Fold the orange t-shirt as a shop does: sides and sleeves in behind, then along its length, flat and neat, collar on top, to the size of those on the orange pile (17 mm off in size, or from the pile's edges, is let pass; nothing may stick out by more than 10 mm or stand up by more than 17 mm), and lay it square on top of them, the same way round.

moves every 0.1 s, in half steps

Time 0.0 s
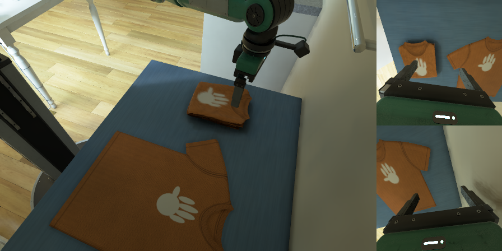C554 R447603239500600500449500414110e370582279 L538605355499600500449500414110e476561424

R497498500 L497498500
R497498503
R496500507500498500496 L497498500500498500496
R497500516500496500500 L496500499500496500500
R494500524500494500496 L497500497500494500496
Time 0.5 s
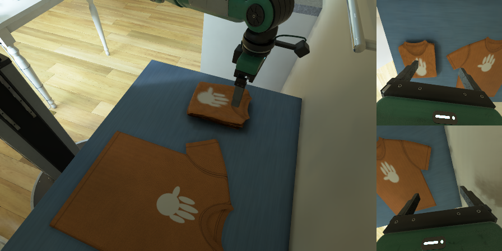C554 R447604241500600500451500413106e369582279 L538605355499600500451500413106e476561424

R493502534500492500500 L497500497500492500500
R491504543500492500494 L496502496500492500494
R490504553500490500500 L494504495501490499500
R489506560500486500494 L493504493500486497494
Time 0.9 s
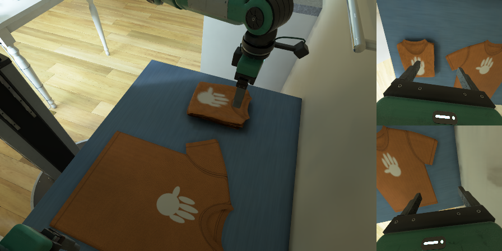C554 R446604249500600500455500410096e366584284 L537606354499600500456500410096e475562422

R488506567501486499500 L493504493499486499500
R487508574501484499492 L494504492500484500492
R487508580500482500500 L494504492500482500500
R486508581500482500492 L494504492500482500492
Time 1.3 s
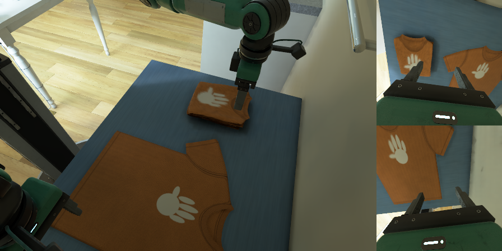C554 R444606267500600499468500405082e360585291 L536607352499600500468500405082e473564420

R485508586500482500500 L492506490500482500500
R485508589500480500492 L492506490500482500492
R486510590501480501500 L492506490500480500500
R486510590501480501492 L494506489500480500492
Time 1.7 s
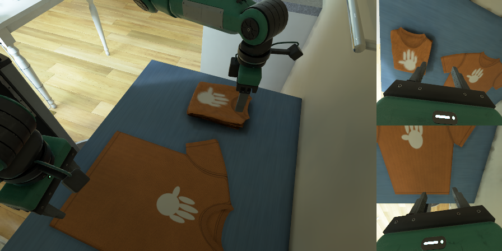C554 R441608284500600499481499402066e354586298 L535609351499600500480500402066e472566417

R485508589501480499500 L492506490501482499500
R483508587501482499494 L492506490500482497494
R484508583501482501500 L492506490499482499500
R487506580500482500500 L494506492500482500500
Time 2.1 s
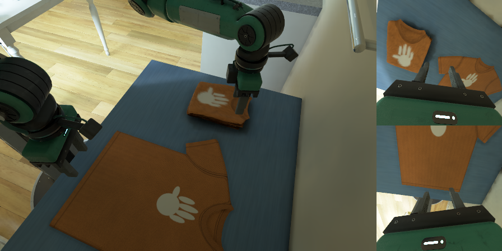C554 R438611306500600500497500400052e350585304 L534611348500600500497500400052e470568415

R487506574501484499500 L494504492500484500500
R488508567501486499500 L494504492500486500500
R489506560500486500500 L494502492501486499500
R490504553501488501497 L494502495501488499497
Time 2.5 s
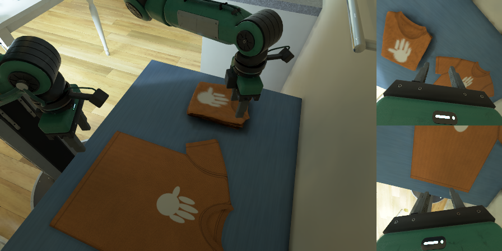C554 R436612321500600499509499400052e348585309 L533612346500600500509500400052e468569412

R491504543501492501500 L496502496500490500500
R493502534500492500497 L496502496500492500500
R494502524 L496500496
R495500514501496499500 L496498496499498499500
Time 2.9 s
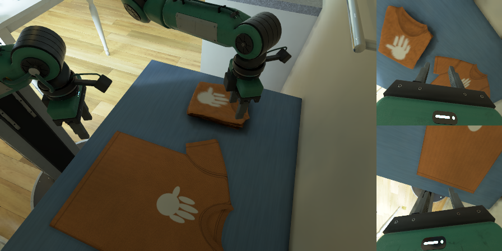C554 R435613329500600499515499401049e347584312 L533613346500600501515501401049e467570411

R496500507 L497498497
L497498500500498500500
R497498500 L497498500
hold
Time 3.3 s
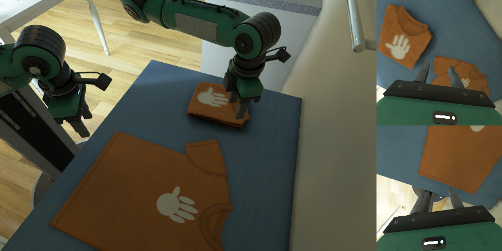C554 R435613330500600500516500401049e347584312 L533613346500600500516500401049e467570411

hold
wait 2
R494498497 L494496497
hold
L496496499
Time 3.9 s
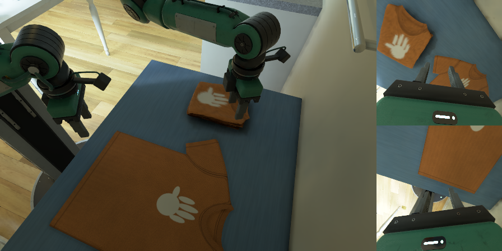C554 R434613330500600500516500401049e347584312 L533613345500600500516500401049e467570411

hold
hold
B500501499
B499505491
B497512478
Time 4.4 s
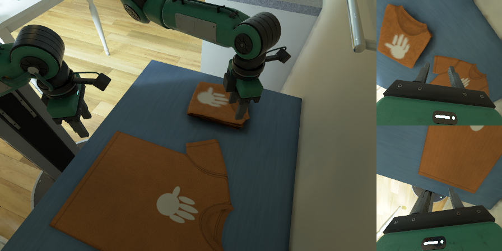C554 R434613330500600500515500401049e347584313 L533613345500600500515500401049e468570411

B495521465
B493528453
B492534442
B492538435
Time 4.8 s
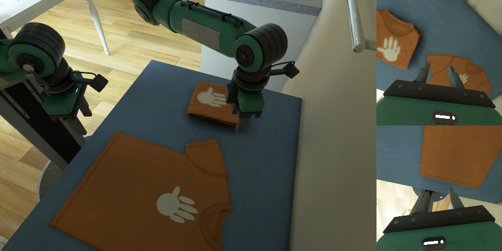C554 R433613332500600500501500400049e344584328 L533613333500600500501500400049e477570407

B492541430
B492542428
B492541430
B492537435
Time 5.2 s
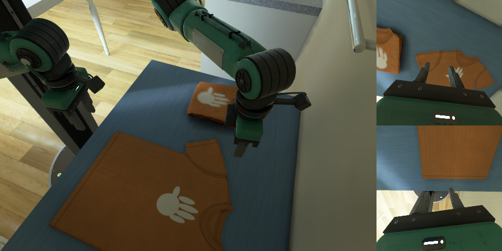C554 R433613336500600500479500402049e345584350 L530613315500600500479500402049e492570399

B493533443
B494527453
B495520465
B497512479
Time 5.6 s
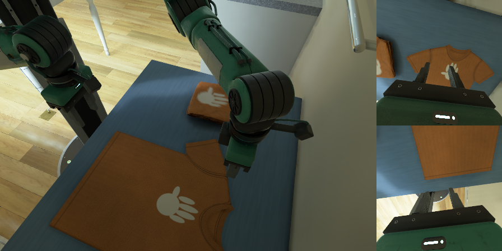C554 R433613338500600500466500406049e347584366 L526613304500600500466500406049e501570392

hold
hold
B500500500
R499504501e503506500 L499504501e501506499
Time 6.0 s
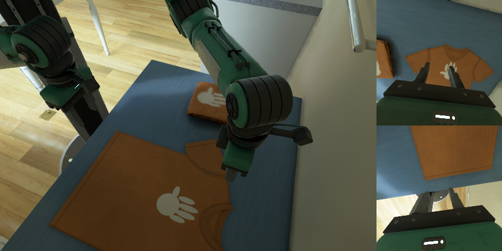C554 R432613338500600500464500407049e348584367 L525613302500600500464500407049e501570392

R500518503e503520500 L500518503e501520499
R500536503e501534499 L500534503e500534497
R497548500e499540499 L497546500e499540499
R496548499e499540499 L496548499e499540499
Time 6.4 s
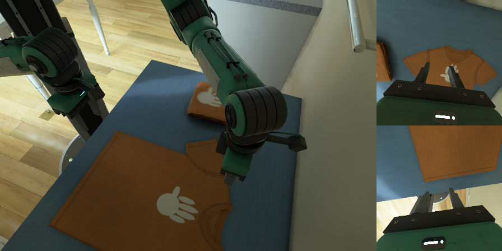C554 R433619339500600500464500407049e348591367 L526619302500600500464500407049e501576392

R497540500e501540499 L497540500e500540497
R499536501e501540499 L497536503e500540497
R499532501e504540498 L497532503e501538499
R499522501e504536498 L497520500e503532497
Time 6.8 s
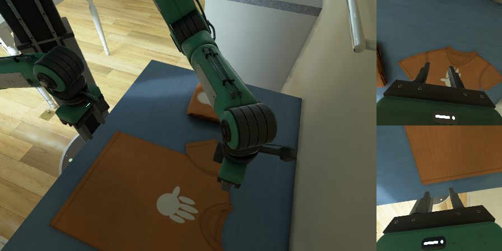C554 R433630338500600500464500407049e348600367 L525630302500600500464500407049e501585392

R497506500
hold
hold
hold
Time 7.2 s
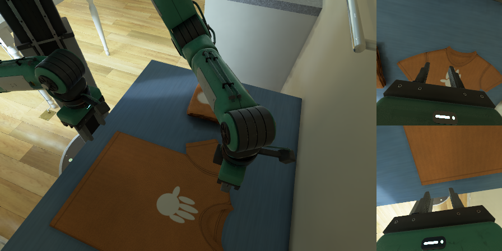C554 R433630338500600500464500407049e348602367 L525630302500600500464500407049e502587392

hold
R499504501 L499504501
R499510501 L499508501
R499518501 L499516501
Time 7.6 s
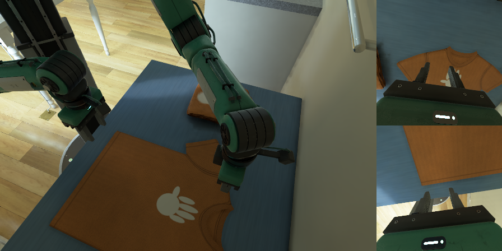C554 R433631338500600500464500407049e348602367 L525631302500600500464500407049e501587392

R499526499 L499526501
R500536500 L499534501
R500540500 L499540501
R500544500 L500544503
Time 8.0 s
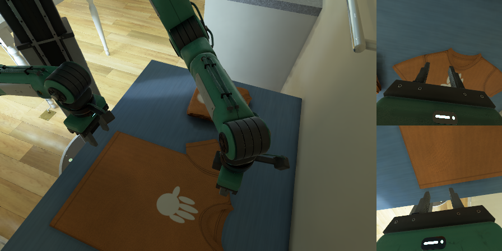C554 R433639338500600500464500407049e346602367 L526639302500600500464500407049e500588392

R501546501 L500544503
R500544503 L500542503
R500542500 L499540501
R499536499 L499536501
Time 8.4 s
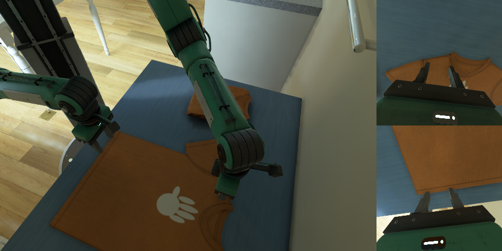C554 R434648338500600500464500407049e346602367 L526648303500600500464500407049e498589392

R499528499 L499528501
R499520501 L500518500
R499514501 L499512501
R497510500500498500500 L499510501
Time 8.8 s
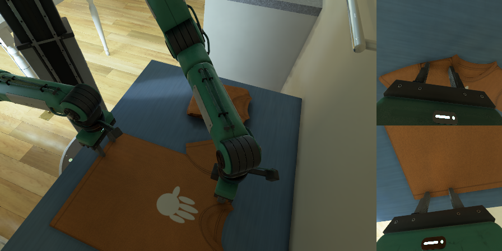C554 R434655338500600500464500407049e345602366 L526655303500600500464500407049e497589391

R497510500 L499510501
R499510501500500500500 L497508500
R500508500 L499508501
R499508499
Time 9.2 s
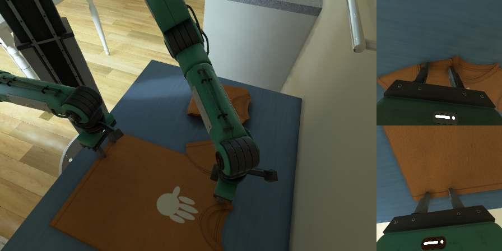C554 R434656338500600500464500407049e346602366 L526656303500600500464500407049e497589391

hold
hold
R497506500500500500492 L499506501500500500492
R497506500500500500490 L499506501500500500490
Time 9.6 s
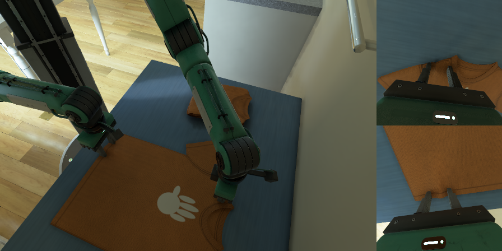C554 R434656338500600500464500407040e346602366 L526656302500600500464500407040e497589390

hold
R499506501500500500490 L497506503501500499490
R499506501500500500490 L497506503501500499490
R497506500500500500497 L497506503500500500497
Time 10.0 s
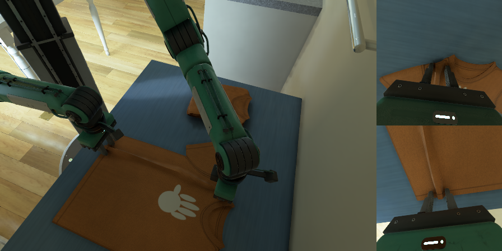C554 R434656338500600500464500407028e346602366 L526656302500600500464500407027e497589390

hold
R497506500500500500494 L499506504500498500495
hold
R497506500500500500495 L497506503501500499494
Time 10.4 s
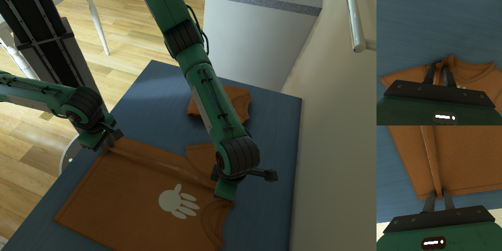C554 R434656338500600500464500407022e346602366 L526656302500600499464499407023e497590391

hold
R497506500500500500494 L499506501501500501495
hold
R497506500500500500495 L499506504501500499495
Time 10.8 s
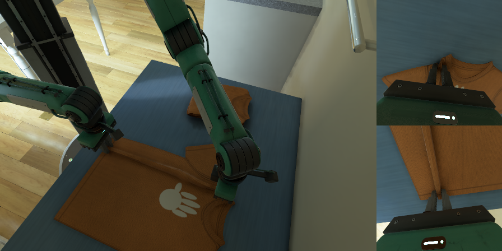C554 R434656338500600500464500407008e346602366 L526656302500600500464500407007e497589390

hold
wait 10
L499506504500500500495
hold
hold
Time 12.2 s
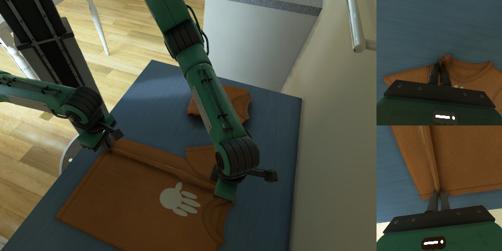C554 R434656338500600500464500407008e346602366 L526656302500600499464499407007e497590390

hold
hold
hold
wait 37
R497504500 L497504503
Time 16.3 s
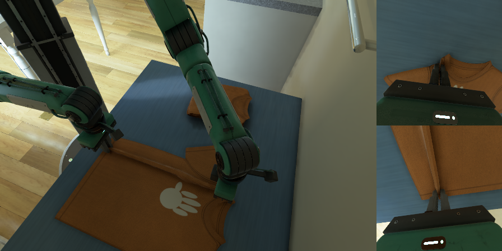C554 R434656338500600500464500407008e346602366 L526656302500600499464500407004e497590390

R497500500 L499500501
R497494497 L497494500
R494486495 L496484496
R493478493500500500495 L495476493
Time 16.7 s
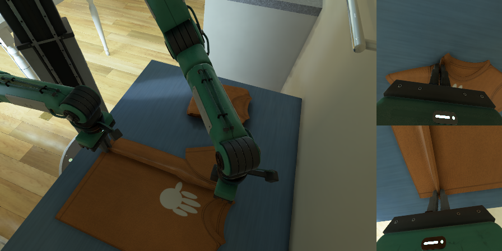C554 R434654337500600500464500407006e345602366 L526654302500600500464500407004e497590390

R494474492 L494472492
R497472492 L494472492
R495476493 L495474493
R497480494 L497480494
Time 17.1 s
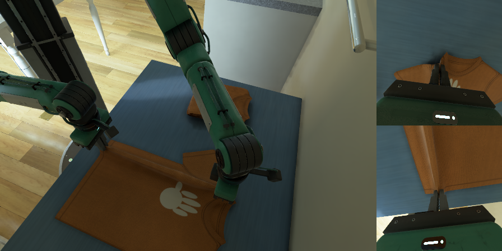C554 R433649335500600500464500407004e345602365 L525648300500600500464500407004e497589389

R496486496 L496486496
L497490497
R497496500
hold
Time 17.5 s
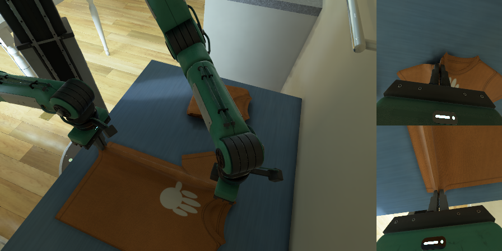C554 R433647335500600500464500407004e345602365 L525647299500600500464500407004e498589389

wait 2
R499498499 L496496499
R497494497499500499500 L496492496
R494488492 L494486492
R492482488500500497500 L494480489
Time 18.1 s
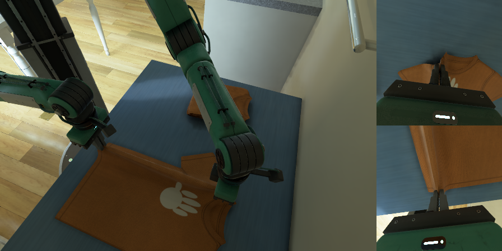C554 R433646334500600500464500407004e345602364 L525646298500600500464500407004e498588388

R492476485500500497500 L492476485
R490472481 L490472481
R489468477499500499500 L488466478
R487464475498500496500 L487462475
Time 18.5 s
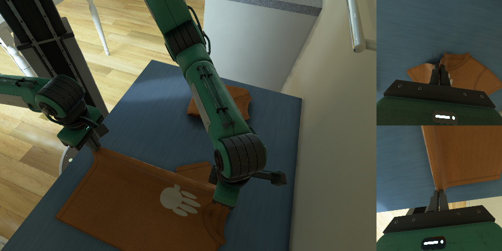C554 R431641330502600499464500407004e344603362 L523641295500600500464500407004e498587384

R486462474498500496500 L487460472
R486460471498500496500 L486458471
R487458470498500496500 L487456470
R487456470498500496500 L486456471
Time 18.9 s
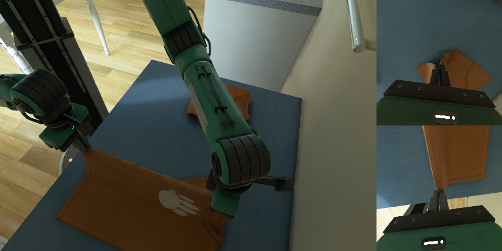C554 R428631323505600498464500407004e343603359 L521631288500600500464500407004e497585378

R487456470498500496500 L486456471
R487458472498500496500 L486456471
R487460472 L486458471
R489462474497500497500 L487462475e506480470
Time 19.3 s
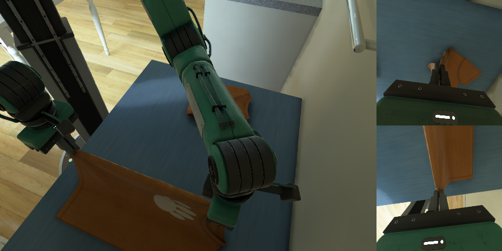C554 R426622316508600497464500407004e344603355 L518622281500600500464500407004e497582371

R489466477498500496500 L490464478
R490472481 L490470481
R492476485499500499500 L491474483
R492480488499500499500 L492480488
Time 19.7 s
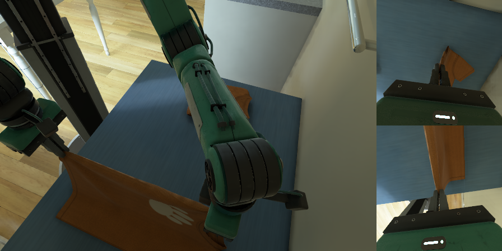C554 R424616312510599496464500407004e344603351 L516616277500600500464500407004e498579366

R494486492 L497484492
R496490496 L498490496
L497494500
hold
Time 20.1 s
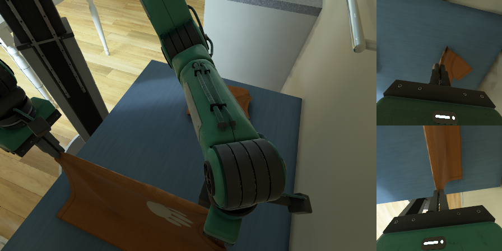C554 R423613310511599496464500407004e345603350 L516613275500600500464500407004e497578365

L499498501
hold
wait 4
L500498503
hold
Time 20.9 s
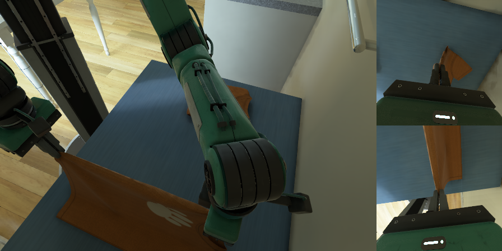C554 R423614310511599496464500407004e345603350 L516614275500600500464500407004e498578365

L499498501
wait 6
R500504506499500499500 L500504506
R502512510 L502510510499500501500
R502514513497500500500 L502514513496500502500
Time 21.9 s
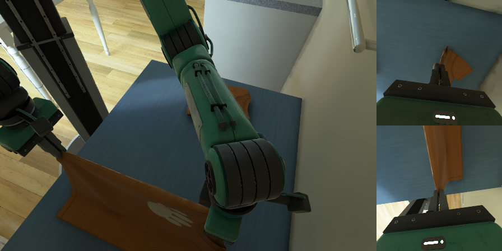C554 R424615311511599495464500407004e344603351 L516615276500600500464500407004e498578366

R504514514496500502500 L504514514
R505516515496500502500 L505514515497500500500
R504516517496500502500 L505514518496500502500
R505514521496500502500 L505514521496500502500
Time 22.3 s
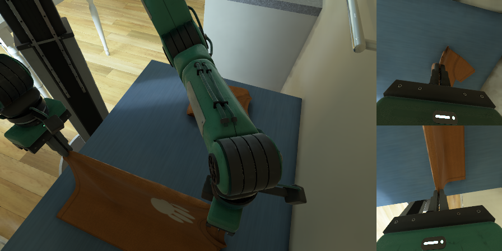C554 R425618314510599493464497407004e343603353 L517618278499600497464497407004e498581370

R507514525494500503500 L507512525494500503500
R507514528494500503500 L510512528493500502500
R509514529494500503500 L509514529493500502500
R510514531493500505500 L509516529493500502500
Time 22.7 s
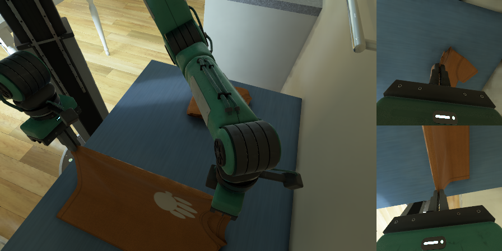C554 R427622320507599488464492407004e342603356 L519622284497600492464492407004e498584378

R509518529493500505500 L511518529493500502500
R509522529493500505500 L509520529492500503500
R507524528493500507500 L509522529492500503500
R507524528493502507500 L509524529492500503500
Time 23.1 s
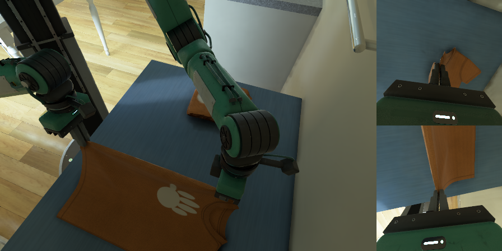C554 R430627326502599483465485408004e343603359 L522627291495599486464485408004e498588387

R509526529493502507500 L510526528492500503500
R509526529493500507500 L510526528492500503500
R508528526492500506500 L509526529492500503500
R508528526492500506500 L507528528489500503500
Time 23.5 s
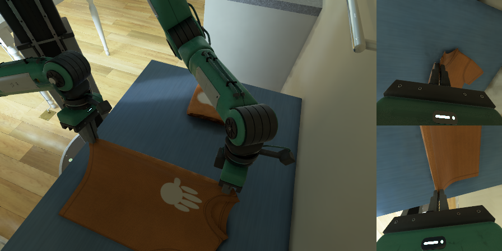C554 R432633332497597478465478409004e345602362 L524633297492598480465479409004e498590395

R507528528490500508500 L507528528489500503500
R507528528490502508500 L509526529489500503500
R507526528492502506500 L510526528489500503500
R509524529490500505500 L510524528489500503500
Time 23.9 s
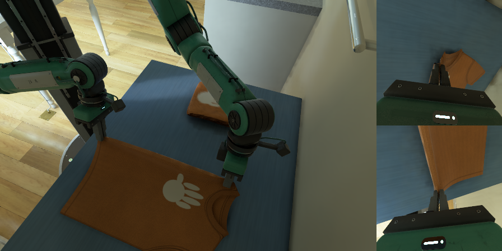C554 R434640338491595471466470411004e348602365 L527640303489595472465470411004e496592404

R509522529490500505500 L509520529490500502500
R509520529492500506500 L507518531492498503500
R507518531492500506500 L509518529492500503500
R507518528492500503500 L510518528492500503500
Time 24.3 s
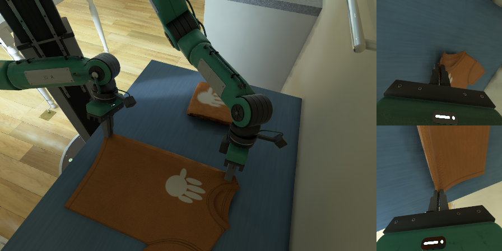C554 R437645345486593465467462413004e351601368 L529645309487593465467463413004e495593412

R508518526494500500500 L508518526493500502500
R507518522496500502500 L505518524494500500500
R505518521 L504518522496500502500
R504518520497500500500 L507518519
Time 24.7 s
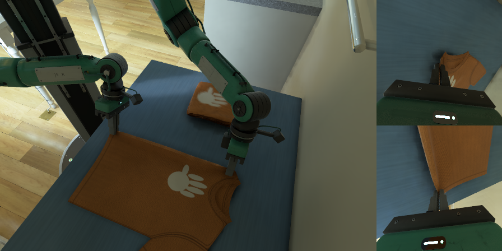C554 R439649350485591462468459415004e354601370 L531649315485591461467458415004e494594417

R504518520 L505516518
R504514517e510500498 L504514517
R504512514e511502488 L504512517
R502512513500500500500e511502485 L504510514
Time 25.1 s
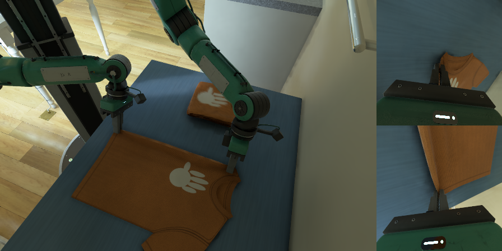C554 R440653354485591461468458415004e355601370 L533653318485591461467458415004e494594420

R501510511e509502487 L503508511
R499506507e507502493 L499504507
hold
hold
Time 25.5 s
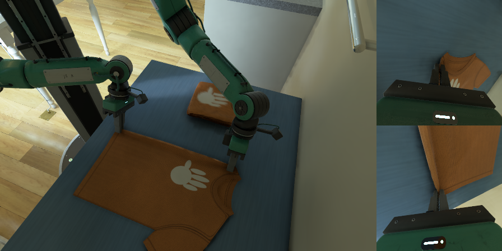C554 R441654355485591461468458415004e356601368 L533654320485591461467458415004e494594421

hold
hold
hold
R499500501500500500510 L499498501500500500510
hold
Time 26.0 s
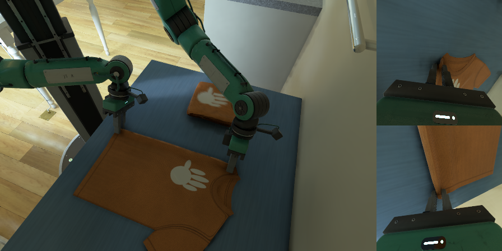C554 R441655355485591461468458415013e356601368 L533655320485591461467458415014e494594421

hold
R499496501 L499496501
R500494503e505500486 L499494504
R500492508e509502481 L500492508
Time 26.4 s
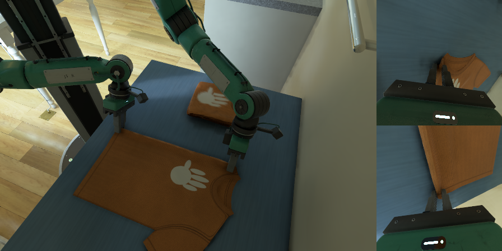C554 R441654356485591460468458415014e357601367 L533654321485591461467458415014e494594421

R501490511500500500506e509502487 L503488511500500500506
R502484513501500499500e507500495 L504482514501500499500
R504476514506500497508e504498501 L504474514504500498512
R502470513511500497500 L502468510510500495500
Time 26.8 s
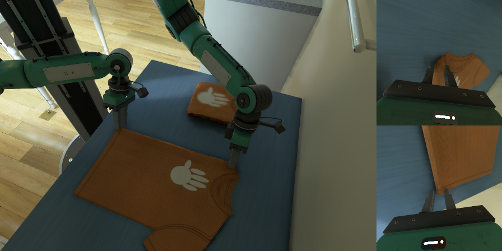C554 R442650359486592463467461414025e358601366 L535650323486592463467461414026e495593424

R502464507515500495509 L500464506514500494508
R496460496517500493500 L497458494517500493500
R489458482517500493506 L492456482517500493507
R486462471517500493500 L486460471517500493500
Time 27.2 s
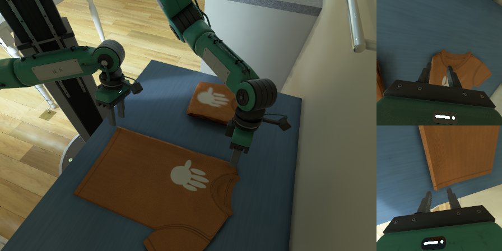C554 R441642357490596474466472410040e355602365 L534642322490596473466472411041e498592420

R484468464515502495500 L482466463515500495500
R489480474508502497500 L487478472511500497500
R495490490 L492490490
R499498501500500500500
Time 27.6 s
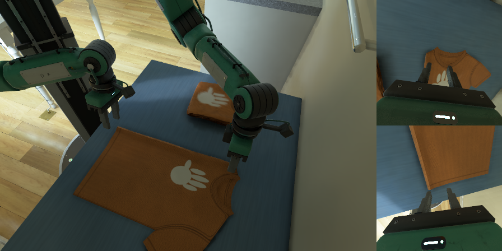C554 R439638352493598481465480409040e352602363 L532638316493598482465480408041e500591413

hold
R497498500500500500505 L499496499500500500504
R491492483504500498500 L492492482504500498500
R482488463508500497503 L482488463508500497506
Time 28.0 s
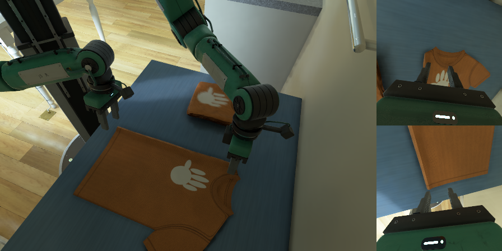C554 R439637350493598483465482408048e352602363 L531637314494598483465482408048e500591411

R479488449510500495500 L478486450510500495500
R479488446510500495500 L476486446510500495500
R477488447510500495500 L476488446508500497500
R476492446508500497500 L476490446508500497500
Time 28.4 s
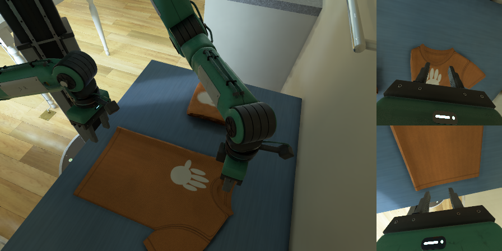C554 R435635339496599490464489407048e347603357 L527635303496599490464489407048e500590397

R477496447507500498500 L478494450508500497500
R478498450507500498503 L478496450506500497500
R479502454506500497500 L479500454506500497500
R481506459506500497500 L482504457506500497500
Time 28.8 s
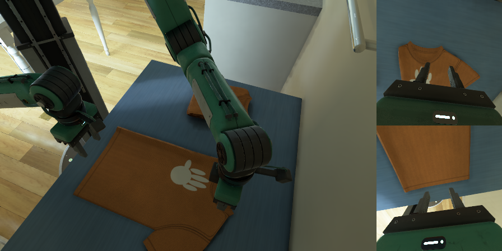C554 R430635326499600496464496407051e344603352 L522635291498600496464496407048e498587385

R484508461504500498500 L481508461504500498500
R484510464504500498500 L483508466504500498500
R486510471 L487508470
R487510475503500500500 L489508474501500499500
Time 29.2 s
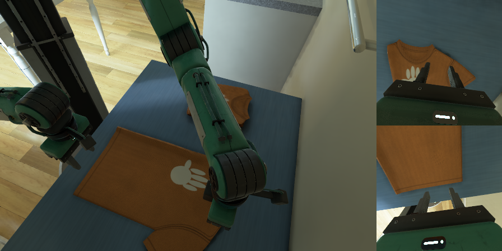C554 R427637320500600499464498407051e341603348 L519637284499600499464499407048e496585375

R490510478 L489508479501500499500
R492508482501500499500 L491506483
R494504489 L494504489
R495502493 L495502493
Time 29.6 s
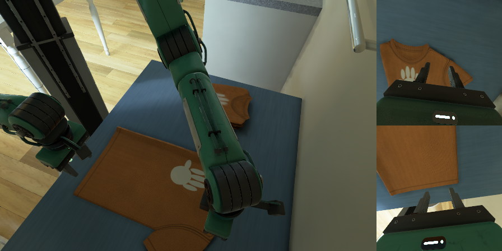C554 R425639315500600500464500407051e340603346 L518639280500600500464500407048e494583371

hold
hold
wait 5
R500504503 L497502503
R502508504 L499508504
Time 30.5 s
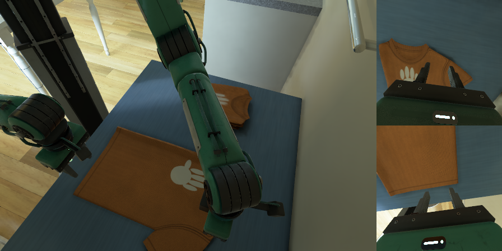C554 R425640315500600500464500407051e339603346 L518639280500600500464500407048e494583370

R500514506 L500514506
R500522506 L502520507
R502528507 L500526508501500499500
R503532508 L500532508
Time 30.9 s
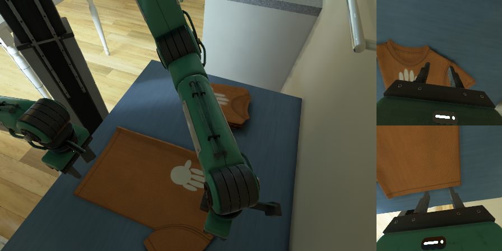C554 R426644316500600500464500407051e339603347 L518644281500600500464500407048e493584371

R502532510 L500532508
R502532510 L502530510
R502530507 L500526508
R502524507 L500524508
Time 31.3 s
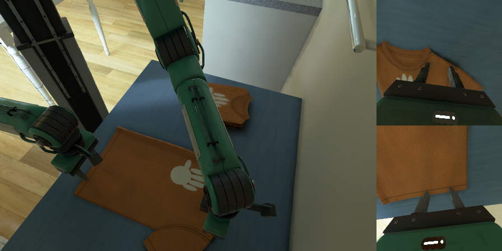C554 R427652318500600500464500407051e339603348 L519652282500600500464501407048e493584371

R500516506 L500516506
R499510504 L500510503
R499510501 L499508501
R499512501 L499508501
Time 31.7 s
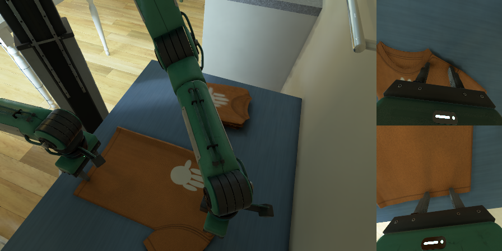C554 R427655318500600500464500407051e339603349 L519655283500600500464500407048e492585371

R499510501500500500497 L499508501
R499508501 L499508501
hold
hold
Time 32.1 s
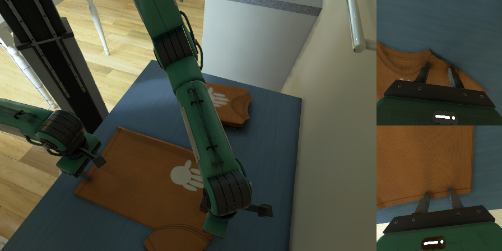C554 R427656319500600500464500407048e339603348 L519656283501600500464500407048e492584371

hold
hold
R497508500500500500493 L499508501500500500494
hold
hold
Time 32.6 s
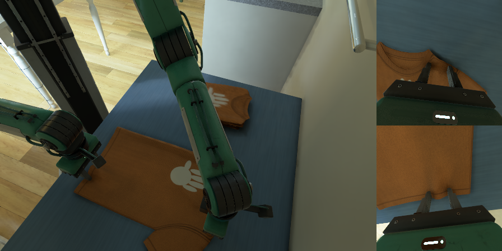C554 R427656318500600500464500407042e340603348 L519656283501600500464500407042e492584370

hold
R497508500500500500494 L497508503500500500493
hold
hold
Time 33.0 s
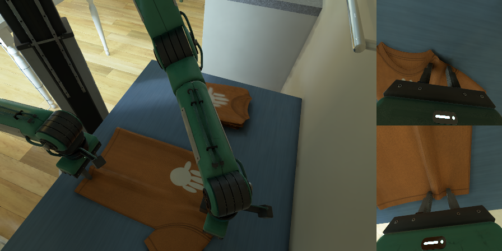C554 R427656318500600500464500407036e339603348 L519656283501600500464500407036e492584370

hold
R499508501500500500493 L499508504500500500494
hold
hold
hold
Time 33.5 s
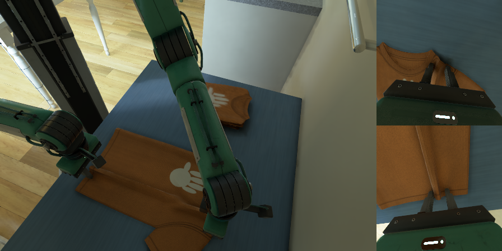C554 R427656318500600500464500407030e340603348 L519656283501600500464500407030e492584371

R497508500500500500494 L499508504501500501493
hold
L497508503500500500500
hold
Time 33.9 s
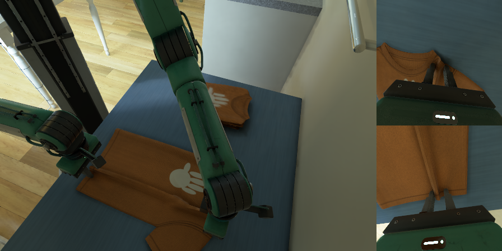C554 R427656318500600500464500407024e340603348 L519656283500600500464500407024e492584370

R496508502500500500493 L499508504500500500494
hold
hold
hold
R496508502501500501493 L499508504500500500493
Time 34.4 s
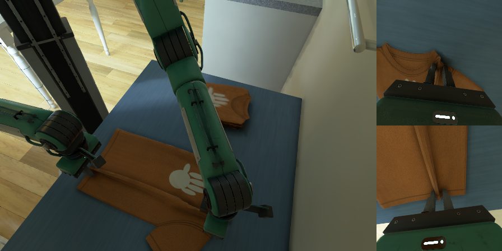C554 R427656318501600500464500407018e339603348 L519656283500600500464500407018e492584371

hold
hold
hold
R497508500500500500496 L497508503500500500496
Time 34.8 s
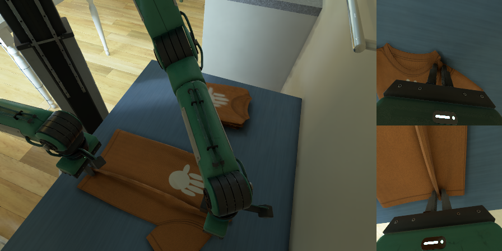C554 R427656318500600500464500407008e340603348 L519656283500600500464500407008e492584371

hold
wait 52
R497506503 L499506504
R497502506 L499502507
R501496511 L502496513500500500495
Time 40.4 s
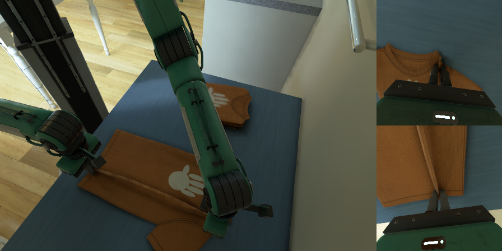C554 R427656319500600500464500407007e339603349 L519656283500600500464500407007e492585371

R504486517500500500495 L505486518e514502518
R505478521 L505476521
R507472522 L507472522
R505472521 L507474522
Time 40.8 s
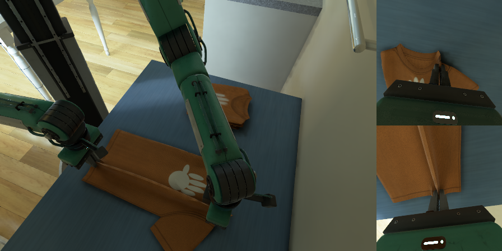C554 R429651323500600500464500407004e340603351 L521651288500600500464500407004e494586377

R505476518 L507474519
R505482515 L504480517
R503486511 L502486513
R500492506 L502492507
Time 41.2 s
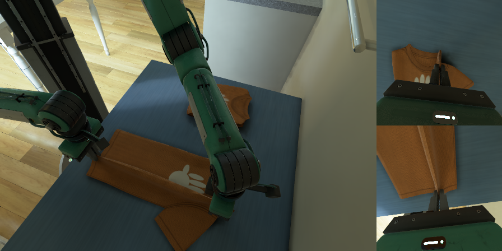C554 R430647326500600500464500407004e341603352 L522647291500600500464500407004e496587381

R497496503
hold
R499500501
hold
R500496503 L499494504
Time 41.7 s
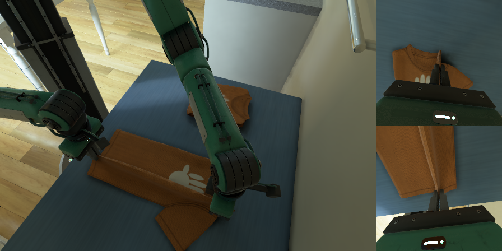C554 R430647326500600500464500407004e342603352 L522647291500600500464500407004e496587381

R500490508 L500488508
R502484513 L502482513
R502480515499500499500 L504480514
R504478517 L505478515
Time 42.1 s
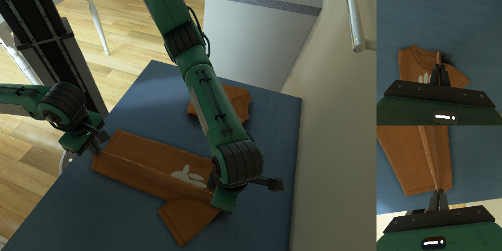C554 R431644328501600500464500407004e342603354 L523644293500600500464500407004e497587383

R505476518 L507476519
R507474519 L507474522
R508472524500500497500 L507472522
R507472525 L505470524
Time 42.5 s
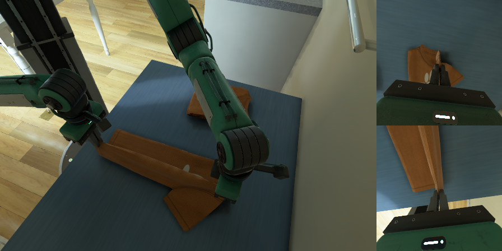C554 R433638333502600500464500407004e344603356 L525638298500600500464500407004e499587388

R506470527499500499500 L507470525
R508468526497500497500 L508468526
R510468528498500496500 L510466528
R509466529 L509466529
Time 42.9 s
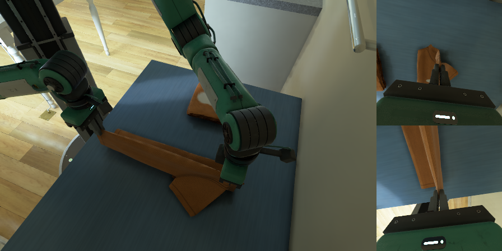C554 R435631339504600498464500407004e346603359 L527631304500600500464500407004e502588393

R509466529498500496500 L507464531
R510466531 L510464531
R509466532498500496500 L510466531
R509468532500500494500 L510468531
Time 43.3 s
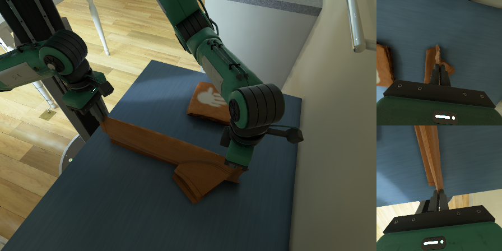C554 R438624346507600497464500407004e348602362 L530624311500600500464500407004e504587398

R509472532500500494500 L512470532
R510474533498500496500 L509472532
R510478533498498496500 L510476533
R509482532498500496500 L510480533
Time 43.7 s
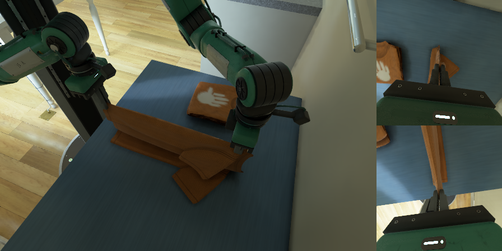C554 R441619353510599496464500407004e350602366 L532618318500600500464500407004e507586404

R509484532498500496500 L510482531
R509484532 L510484531
R510486531500500497500 L507488531
R509490529498500496500 L509488529e515492525
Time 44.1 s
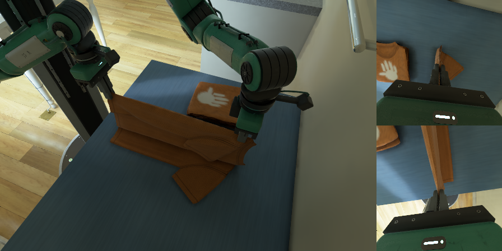C554 R443616359512599496464500407004e352601370 L535616324500600500463500407004e508586410

R507490525 L507488525e521486524
R505492524500500497500 L507492522e521486524
R505494521 L507492519e520486523
R502496515 L502494515e515488516
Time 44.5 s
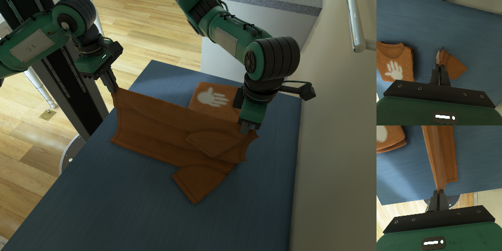C554 R445614365514599495464500407004e354601372 L537614329500600500464500407004e513583416

L499496507
hold
hold
R497498500499500499500
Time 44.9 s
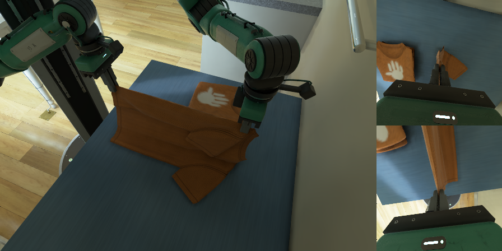C554 R445614365514599495464500407004e354600373 L537614330500600500464500407004e513582417

hold
hold
hold
hold
R496506496 L497504497
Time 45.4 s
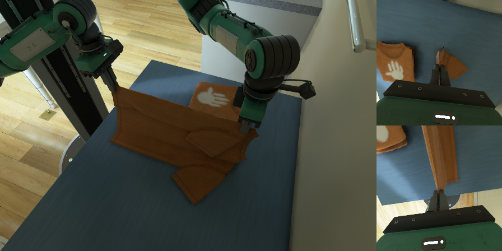C554 R445614365515599494464500407004e354601372 L537614330500600500464500407004e513582417

R495512493503500500500 L495510493503498500500
R494514492 L494512492
R492514490501500499500 L492512490501500499500
R492514488503500497500 L492514488503500497500
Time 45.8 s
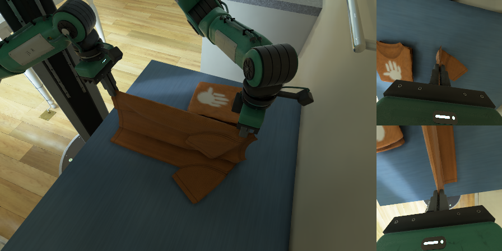C554 R445617363515599496464501407004e351601372 L536617328500600502464502407004e513583415

R492514488504500498500 L491514486504500498500
R491514483504500498500 L491514483504500498500
R489514479504500498500 L490512481503500497500
R489512477506500500500 L489510477506500497500
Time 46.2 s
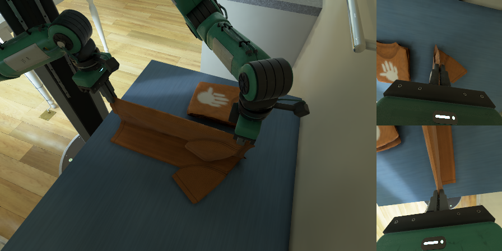C554 R443621359516599499464505407004e348601370 L535621324502600505464505407004e512584410

R487512475507500501500 L486510474506500497500
R486512474507500501500 L487512472506500497500
R486514474509500502500 L487514475506500497500
R487518475510500501500 L487516475507502498500
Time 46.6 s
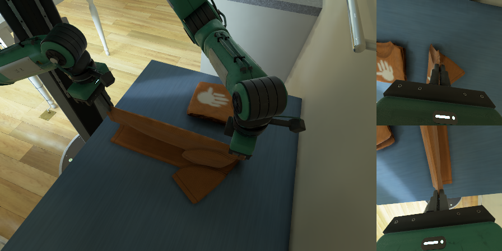C554 R441624353515599505464510407004e347602367 L532624318504599509465510407004e510584403

R489522477510498501500 L489520477508500497500
R489524477511498502500 L487524475508500497500
R489526477511500502500 L488526478510500495500
R490528478511500502500 L489526479510500495500
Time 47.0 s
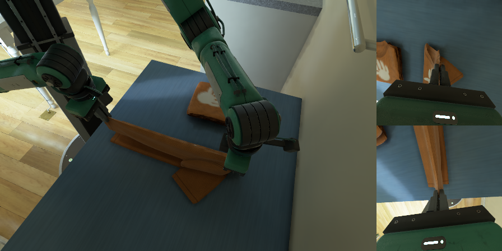C554 R439630348513598513465517408004e346602365 L530630313506598516465517408004e508584395

R489530479511498502500 L490528481508500494500
R488532481513498501500 L489530479508500497500
R489532482511500499500 L489530482510500495500
R490530481510500498500 L489528482510500495500
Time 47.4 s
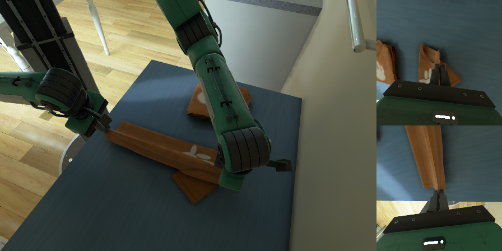C554 R437637343512597522465525410004e344603362 L529637308509597524465525410004e505584387

R490528481511500499500 L490526481510500495500
R489526479511500499500 L489524479510502495500
R487522475510500498500 L489522477510502495500
R487518475510498498500 L487518475510500495500
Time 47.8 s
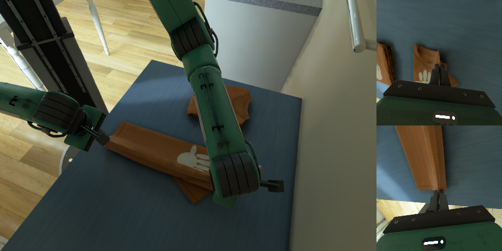C554 R435643339513594530466533412004e343603359 L527643303512594531466533412004e502582377

R487518475510498498500 L487516475508500497500
R487518475508500497500 L487516475506500497500
R489518477508500497500 L489516477506500497500
R490518481507500498500 L490514481506500497500
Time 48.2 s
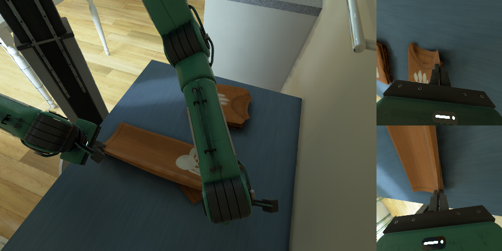C554 R433647333514592537467540414004e343603356 L525647297514592537467539414004e498579367

R492518482504500498500 L491516483506500497500
R491516483 L491516483
R492514485501500499500 L492516485501500499500
R494514486 L494512486
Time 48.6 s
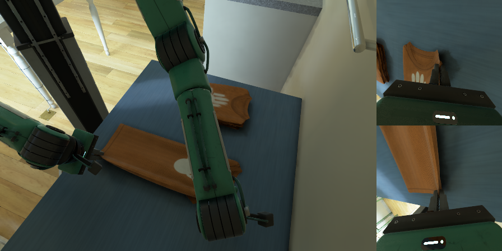C554 R431651329515591539468542415004e342603353 L523651293515591539468542415004e495576360

R494514489 L494512489
R494512492 L492510490
R494508492 L495508493
R497504494 L496502496
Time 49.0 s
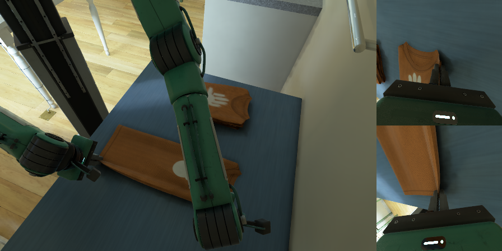C554 R430654326515591539468542415004e341603352 L522654291515591539468542415004e492574355

hold
L499498501
hold
R499500501500500500510 L500498503500500500510
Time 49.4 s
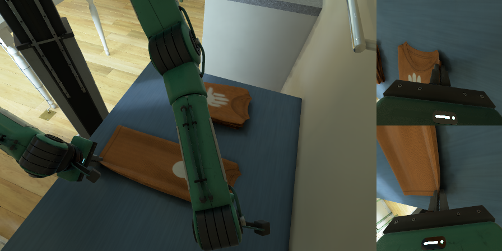C554 R430654326515591539468542415008e341603351 L522654291515591539468542415004e492574355

hold
L499498501
hold
R497498500
R497496497 L497496497
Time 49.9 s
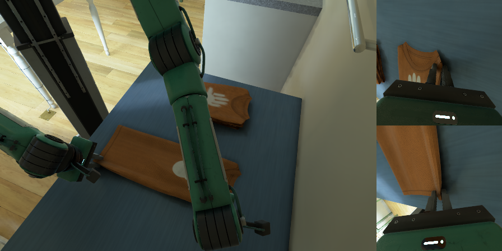C554 R430654326515591539468542415014e341603351 L522654291515591539468542415014e492574355

R497494494500500500503 L495494493
R495490490 L494490492
R494488489 L494488492500500500504
R492486488 L494484489
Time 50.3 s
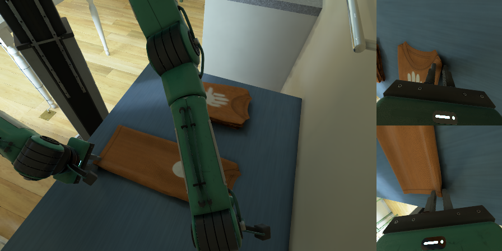C554 R429653324515591539468542415017e341603350 L521653289515591539468542415018e491573353

R494484486499500501504 L492480488499500501503
R495480488496500502500 L492478488496500502500
R494476489493500502505 L494476489493500502504
R495472493492500503500 L495472493492500503500
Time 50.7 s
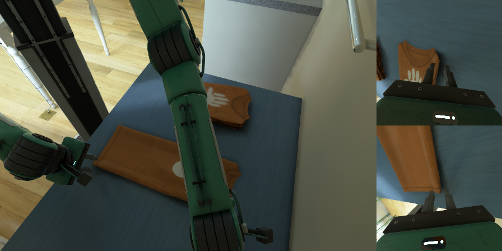C554 R428649321514592537467539414026e340603349 L520649285514592537467539414025e492573353

R498470496488500505506 L497468497488500505507
R499468499483500507500 L499468499483500507500
R497468500483500507500 L499468499483500507500
R497480500489500503500 L499478501489500503500
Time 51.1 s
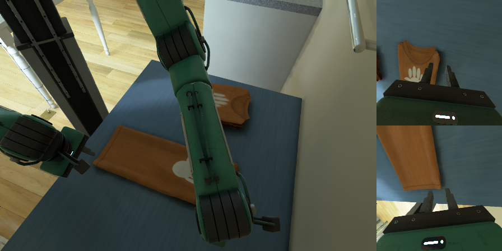C554 R428641320510596525465527410032e340603348 L520641284510596525465527410032e495577361

L499492501496500502500
hold
hold
R500498500500498500500 L497498503
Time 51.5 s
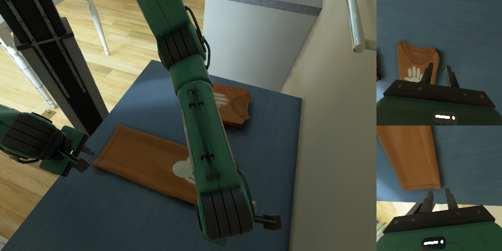C554 R428641320510596524465526410032e340603348 L519641284509597524465526410032e496577362

R501498501 L496496507500502500500
R504498501499494501500 L496496510500506500500e509500508
R507496498497492500503 L493496510499508501503
R510496498499490499500 L492496515499510501500
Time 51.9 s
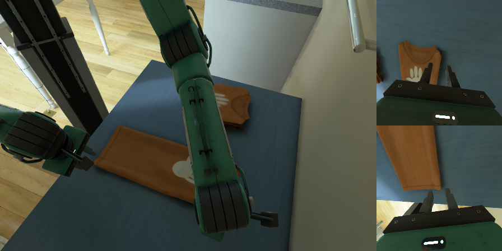C554 R429641320508597524470525408035e342603346 L519641286510597523461525412035e497578365

R511496497499488499500 L490496518500512503500
R514496496497484497500 L488496519500516503500
R517496496497482497500 L488494522497518503500
R520496496496480499500 L486494528499520504500
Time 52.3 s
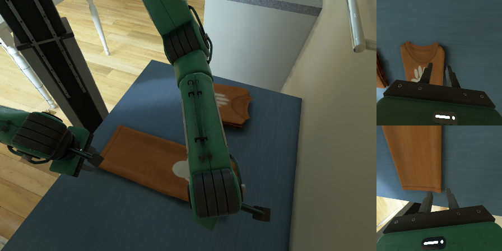C554 R432641319507597523480524405035e344603342 L517640290511597521451524416035e499581371

R521492495496478499504 L485494529499522504504
R524492495496476499500 L483494531499524504500
R526494492497474497503 L482492532499524504505
R528494493496474496500 L481492534499526504500
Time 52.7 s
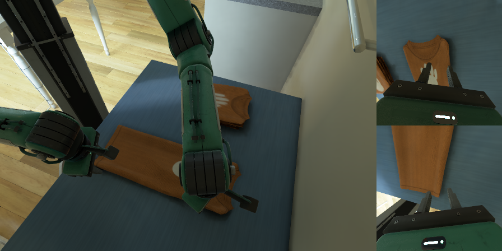C554 R439639317504598521501521402042e349602335 L513639297511598518434521428041e501584380

R528492493494472497500 L478494537499528504503
R529492491494470497500 L478492539497530506500
R531492490494468497505 L478492539497532506500
R532492491494468497500 L478492539497532506500
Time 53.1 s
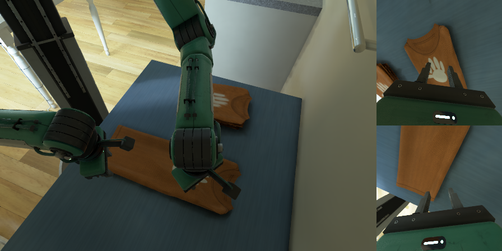C554 R446638315501599517524516404047e355600328 L508638306511599513418516446044e504586391

R532492491496468496500 L475492540497532506505
R533492490496468496500 L477492541499532504500
R533490490494468497505 L475492540497532506500
R533490490494468497500 L474492541499532507500
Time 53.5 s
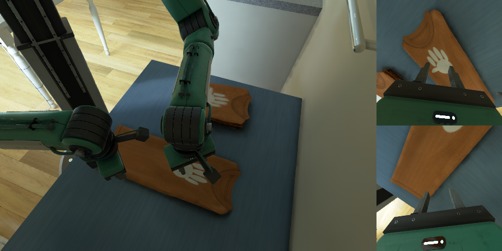C554 R453637313499599513545512412052e363596321 L504637313510599509407512465049e508586401

R533492490494468497500 L475490542500532506505
R532492488494468497500 L477490541499532504500
R531492490496468496504 L476492538497532506500
R529492491496470496500 L476494538497530506500
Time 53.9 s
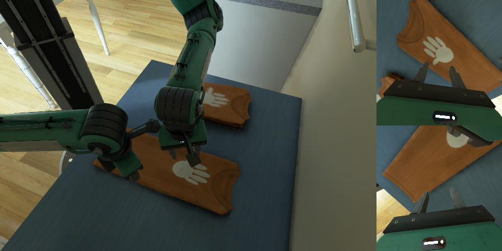C554 R462635310498600508568507427056e370592315 L498635323507600505401507491054e511584411

R529492491494472497500 L478492537497528506504
R529492491494472497500 L478492534499528504500
R526492492497474497500 L479492532499526504500
R524492492497476497500 L479494532499524504500
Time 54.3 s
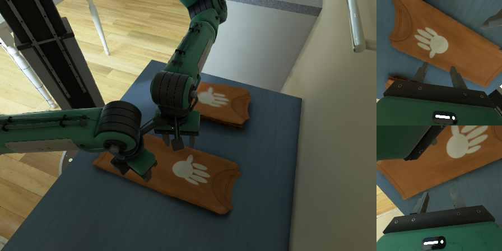C554 R468634308498600505582504443056e376588310 L494634331504600503401504512058e515581419

R522492493497478497503 L482494529499524504500
R521494495497480497500 L484494526499520504500
R518494495497480497500 L484494523499518504500
R515496495496484499500 L485494519499516501500
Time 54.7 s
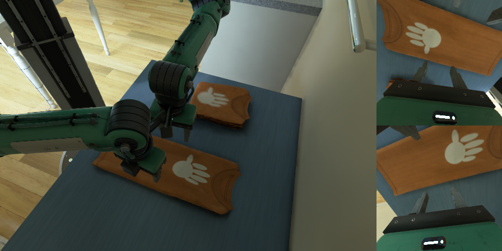C554 R473633307499600502589502455059e380585308 L491633336501600501403501526058e517578424

R512496495497486497500 L488496516499514501500
R508494497499490499500 L491496516499512501500
R507496498499492499500 L492496512499508501500
R506496500499494499500 L493496507500506500500
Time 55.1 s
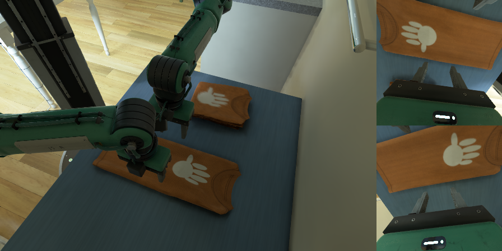C554 R476632306500600500593500463059e383583307 L489632339500600500406500535058e519577427

L495498506
R497498500500498500500
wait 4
R497498500
hold
hold
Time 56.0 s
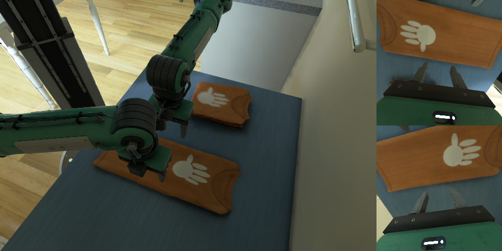C554 R476632306500600500593500464059e383583306 L489632340501600500407500536058e519577428

R496498499 L497498500
R494498497 L496498499 B500500501
R494498497500502500500 L496498496500502500500 B500500503
R493498496 L494498495 B500500504
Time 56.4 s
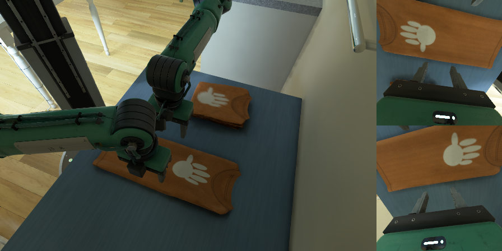C554 R476632306500600500593500464059e383583306 L489632340500600500407500536058e519577428

R491498495500502500500 L493498493500502500500 B500500505
R490498493500504500500 L492498490500502500500 B500500506
R488498492 L491498489500504500500 B500500508
R485498489499504499500 L489498488500504500500 B500500509
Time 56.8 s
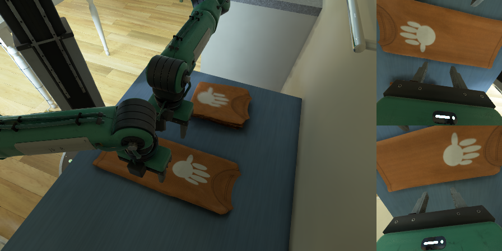C554 R476632306500600500593500464059e383583305 L489632339500600500407500536058e517578428

R484498488 L489498488500504500500 B500500510
R482498487500504500500 L488498486500504500500 B500500511
R481498485500506500500 L488498484500506500500 B500500513
R479500484500506500500 L486498479500506500500 B500500514
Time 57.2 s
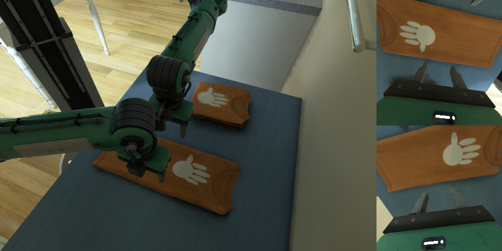C554 R476632306500600500593500464059e383584303 L489632339500600501407500536058e515579428

R478500483500506500500 L486498479500506500500 B500500515
R478498483501506499500 L483498480499506499500 B500500516
R476498481501506499500 L482498478499506499500 B500500517
R473498479500508500500 L483498477500508500500 B500500518
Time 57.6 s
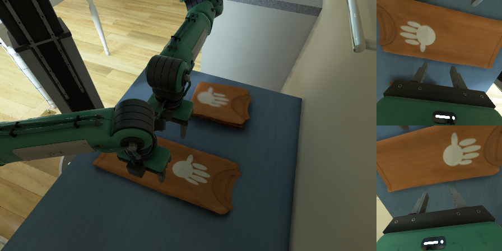C554 R476632306500600500593500464059e383585301 L489632339500600500407500536058e513581429

R473498479500508500500 L483498474500508500500 B500500518
R472498477500508500500 L480498474500508500500 B500500519
R472498477500508500500 L479498473500508500500 B500500520
R470498476500508500500 L480498471500508500500 B500500521
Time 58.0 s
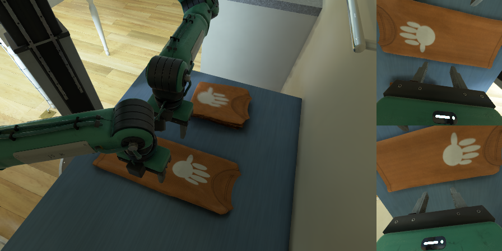C554 R476632306500600500593500464059e383586298 L489632339500600500407500536058e509583430

R468498476500508500500 L480498471500508500500 B500500522
R467498473500508500500 L479498470500508500500 B500500522
R467498473500510500500 L477498469500510500500 B500500523
R467500473499510501500 L478498467499510499500 B500500523
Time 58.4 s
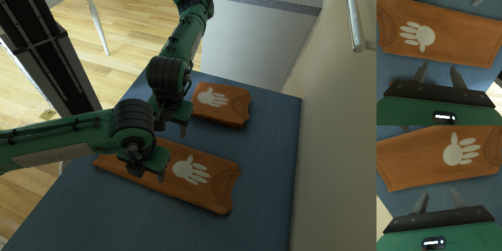C554 R476632306500600500593500464059e383587295 L489632339500600500407500537058e506584430

R467500473500508500500e473506494 L479498470499508499500 B500500523
R467498473500510500500 L477498469500510500500 B500500524
R467498473500510500500 L477498466500510500500 B500500524
R466498472500510500500 L478498467500510500500 B500500524
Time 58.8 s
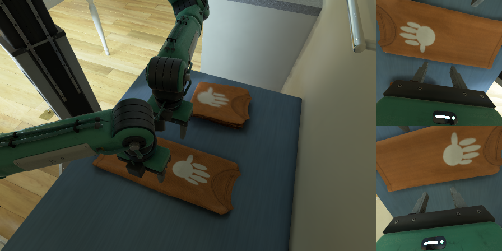C554 R475632306500600500593500464059e384588293 L489632339500600500407500537058e502585431

R466500472500510500500 L477498469500510500500 B500500525
R466498472500510500500 L477498469500508500500 B500500525
R467498473500510500500 L476498467500510500500 B500500524
R466500472500510500500 L478498467500510500500 B500500524
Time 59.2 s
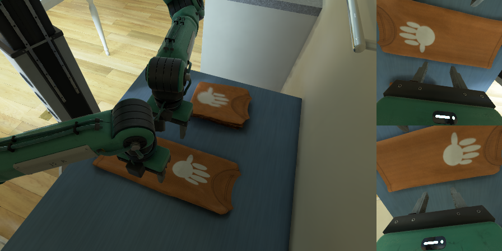C554 R475632306500600500593500463059e384588290 L489632339500600501407500537058e498586431

R466500472500508500500 L480498468499510499500 B500500524
R467498473500508500500 L477498469499510499500 B500500524
R469498475499510501500 L479498470500508500500 B500500523
R469498475500510500500 L479498470500508500500 B500500523
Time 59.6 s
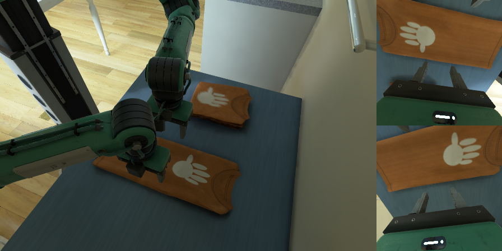C554 R475632306500600500593500464059e385588286 L489632339500600501407500536058e495586431

R469498475500510500500 L480498471500510500500 B500500523
R470498476500508500500 L480498468499510501500 B500500522
R470498476500508500500 L480498471500508500500 B500500521
R472498477500508500500 L480498474499508499500 B500500521
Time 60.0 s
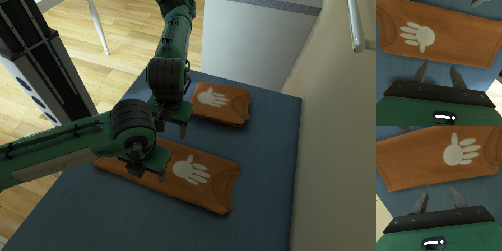C554 R475632306500600500593500464059e386588283 L489632339500600501407500536058e491586431

R472500477499508501500 L483498474499508499500 B500500520
R473498479500508500500 L485498475500508500500 B500500519
R475498480500508500500 L483498477500508500500 B500500519
R476500481500506500500 L483498477500506500500 B500500518
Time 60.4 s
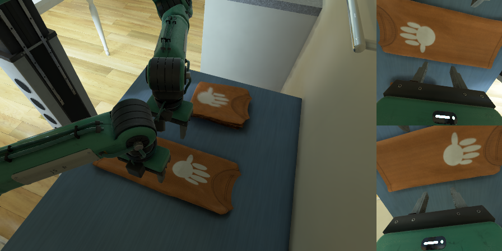C554 R476632306500600500593500464059e386587280 L489632339500600501407500536058e488585432

R478498483500506500500 L486498479500506500500 B500500516
R479498484500506500500 L485498481500506500500 B500500515
R479500484500506500500e480500498 L486498482500506500500 B500500515
R481498485500506500500 L488498484497506500500 B500500514
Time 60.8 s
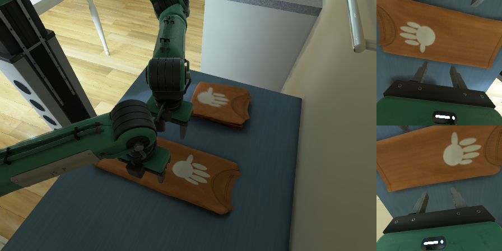C554 R476632305500600501593500464059e387586278 L489632339500600501407500536058e486585431

R484498488499504501500 L489498485497504500500 B500500512
R484498491499504501500 L489498488500504500500 B500500511
R487498491500504500500 L491498489500504500500 B500500510
R488498492500504500500 L492498490500504500500 B500500509
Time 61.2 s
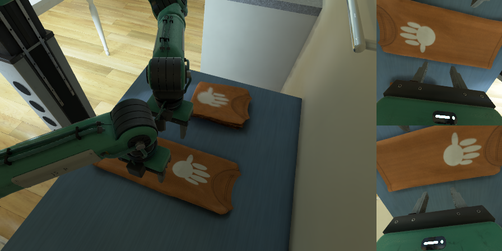C554 R476632306500600500593500464059e388586277 L489632339500600500407500536058e484585432

R488498492 L494498492 B500500507
R491498495500502500500 L494498495500502500500 B500500506
R493498496 L494498497 B500500505
R496498499499502499500 L496498499500502500500 B500500504
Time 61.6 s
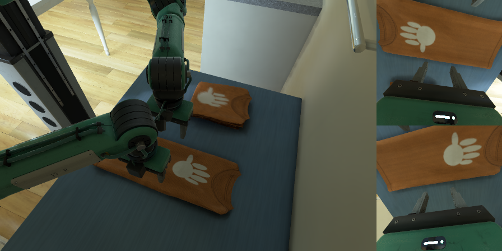C554 R476632306500600500593500464059e388585276 L489632339500600500407500536058e483584432

R497498500 L497498497
hold
hold
R499498501
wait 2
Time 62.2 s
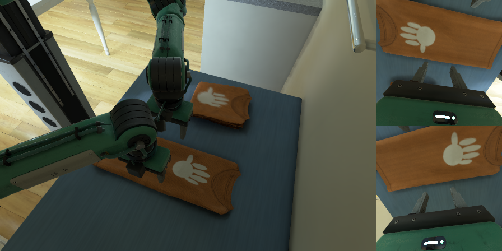C554 R476632306500600500593500464059e388585276 L489632339500600501407500536058e483584432

hold
hold
R499500501e500492503 L499500501e499492499
Re500484506 Le496484499
Re500478506 Le494478500
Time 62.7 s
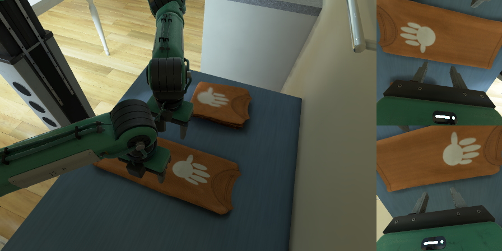C554 R476632305500600500593500464059e388583276 L489632339500600501407500536058e483583431

Re499474507 Le493474499
Re499470510 Le493470499
Re499468510 Le493468499
Re499468510 Le491466498
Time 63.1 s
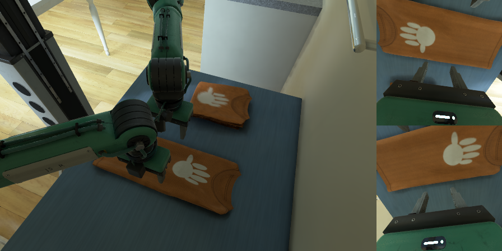C554 R476632305500600500593500464059e387577278 L489632339500600501407499536058e481576431

Re501468511 Le491466498
Re502468510 Le491466498
Re502470507 Le491468498
Re502472507 L499498504e493472496
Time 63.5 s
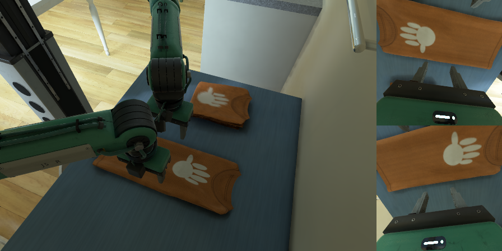C554 R476633306500600500593500464059e387570280 L489632339500600501407499536058e479569431

R499496501e502478507 Le494476497
Re503484506 Le496482496
R499496504 L499496501
hold
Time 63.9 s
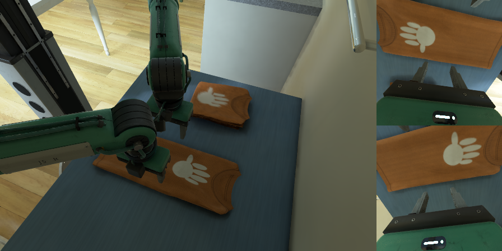C554 R475632306500600500593500464059e387566281 L489632339500600500407500536058e478565431

hold
hold
R499502501 L500502503
R500510503500500500497 L499510504500500500497
R502520504 L499520504
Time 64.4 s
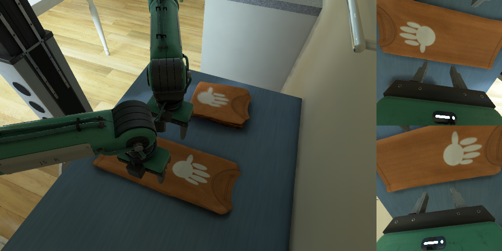C554 R476634306500600500593500464056e387567281 L489633339500600501407499536056e478566431

R502526504 L499528504
R502534504 L500536506
R502540504500498500497 L500540506499500499500
R503542506 L499542507
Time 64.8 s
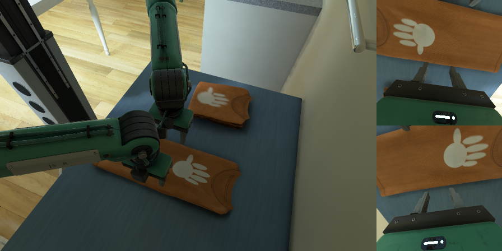C554 R476642306500600500593500465053e388568284 L489641340500600500407500536055e476567430

R502540507 L500542508499498499497
R502536507 L502538507
R502530504 L500530506
R502522504 L499520504
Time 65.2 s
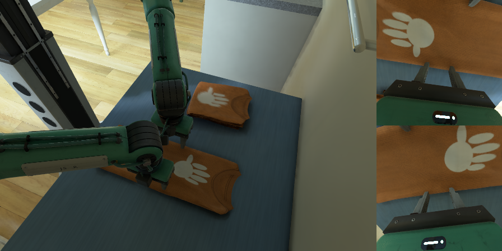C554 R477649307500600500594500465053e390569287 L489649341500600500406500535052e473567428

R500514503 L497514503
R499510501 L499512501
R499512501 L499512501
R499512501 L499512501
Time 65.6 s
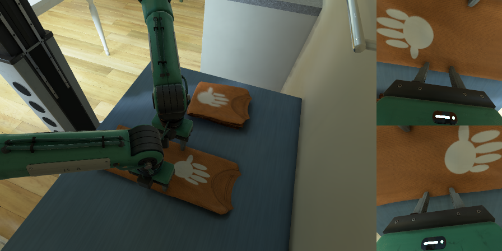C554 R477653307500600500594500465053e391570288 L489653341500600500406500535052e472568427

R499510501499500499497 L500512503
R500508503 L500508503
R500506503 L499506501
R499504501
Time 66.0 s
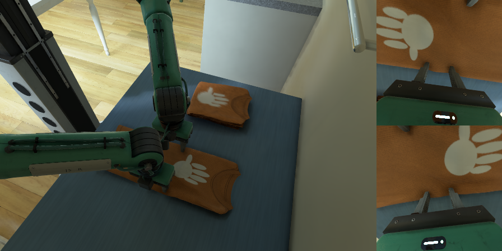C554 R477655307501600500594499465050e391570288 L489656341500600500406500535052e472568426

hold
hold
R497504503500500500492 L500504503500500500490
L500504503500500500490
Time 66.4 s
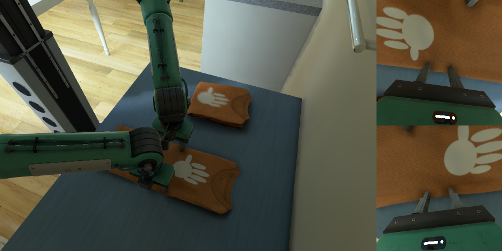C554 R477656307501600500594499465043e391570288 L489656341500600500406500535043e472568426

hold
R499504501500500503503
R499504501500500503495 L497504503500500500495
R499504501500500500490
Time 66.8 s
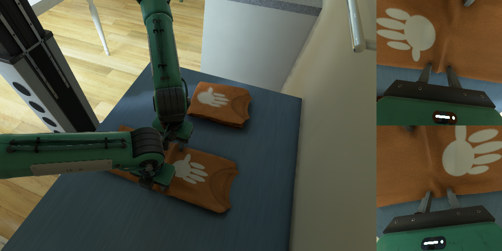C554 R477656307500600500594500465036e392570289 L489656341500600500406500535038e472568426

hold
R496504502500500500504
R496504502499500501496 L500504503500500500492
R496504502499500501490
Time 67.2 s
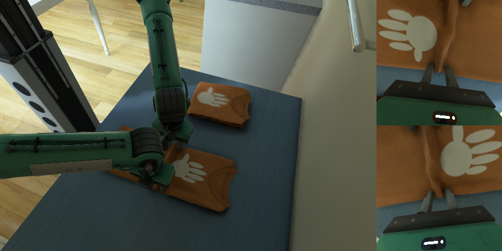C554 R477656307500600500594500465033e391570289 L489656341500600500406500535031e472568426

hold
R497504500500500500503 L499504504500500500503
R497504500500500500496 L499504504500500500495
L499504504500500500490
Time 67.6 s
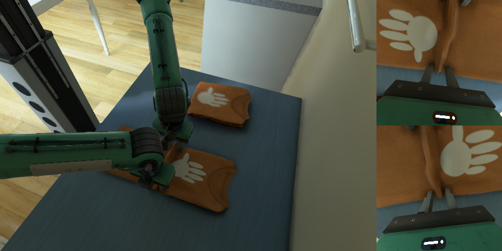C554 R477656307500600500594500465026e391570288 L489655341500600500406500535024e472568426

hold
L499504504500500500504
R496504502499500501491 L499504504500500500497
hold
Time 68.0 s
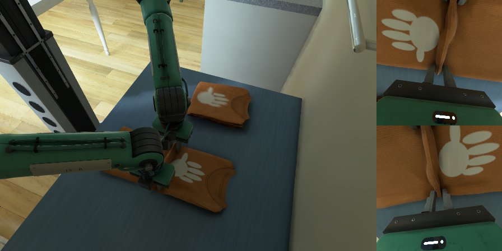C554 R477655307500600500594500465018e391570288 L489655341500600500406500535021e472568426

R499504501500500500503
hold
hold
R496504502499500501490 L500504503500500500490
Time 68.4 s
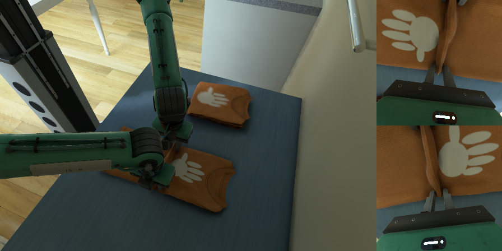C554 R477656307500600500594500465020e391570288 L489655341500600500406500535012e472568426

R496504502499500501490 L500504503500500500490
L499504504500500500503
hold
hold
R496504502500500500496 L499504504501500499493
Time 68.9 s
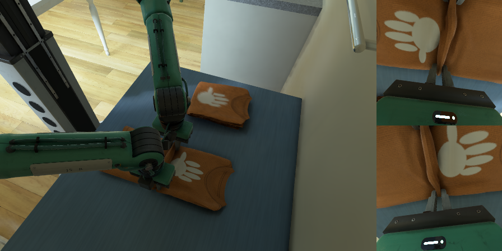C554 R477655307500600500594500465013e391570289 L489655341500600500406500535014e472568426

L499504504501500499493
L499504504500500500500
hold
hold
R499504501500500500495
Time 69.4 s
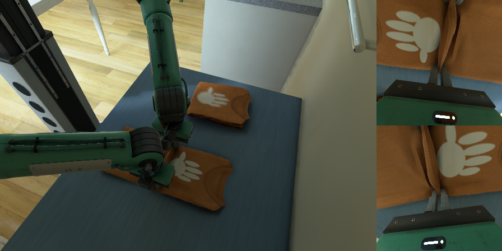C554 R477655307500600500594500465009e391570288 L489655341500600500406501535008e472568426

R499504501500500500495
hold
hold
hold
R496504502
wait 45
R496502502 L499500504
R496498502 L499498504
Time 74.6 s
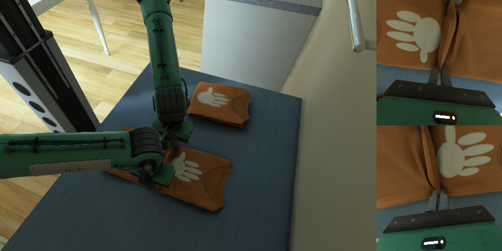C554 R477655307501600500594499465007e391570288 L489655341500600500406501535008e472568426

R497490500 L500492503
R499484501 L500482503
R499476501 L499476501
R497472503 L497474503
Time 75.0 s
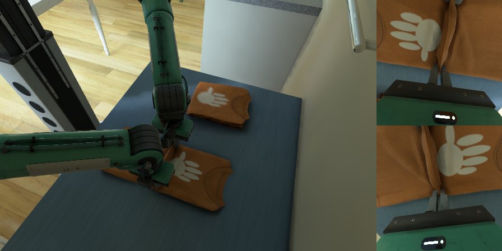C554 R477652307501600500594500465007e390570287 L489652341500600500406500535008e472568428

R499472501 L500472503
R499474501 L500472503
R500474503 L499474501
R500478503 L499478501
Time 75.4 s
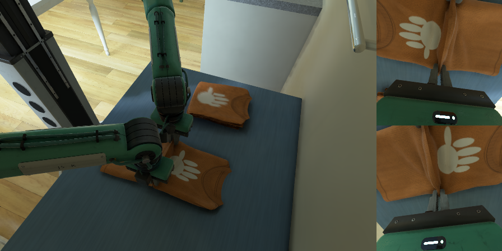C554 R477647307500600500594500465007e389569285 L489647341500600500406500535008e474567430

R500484503 L500484503
R499490501 L499490501
R499494501
R499496501
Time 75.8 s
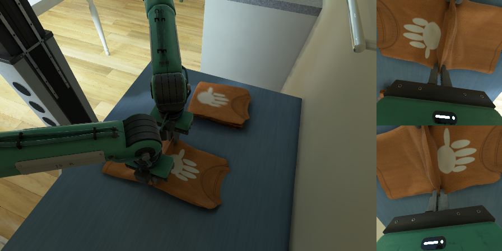C554 R477644307500600500594500465007e389568285 L489644341500600500406500535008e474567430

hold
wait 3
R500498503 L499498504
R500498506 L500498506
R500498506
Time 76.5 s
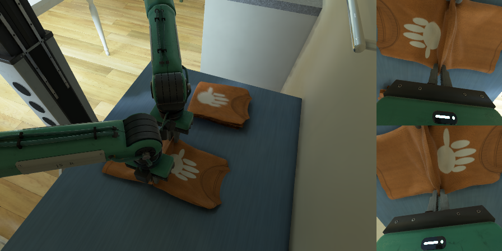C554 R477644307500600500594500465007e389568285 L489644341500600500406500535008e474567431

hold
hold
R499494501 L499494501
R499488501 L499488501
R499484501 L499484501
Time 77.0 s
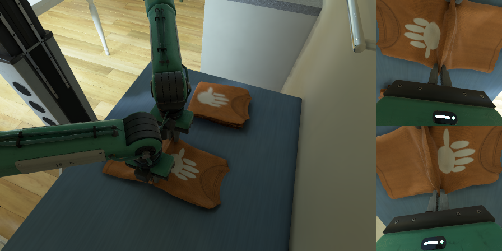C554 R477643308501600500594500465007e389568285 L490643341500600500406500535008e475567431

R499482501 L499480501
R500476503 L500476503
R500472503 L500474503
R499470501 L499470501e511490502
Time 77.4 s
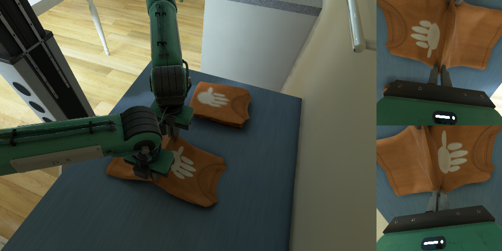C554 R477639308500600500594500465007e389568283 L490639341500600500406500535008e476567432

R499466501 L499466501
R500462503 L500464503
R500460503 L497460503
R499456501 L497456503
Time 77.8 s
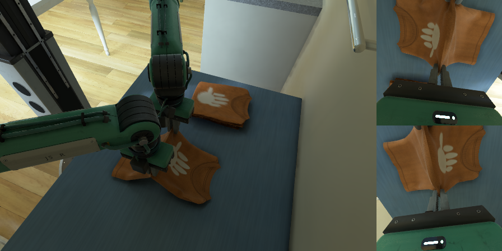C554 R478631308501600500594499465007e389566281 L489631341500600500406500535008e478565433

R497454503 L499454501
R497450503 L500450503
R500446503e507498495 L500446503
R502442504 L502442504
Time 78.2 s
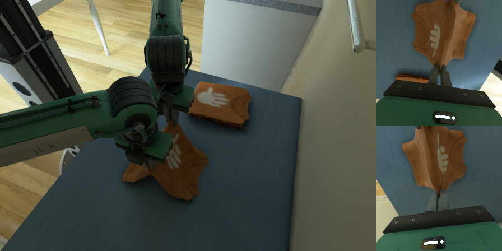C554 R477620308501600500594499465007e389565279 L489620341501600500407501536008e481564434

R503440506 L503440506
R506438505 L503438506
R507438507 L505438507
R509444511 L509444511500498500500
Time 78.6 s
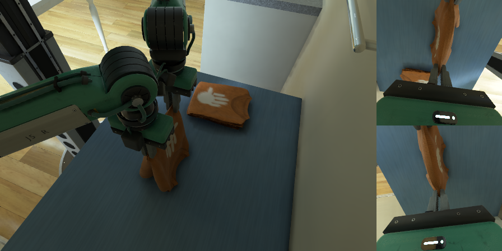C554 R479607308501600500594499465007e392563277 L491607342501600500407501536008e484562435

R518450516500498503500 L516450518
R533454527 L531454525
R546458536500498500500 L544458535500498500500
R555466541 L552468541
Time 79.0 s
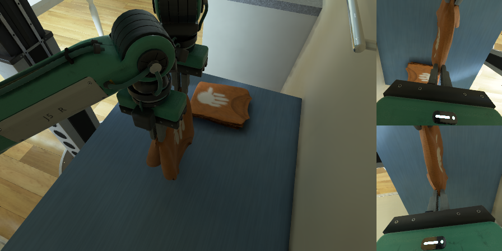C554 R484598312500600500594500466007e402563279 L496598346501600500406501535008e489559438

R557476541500498500500e574484510 L556478542501498501500
R556484540e573480509 L555484541
R556490537499498499500 L553490540500498500500
R557494541 L555494541
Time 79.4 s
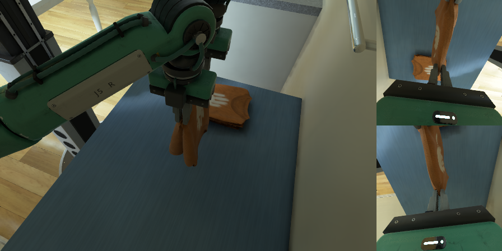C554 R499593322500600500594500467007e417561283 L510593356500600500406500533008e494556446

R559492542500498500500 L556494542500498500500
R557494541 L556496542
R556496540501498499500 L556498542499498499500
R556498540500496497500 L555498541500496497500
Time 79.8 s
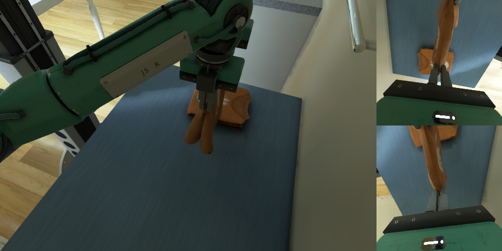C554 R512593331499600500595501468007e430559292 L523593365500600500405500532008e497552454

R554498538 L552496538
R553496537 L550498537
R553496537 L550498537500498500500
R550498537500498500500 L550498537
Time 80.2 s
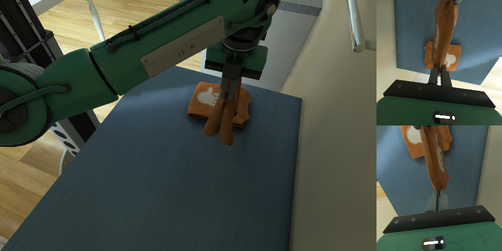C554 R524593339500600500595500469007e442555300 L534592373500600500405500530008e500549459

R547498534 L547498537
R546496533501498499500 L544498535
R544496532 L543498533500498500500
R543496530500498497500 L541496532
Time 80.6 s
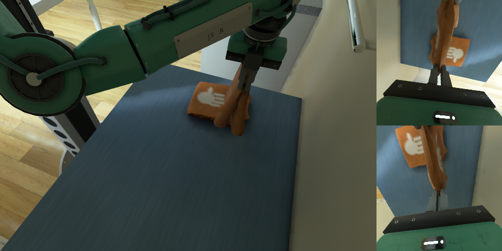C554 R535593347499600500596501471007e451550309 L545593381500600500404500529008e502546464

R541498529 L540496530501498499500
R538498526 L537498528
R535496524 L535498526
R531496522500498500500 L532498524
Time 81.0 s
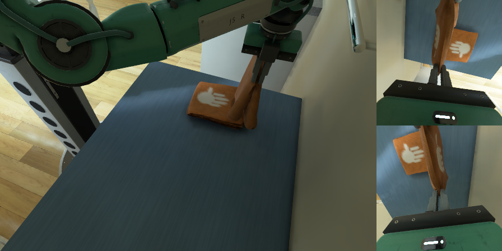C554 R545593353500600500596500471007e459544316 L554593388500600500404500528008e504544466

R531496522 L529496521
R528498520 L525496520500498500500
R525496517 L524498519
R519496515 L521498516
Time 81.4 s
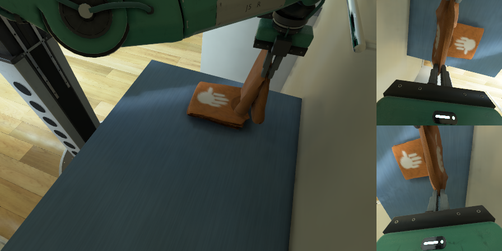C554 R552593358499600500596501472007e465538324 L561593392500600500404500528008e505542467

R518496513 L516496515
R515498511 L515498513
R513496509500498497500 L513498512
R509496508 L509496508
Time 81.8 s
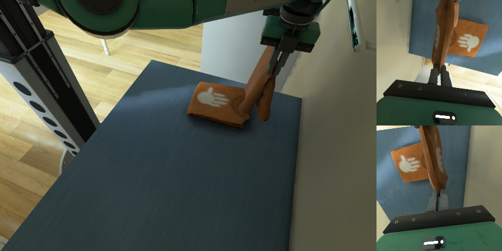C554 R556593361500600500596500473007e468534328 L565593395500600500404500528008e506540468

R504498504 L506496505
R501496501500500500500
hold
hold
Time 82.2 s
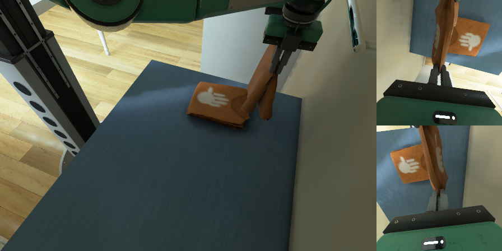C554 R557593362500600500596500473007e469533330 L566592396500600500404500528008e506540468

L499498499
R496498499
R496498499
hold
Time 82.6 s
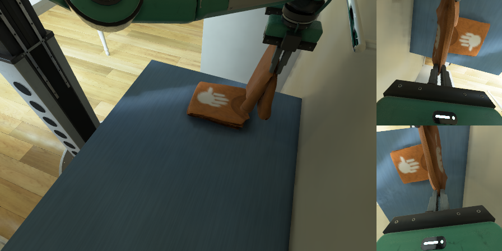C554 R557593362500600500596500473007e469533330 L566593396500600500404500528008e506540468

L496496499
R494496497
R493496496
R494496495
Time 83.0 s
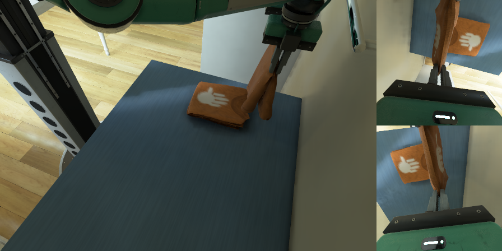C554 R557592362500600500596500473007e469533330 L566592396500600500404500528008e506540468

hold
hold
hold
hold
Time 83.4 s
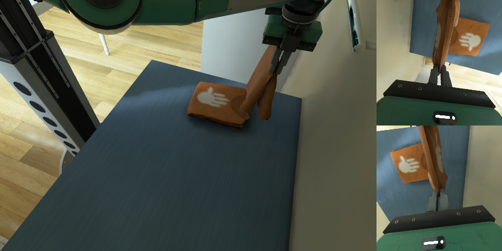C554 R557592361500600500596500473007e469533329 L566592396500600500404500528008e506540468

hold
hold
R496498499
hold
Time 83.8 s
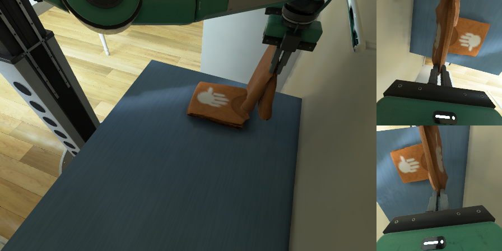C554 R557592361500600500596500473007e469533329 L566592396500600500404500528008e506540468

hold
hold
hold
R497498497500498497500 L499498499500498497500
R500500497500498494500 L500500497498498493500
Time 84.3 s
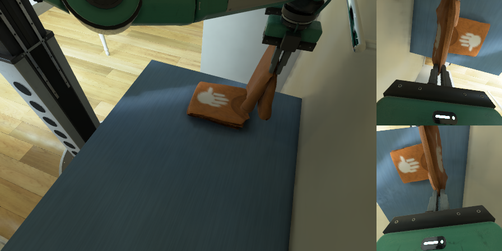C554 R557593361501600500596499473007e468533329 L566593396501600500404501527008e506540468

R503504497498500490500 L501504499498498490500
R506508497495500485500 L504508498496500486500
R506512497495498482500 L507510495495500482500
R505512494495498479500 L507512495493500478500
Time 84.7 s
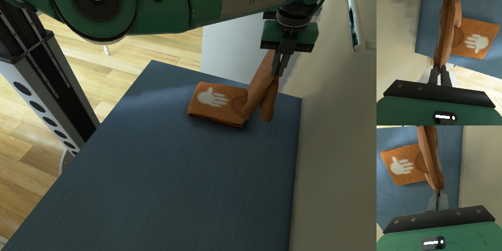C554 R559595361511599497596489474007e466537327 L568595396511599497404511526008e504542471

R507516493493500475500 L507514495493500475500
R505518494493500475500 L504518496493500475500
R504520496493500475500 L504518496493500475500
R503518497493500475500 L503518497493500475500
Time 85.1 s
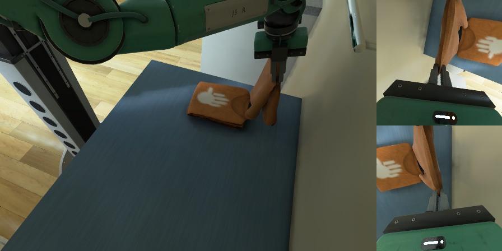C554 R561599360529595492592470475006e461544323 L570599395529595492408530525008e500545476

R500520497495500476500 L503518497495500476500
R500518497495500479500 L500518497495500479500
R498516496495500482500 L498516496495500482500
R497510497496498486500 L497512497496500486500
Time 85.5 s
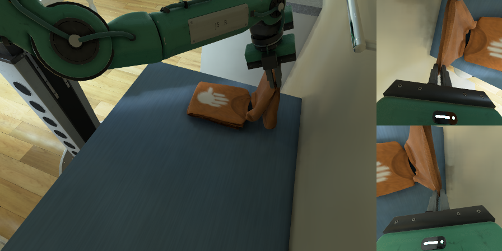C554 R561603359542590488587456476006e456549321 L571603395543590488413544524008e495549479

R496508499498498490500 L496508499497500492500
R499504499498500493500 L497502497498500493500
hold
hold
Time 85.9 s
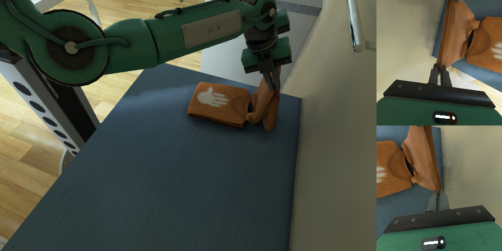C554 R561605359548587487584450477006e454550320 L571605394549586487417550523008e494550480

hold
hold
hold
L496496496
hold
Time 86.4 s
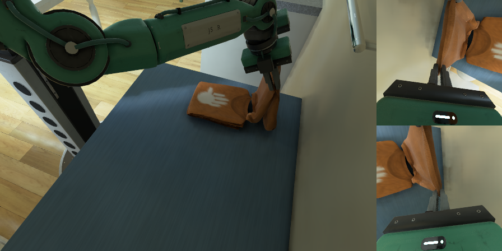C554 R561605359548587487584450477006e454550320 L570605394549586487417550523008e494550480

hold
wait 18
R500494497 L499492499
R501488496 L501488499
R503486497500500497500 L506486497
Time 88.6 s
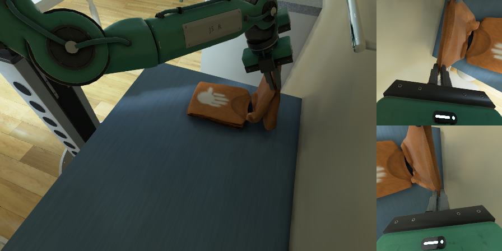C554 R562604359548587487584450477006e454550320 L571604394549586487417550523008e494549480

R506486497 L506486497499500499500
R507486495 L507486495
R510486495 L510486495
R511490497500500497500 L512490495500500497500
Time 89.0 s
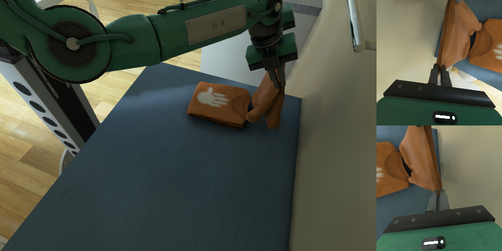C554 R564601358549586487583450477006e456549320 L573601393549586486417551522008e495549479

R512492495 L512492495
R515496492500500497500 L515496495500500497500
R519498493 L519498493
R518500492498500496500 L518500492500500497500
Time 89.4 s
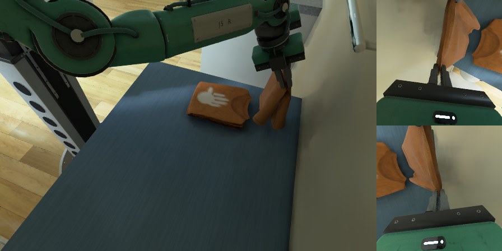C554 R568601357550586486583448477006e458547322 L577601392550585486418552522008e497548476

R514502494 L515502495
R507510495498500496500 L508510497498500496500
R501516499 L500516497498500496500
R490516502498500496500 L489516501498500496500
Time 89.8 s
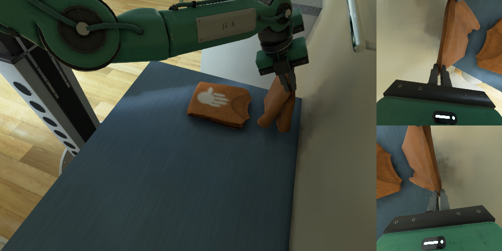C554 R571604356552584486581446478006e459546323 L580604391552584486419554522008e497549475

R483508504 L485508502
R476504503500500497500 L476504505500500497500
R472502504 L471502506
R472502504500500497500 L473500506500500497500
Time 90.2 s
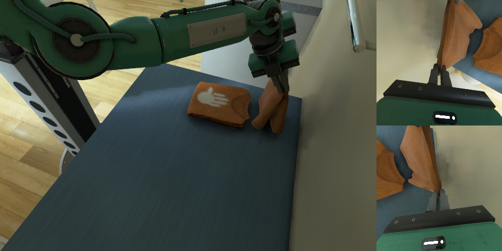C554 R567606358554583485580444478006e455549322 L576606392554583485420556522008e494550478

R476500505 L476500505
R478500504 L479500505
R478500504 L480500504
R480500504499500499500 L479498503500500497500
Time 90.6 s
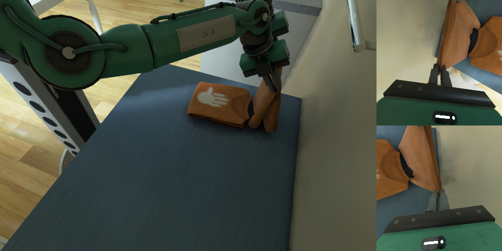C554 R562606359554583485580444478006e452552320 L571606394554583485420556522008e492551480

R482498502 L480498504
R483498504 L483498504
R485498502 L485498502
R487498502500500497500 L487498502
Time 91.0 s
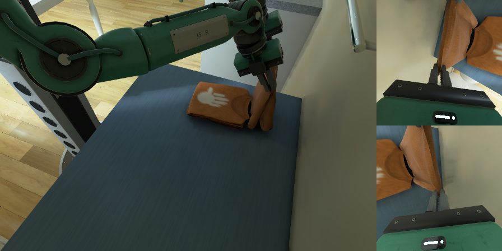C554 R559606360555582485579443478006e450554319 L568606394555582485421557521008e490552483

R489498501 L489498501
L492498500
hold
hold
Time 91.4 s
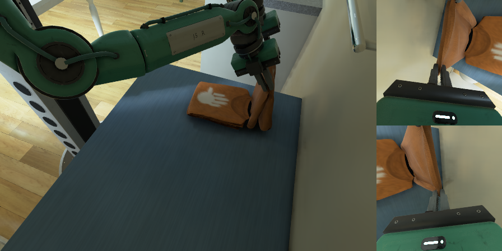C554 R558606360555582484579442478006e449555318 L567606395555582485421557522008e489552483

hold
hold
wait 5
R490498502 L492498500499500499500
R482498502 L485498502
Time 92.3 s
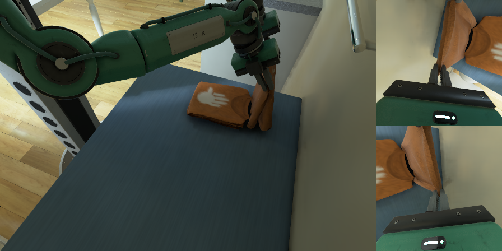C554 R557606360555582484579443478006e448555318 L566606395555582485421558521008e489552484

R478498504500500497500 L478498504500500497500
R478500504 L476498503
R475502504498500496500 L475500504500500497500
R475502504 L476502505498500496500
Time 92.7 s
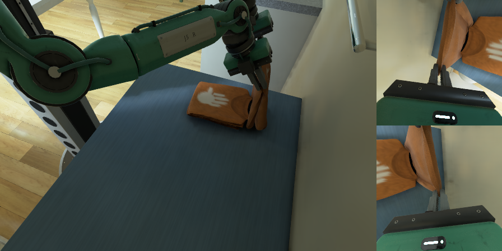C554 R553607361557581484578441479006e445558316 L562607396557581484422559521008e486553486

R473504506498500496500 L473502506498500496500
R472504507 L471504506498500496500
R471504506500500494500 L471504506500500494500
R468506506500500494500 L469506507500500494500
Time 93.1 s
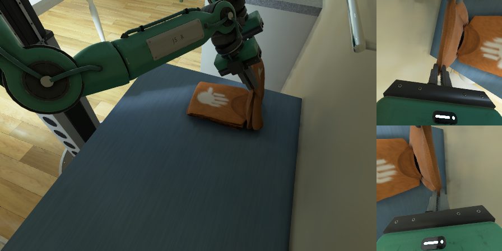C554 R547608363559579484576439479006e440561315 L556608398560579484424562521008e482554490

R468510506498500493500 L468508506500500494500
R469512507498500493500 L466512507498500493500e484504515
R468516509498500493500e481510494 L466516507498500493500
R466518507498500493500 L468518509498500493500
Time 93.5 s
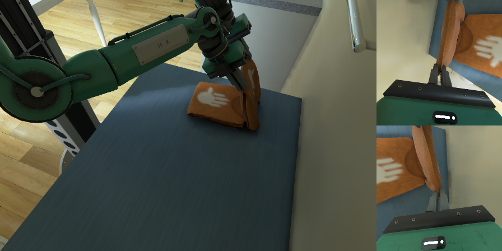C554 R540611365563576483573435480006e435564314 L549611399563576483427565520008e478556493

R465520506498500493500 L468518506497500494500
R466520507498500493500 L465520506497500494500
R468522509498498493500 L465522506498500493500
R469522507 L466524507500500494500
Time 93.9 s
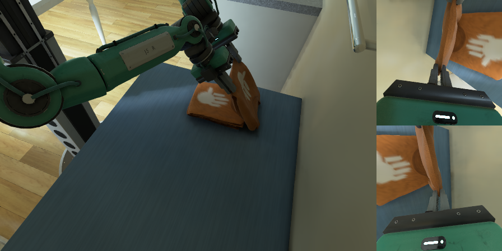C554 R533616367567572482570431481006e429567313 L542616401567572482430569519008e472558496

R468524506497500494500 L469524507500500494500
R468526506498500493500 L469524507498500493500
R468526506498500493500 L469526507498500493500
R471524506498500493500 L469526507498500493500
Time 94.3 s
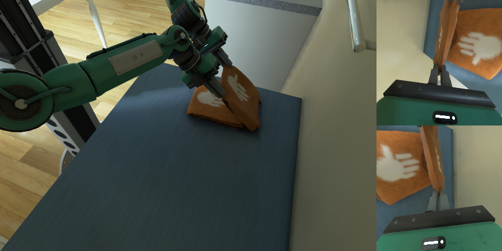C554 R527622368570569481567428482006e424570313 L536622403570569481433572518008e465560497

R472526507498500493500 L471526506498500493500
R472528507498500493500 L472526504498502493500
R472526507500500494500 L472526507500500494500
R473526506500500494500 L473524506498500496500
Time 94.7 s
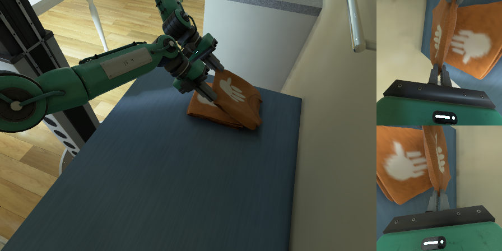C554 R521628370573566480563425483006e419572315 L530628405573565480437576517008e459563498

R475524504498500493500 L475524504497500494500
R475524504 L475524504500500494500
R476522505498500496500 L475524504500500494500
R478522504500500494500 L476522505498500496500
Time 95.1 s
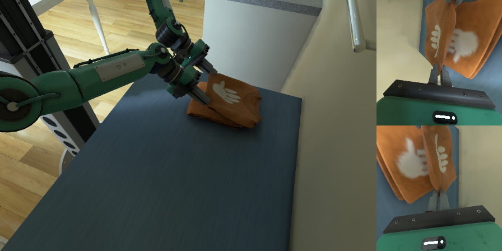C554 R516634371575563479561422484006e415574316 L525634406575562479440578516008e454565498

R478522504500500494500 L478522507498500496500
R479518505498500496500 L479518505498500496500
R479516505498500496500 L479516503498500496500
R480516504498500496500 L480514504
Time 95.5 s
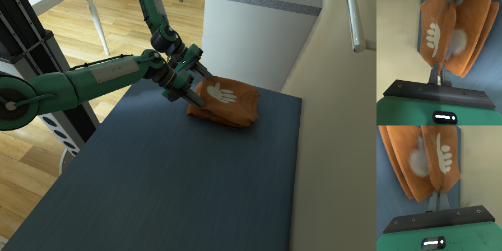C554 R512639372577560479558420484006e411575318 L521639407577560478442580515008e449566498

R482514502498500496500 L480514504500500497500
R483510504 L483512504500500494500
R483510504500500497500 L485510502
R485508502 L485508502
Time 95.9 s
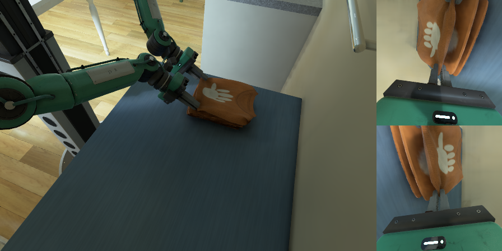C554 R509642373578558478556419485006e409576319 L518642408579558478444582515008e446567497

R492504500500500497500
R496500499e507498495 L496500499
Re507498495
hold
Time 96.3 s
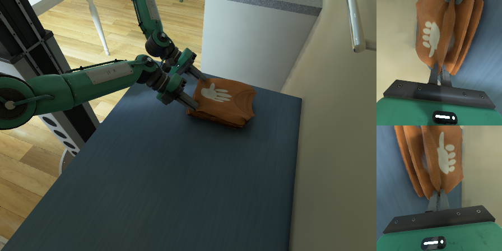C554 R508643373579557478555418485006e410576319 L517643408579558478444582515008e445567497

hold
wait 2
R500500500
hold
hold
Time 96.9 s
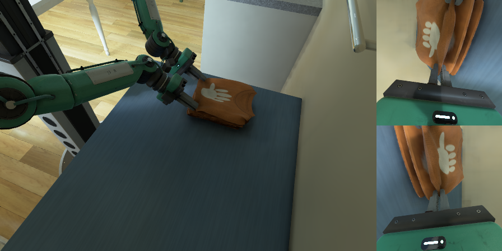C554 R508643374579557478555418485006e410576319 L517643408579558478444582515008e445567497

hold
R496498499 L496498499e507498501
R494498500 L494498500500500497500
R490500502499500499500 L493500502
R487502502498500496500 L487502502500500497500
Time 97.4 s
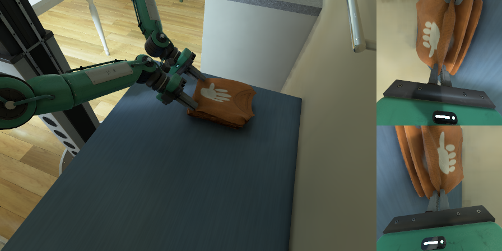C554 R507643374579557478555418485006e409576319 L516643408579557478445582515008e446567497

R487500502 L487500502498500496500
R489500501500500497500 L487500502
R492500500500500497500 L492500500500500497500
R494500500500500497500 L494500500
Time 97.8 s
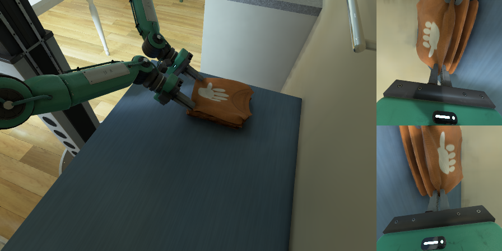C554 R505643374580555478553417485006e408577320 L514643409581555478447583514008e444567498

R494500500
hold
hold
hold
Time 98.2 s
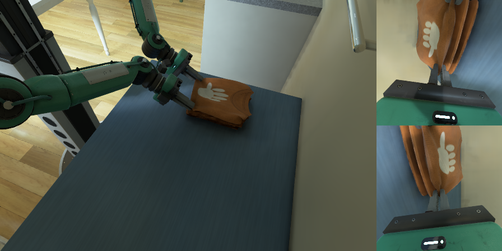C554 R505643375581554477552416485006e407577320 L514643409581555478447584514008e444567498

R499498499500498500509 L497498500500500500508
hold
hold
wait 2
R496500499 L496496499
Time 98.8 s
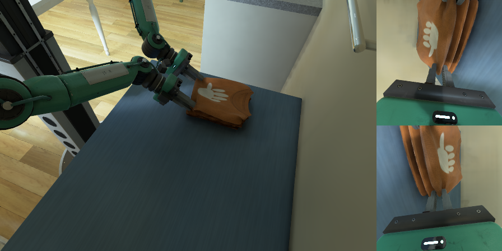C554 R505643375581554478552416486015e407577319 L514643409581555478447584514016e443567498

R492500500 L493496499
R487498502 L490496502
R485496502500500500503 L486494504
R483492504 L483490504
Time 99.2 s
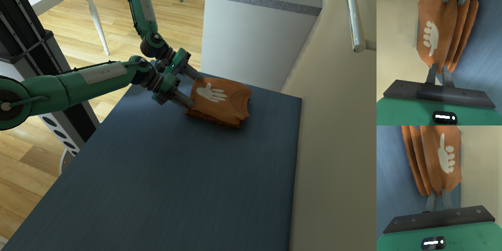C554 R503643375581554478552416486016e406577319 L512643410581555478447584514016e442567499

R480490504 L480490504499500499503
R478488504 L478488504500500500500
R473488506500500503503 L473486506501500501500
R473484506500500506500 L473484506502500504500
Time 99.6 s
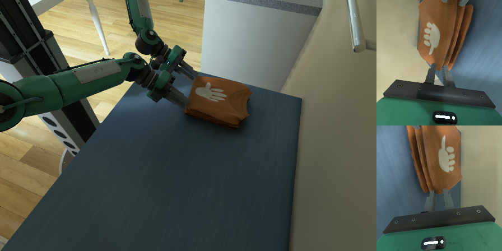C554 R498641376580555478553417486021e403578318 L507640411580555478447583514019e440566501

R476480505502502507500 L476480505502500507503
R480476504505502512500 L480474504503500511500
R485470502505500521503 L486470504507500519500
R487464502507500528500 L490464502507500528500
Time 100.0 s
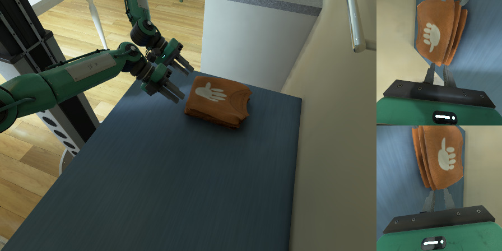C554 R494636377574564479562423483024e400578316 L503635412575564480439577517022e441563505

R490460502509500532500e516494488 L492460500509500532500
R493460502510500533500e523494489 L493460502510500533500
R494460500510500533500 L494460500510500533503
R497460500509500532500 L499460499509500532500
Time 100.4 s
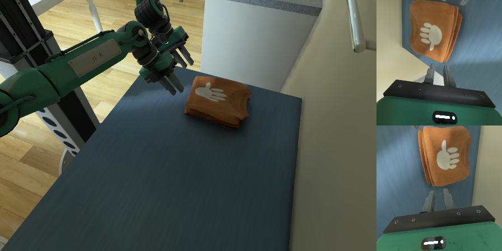C554 R493627378556582485579442478024e404577313 L502627412556582485421558522023e450559508

R500462500507500531500 L501462499509500529500
R504464498507502528500 L506464497507500528500
R506466497507502525503 L506466497508498526500
R506468497505500524500 L508468497507498525500
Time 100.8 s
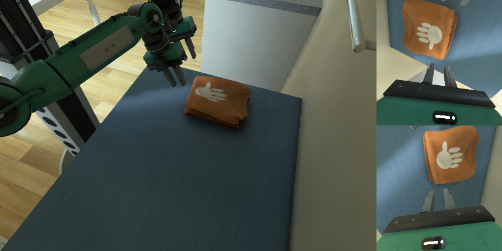C554 R494619378536593490589462475027e411575315 L503619412537592490411538524025e459557507

R508470497507500522500 L508472497507500522500
R507474495505500521500 L508474497507500519500
R507476495504500517500 L508476497505500518500
R508480497504500514500 L507480495504500514500
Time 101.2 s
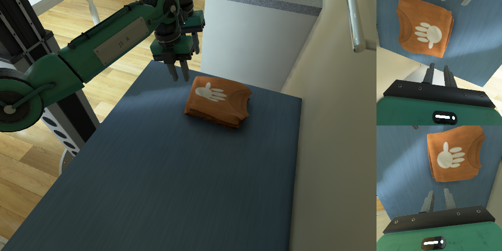C554 R496613377522597494594478474027e417574317 L505613412521597494406522526025e466556504

R506484497504500514500 L507484495503500511500
R503486497502500510500 L504486496502500510500
R503490497503500506500 L503490497502500507500
R500494497 L499494499
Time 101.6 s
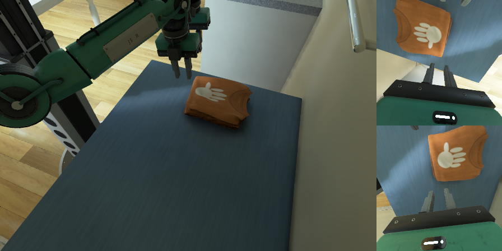C554 R497611377514599496596486474027e421572318 L506611411514599496405515526025e469556502

R499496499
L497498500
hold
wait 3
L499500499
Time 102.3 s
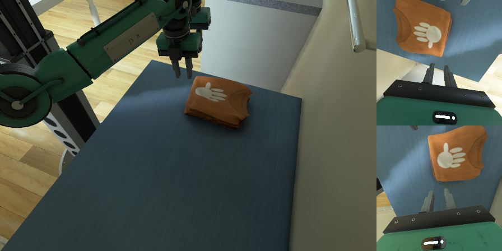C554 R498611377514599497596486474027e421572318 L506611411514599496405514526025e470556502

hold
hold
R497498497500502500500 L499498499500498500500
R500498497501502501500 L499498499499498501500
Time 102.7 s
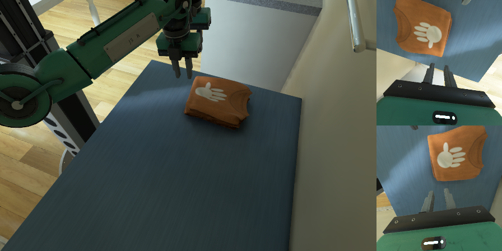C554 R498611376513599497595486473027e421572318 L507611411514599496404514526025e470556502

R500500497503504503500 L501498499499496504500
R501500496503506503500 L503498500499494504503
R504498496506508503500 L506498500497492506500
R505498494507510504500 L508498500496492507500
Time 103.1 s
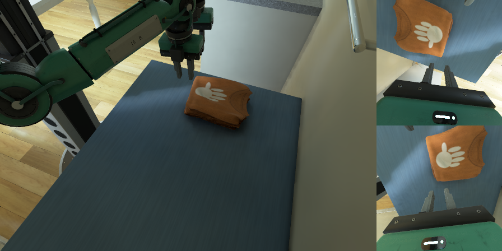C554 R499611376511599499594489469027e421572319 L508611411510599495403511521028e470556501

R507498493509512505500 L511498499495490509500
R508498491510512504500 L511498499495486509500
R511498491512514505500 L511498499493484510500
R511498491512516508503 L513498501492484512500
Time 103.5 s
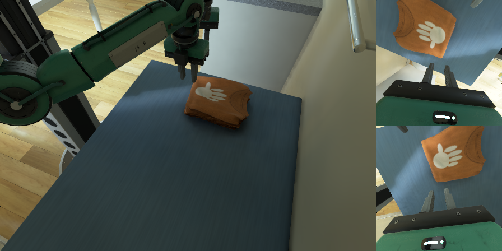C554 R501611374507600507591497458028e421573320 L511611411502600491401503510028e470556501

R512498489513518506500 L516498501492482512500
R514498488515520508500 L518498500492480515503
R515498486516522509500 L520498499491480516500
R518496486516522509500 L520496499491480516500
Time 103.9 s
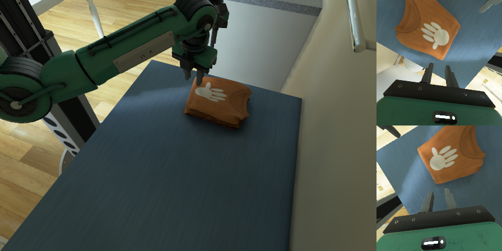C554 R505611371502598518583508444030e421573322 L516611411493598484400492495031e470556500

R518498486516522509500 L521496500491478516500
R519496488519524509503 L524498500490476518500
R521496486519526509500 L524498500488474519500
R522496485519526509500 L524496500488474519503
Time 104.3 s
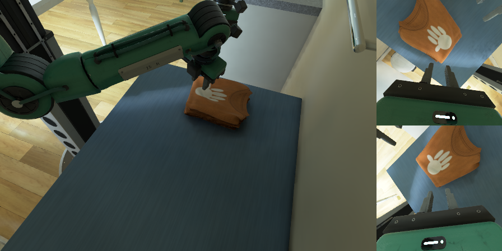C554 R510610369499595531570523432033e422572324 L521611412483595473405477478033e471557498

R520496483520526510500 L525496499490474518500
R522496485519526512500 L527496497488474519500
R522496485519526512500 L525496499490474520500
R522496485520526510503 L527496500490474520500
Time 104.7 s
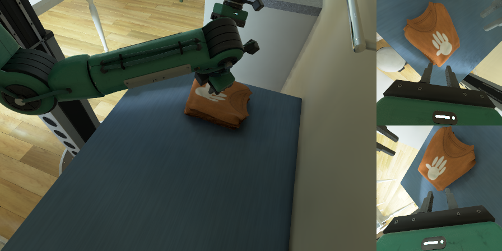C554 R515610365498589546552540425035e425572326 L528610411475589461416460462034e471559495

R523496483520528510500 L528496499488472519500
R525496485520528510500 L528496499488472519503
R522496485520526510500 L527496500488474519500
R522494485518526510500 L527496500490474518500
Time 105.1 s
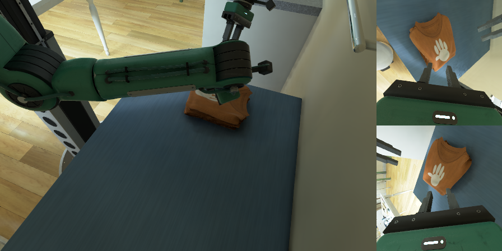C554 R520610362501582558535554423036e427571328 L534609411472582449431446452037e472560492

R523494483518524510500 L525494499490476518500
R523494483519524509503 L525494499490476518500
R522496485519524509500 L525496499490476518500
R521496486516522509500 L525496499491478516500
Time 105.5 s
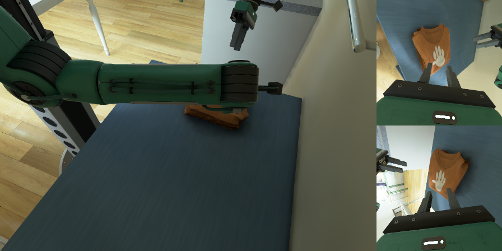C554 R527609359508572569514568428039e429570329 L541609411471572437451432445037e473561489

R519494488515522508500 L523496499492478515500
R518496486515520508500 L521496500492480515500
R515496486515518508500 L518496500492482515500
R516494488512518508500 L518494498492482512500
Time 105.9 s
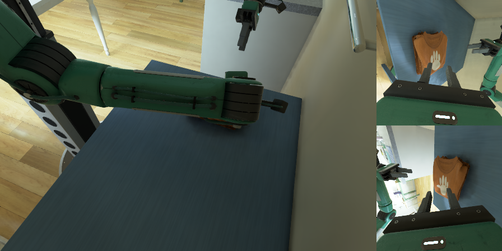C554 R531608356514565575499576435039e431569329 L546608411474565428468424443037e474562486

R515496489510516507500 L517494496493484510500
R511496491510514504500 L516496501495486509500
R508496491510512504500 L513496501495488509500
R507496493507510504500 L508496500496490507500
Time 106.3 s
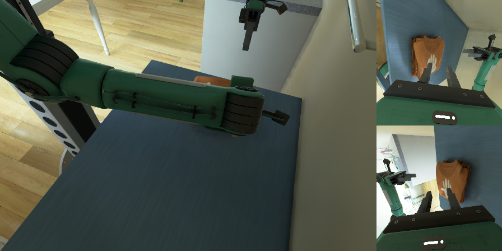C554 R534608354519560578489580441039e432568330 L550608411477559423479420444037e474563484

R507496493506508503500 L507496498497492506500
R504498496504506504500 L504498498497494506500
R501498496503504503500 L501498499497496503500
R500498497 L501498499
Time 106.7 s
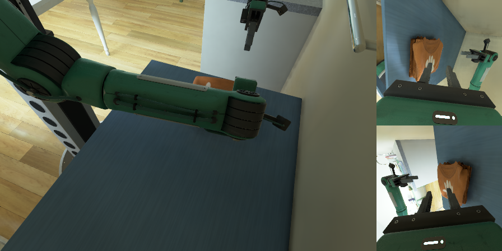C554 R536608353521558579485582444039e433568330 L552608411478557421484418445037e475563483

R499498499500502500500 L500498500500498500500
R499498499
hold
hold
L496498499
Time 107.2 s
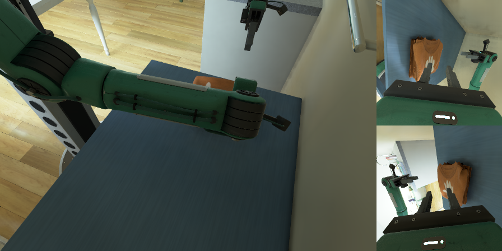C554 R536608353522558579485582444039e433568330 L552608411478557421485418445037e475563483

R497506497e506504500 L496506499e504506498
R497518497e506518500 L497518500e506518497
R497532500e506532500 L499532499e506532497
R497544500e506538500 L499544499e505540494
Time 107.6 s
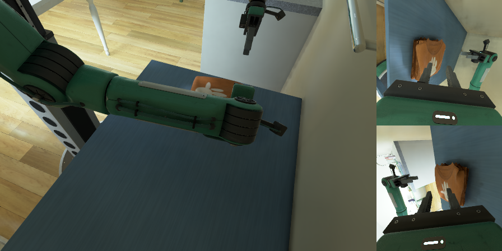C554 R536614353521558579485582444039e433572330 L552614411478557421485418445037e475567483

R497550500e506538497 L499550499e505542491
R497544500e506536497 L497542497e505540494
R497538497e504536498 L496536499e504538498
R497534497e504536498 L497534500e504538498
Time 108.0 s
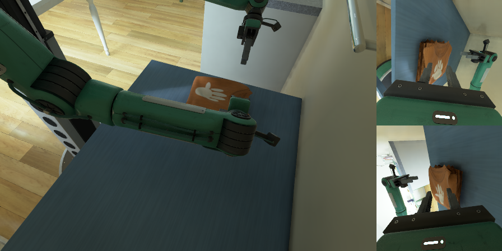C554 R536624353522558579485582444039e433581330 L552624411478557421485418445037e475576482

R497538500e504536498 L497538500e504540496
R497538500e504538498 L499536499e504540496
R499538499e504538498 L497538497e504540496
R499538499e504538498 L499538499e506540497
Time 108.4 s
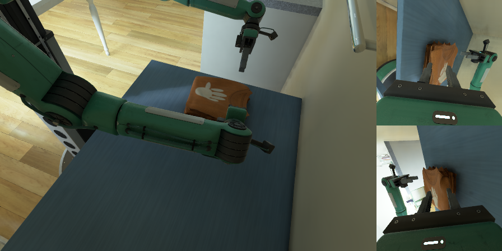C554 R536632353522558579485582444039e433590330 L552631411478557421485418445037e475585482

R497534500e504538498 L497534500e504540498
R497526500e503538500 L497524500e504538501
R497512497e503524500 L496512499e503524500
hold
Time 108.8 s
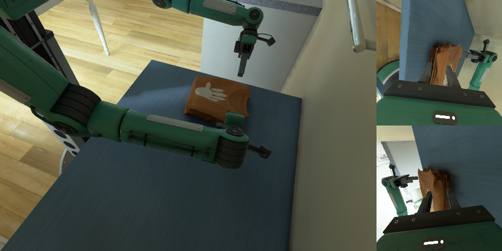C554 R536638353522558579485582444039e433598331 L552637411478557421485418445037e475593483

hold
R497500500
hold
hold
R497500500
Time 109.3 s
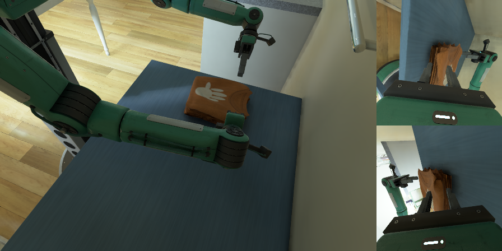C554 R536638353522558579485582444039e433598331 L552638411478557421485418445037e475593483

R497500503 L497500494
R499504507 L497502492
R501506511 L495506488
R502508513501500499500 L494508486
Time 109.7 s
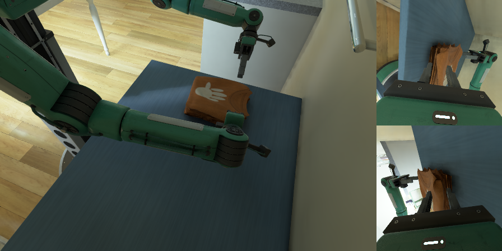C554 R536639355521558579485582444039e434597331 L551639410478557421485418445037e475593482

R502510515 L493508483
R501512517 L492508482
R501512517 L492508482
R501510514 L493508483
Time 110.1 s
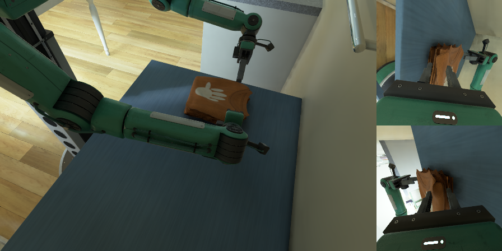C554 R537642358522557579485582445039e434597333 L550641406478557421485418445037e474594480

R501508511 L495508485
R500506508 L495506488
R500504506 L495502493
L496500496
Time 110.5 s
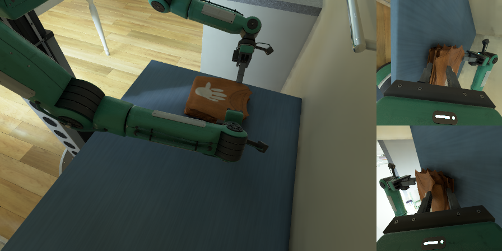C554 R538644361522557579485582445039e435597334 L550643404479557421485418445037e474595478

hold
hold
R497498500500500500492 L499496499500500500493
hold
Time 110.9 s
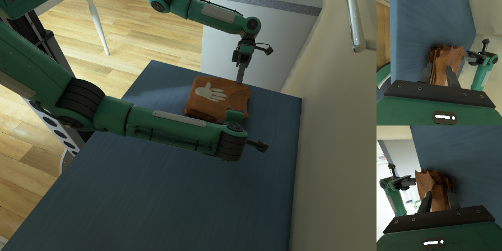C554 R538644361522557579485582445035e435597334 L550643404478557421485418445030e474595478

hold
R497498497501500499497
hold
R499498499500500500500
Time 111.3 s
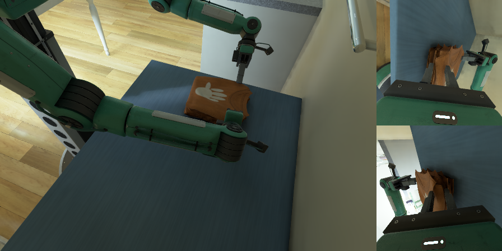C554 R538644361522557579485582445028e435597334 L550643404478557421485418445030e474595478

R497498500500500500490 L497498500500500500492
R497496500500500500490
R497496500500500500494 L497496497500500500490
R500494500 L497496497500500500490
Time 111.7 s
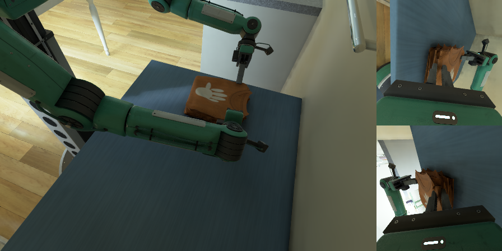C554 R538644361522557579485582445012e435597334 L550642404478557421485418445012e474595478

R497494500500500500494 L497496497501500499494
R497496500500500500494 L499496499501500499494
R497496500 L497496500
hold
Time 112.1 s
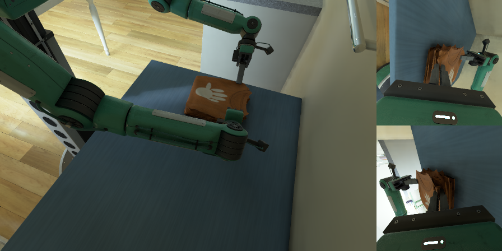C554 R538643361522557579485582445005e435597334 L549642403479557421485418445004e474595478

hold
L497498497
R499498501 L497496497
R499496504 L497496494
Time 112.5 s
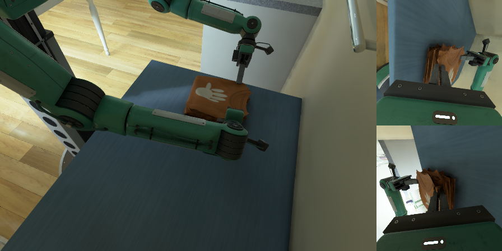C554 R538643361522557579485582445005e435597334 L549642403479557421485418445004e474595478

R499494507 L497496494
R502496510 L497496492
R502496510e507496493 L495494490
R502496513e505496488 L497496489
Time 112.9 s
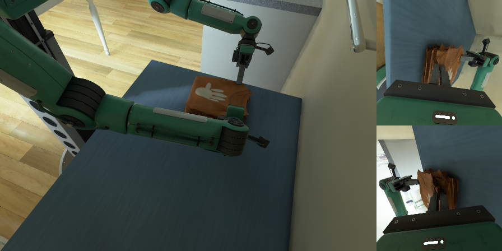C554 R539642363522557579485582445005e435596334 L549641402479557421485418445004e474595478

R503496511e507496490 L497498489
R505496512e511494497 L498496487
R506498511 L499496486
R508498510 L502498489
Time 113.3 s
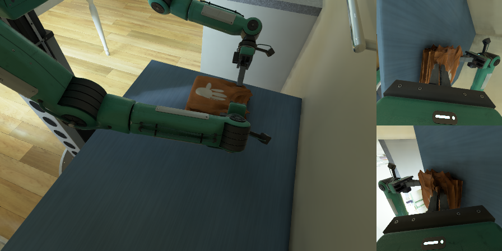C554 R540642367522557579485582445005e437596334 L549641399478557421485418445004e474595476

R506498505 L505498491
R507496501 L505498494500500500500
R507498498 L507498495
R507498498 L507498495
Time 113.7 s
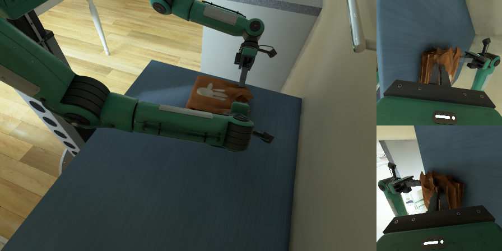C554 R542642367522557579485582445005e439594334 L551641398478557421485418445004e476595474

R506498497 L506498497
R506498497 L506498497
R506498497 L506498497
L503498497
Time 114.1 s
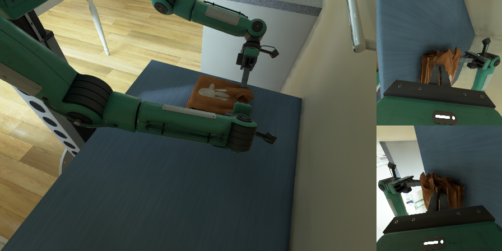C554 R544642367522557579485582445005e441593333 L553641397478557421485418445004e478594473

R500498497
R499498499 L499498499
hold
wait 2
R492498500 L494498500
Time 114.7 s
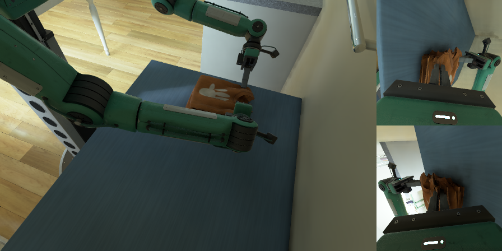C554 R544642366522557579485582445005e441592333 L553642397478557421485418445004e478594473

R487498502 L487498502
R482498502 L480498504
R476498505 L476496505
R475498507 L476496505
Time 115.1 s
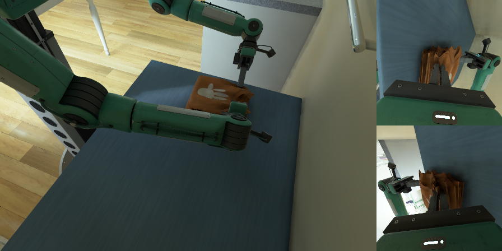C554 R541642367522557579485582445005e437595334 L550641398478557421485418445004e475595475

R476498505 L476498505
R480498504 L480498504
R487498502 L487498502
R496498499 L497498500
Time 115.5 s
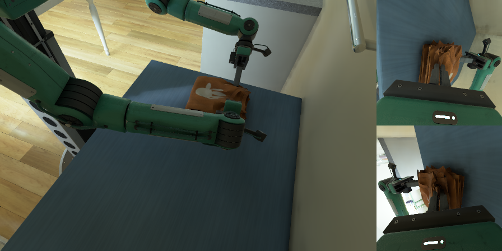C554 R537642368522557579485582445005e434597335 L546641399479557421485418445004e472596478

R504500498 L504498496
R512498495 L511498494
R517496493 L517498493
R519498493 L519498493
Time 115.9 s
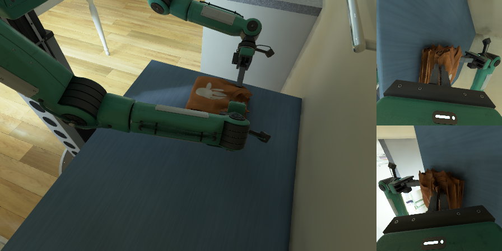C554 R541642367522557579485582445005e437596334 L549642398478557421485418445004e474596476

R518498495 L519498493
R514496494 L514498494
R507498495 L506498497
R499498499 L499496499
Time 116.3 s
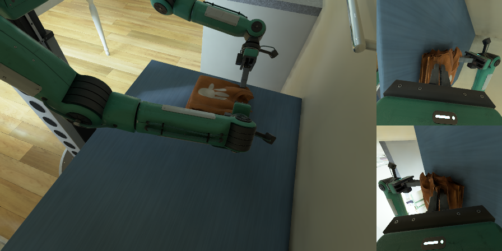C554 R544642367522557579485582445005e440593333 L552642397478557421485418445004e477595473

R490496502 L490496502
R483498504 L483498504
R476498505 L478498504
R473498506 L473498506
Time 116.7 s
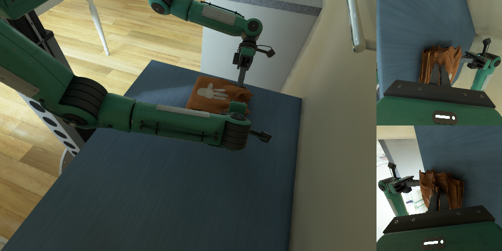C554 R540642368522557579485582445005e437595334 L549642398478557421485418445004e475595475

R476498505 L475496507
R480500504 L482498505
R487498502e492504490 L487500502
Re499500483 L496498499
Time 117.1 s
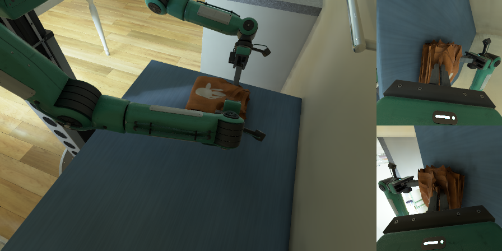C554 R537642369522557579485582445005e433598334 L545642399478557421485418445004e471596478

R501500496 L501498496
R507500495 L507498495
R511498497 L511498497
R514496496 L512498495
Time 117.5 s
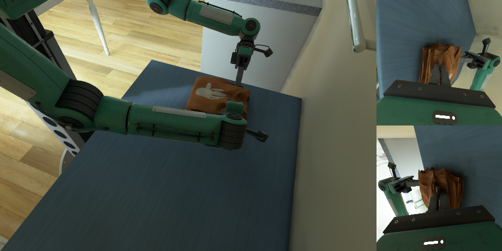C554 R539642368522557579485582445005e435597333 L548642399478557421485418445004e473596476

R512498495 L512498495
R510498495 L510498495
R504498496 L506496497
L501496499
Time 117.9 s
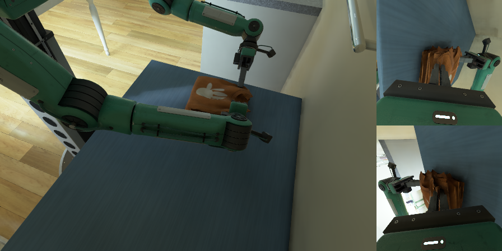C554 R541642367522557579485582445005e438595332 L550641398478557421485418445004e475595475

R499498499
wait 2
R499498499
hold
R499498499500500500514 L499498499500500500514
hold
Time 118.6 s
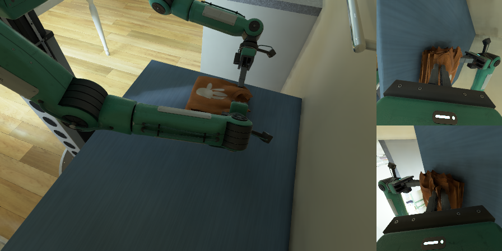C554 R542641367522557579485582445017e438595332 L550641398478557421485418445016e476595475

R496496499 L497496497
R496502496
L497498500
R495502493 L499498504
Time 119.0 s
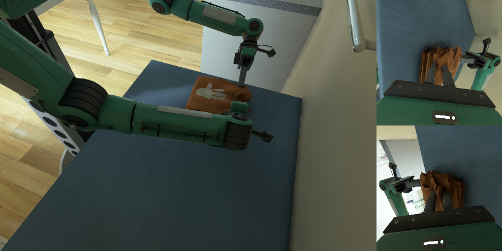C554 R542641367522557580485582445018e438595332 L550641398478557421485418445018e475595475

R494500489 L499498507
R492500485 L502496510
R492500482500500500503 L502496513
R492498479 L504496517
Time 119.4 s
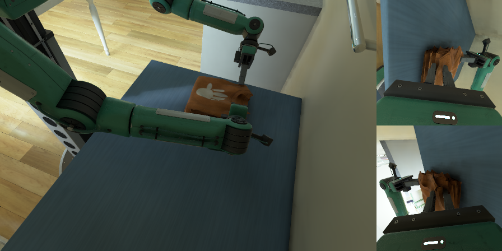C554 R541641365522557579485582445020e437595331 L551641400478557421485418445018e476595476

R492498476 L503496521500500500504
R490496475 L504494522
R490494472500500500503 L504494525
R490492472 L504492525
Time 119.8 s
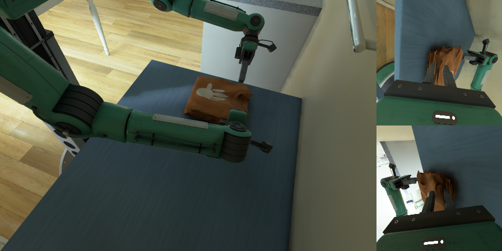C554 R539641358522557579485582445024e436596328 L552640406478557421485418445022e476594478

R490488472499500499500 L504490525503500500500
R492482474494500500500 L505482524504500498500
R490478475492500503500 L505474521508500497500
R490472481489500503500 L502472518511500497500
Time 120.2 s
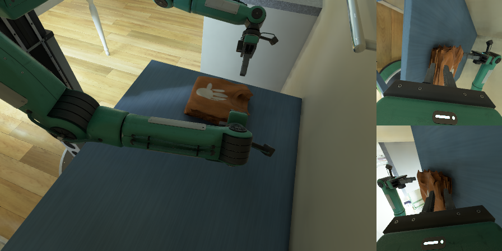C554 R537637353521561576484579441024e434597325 L554636412479561424484421441022e477592482

R492470485489500503500 L501468514511500497500
R495470488489500503500 L500468508511500497500
R497470492489500503500e506494484 L500470506511500497500
R497472494490500502500 L500470503511500497500
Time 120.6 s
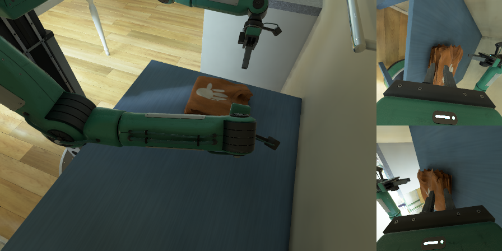C554 R537631351520567571482574435024e433597322 L554631414481567429482426435022e477590486

R497472494490500502500 L499472501511500497500
R496474496490500502500 L499474501511500497500
R497476497490500502500 L499476501510500498500
R497478497492500503500 L499476501507500498500
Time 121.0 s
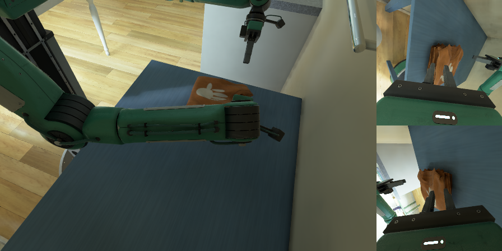C554 R537625350518574565480568429024e434596321 L555625414482574435481433429022e479588489

R497482497493498502500 L497480500507500498500
R499486499494498500500 L499484499507500498500
R499490499496500502500 L499488499
hold
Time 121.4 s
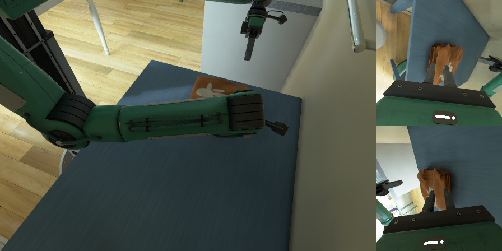C554 R537623350517576562480565426024e435595320 L555623414483577438480436426022e480586490

R497496500
hold
hold
R496502504 L493502493
R496504510501500499497 L489506488
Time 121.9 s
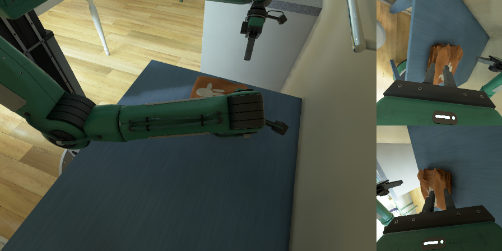C554 R537623350517576562480565426024e435595321 L555623414483576438480435426022e480587489

R496506513 L489508485
R496508513 L491508486500500500497
R496508513 L489508488
R498508514 L489508485
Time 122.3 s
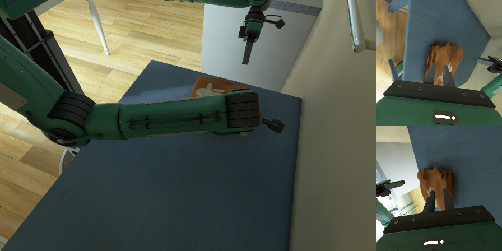C554 R536625353517576563480565427021e434596322 L553625411483576438480435426019e479588488

R498508514 L489508482
R498508514501500499496 L489508482499500499497
R498506517 L488508484
R498506517500500500497 L486508482
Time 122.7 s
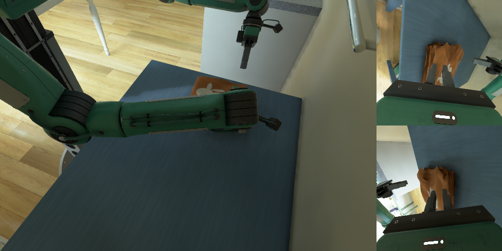C554 R537627357518576563480566427017e434597325 L551627408483576437480435427016e477590486

R498508517 L488506481499500501500
R500508518503500500497 L489506479499500501495
R500506518 L490506478
R502504518 L490506475499500499497
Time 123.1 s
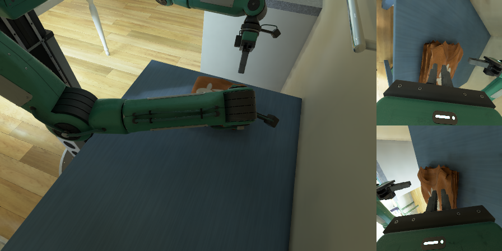C554 R537629361517575564480566428011e434597327 L549629404482575437481434427011e477591484

R504504520 L490504475
R503504521501500499496 L490502475
R503504521 L492502474
R504504522501500499495 L490504472499500501493
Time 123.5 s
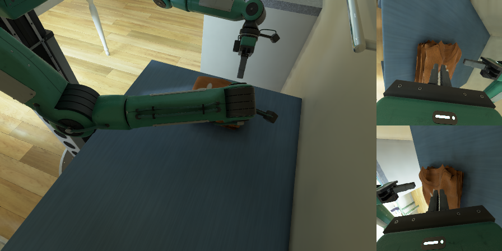C554 R538631366518574564480567428004e435596329 L547631398483575436480434428007e476592481

R504504522 L490504472
R504504522 L492506474
R504506522 L492506474
R504508522 L490508472
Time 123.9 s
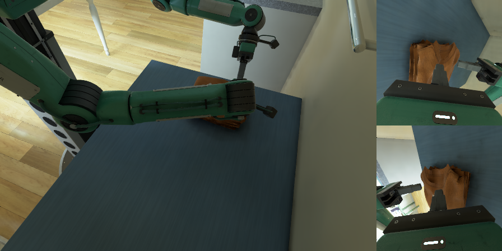C554 R540632371518574565481567428000e437595332 L546632392482574436481433428000e476594477

R504510522 L490512472
R504514522 L490514472
R504516517 L492516476499500499500
R501518511 L494518486
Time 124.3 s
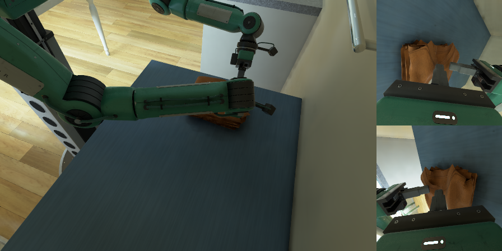C554 R541635376518574565481567428000e438595335 L544635386482574436481433428000e476595474

R499522501 L496522496
R495524493 L497522506
R493514483 L501516517
R490504478 L504506525
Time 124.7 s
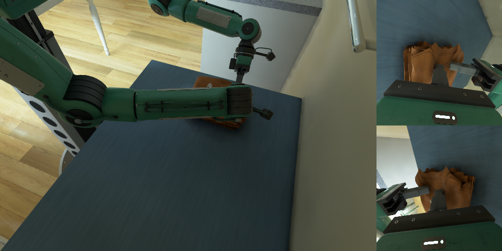C554 R541641376518574565481567428000e438595335 L544640387482574435481433429000e475596473

R490500475 L507500528
R490500472 L506500529
R491500471 L506500529
R492500474 L506498529
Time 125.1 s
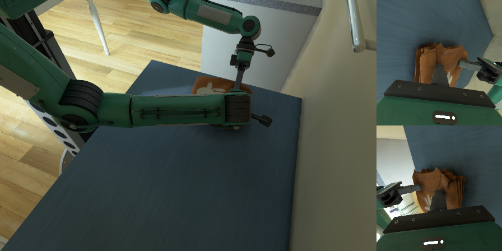C554 R539641370518574565481567428000e436596332 L546641393482574435481433429000e475595477

R490498475 L506498527
R490498475 L506498527
R490498475 L506498527
R492498476 L506498527
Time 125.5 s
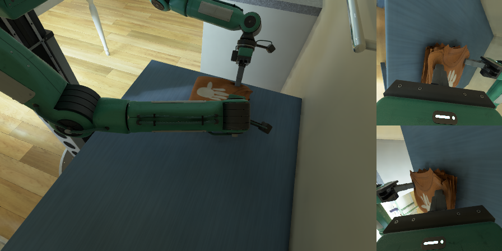C554 R538641364518574565481567428000e434597329 L548641400483574435481433429000e475594480

R492500476 L504498525
R492500476 L504500525
R492500476 L505500524
R492498479 L505498524
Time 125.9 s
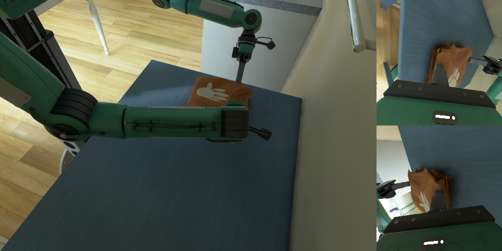C554 R536641359518574565481567428000e433597326 L549642406482574435481433429000e475593483

R492498479 L504496522503500500500
R492496479499500501500 L503496521
R493492481496500502500 L502490518504500498500
R495486485493500502510 L502486515508500497510
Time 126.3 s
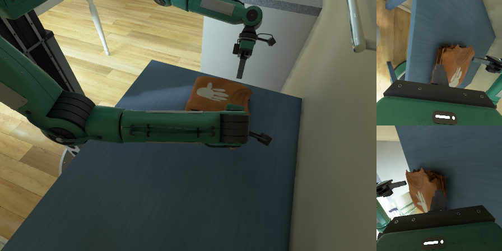C554 R535641355518575564480566428000e432598324 L550641410483575436481434428000e475591485

R495484490490500502507 L500484508511500497507
R496482496489500503510 L500482503511500497511
R497480497486500504500 L499480501512500495500
R499480499483500504515 L499480501515500495509
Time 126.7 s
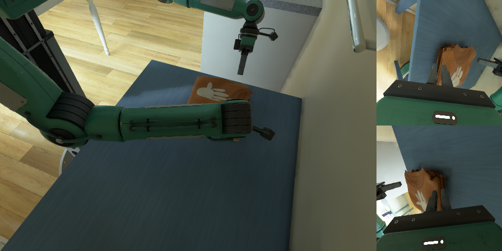C554 R535637354516581556479559422012e433597323 L551637412485581444479442422011e477590487

R497480497485500505500 L499478499517500496500
R497480497485500505510 L499476499517500496510
R499478499482500505500 L497478497518502495500
R497478500483500504500 L499480499517502496500
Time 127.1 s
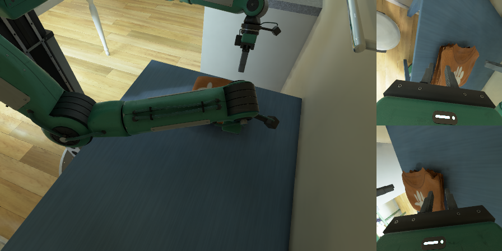C554 R535633353513588545476547415030e435595322 L551633412488589455476453415030e479587488

R497486500490500502500 L497486500510500498500
hold
hold
hold
R497498500497500500500 L498498496501500499500
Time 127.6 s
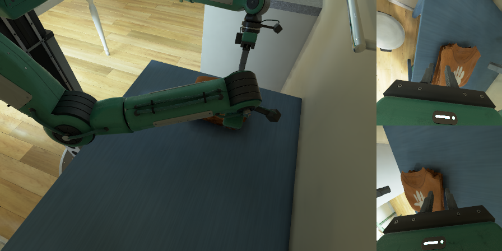C554 R535632353512590541476543413030e436595322 L551632412489590459476457413030e480587488

R497500503497500500503 L498500493504500498500
R499502507496500502500 L497502489506500500500
R499506513493500502503 L495506485507500498504
R499508516490500502500 L495508479508500497500
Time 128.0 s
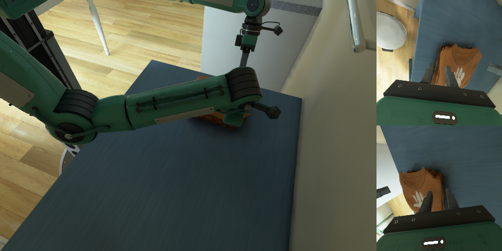C554 R535633355511592538475539411034e437594324 L551633410489592463476461411034e481587486

R500510518489500503503 L495508476511500497500
R500510521489500503500 L493508475512500495500
R500510521487500502500 L494510473512500495504
R498510520487500502500 L494510473511500497500
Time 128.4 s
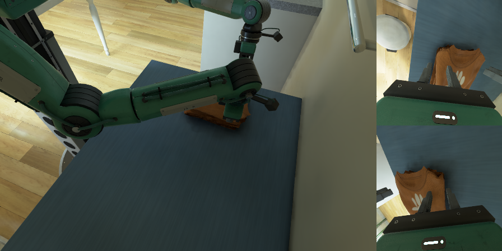C554 R536635360508595529475531408037e440593327 L550636405492595471475470408038e483588481

R497510519489500503500 L495508476511500497500
R499508516490500502500 L495508479511500497500
R501504514493500502503 L495506482508500497500
R499502510496500502500 L496502486504500498500
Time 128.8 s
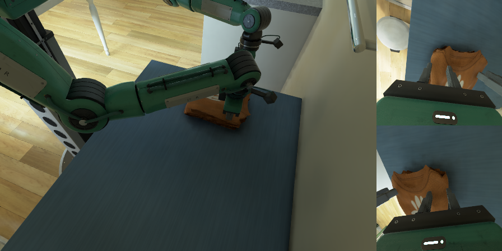C554 R536638364506597522474523406040e442592330 L549638400494597478474478406038e485588477

R497502506496500502500 L497502492503500500500
R496508502497500500500 L497508497
R497516500 L497516500
R497520500 L496520499
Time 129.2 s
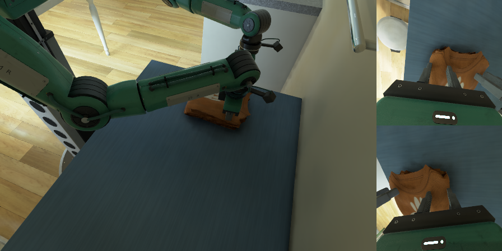C554 R536640365506598520474521406040e442592331 L549640399494598480474479406038e485589475

R499518499 L496520499
R499516499500500500497 L499518499
R497514500500500500496 L499514499
R497512500 L499512499
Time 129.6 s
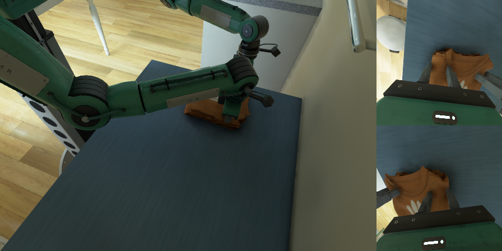C554 R536644365505598520474521406037e442592331 L549644399494598480474479406038e484589474

R497512497501500499503 L499510499
R497512497 L499510499
R499514499 L499512499
hold
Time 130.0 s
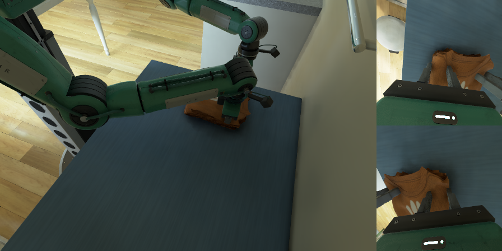C554 R536644365506598521474522406039e442591331 L549645399494598479474478406038e484590474

L497510500503500500500
hold
R496514499
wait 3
R496510499 L497506500
R497504500501500501496 L499504499503500500493
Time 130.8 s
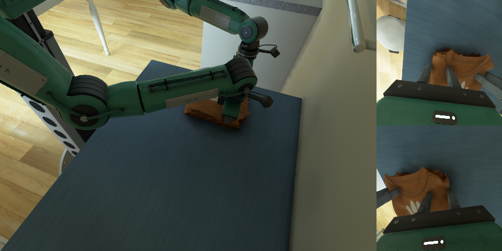C554 R536644365506598520474521406039e442592331 L549645399494598479474478406038e484590474

L499504499500500500500
R499504501504500498494 L497504497497500500500
R497504503507500498500 L496506496494500500495
R497504503510500498496 L495506493493500502490
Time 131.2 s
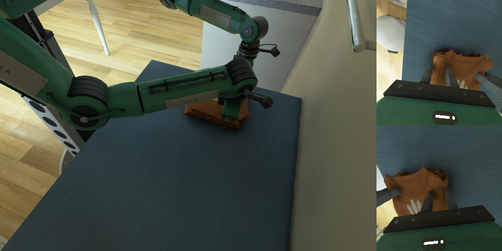C554 R536644365507597523474524406030e442592331 L549645399494597477475476406031e484590475

R499504504510500498500 L495506490492500503490
R499504507510500498494 L494506489492500503500
R499506507510500498500 L491508486490502502500
R497504506510500498495 L491508486489502503490
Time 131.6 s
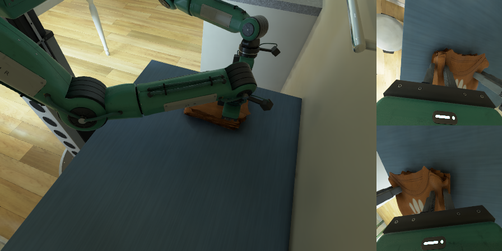C554 R537644366508595529475530408022e441593331 L550644399493596472475471408024e483590475

R497504506510500498500 L491508486489500503490
R499504507510500498494 L492508490492500503500
R499504507510500498500 L492508490492500503500
R499502507511500497494 L492508490489500503492
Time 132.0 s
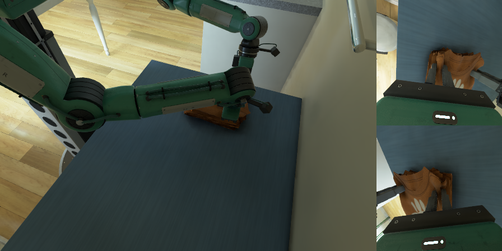C554 R537644367510593536475537410013e440593331 L549644397491593465476464410016e482591475

R497502506511500497494 L492506490489500503492
R499500504508500497500 L492506490492500503495
L494508495496502502495
hold
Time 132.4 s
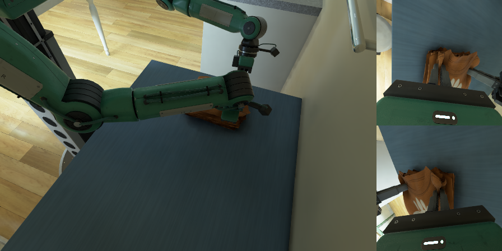C554 R537644368512591541476542413006e438594331 L549644396489591459476458413007e481591476

hold
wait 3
R497498503503500500500 L494504497499500501500
R497494503506500500500 L494498497496500502500
R499492504510498498490 L494494497492500503500
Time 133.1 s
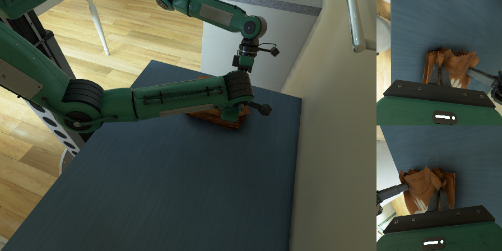C554 R537643368512590542476544413006e438595331 L549644396489590458476456413006e481592476

R499488504514498496500 L494490497489500503500
R497488503517500496500 L494490495485500505500
R497488503519502493500 L495488493479500505500
R499488501524500492500 L497488494476500505500
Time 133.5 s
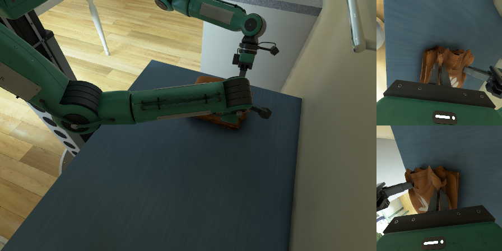C554 R537642369514585551478553418005e436596331 L548642395486585449477447418006e479593477

R499488501526500492500 L497490497475500507500
R499492501528500493500 L496492499474500508500
R497496500527500494500 L497496500475500507500
R497498497525500493500 L499498501473500506500
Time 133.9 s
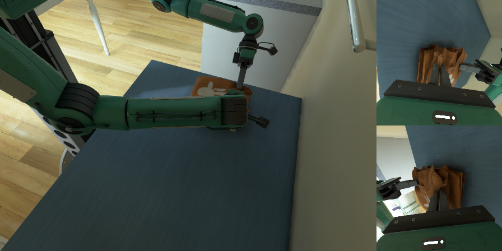C554 R537640370519570569481571432005e434597331 L548640395481571432481429432006e476594477

R497500494526500492500 L499500501473500506500
R497502494525500493500 L497502503475500507500
R496504496522500493500 L499504504478500507500
R496504496519500493500 L500504503482500505500
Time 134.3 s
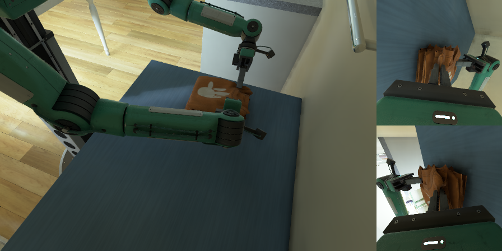C554 R537641369522555580486583446005e432598331 L548641396478555420485417447006e475596474

R497504494517500496500 L499504501486498504500
R498502496513500498500 L499504501489498503500
R497502497507500498500 L497504503493500502500
hold
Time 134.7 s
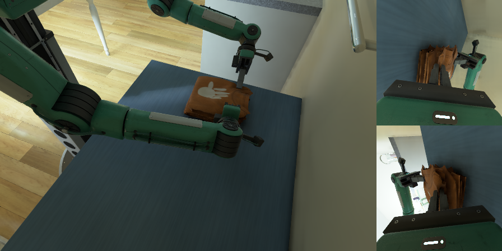C554 R537642368523547585488588455005e433598331 L549642396477547415488412455006e474596473

L497500500500500500500
hold
hold
R499498499501500499511 L497500500500500500510
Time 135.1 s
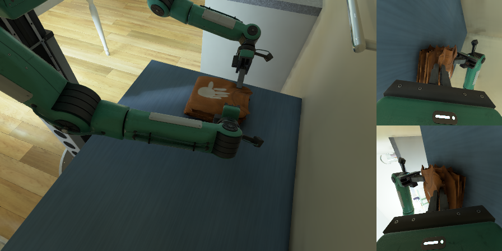C554 R537642368523547585488588455005e433598331 L549642396477546415488411455007e474596472

L497498500
L496502502503502500500
R497498497
R496498496 L497506503
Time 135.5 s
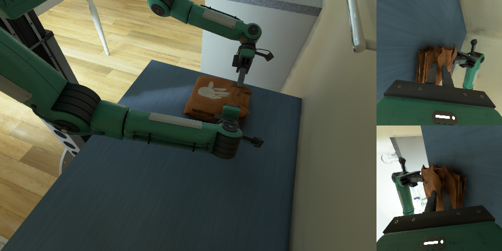C554 R537641368524546585488589455015e433598331 L549641396476546414487411456014e475596472

R495500493 L498504509
R495498490 L499504513
R495498488 L501504514
R494498486 L501504514
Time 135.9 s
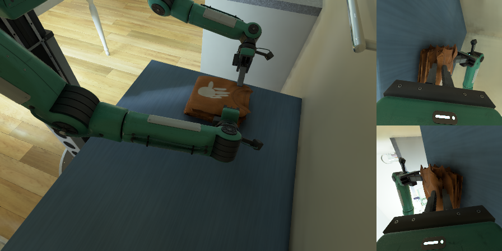C554 R536642366524546585488589455016e432598330 L549641398476546414488411456014e475596473

R494496486 L501504517
R493496483 L501502520
R493496481499500501500 L503498521503500500503
R492496479 L504496520504500498500
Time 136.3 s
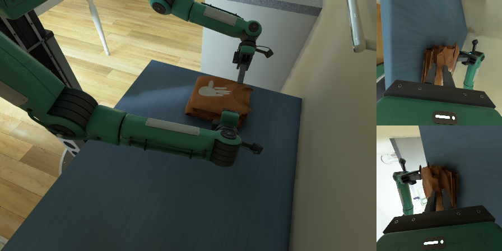C554 R535641362523547585488588455016e431598328 L550642402476547415488412455018e475595475

R492496479496500502503 L504494520504500498500
R492496479494500500500 L502494518507500498500
R492492479493500502503 L502492518508500497503
R492488479489500503500 L504488520511500497500
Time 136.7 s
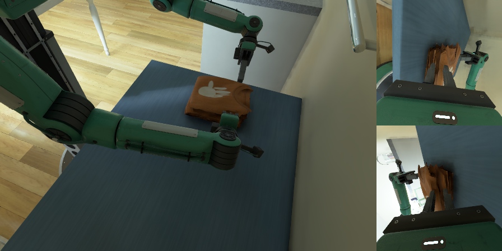C554 R534640357523552583486586450021e430599326 L551641407477552418486415450021e476594478

R493482481483500504500 L504484520517500496503
R493480483482500505500 L502478515518500495500
R495478488482500505504 L502476510519500493500e507486525
R497478492480500504500 L500478506519500493500e510486522
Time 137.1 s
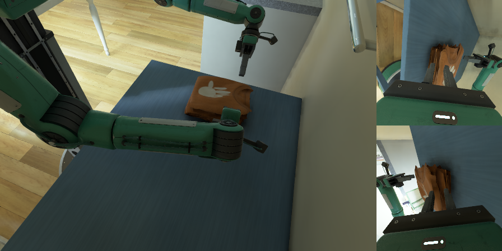C554 R533636354521564574483577439025e429599323 L552636410480564426483423438024e476592484

R497480497480500504500 L497478500518500495503
R499480499482500505500 L499478499517500496500
R499480499482500505503 L499478499517500496500
R499482499485500505500 L497480497515500495500
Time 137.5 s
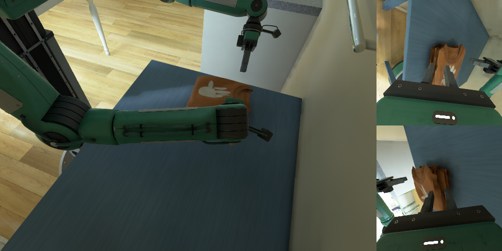C554 R533632354518574564480567428028e430599322 L552632410482574435481433428027e478589487

R497482500486500504500 L497482497515500495500
R499482501486500504500 L497482497514500496500
R497484503487498502500 L497482497512500495503
R499486501490498502500 L497486497511500497500
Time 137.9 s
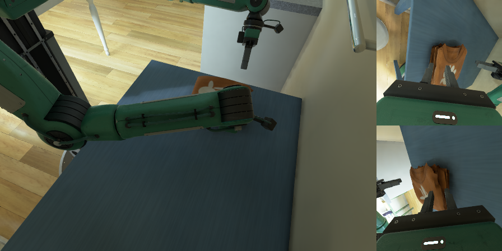C554 R533629355516581557479559422028e432598321 L552629410485581443479442422030e479587488

R497490500492500503500 L497488497510500498500
R497494500
R497496500 L497496497
hold
hold
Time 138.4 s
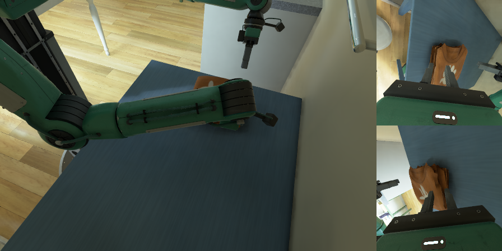C554 R533628355515583554478556420028e433597321 L552628410485583446478444420030e481587488

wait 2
R497496500497500500500 L496496499
R496494502496500502497 L494492497504500498497
R494490503493500502500 L491488498507500498500
R492486503490500502497 L489486498510500498496
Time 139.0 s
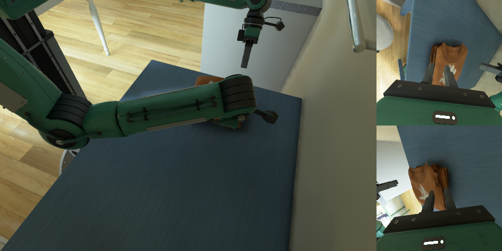C554 R533627355514584552477554419025e433597321 L551627409486585448478447418027e481586489

R490480505487500502500 L486480498512500495500
R490478508486500504495 L483476498515500495495
R488474511482500505500 L481474497518500495500
R488472511479500505495 L481472497521500495494
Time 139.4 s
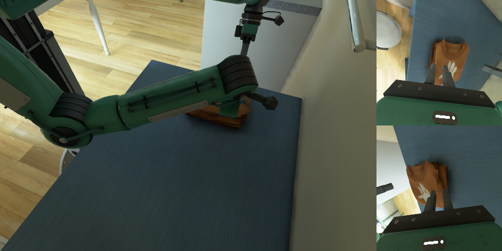C554 R531622357512590542476543413017e435596322 L548623409489590459476457413018e482585490

R488470511479500505500 L479468497521500495500
R488468511478500507496 L476468497521500495496
R485468511478500507500 L476468497522500493500
R485468511478500507493 L477466496522502493494
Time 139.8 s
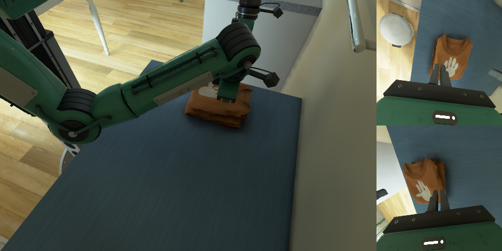C554 R528616360507596526474527407007e439593323 L544616409494596474475474407006e485582490

R485468511478500507500 L477466496522502496500
R488470511479498505500 L479468497521500495500
R489472509482498505500 L480472498518500495500
R489474509483500504500 L481474497517500496500e526480492
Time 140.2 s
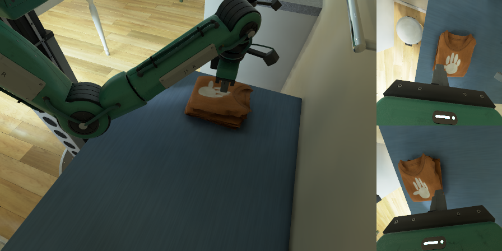C554 R526610362503599510474510404000e444590325 L540610409498599490474490404000e489580488

R489480506486500504500 L484480497514500496500e530474497
R492482503489500503500 L489482498511500497500e525476499
R494486503493500502500e517484491 L491488498507500498500e518482498
R496492502496500502500e516484479 L493492499506500500500e514484499
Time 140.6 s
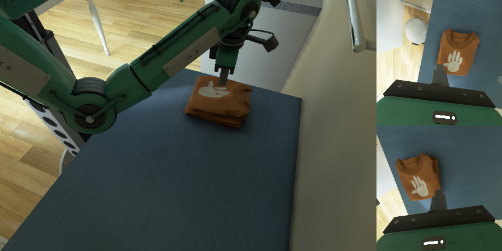C554 R525606364501600502474502404000e447587325 L538606408500600499474499404000e494575488

Re511490485
L497496497
hold
hold
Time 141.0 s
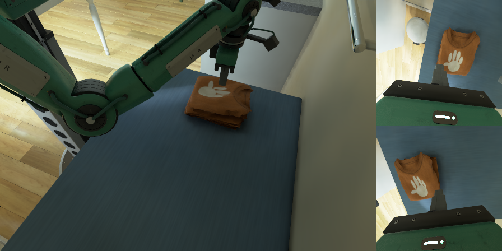C554 R525606364500600500474500404000e448586323 L537606408500600500474500404000e495574488

L497498500500502500500e504492504
R497500500501500499500 L496500499500504500500e507486507
R497502503504500498500 L496502499499506499500e506490505
R497504503504500498500 L496504499499510499510
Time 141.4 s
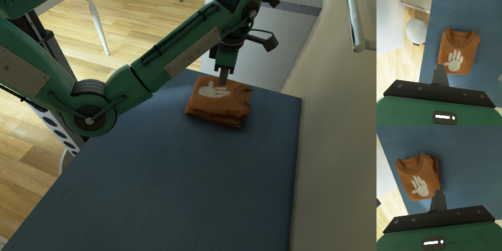C554 R525607364501600502474502404000e448587324 L537607408500600500470500405000e496572489

R497506506506500500500 L496506499500512500507
R499508507507500498500 L494508500500516500500
R500510508508500497500 L494510500499520499500
R499510510511500497500 L493512499499522499508
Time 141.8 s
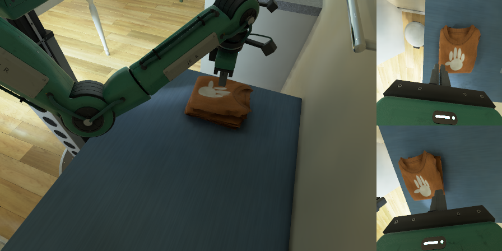C554 R525609366502600508474508404000e446588324 L536609408501600499457499410005e496572491

R498512511511500497500 L493514499500524500500
R499514510512500495500 L493516499500526500505
R501516511514500496500 L493516499499530499500
R501518514514500496500 L492516500499532499505
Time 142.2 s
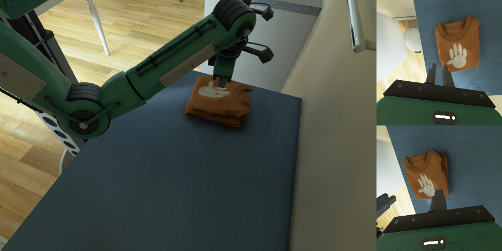C554 R526613369505598518474518405000e443591325 L535613408500600498439499421022e495571492

R501518517515500495500 L493518499499532499500
R501518517515500495500 L493520499499534499506
R499518516515500495500 L491520498499536499500
R499518516518500495500 L490520499499536499505
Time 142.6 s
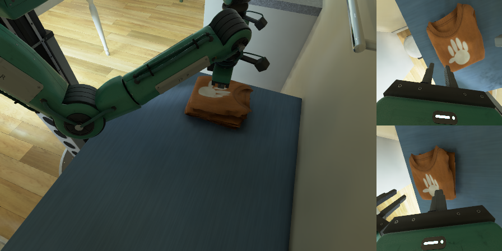C554 R526617373508595529475530408000e439593326 L534618408500600497420498440033e495571494

R499520516518500495500 L492520500499536499500
R501520517517500496500 L492522500499538499505
R501518517517502496500 L492522500499538499500
R501518517517500493500 L491522498499536499506
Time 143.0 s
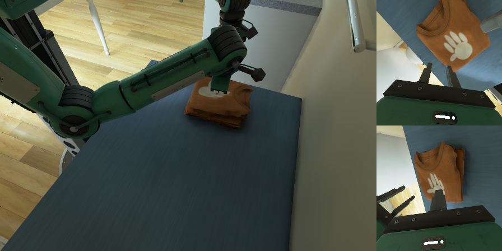C554 R527622377511590541476543413000e435596328 L533623409500600496406498465044e494570496

R501518517517500493500 L491520498499534499500
R501518514515500495500 L490518499499534499504
R501518514515500495500 L492518500499534499500
R501516514515500495500 L492518500499532499500
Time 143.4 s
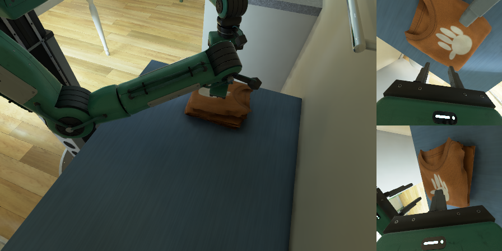C554 R528626380514585551478553418000e432598330 L531628408499600495401499488048e494569497

R499514513514500496500 L493516499499530499500
R499512510511500497500 L493516499500528497500
R499510510511500497500 L493514499500524497500
R499510510511500497500 L494512500500522500503
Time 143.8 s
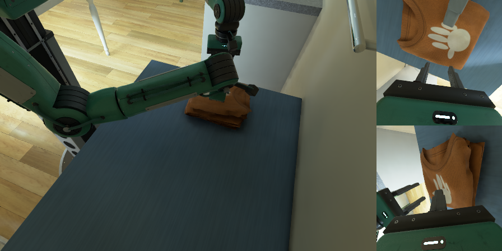C554 R528629383516579559479562424000e429600331 L530632409499600494401500511048e494569497

R499510510510500498500 L494510500500520500500
R499508507508500497500 L494508497499518499500
R499504504507500498500 L496506499499514499500
R499502504504500498500 L494504500500510500500
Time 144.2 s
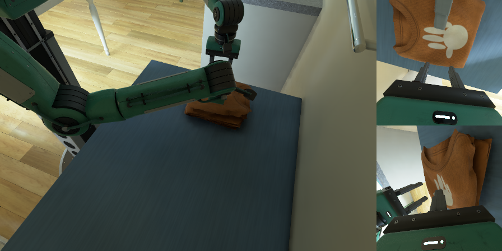C554 R529631385517575564480566428000e428600333 L530634409498600493403500524051e494569497

R499502504504500498500 L496502499500506500500
L499504499500504500500
R499508499 L497512500
R499516499 L496520499
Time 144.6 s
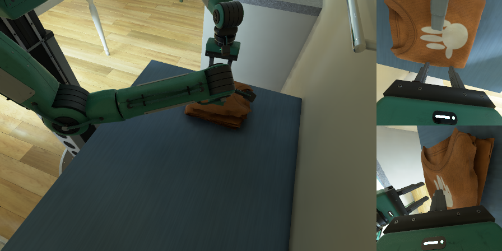C554 R529633385517574565481567429000e428601333 L529636409498600493404500526051e494569497

R497520497 L496524499
R496520496 L499524499
R496520496 L499522499500500500497
R496518496 L499520499
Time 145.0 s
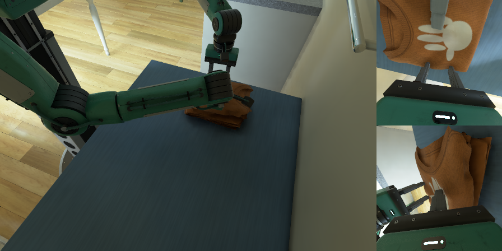C554 R529638385517574565481567429000e427601333 L529642408498600493404499526048e493571496

R497516497 L497516500
R498514496 L497512500
R497510497 L499508499
R497506497
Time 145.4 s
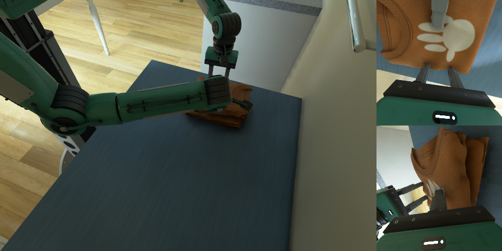C554 R528641384518574565481567429000e427601333 L529644409498600493404499526048e493572495

R497502494 L497504497500500500503
R497500489 L497504494
R495500485 L495504493
R493500481 L495504493
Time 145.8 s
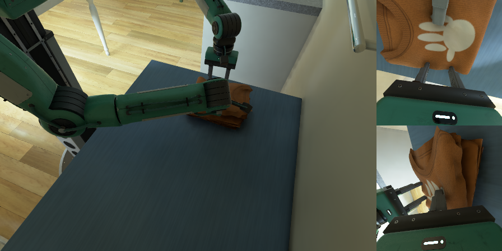C554 R528641383518574565481567429000e426601332 L529644408498600493404499526050e493572495

R492498479
R492498476
R492498476 L496502496
R492498476
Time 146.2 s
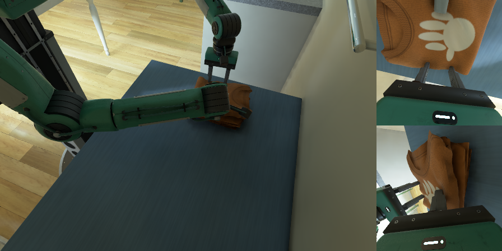C554 R526641377518574565481567429000e425602329 L529644408498600493404499526050e493572495

R493498475 L496504496
R492500474
R492500474
R492498476
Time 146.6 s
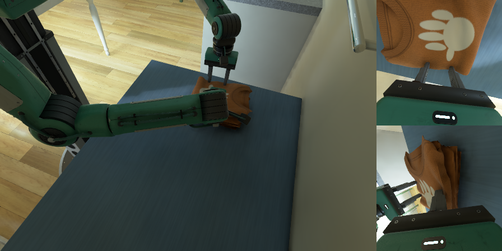C554 R525641372518574565481567429000e423603326 L529644408498600493404500526050e493572495

R493498478
R492500479
R493500481
R495500485
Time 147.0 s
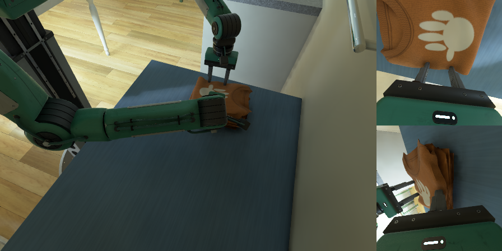C554 R524641368518574565481567429000e421603324 L529644408498600493404500526050e493572495

R497500489
R497500492
hold
hold
hold
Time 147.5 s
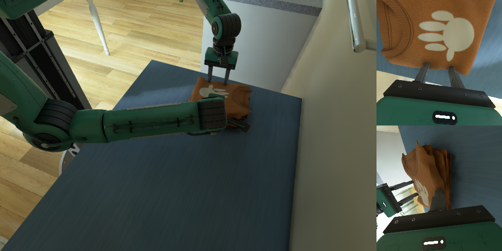C554 R524642366518574565481567429000e421603323 L529644408498600493404500526050e493572495

R499494499 L497500497500500500490
R497490497 L497494497500500500490
R497484497497500500500 L497488497
R499478499 L499480499500500497504
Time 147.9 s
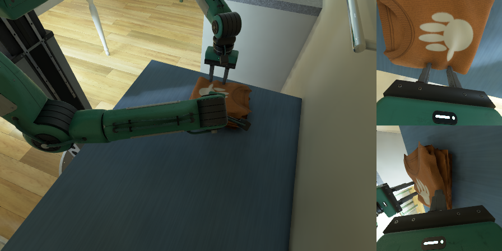C554 R524639366517575564480566428000e421603323 L529643407498600493404500526040e493572495

R501474499496500502500 L499472499
R504472498493500502500 L501468499500500500500
R511470499492500500500 L512466495
R520470502490500502500 L522466493
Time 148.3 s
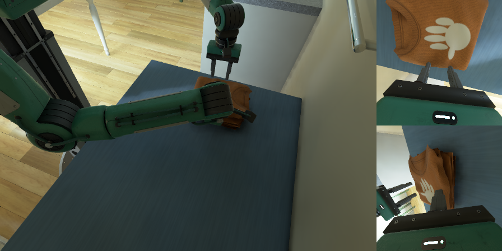C554 R526633366517578560480562424000e424602322 L531636407498600493404500527045e494570495

R531474504489500503500 L529472491
R537480504489500503500 L533480490
R536488505489500503500 L536490490
R533496505490500502500 L535496491
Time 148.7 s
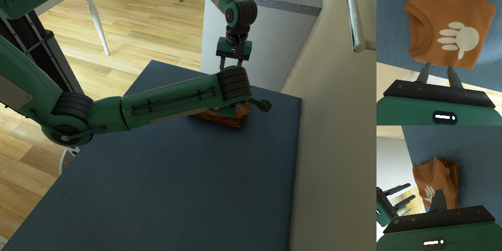C554 R533630367515583554478556420000e434597323 L538633405498600493404500527045e498569492

R530498506493500502500 L532498491
R529500504494500500500 L528498490
R524502503494500500500 L524498492
R519504503 L521500495
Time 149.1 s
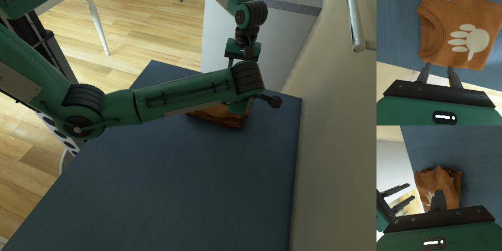C554 R541631369513586549478551417000e441592325 L546633403498600493404500527045e500568488

R514502502 L515500495
R506500500499502499500 L507498495
R501498499 L501498499
R499498499500500500500
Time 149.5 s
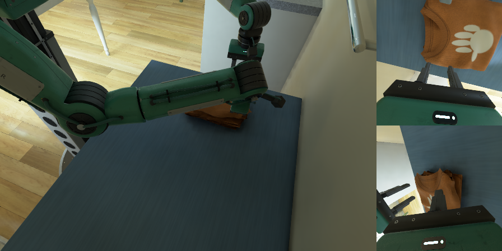C554 R542632369514586549477551417000e443591326 L548633403498600493404500527045e501568486

hold
hold
R499500499 L499500499
R497502500 L497502497
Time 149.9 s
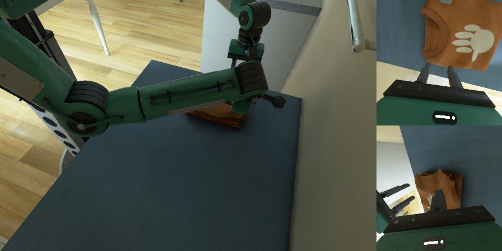C554 R543632369513586549477551417000e443591326 L548633403498600493404500527045e501568486

R496506499 L496506496
R497512497 L496510496
R497516497 L496514496
R497516497 L497518494
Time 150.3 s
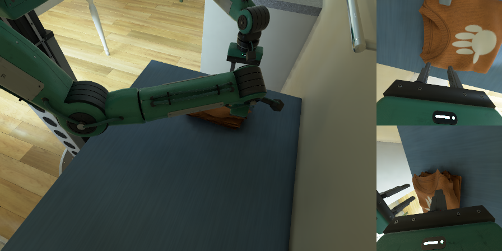C554 R542635369513586549477551417000e443591326 L547636402498600493404500527045e501569485

R497518497 L497520494
R497520497 L497520494
R497520497 L497518494
R497518497 L496516496
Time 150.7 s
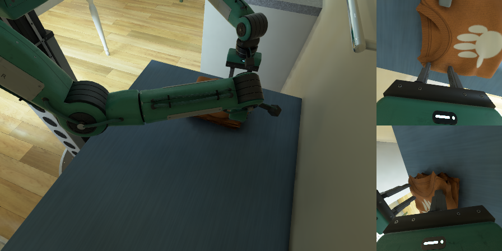C554 R542639368513586549477551417000e443591327 L547641401498600493404500526045e500571483

R496514499 L496514496
R497512500 L497512494
R499508499 L497508497
R499504499 L497504497
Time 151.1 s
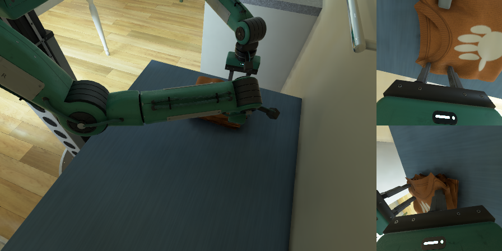C554 R542642368514586549477551417000e443591327 L547644400498600493404500526045e500572482

hold
hold
R497500497
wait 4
R497500497500502500500 L498500496500502500500
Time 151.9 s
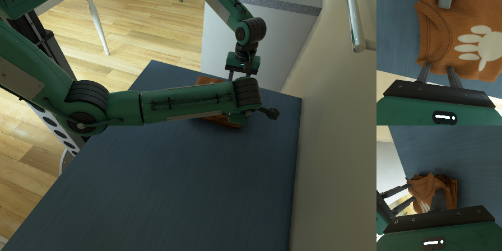C554 R542643368514586549477551417000e443591327 L547644400498600493404500526045e500573482

R496500496500504500500 L500500494500504500500
R496500496500504500500 L500500494500504500497
R496500496500504500500 L500500494500504500509
R496498496 L500500494
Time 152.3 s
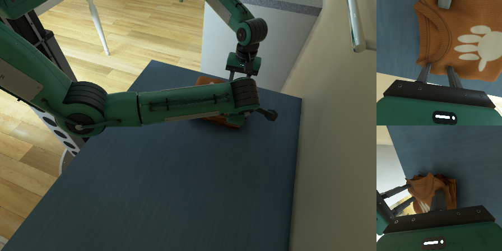C554 R542643368515586549474551418000e441592327 L548644400497600493405499530044e500572481

R496498496500502500500 L500500494500502497500
L500500494500502497500
R497500497500502500500 L498500496500502500500
hold
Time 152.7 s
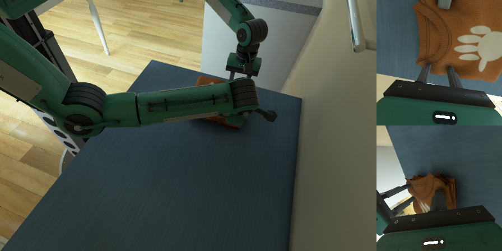C554 R541643367516586548473551418000e441593327 L548644399497600494405499531044e500572480

hold
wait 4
R497494500 L499496499
R497488500 L499490499
R497480497 L499482499
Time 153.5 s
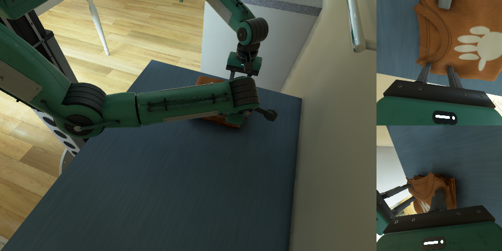C554 R541641367515586548473551418000e441593327 L548643399497600494405499531044e501572481

R497474497 L499474499
R497468500 L499466499
R497466500 L497466500500500500497
R496474499497500500500 L494474500500494500500
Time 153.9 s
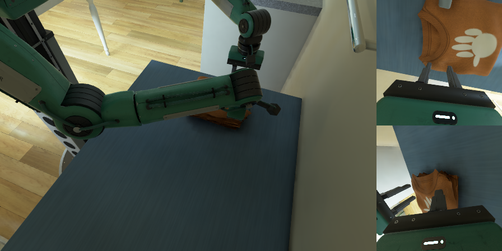C554 R541635367516586548473550418000e441593326 L548636399498600493405500530041e502570482

R493484499496500502500 L494484500500488500500
R490488499496500502500 L493486502500484500500
R490488499494500500500 L492486503500482500495
R487486499493498502500 L490486505501480501500e502494504
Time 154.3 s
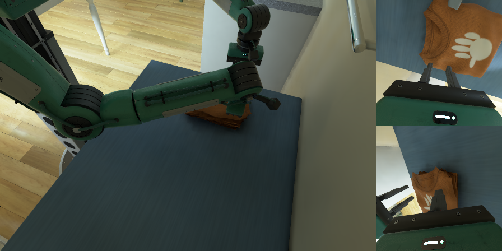C554 R540633367515588545473547416000e440593325 L547634400498600493402500520036e501570484

R487484499493498502500 L490484505501478501496
R489484498493500502500 L490482505501476501500
R486484498493500502500 L489482503501474501495
R484482499493498502500 L488480505503474500500
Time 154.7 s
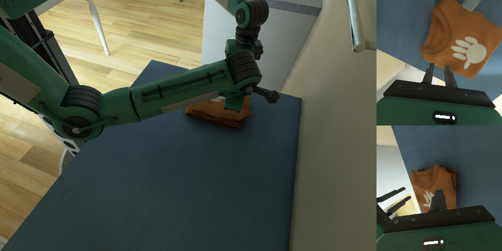C554 R537629367513591539473541413000e440593325 L545630401499600494400499499027e501569485

R483482498492498503500 L489480506501472499495
R484480497489500503500 L489478506500470500500
R483478498489500503500 L489478506501468501495
R483478498492498503500 L486476506501468501500
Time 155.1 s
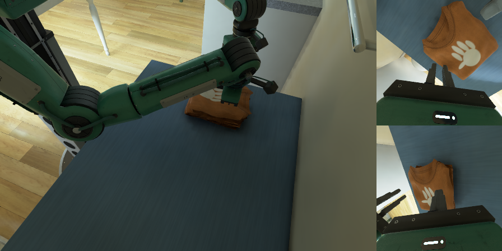C554 R534625367510594532472534410000e440593324 L543626403500600495403499475017e499570487

R483480495492498503500 L486478506501468501494
R481478497489500503500 L486476506501466501500
R482478500489500503500 L486476506501466501497
R483478498489498503500 L486476506501466501500
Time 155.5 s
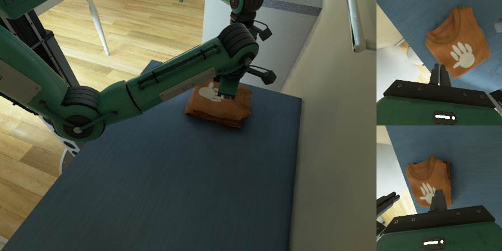C554 R530621366508597525472526408000e441592324 L540621404500600496413498451005e498570489

R481478497489498503500 L486476506501466501495
R481478497490498502500 L486476506501468501500
R483478498490500502500 L486476506501468501500
R483478498490500505500 L486478506501468501500
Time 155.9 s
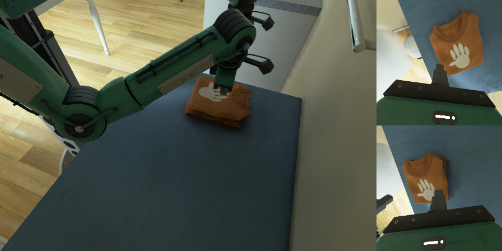C554 R527617366506598518472519406000e442592323 L538616406500600497426498433000e496571490

R483478498490498505500 L489478506501468501500
R483478498490498502500 L488478508503470500500
R484480497490500502500 L486478506501470499500
R484482497492500503500 L488480505500472500500
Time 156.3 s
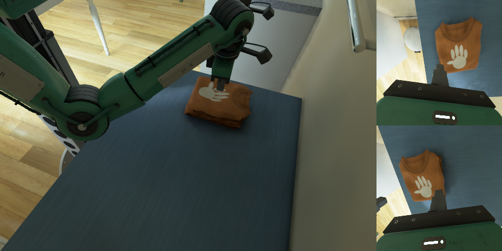C554 R524612365503599509473510404000e443591323 L535611408501600498446499416000e495572491

R484482499492498503500 L488482505501474501500
R487484499493498502500 L490482505501476501500
R489484498493500502500 L492484503501478501500
R489486498494500503500 L490484502501480501500e504496501
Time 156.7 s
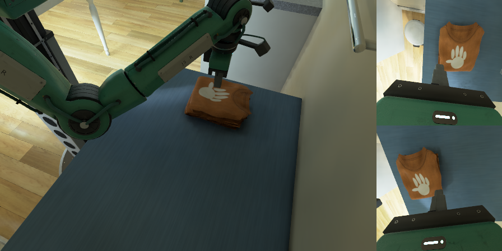C554 R522609365501600504473504404000e444590323 L534608409500600500462500407000e494573491

R489486498496500502500e511492494 L490486502500482500500e510486507
R489488498494500500500e513488482 L492488503500484500500e510484509
R491490498496500502500e516484477 L492488503501486501500e509486505
R493494499e511488485 Le504492501
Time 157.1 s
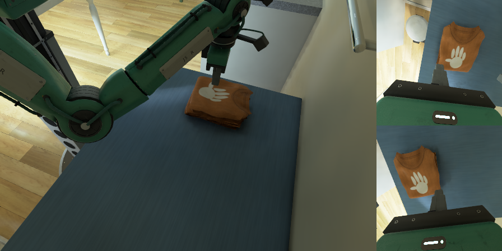C554 R520607365500600501473501404000e446588320 L532606410500600500473500404000e496570493

R496496499500500500500 L499496499500498500500
hold
hold
R497498497500500500510 L496498502499500499510
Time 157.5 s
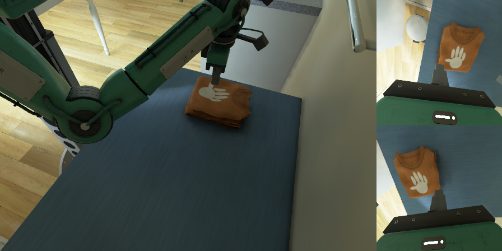C554 R520607365500600501473501404000e446587320 L532606410500600500474500404000e496570493

R493498496499500499515e503494484 L493498502500500497515
R487498494498500496500e501496472 L490498505500500497500
R484498491500500494518e494498471 L489500509498500496518
R481498488500500494500e489500471 L488500513498500493500
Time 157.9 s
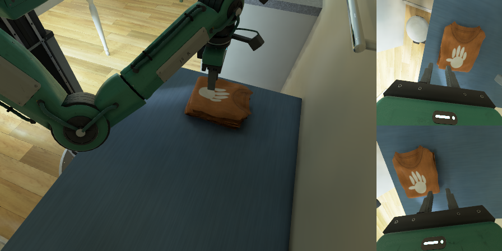C554 R517607364503600500473501404033e446587315 L531606411503600499474500404033e495570496

R477500487498500493522e487502467 L484498515498500490522
R472500486498500490500e486500458 L481498518498500490500
R471500485498500490524e488494451 L481500521498500490524
R471500482498500490500e489488447 L481500521498500490500
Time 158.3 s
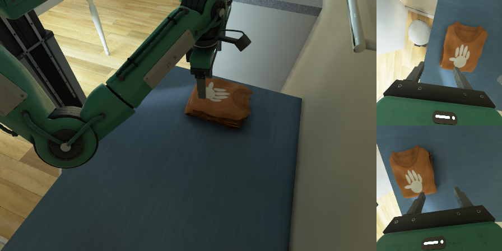C554 R512607361511599498473501404078e442587306 L527606416510599497474500404078e491568502

R469500483498500490523e489486447 L480500519498500490523
R471500485498500490500e490484448 L478500521497500489500
R471500485497500492512e489484452 L480500519495500490512
R472498486497500492500e487492464 L483500519497500492500
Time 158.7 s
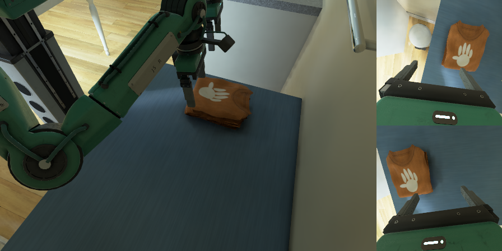C554 R507607358517598496473501404110e440584294 L524607420517598495474500404110e486566510

R475498486497500492500 L484500518500500492500
R479500487498500493500 L485498514498500493500
R484500491500500494500 L488498511498500496500
R487500494 L492500506500500497500
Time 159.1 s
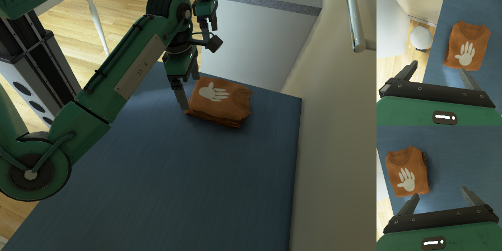C554 R502607356523597494473501404110e436584290 L521607423522597494474500404110e482564515

R491500495499500499500 L494498503500500497500
L496498502
hold
hold
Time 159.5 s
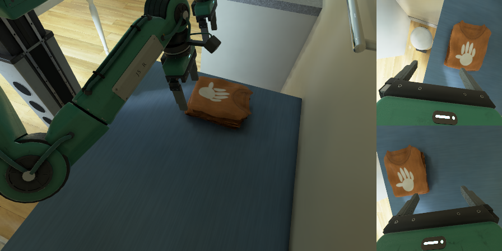C554 R502607355523597494473500404110e435584289 L521607424523597494474500404110e482563516

hold
hold
hold
hold
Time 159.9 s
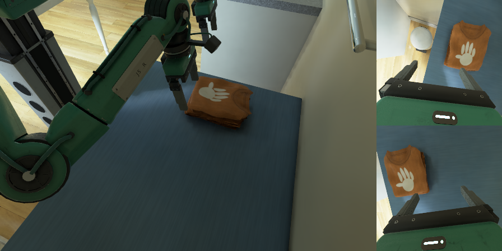C554 R502607355523597494473500404110e435584289 L521607424523597494474500404110e482563516

hold
hold
hold
hold
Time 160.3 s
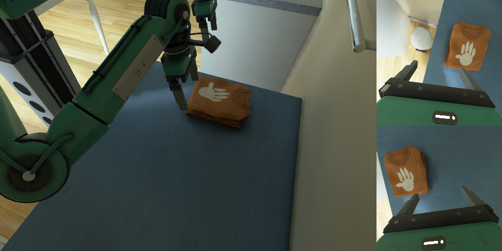C554 R502607355523597494473500404110e435584289 L521607424523597494474500404110e482563516

done
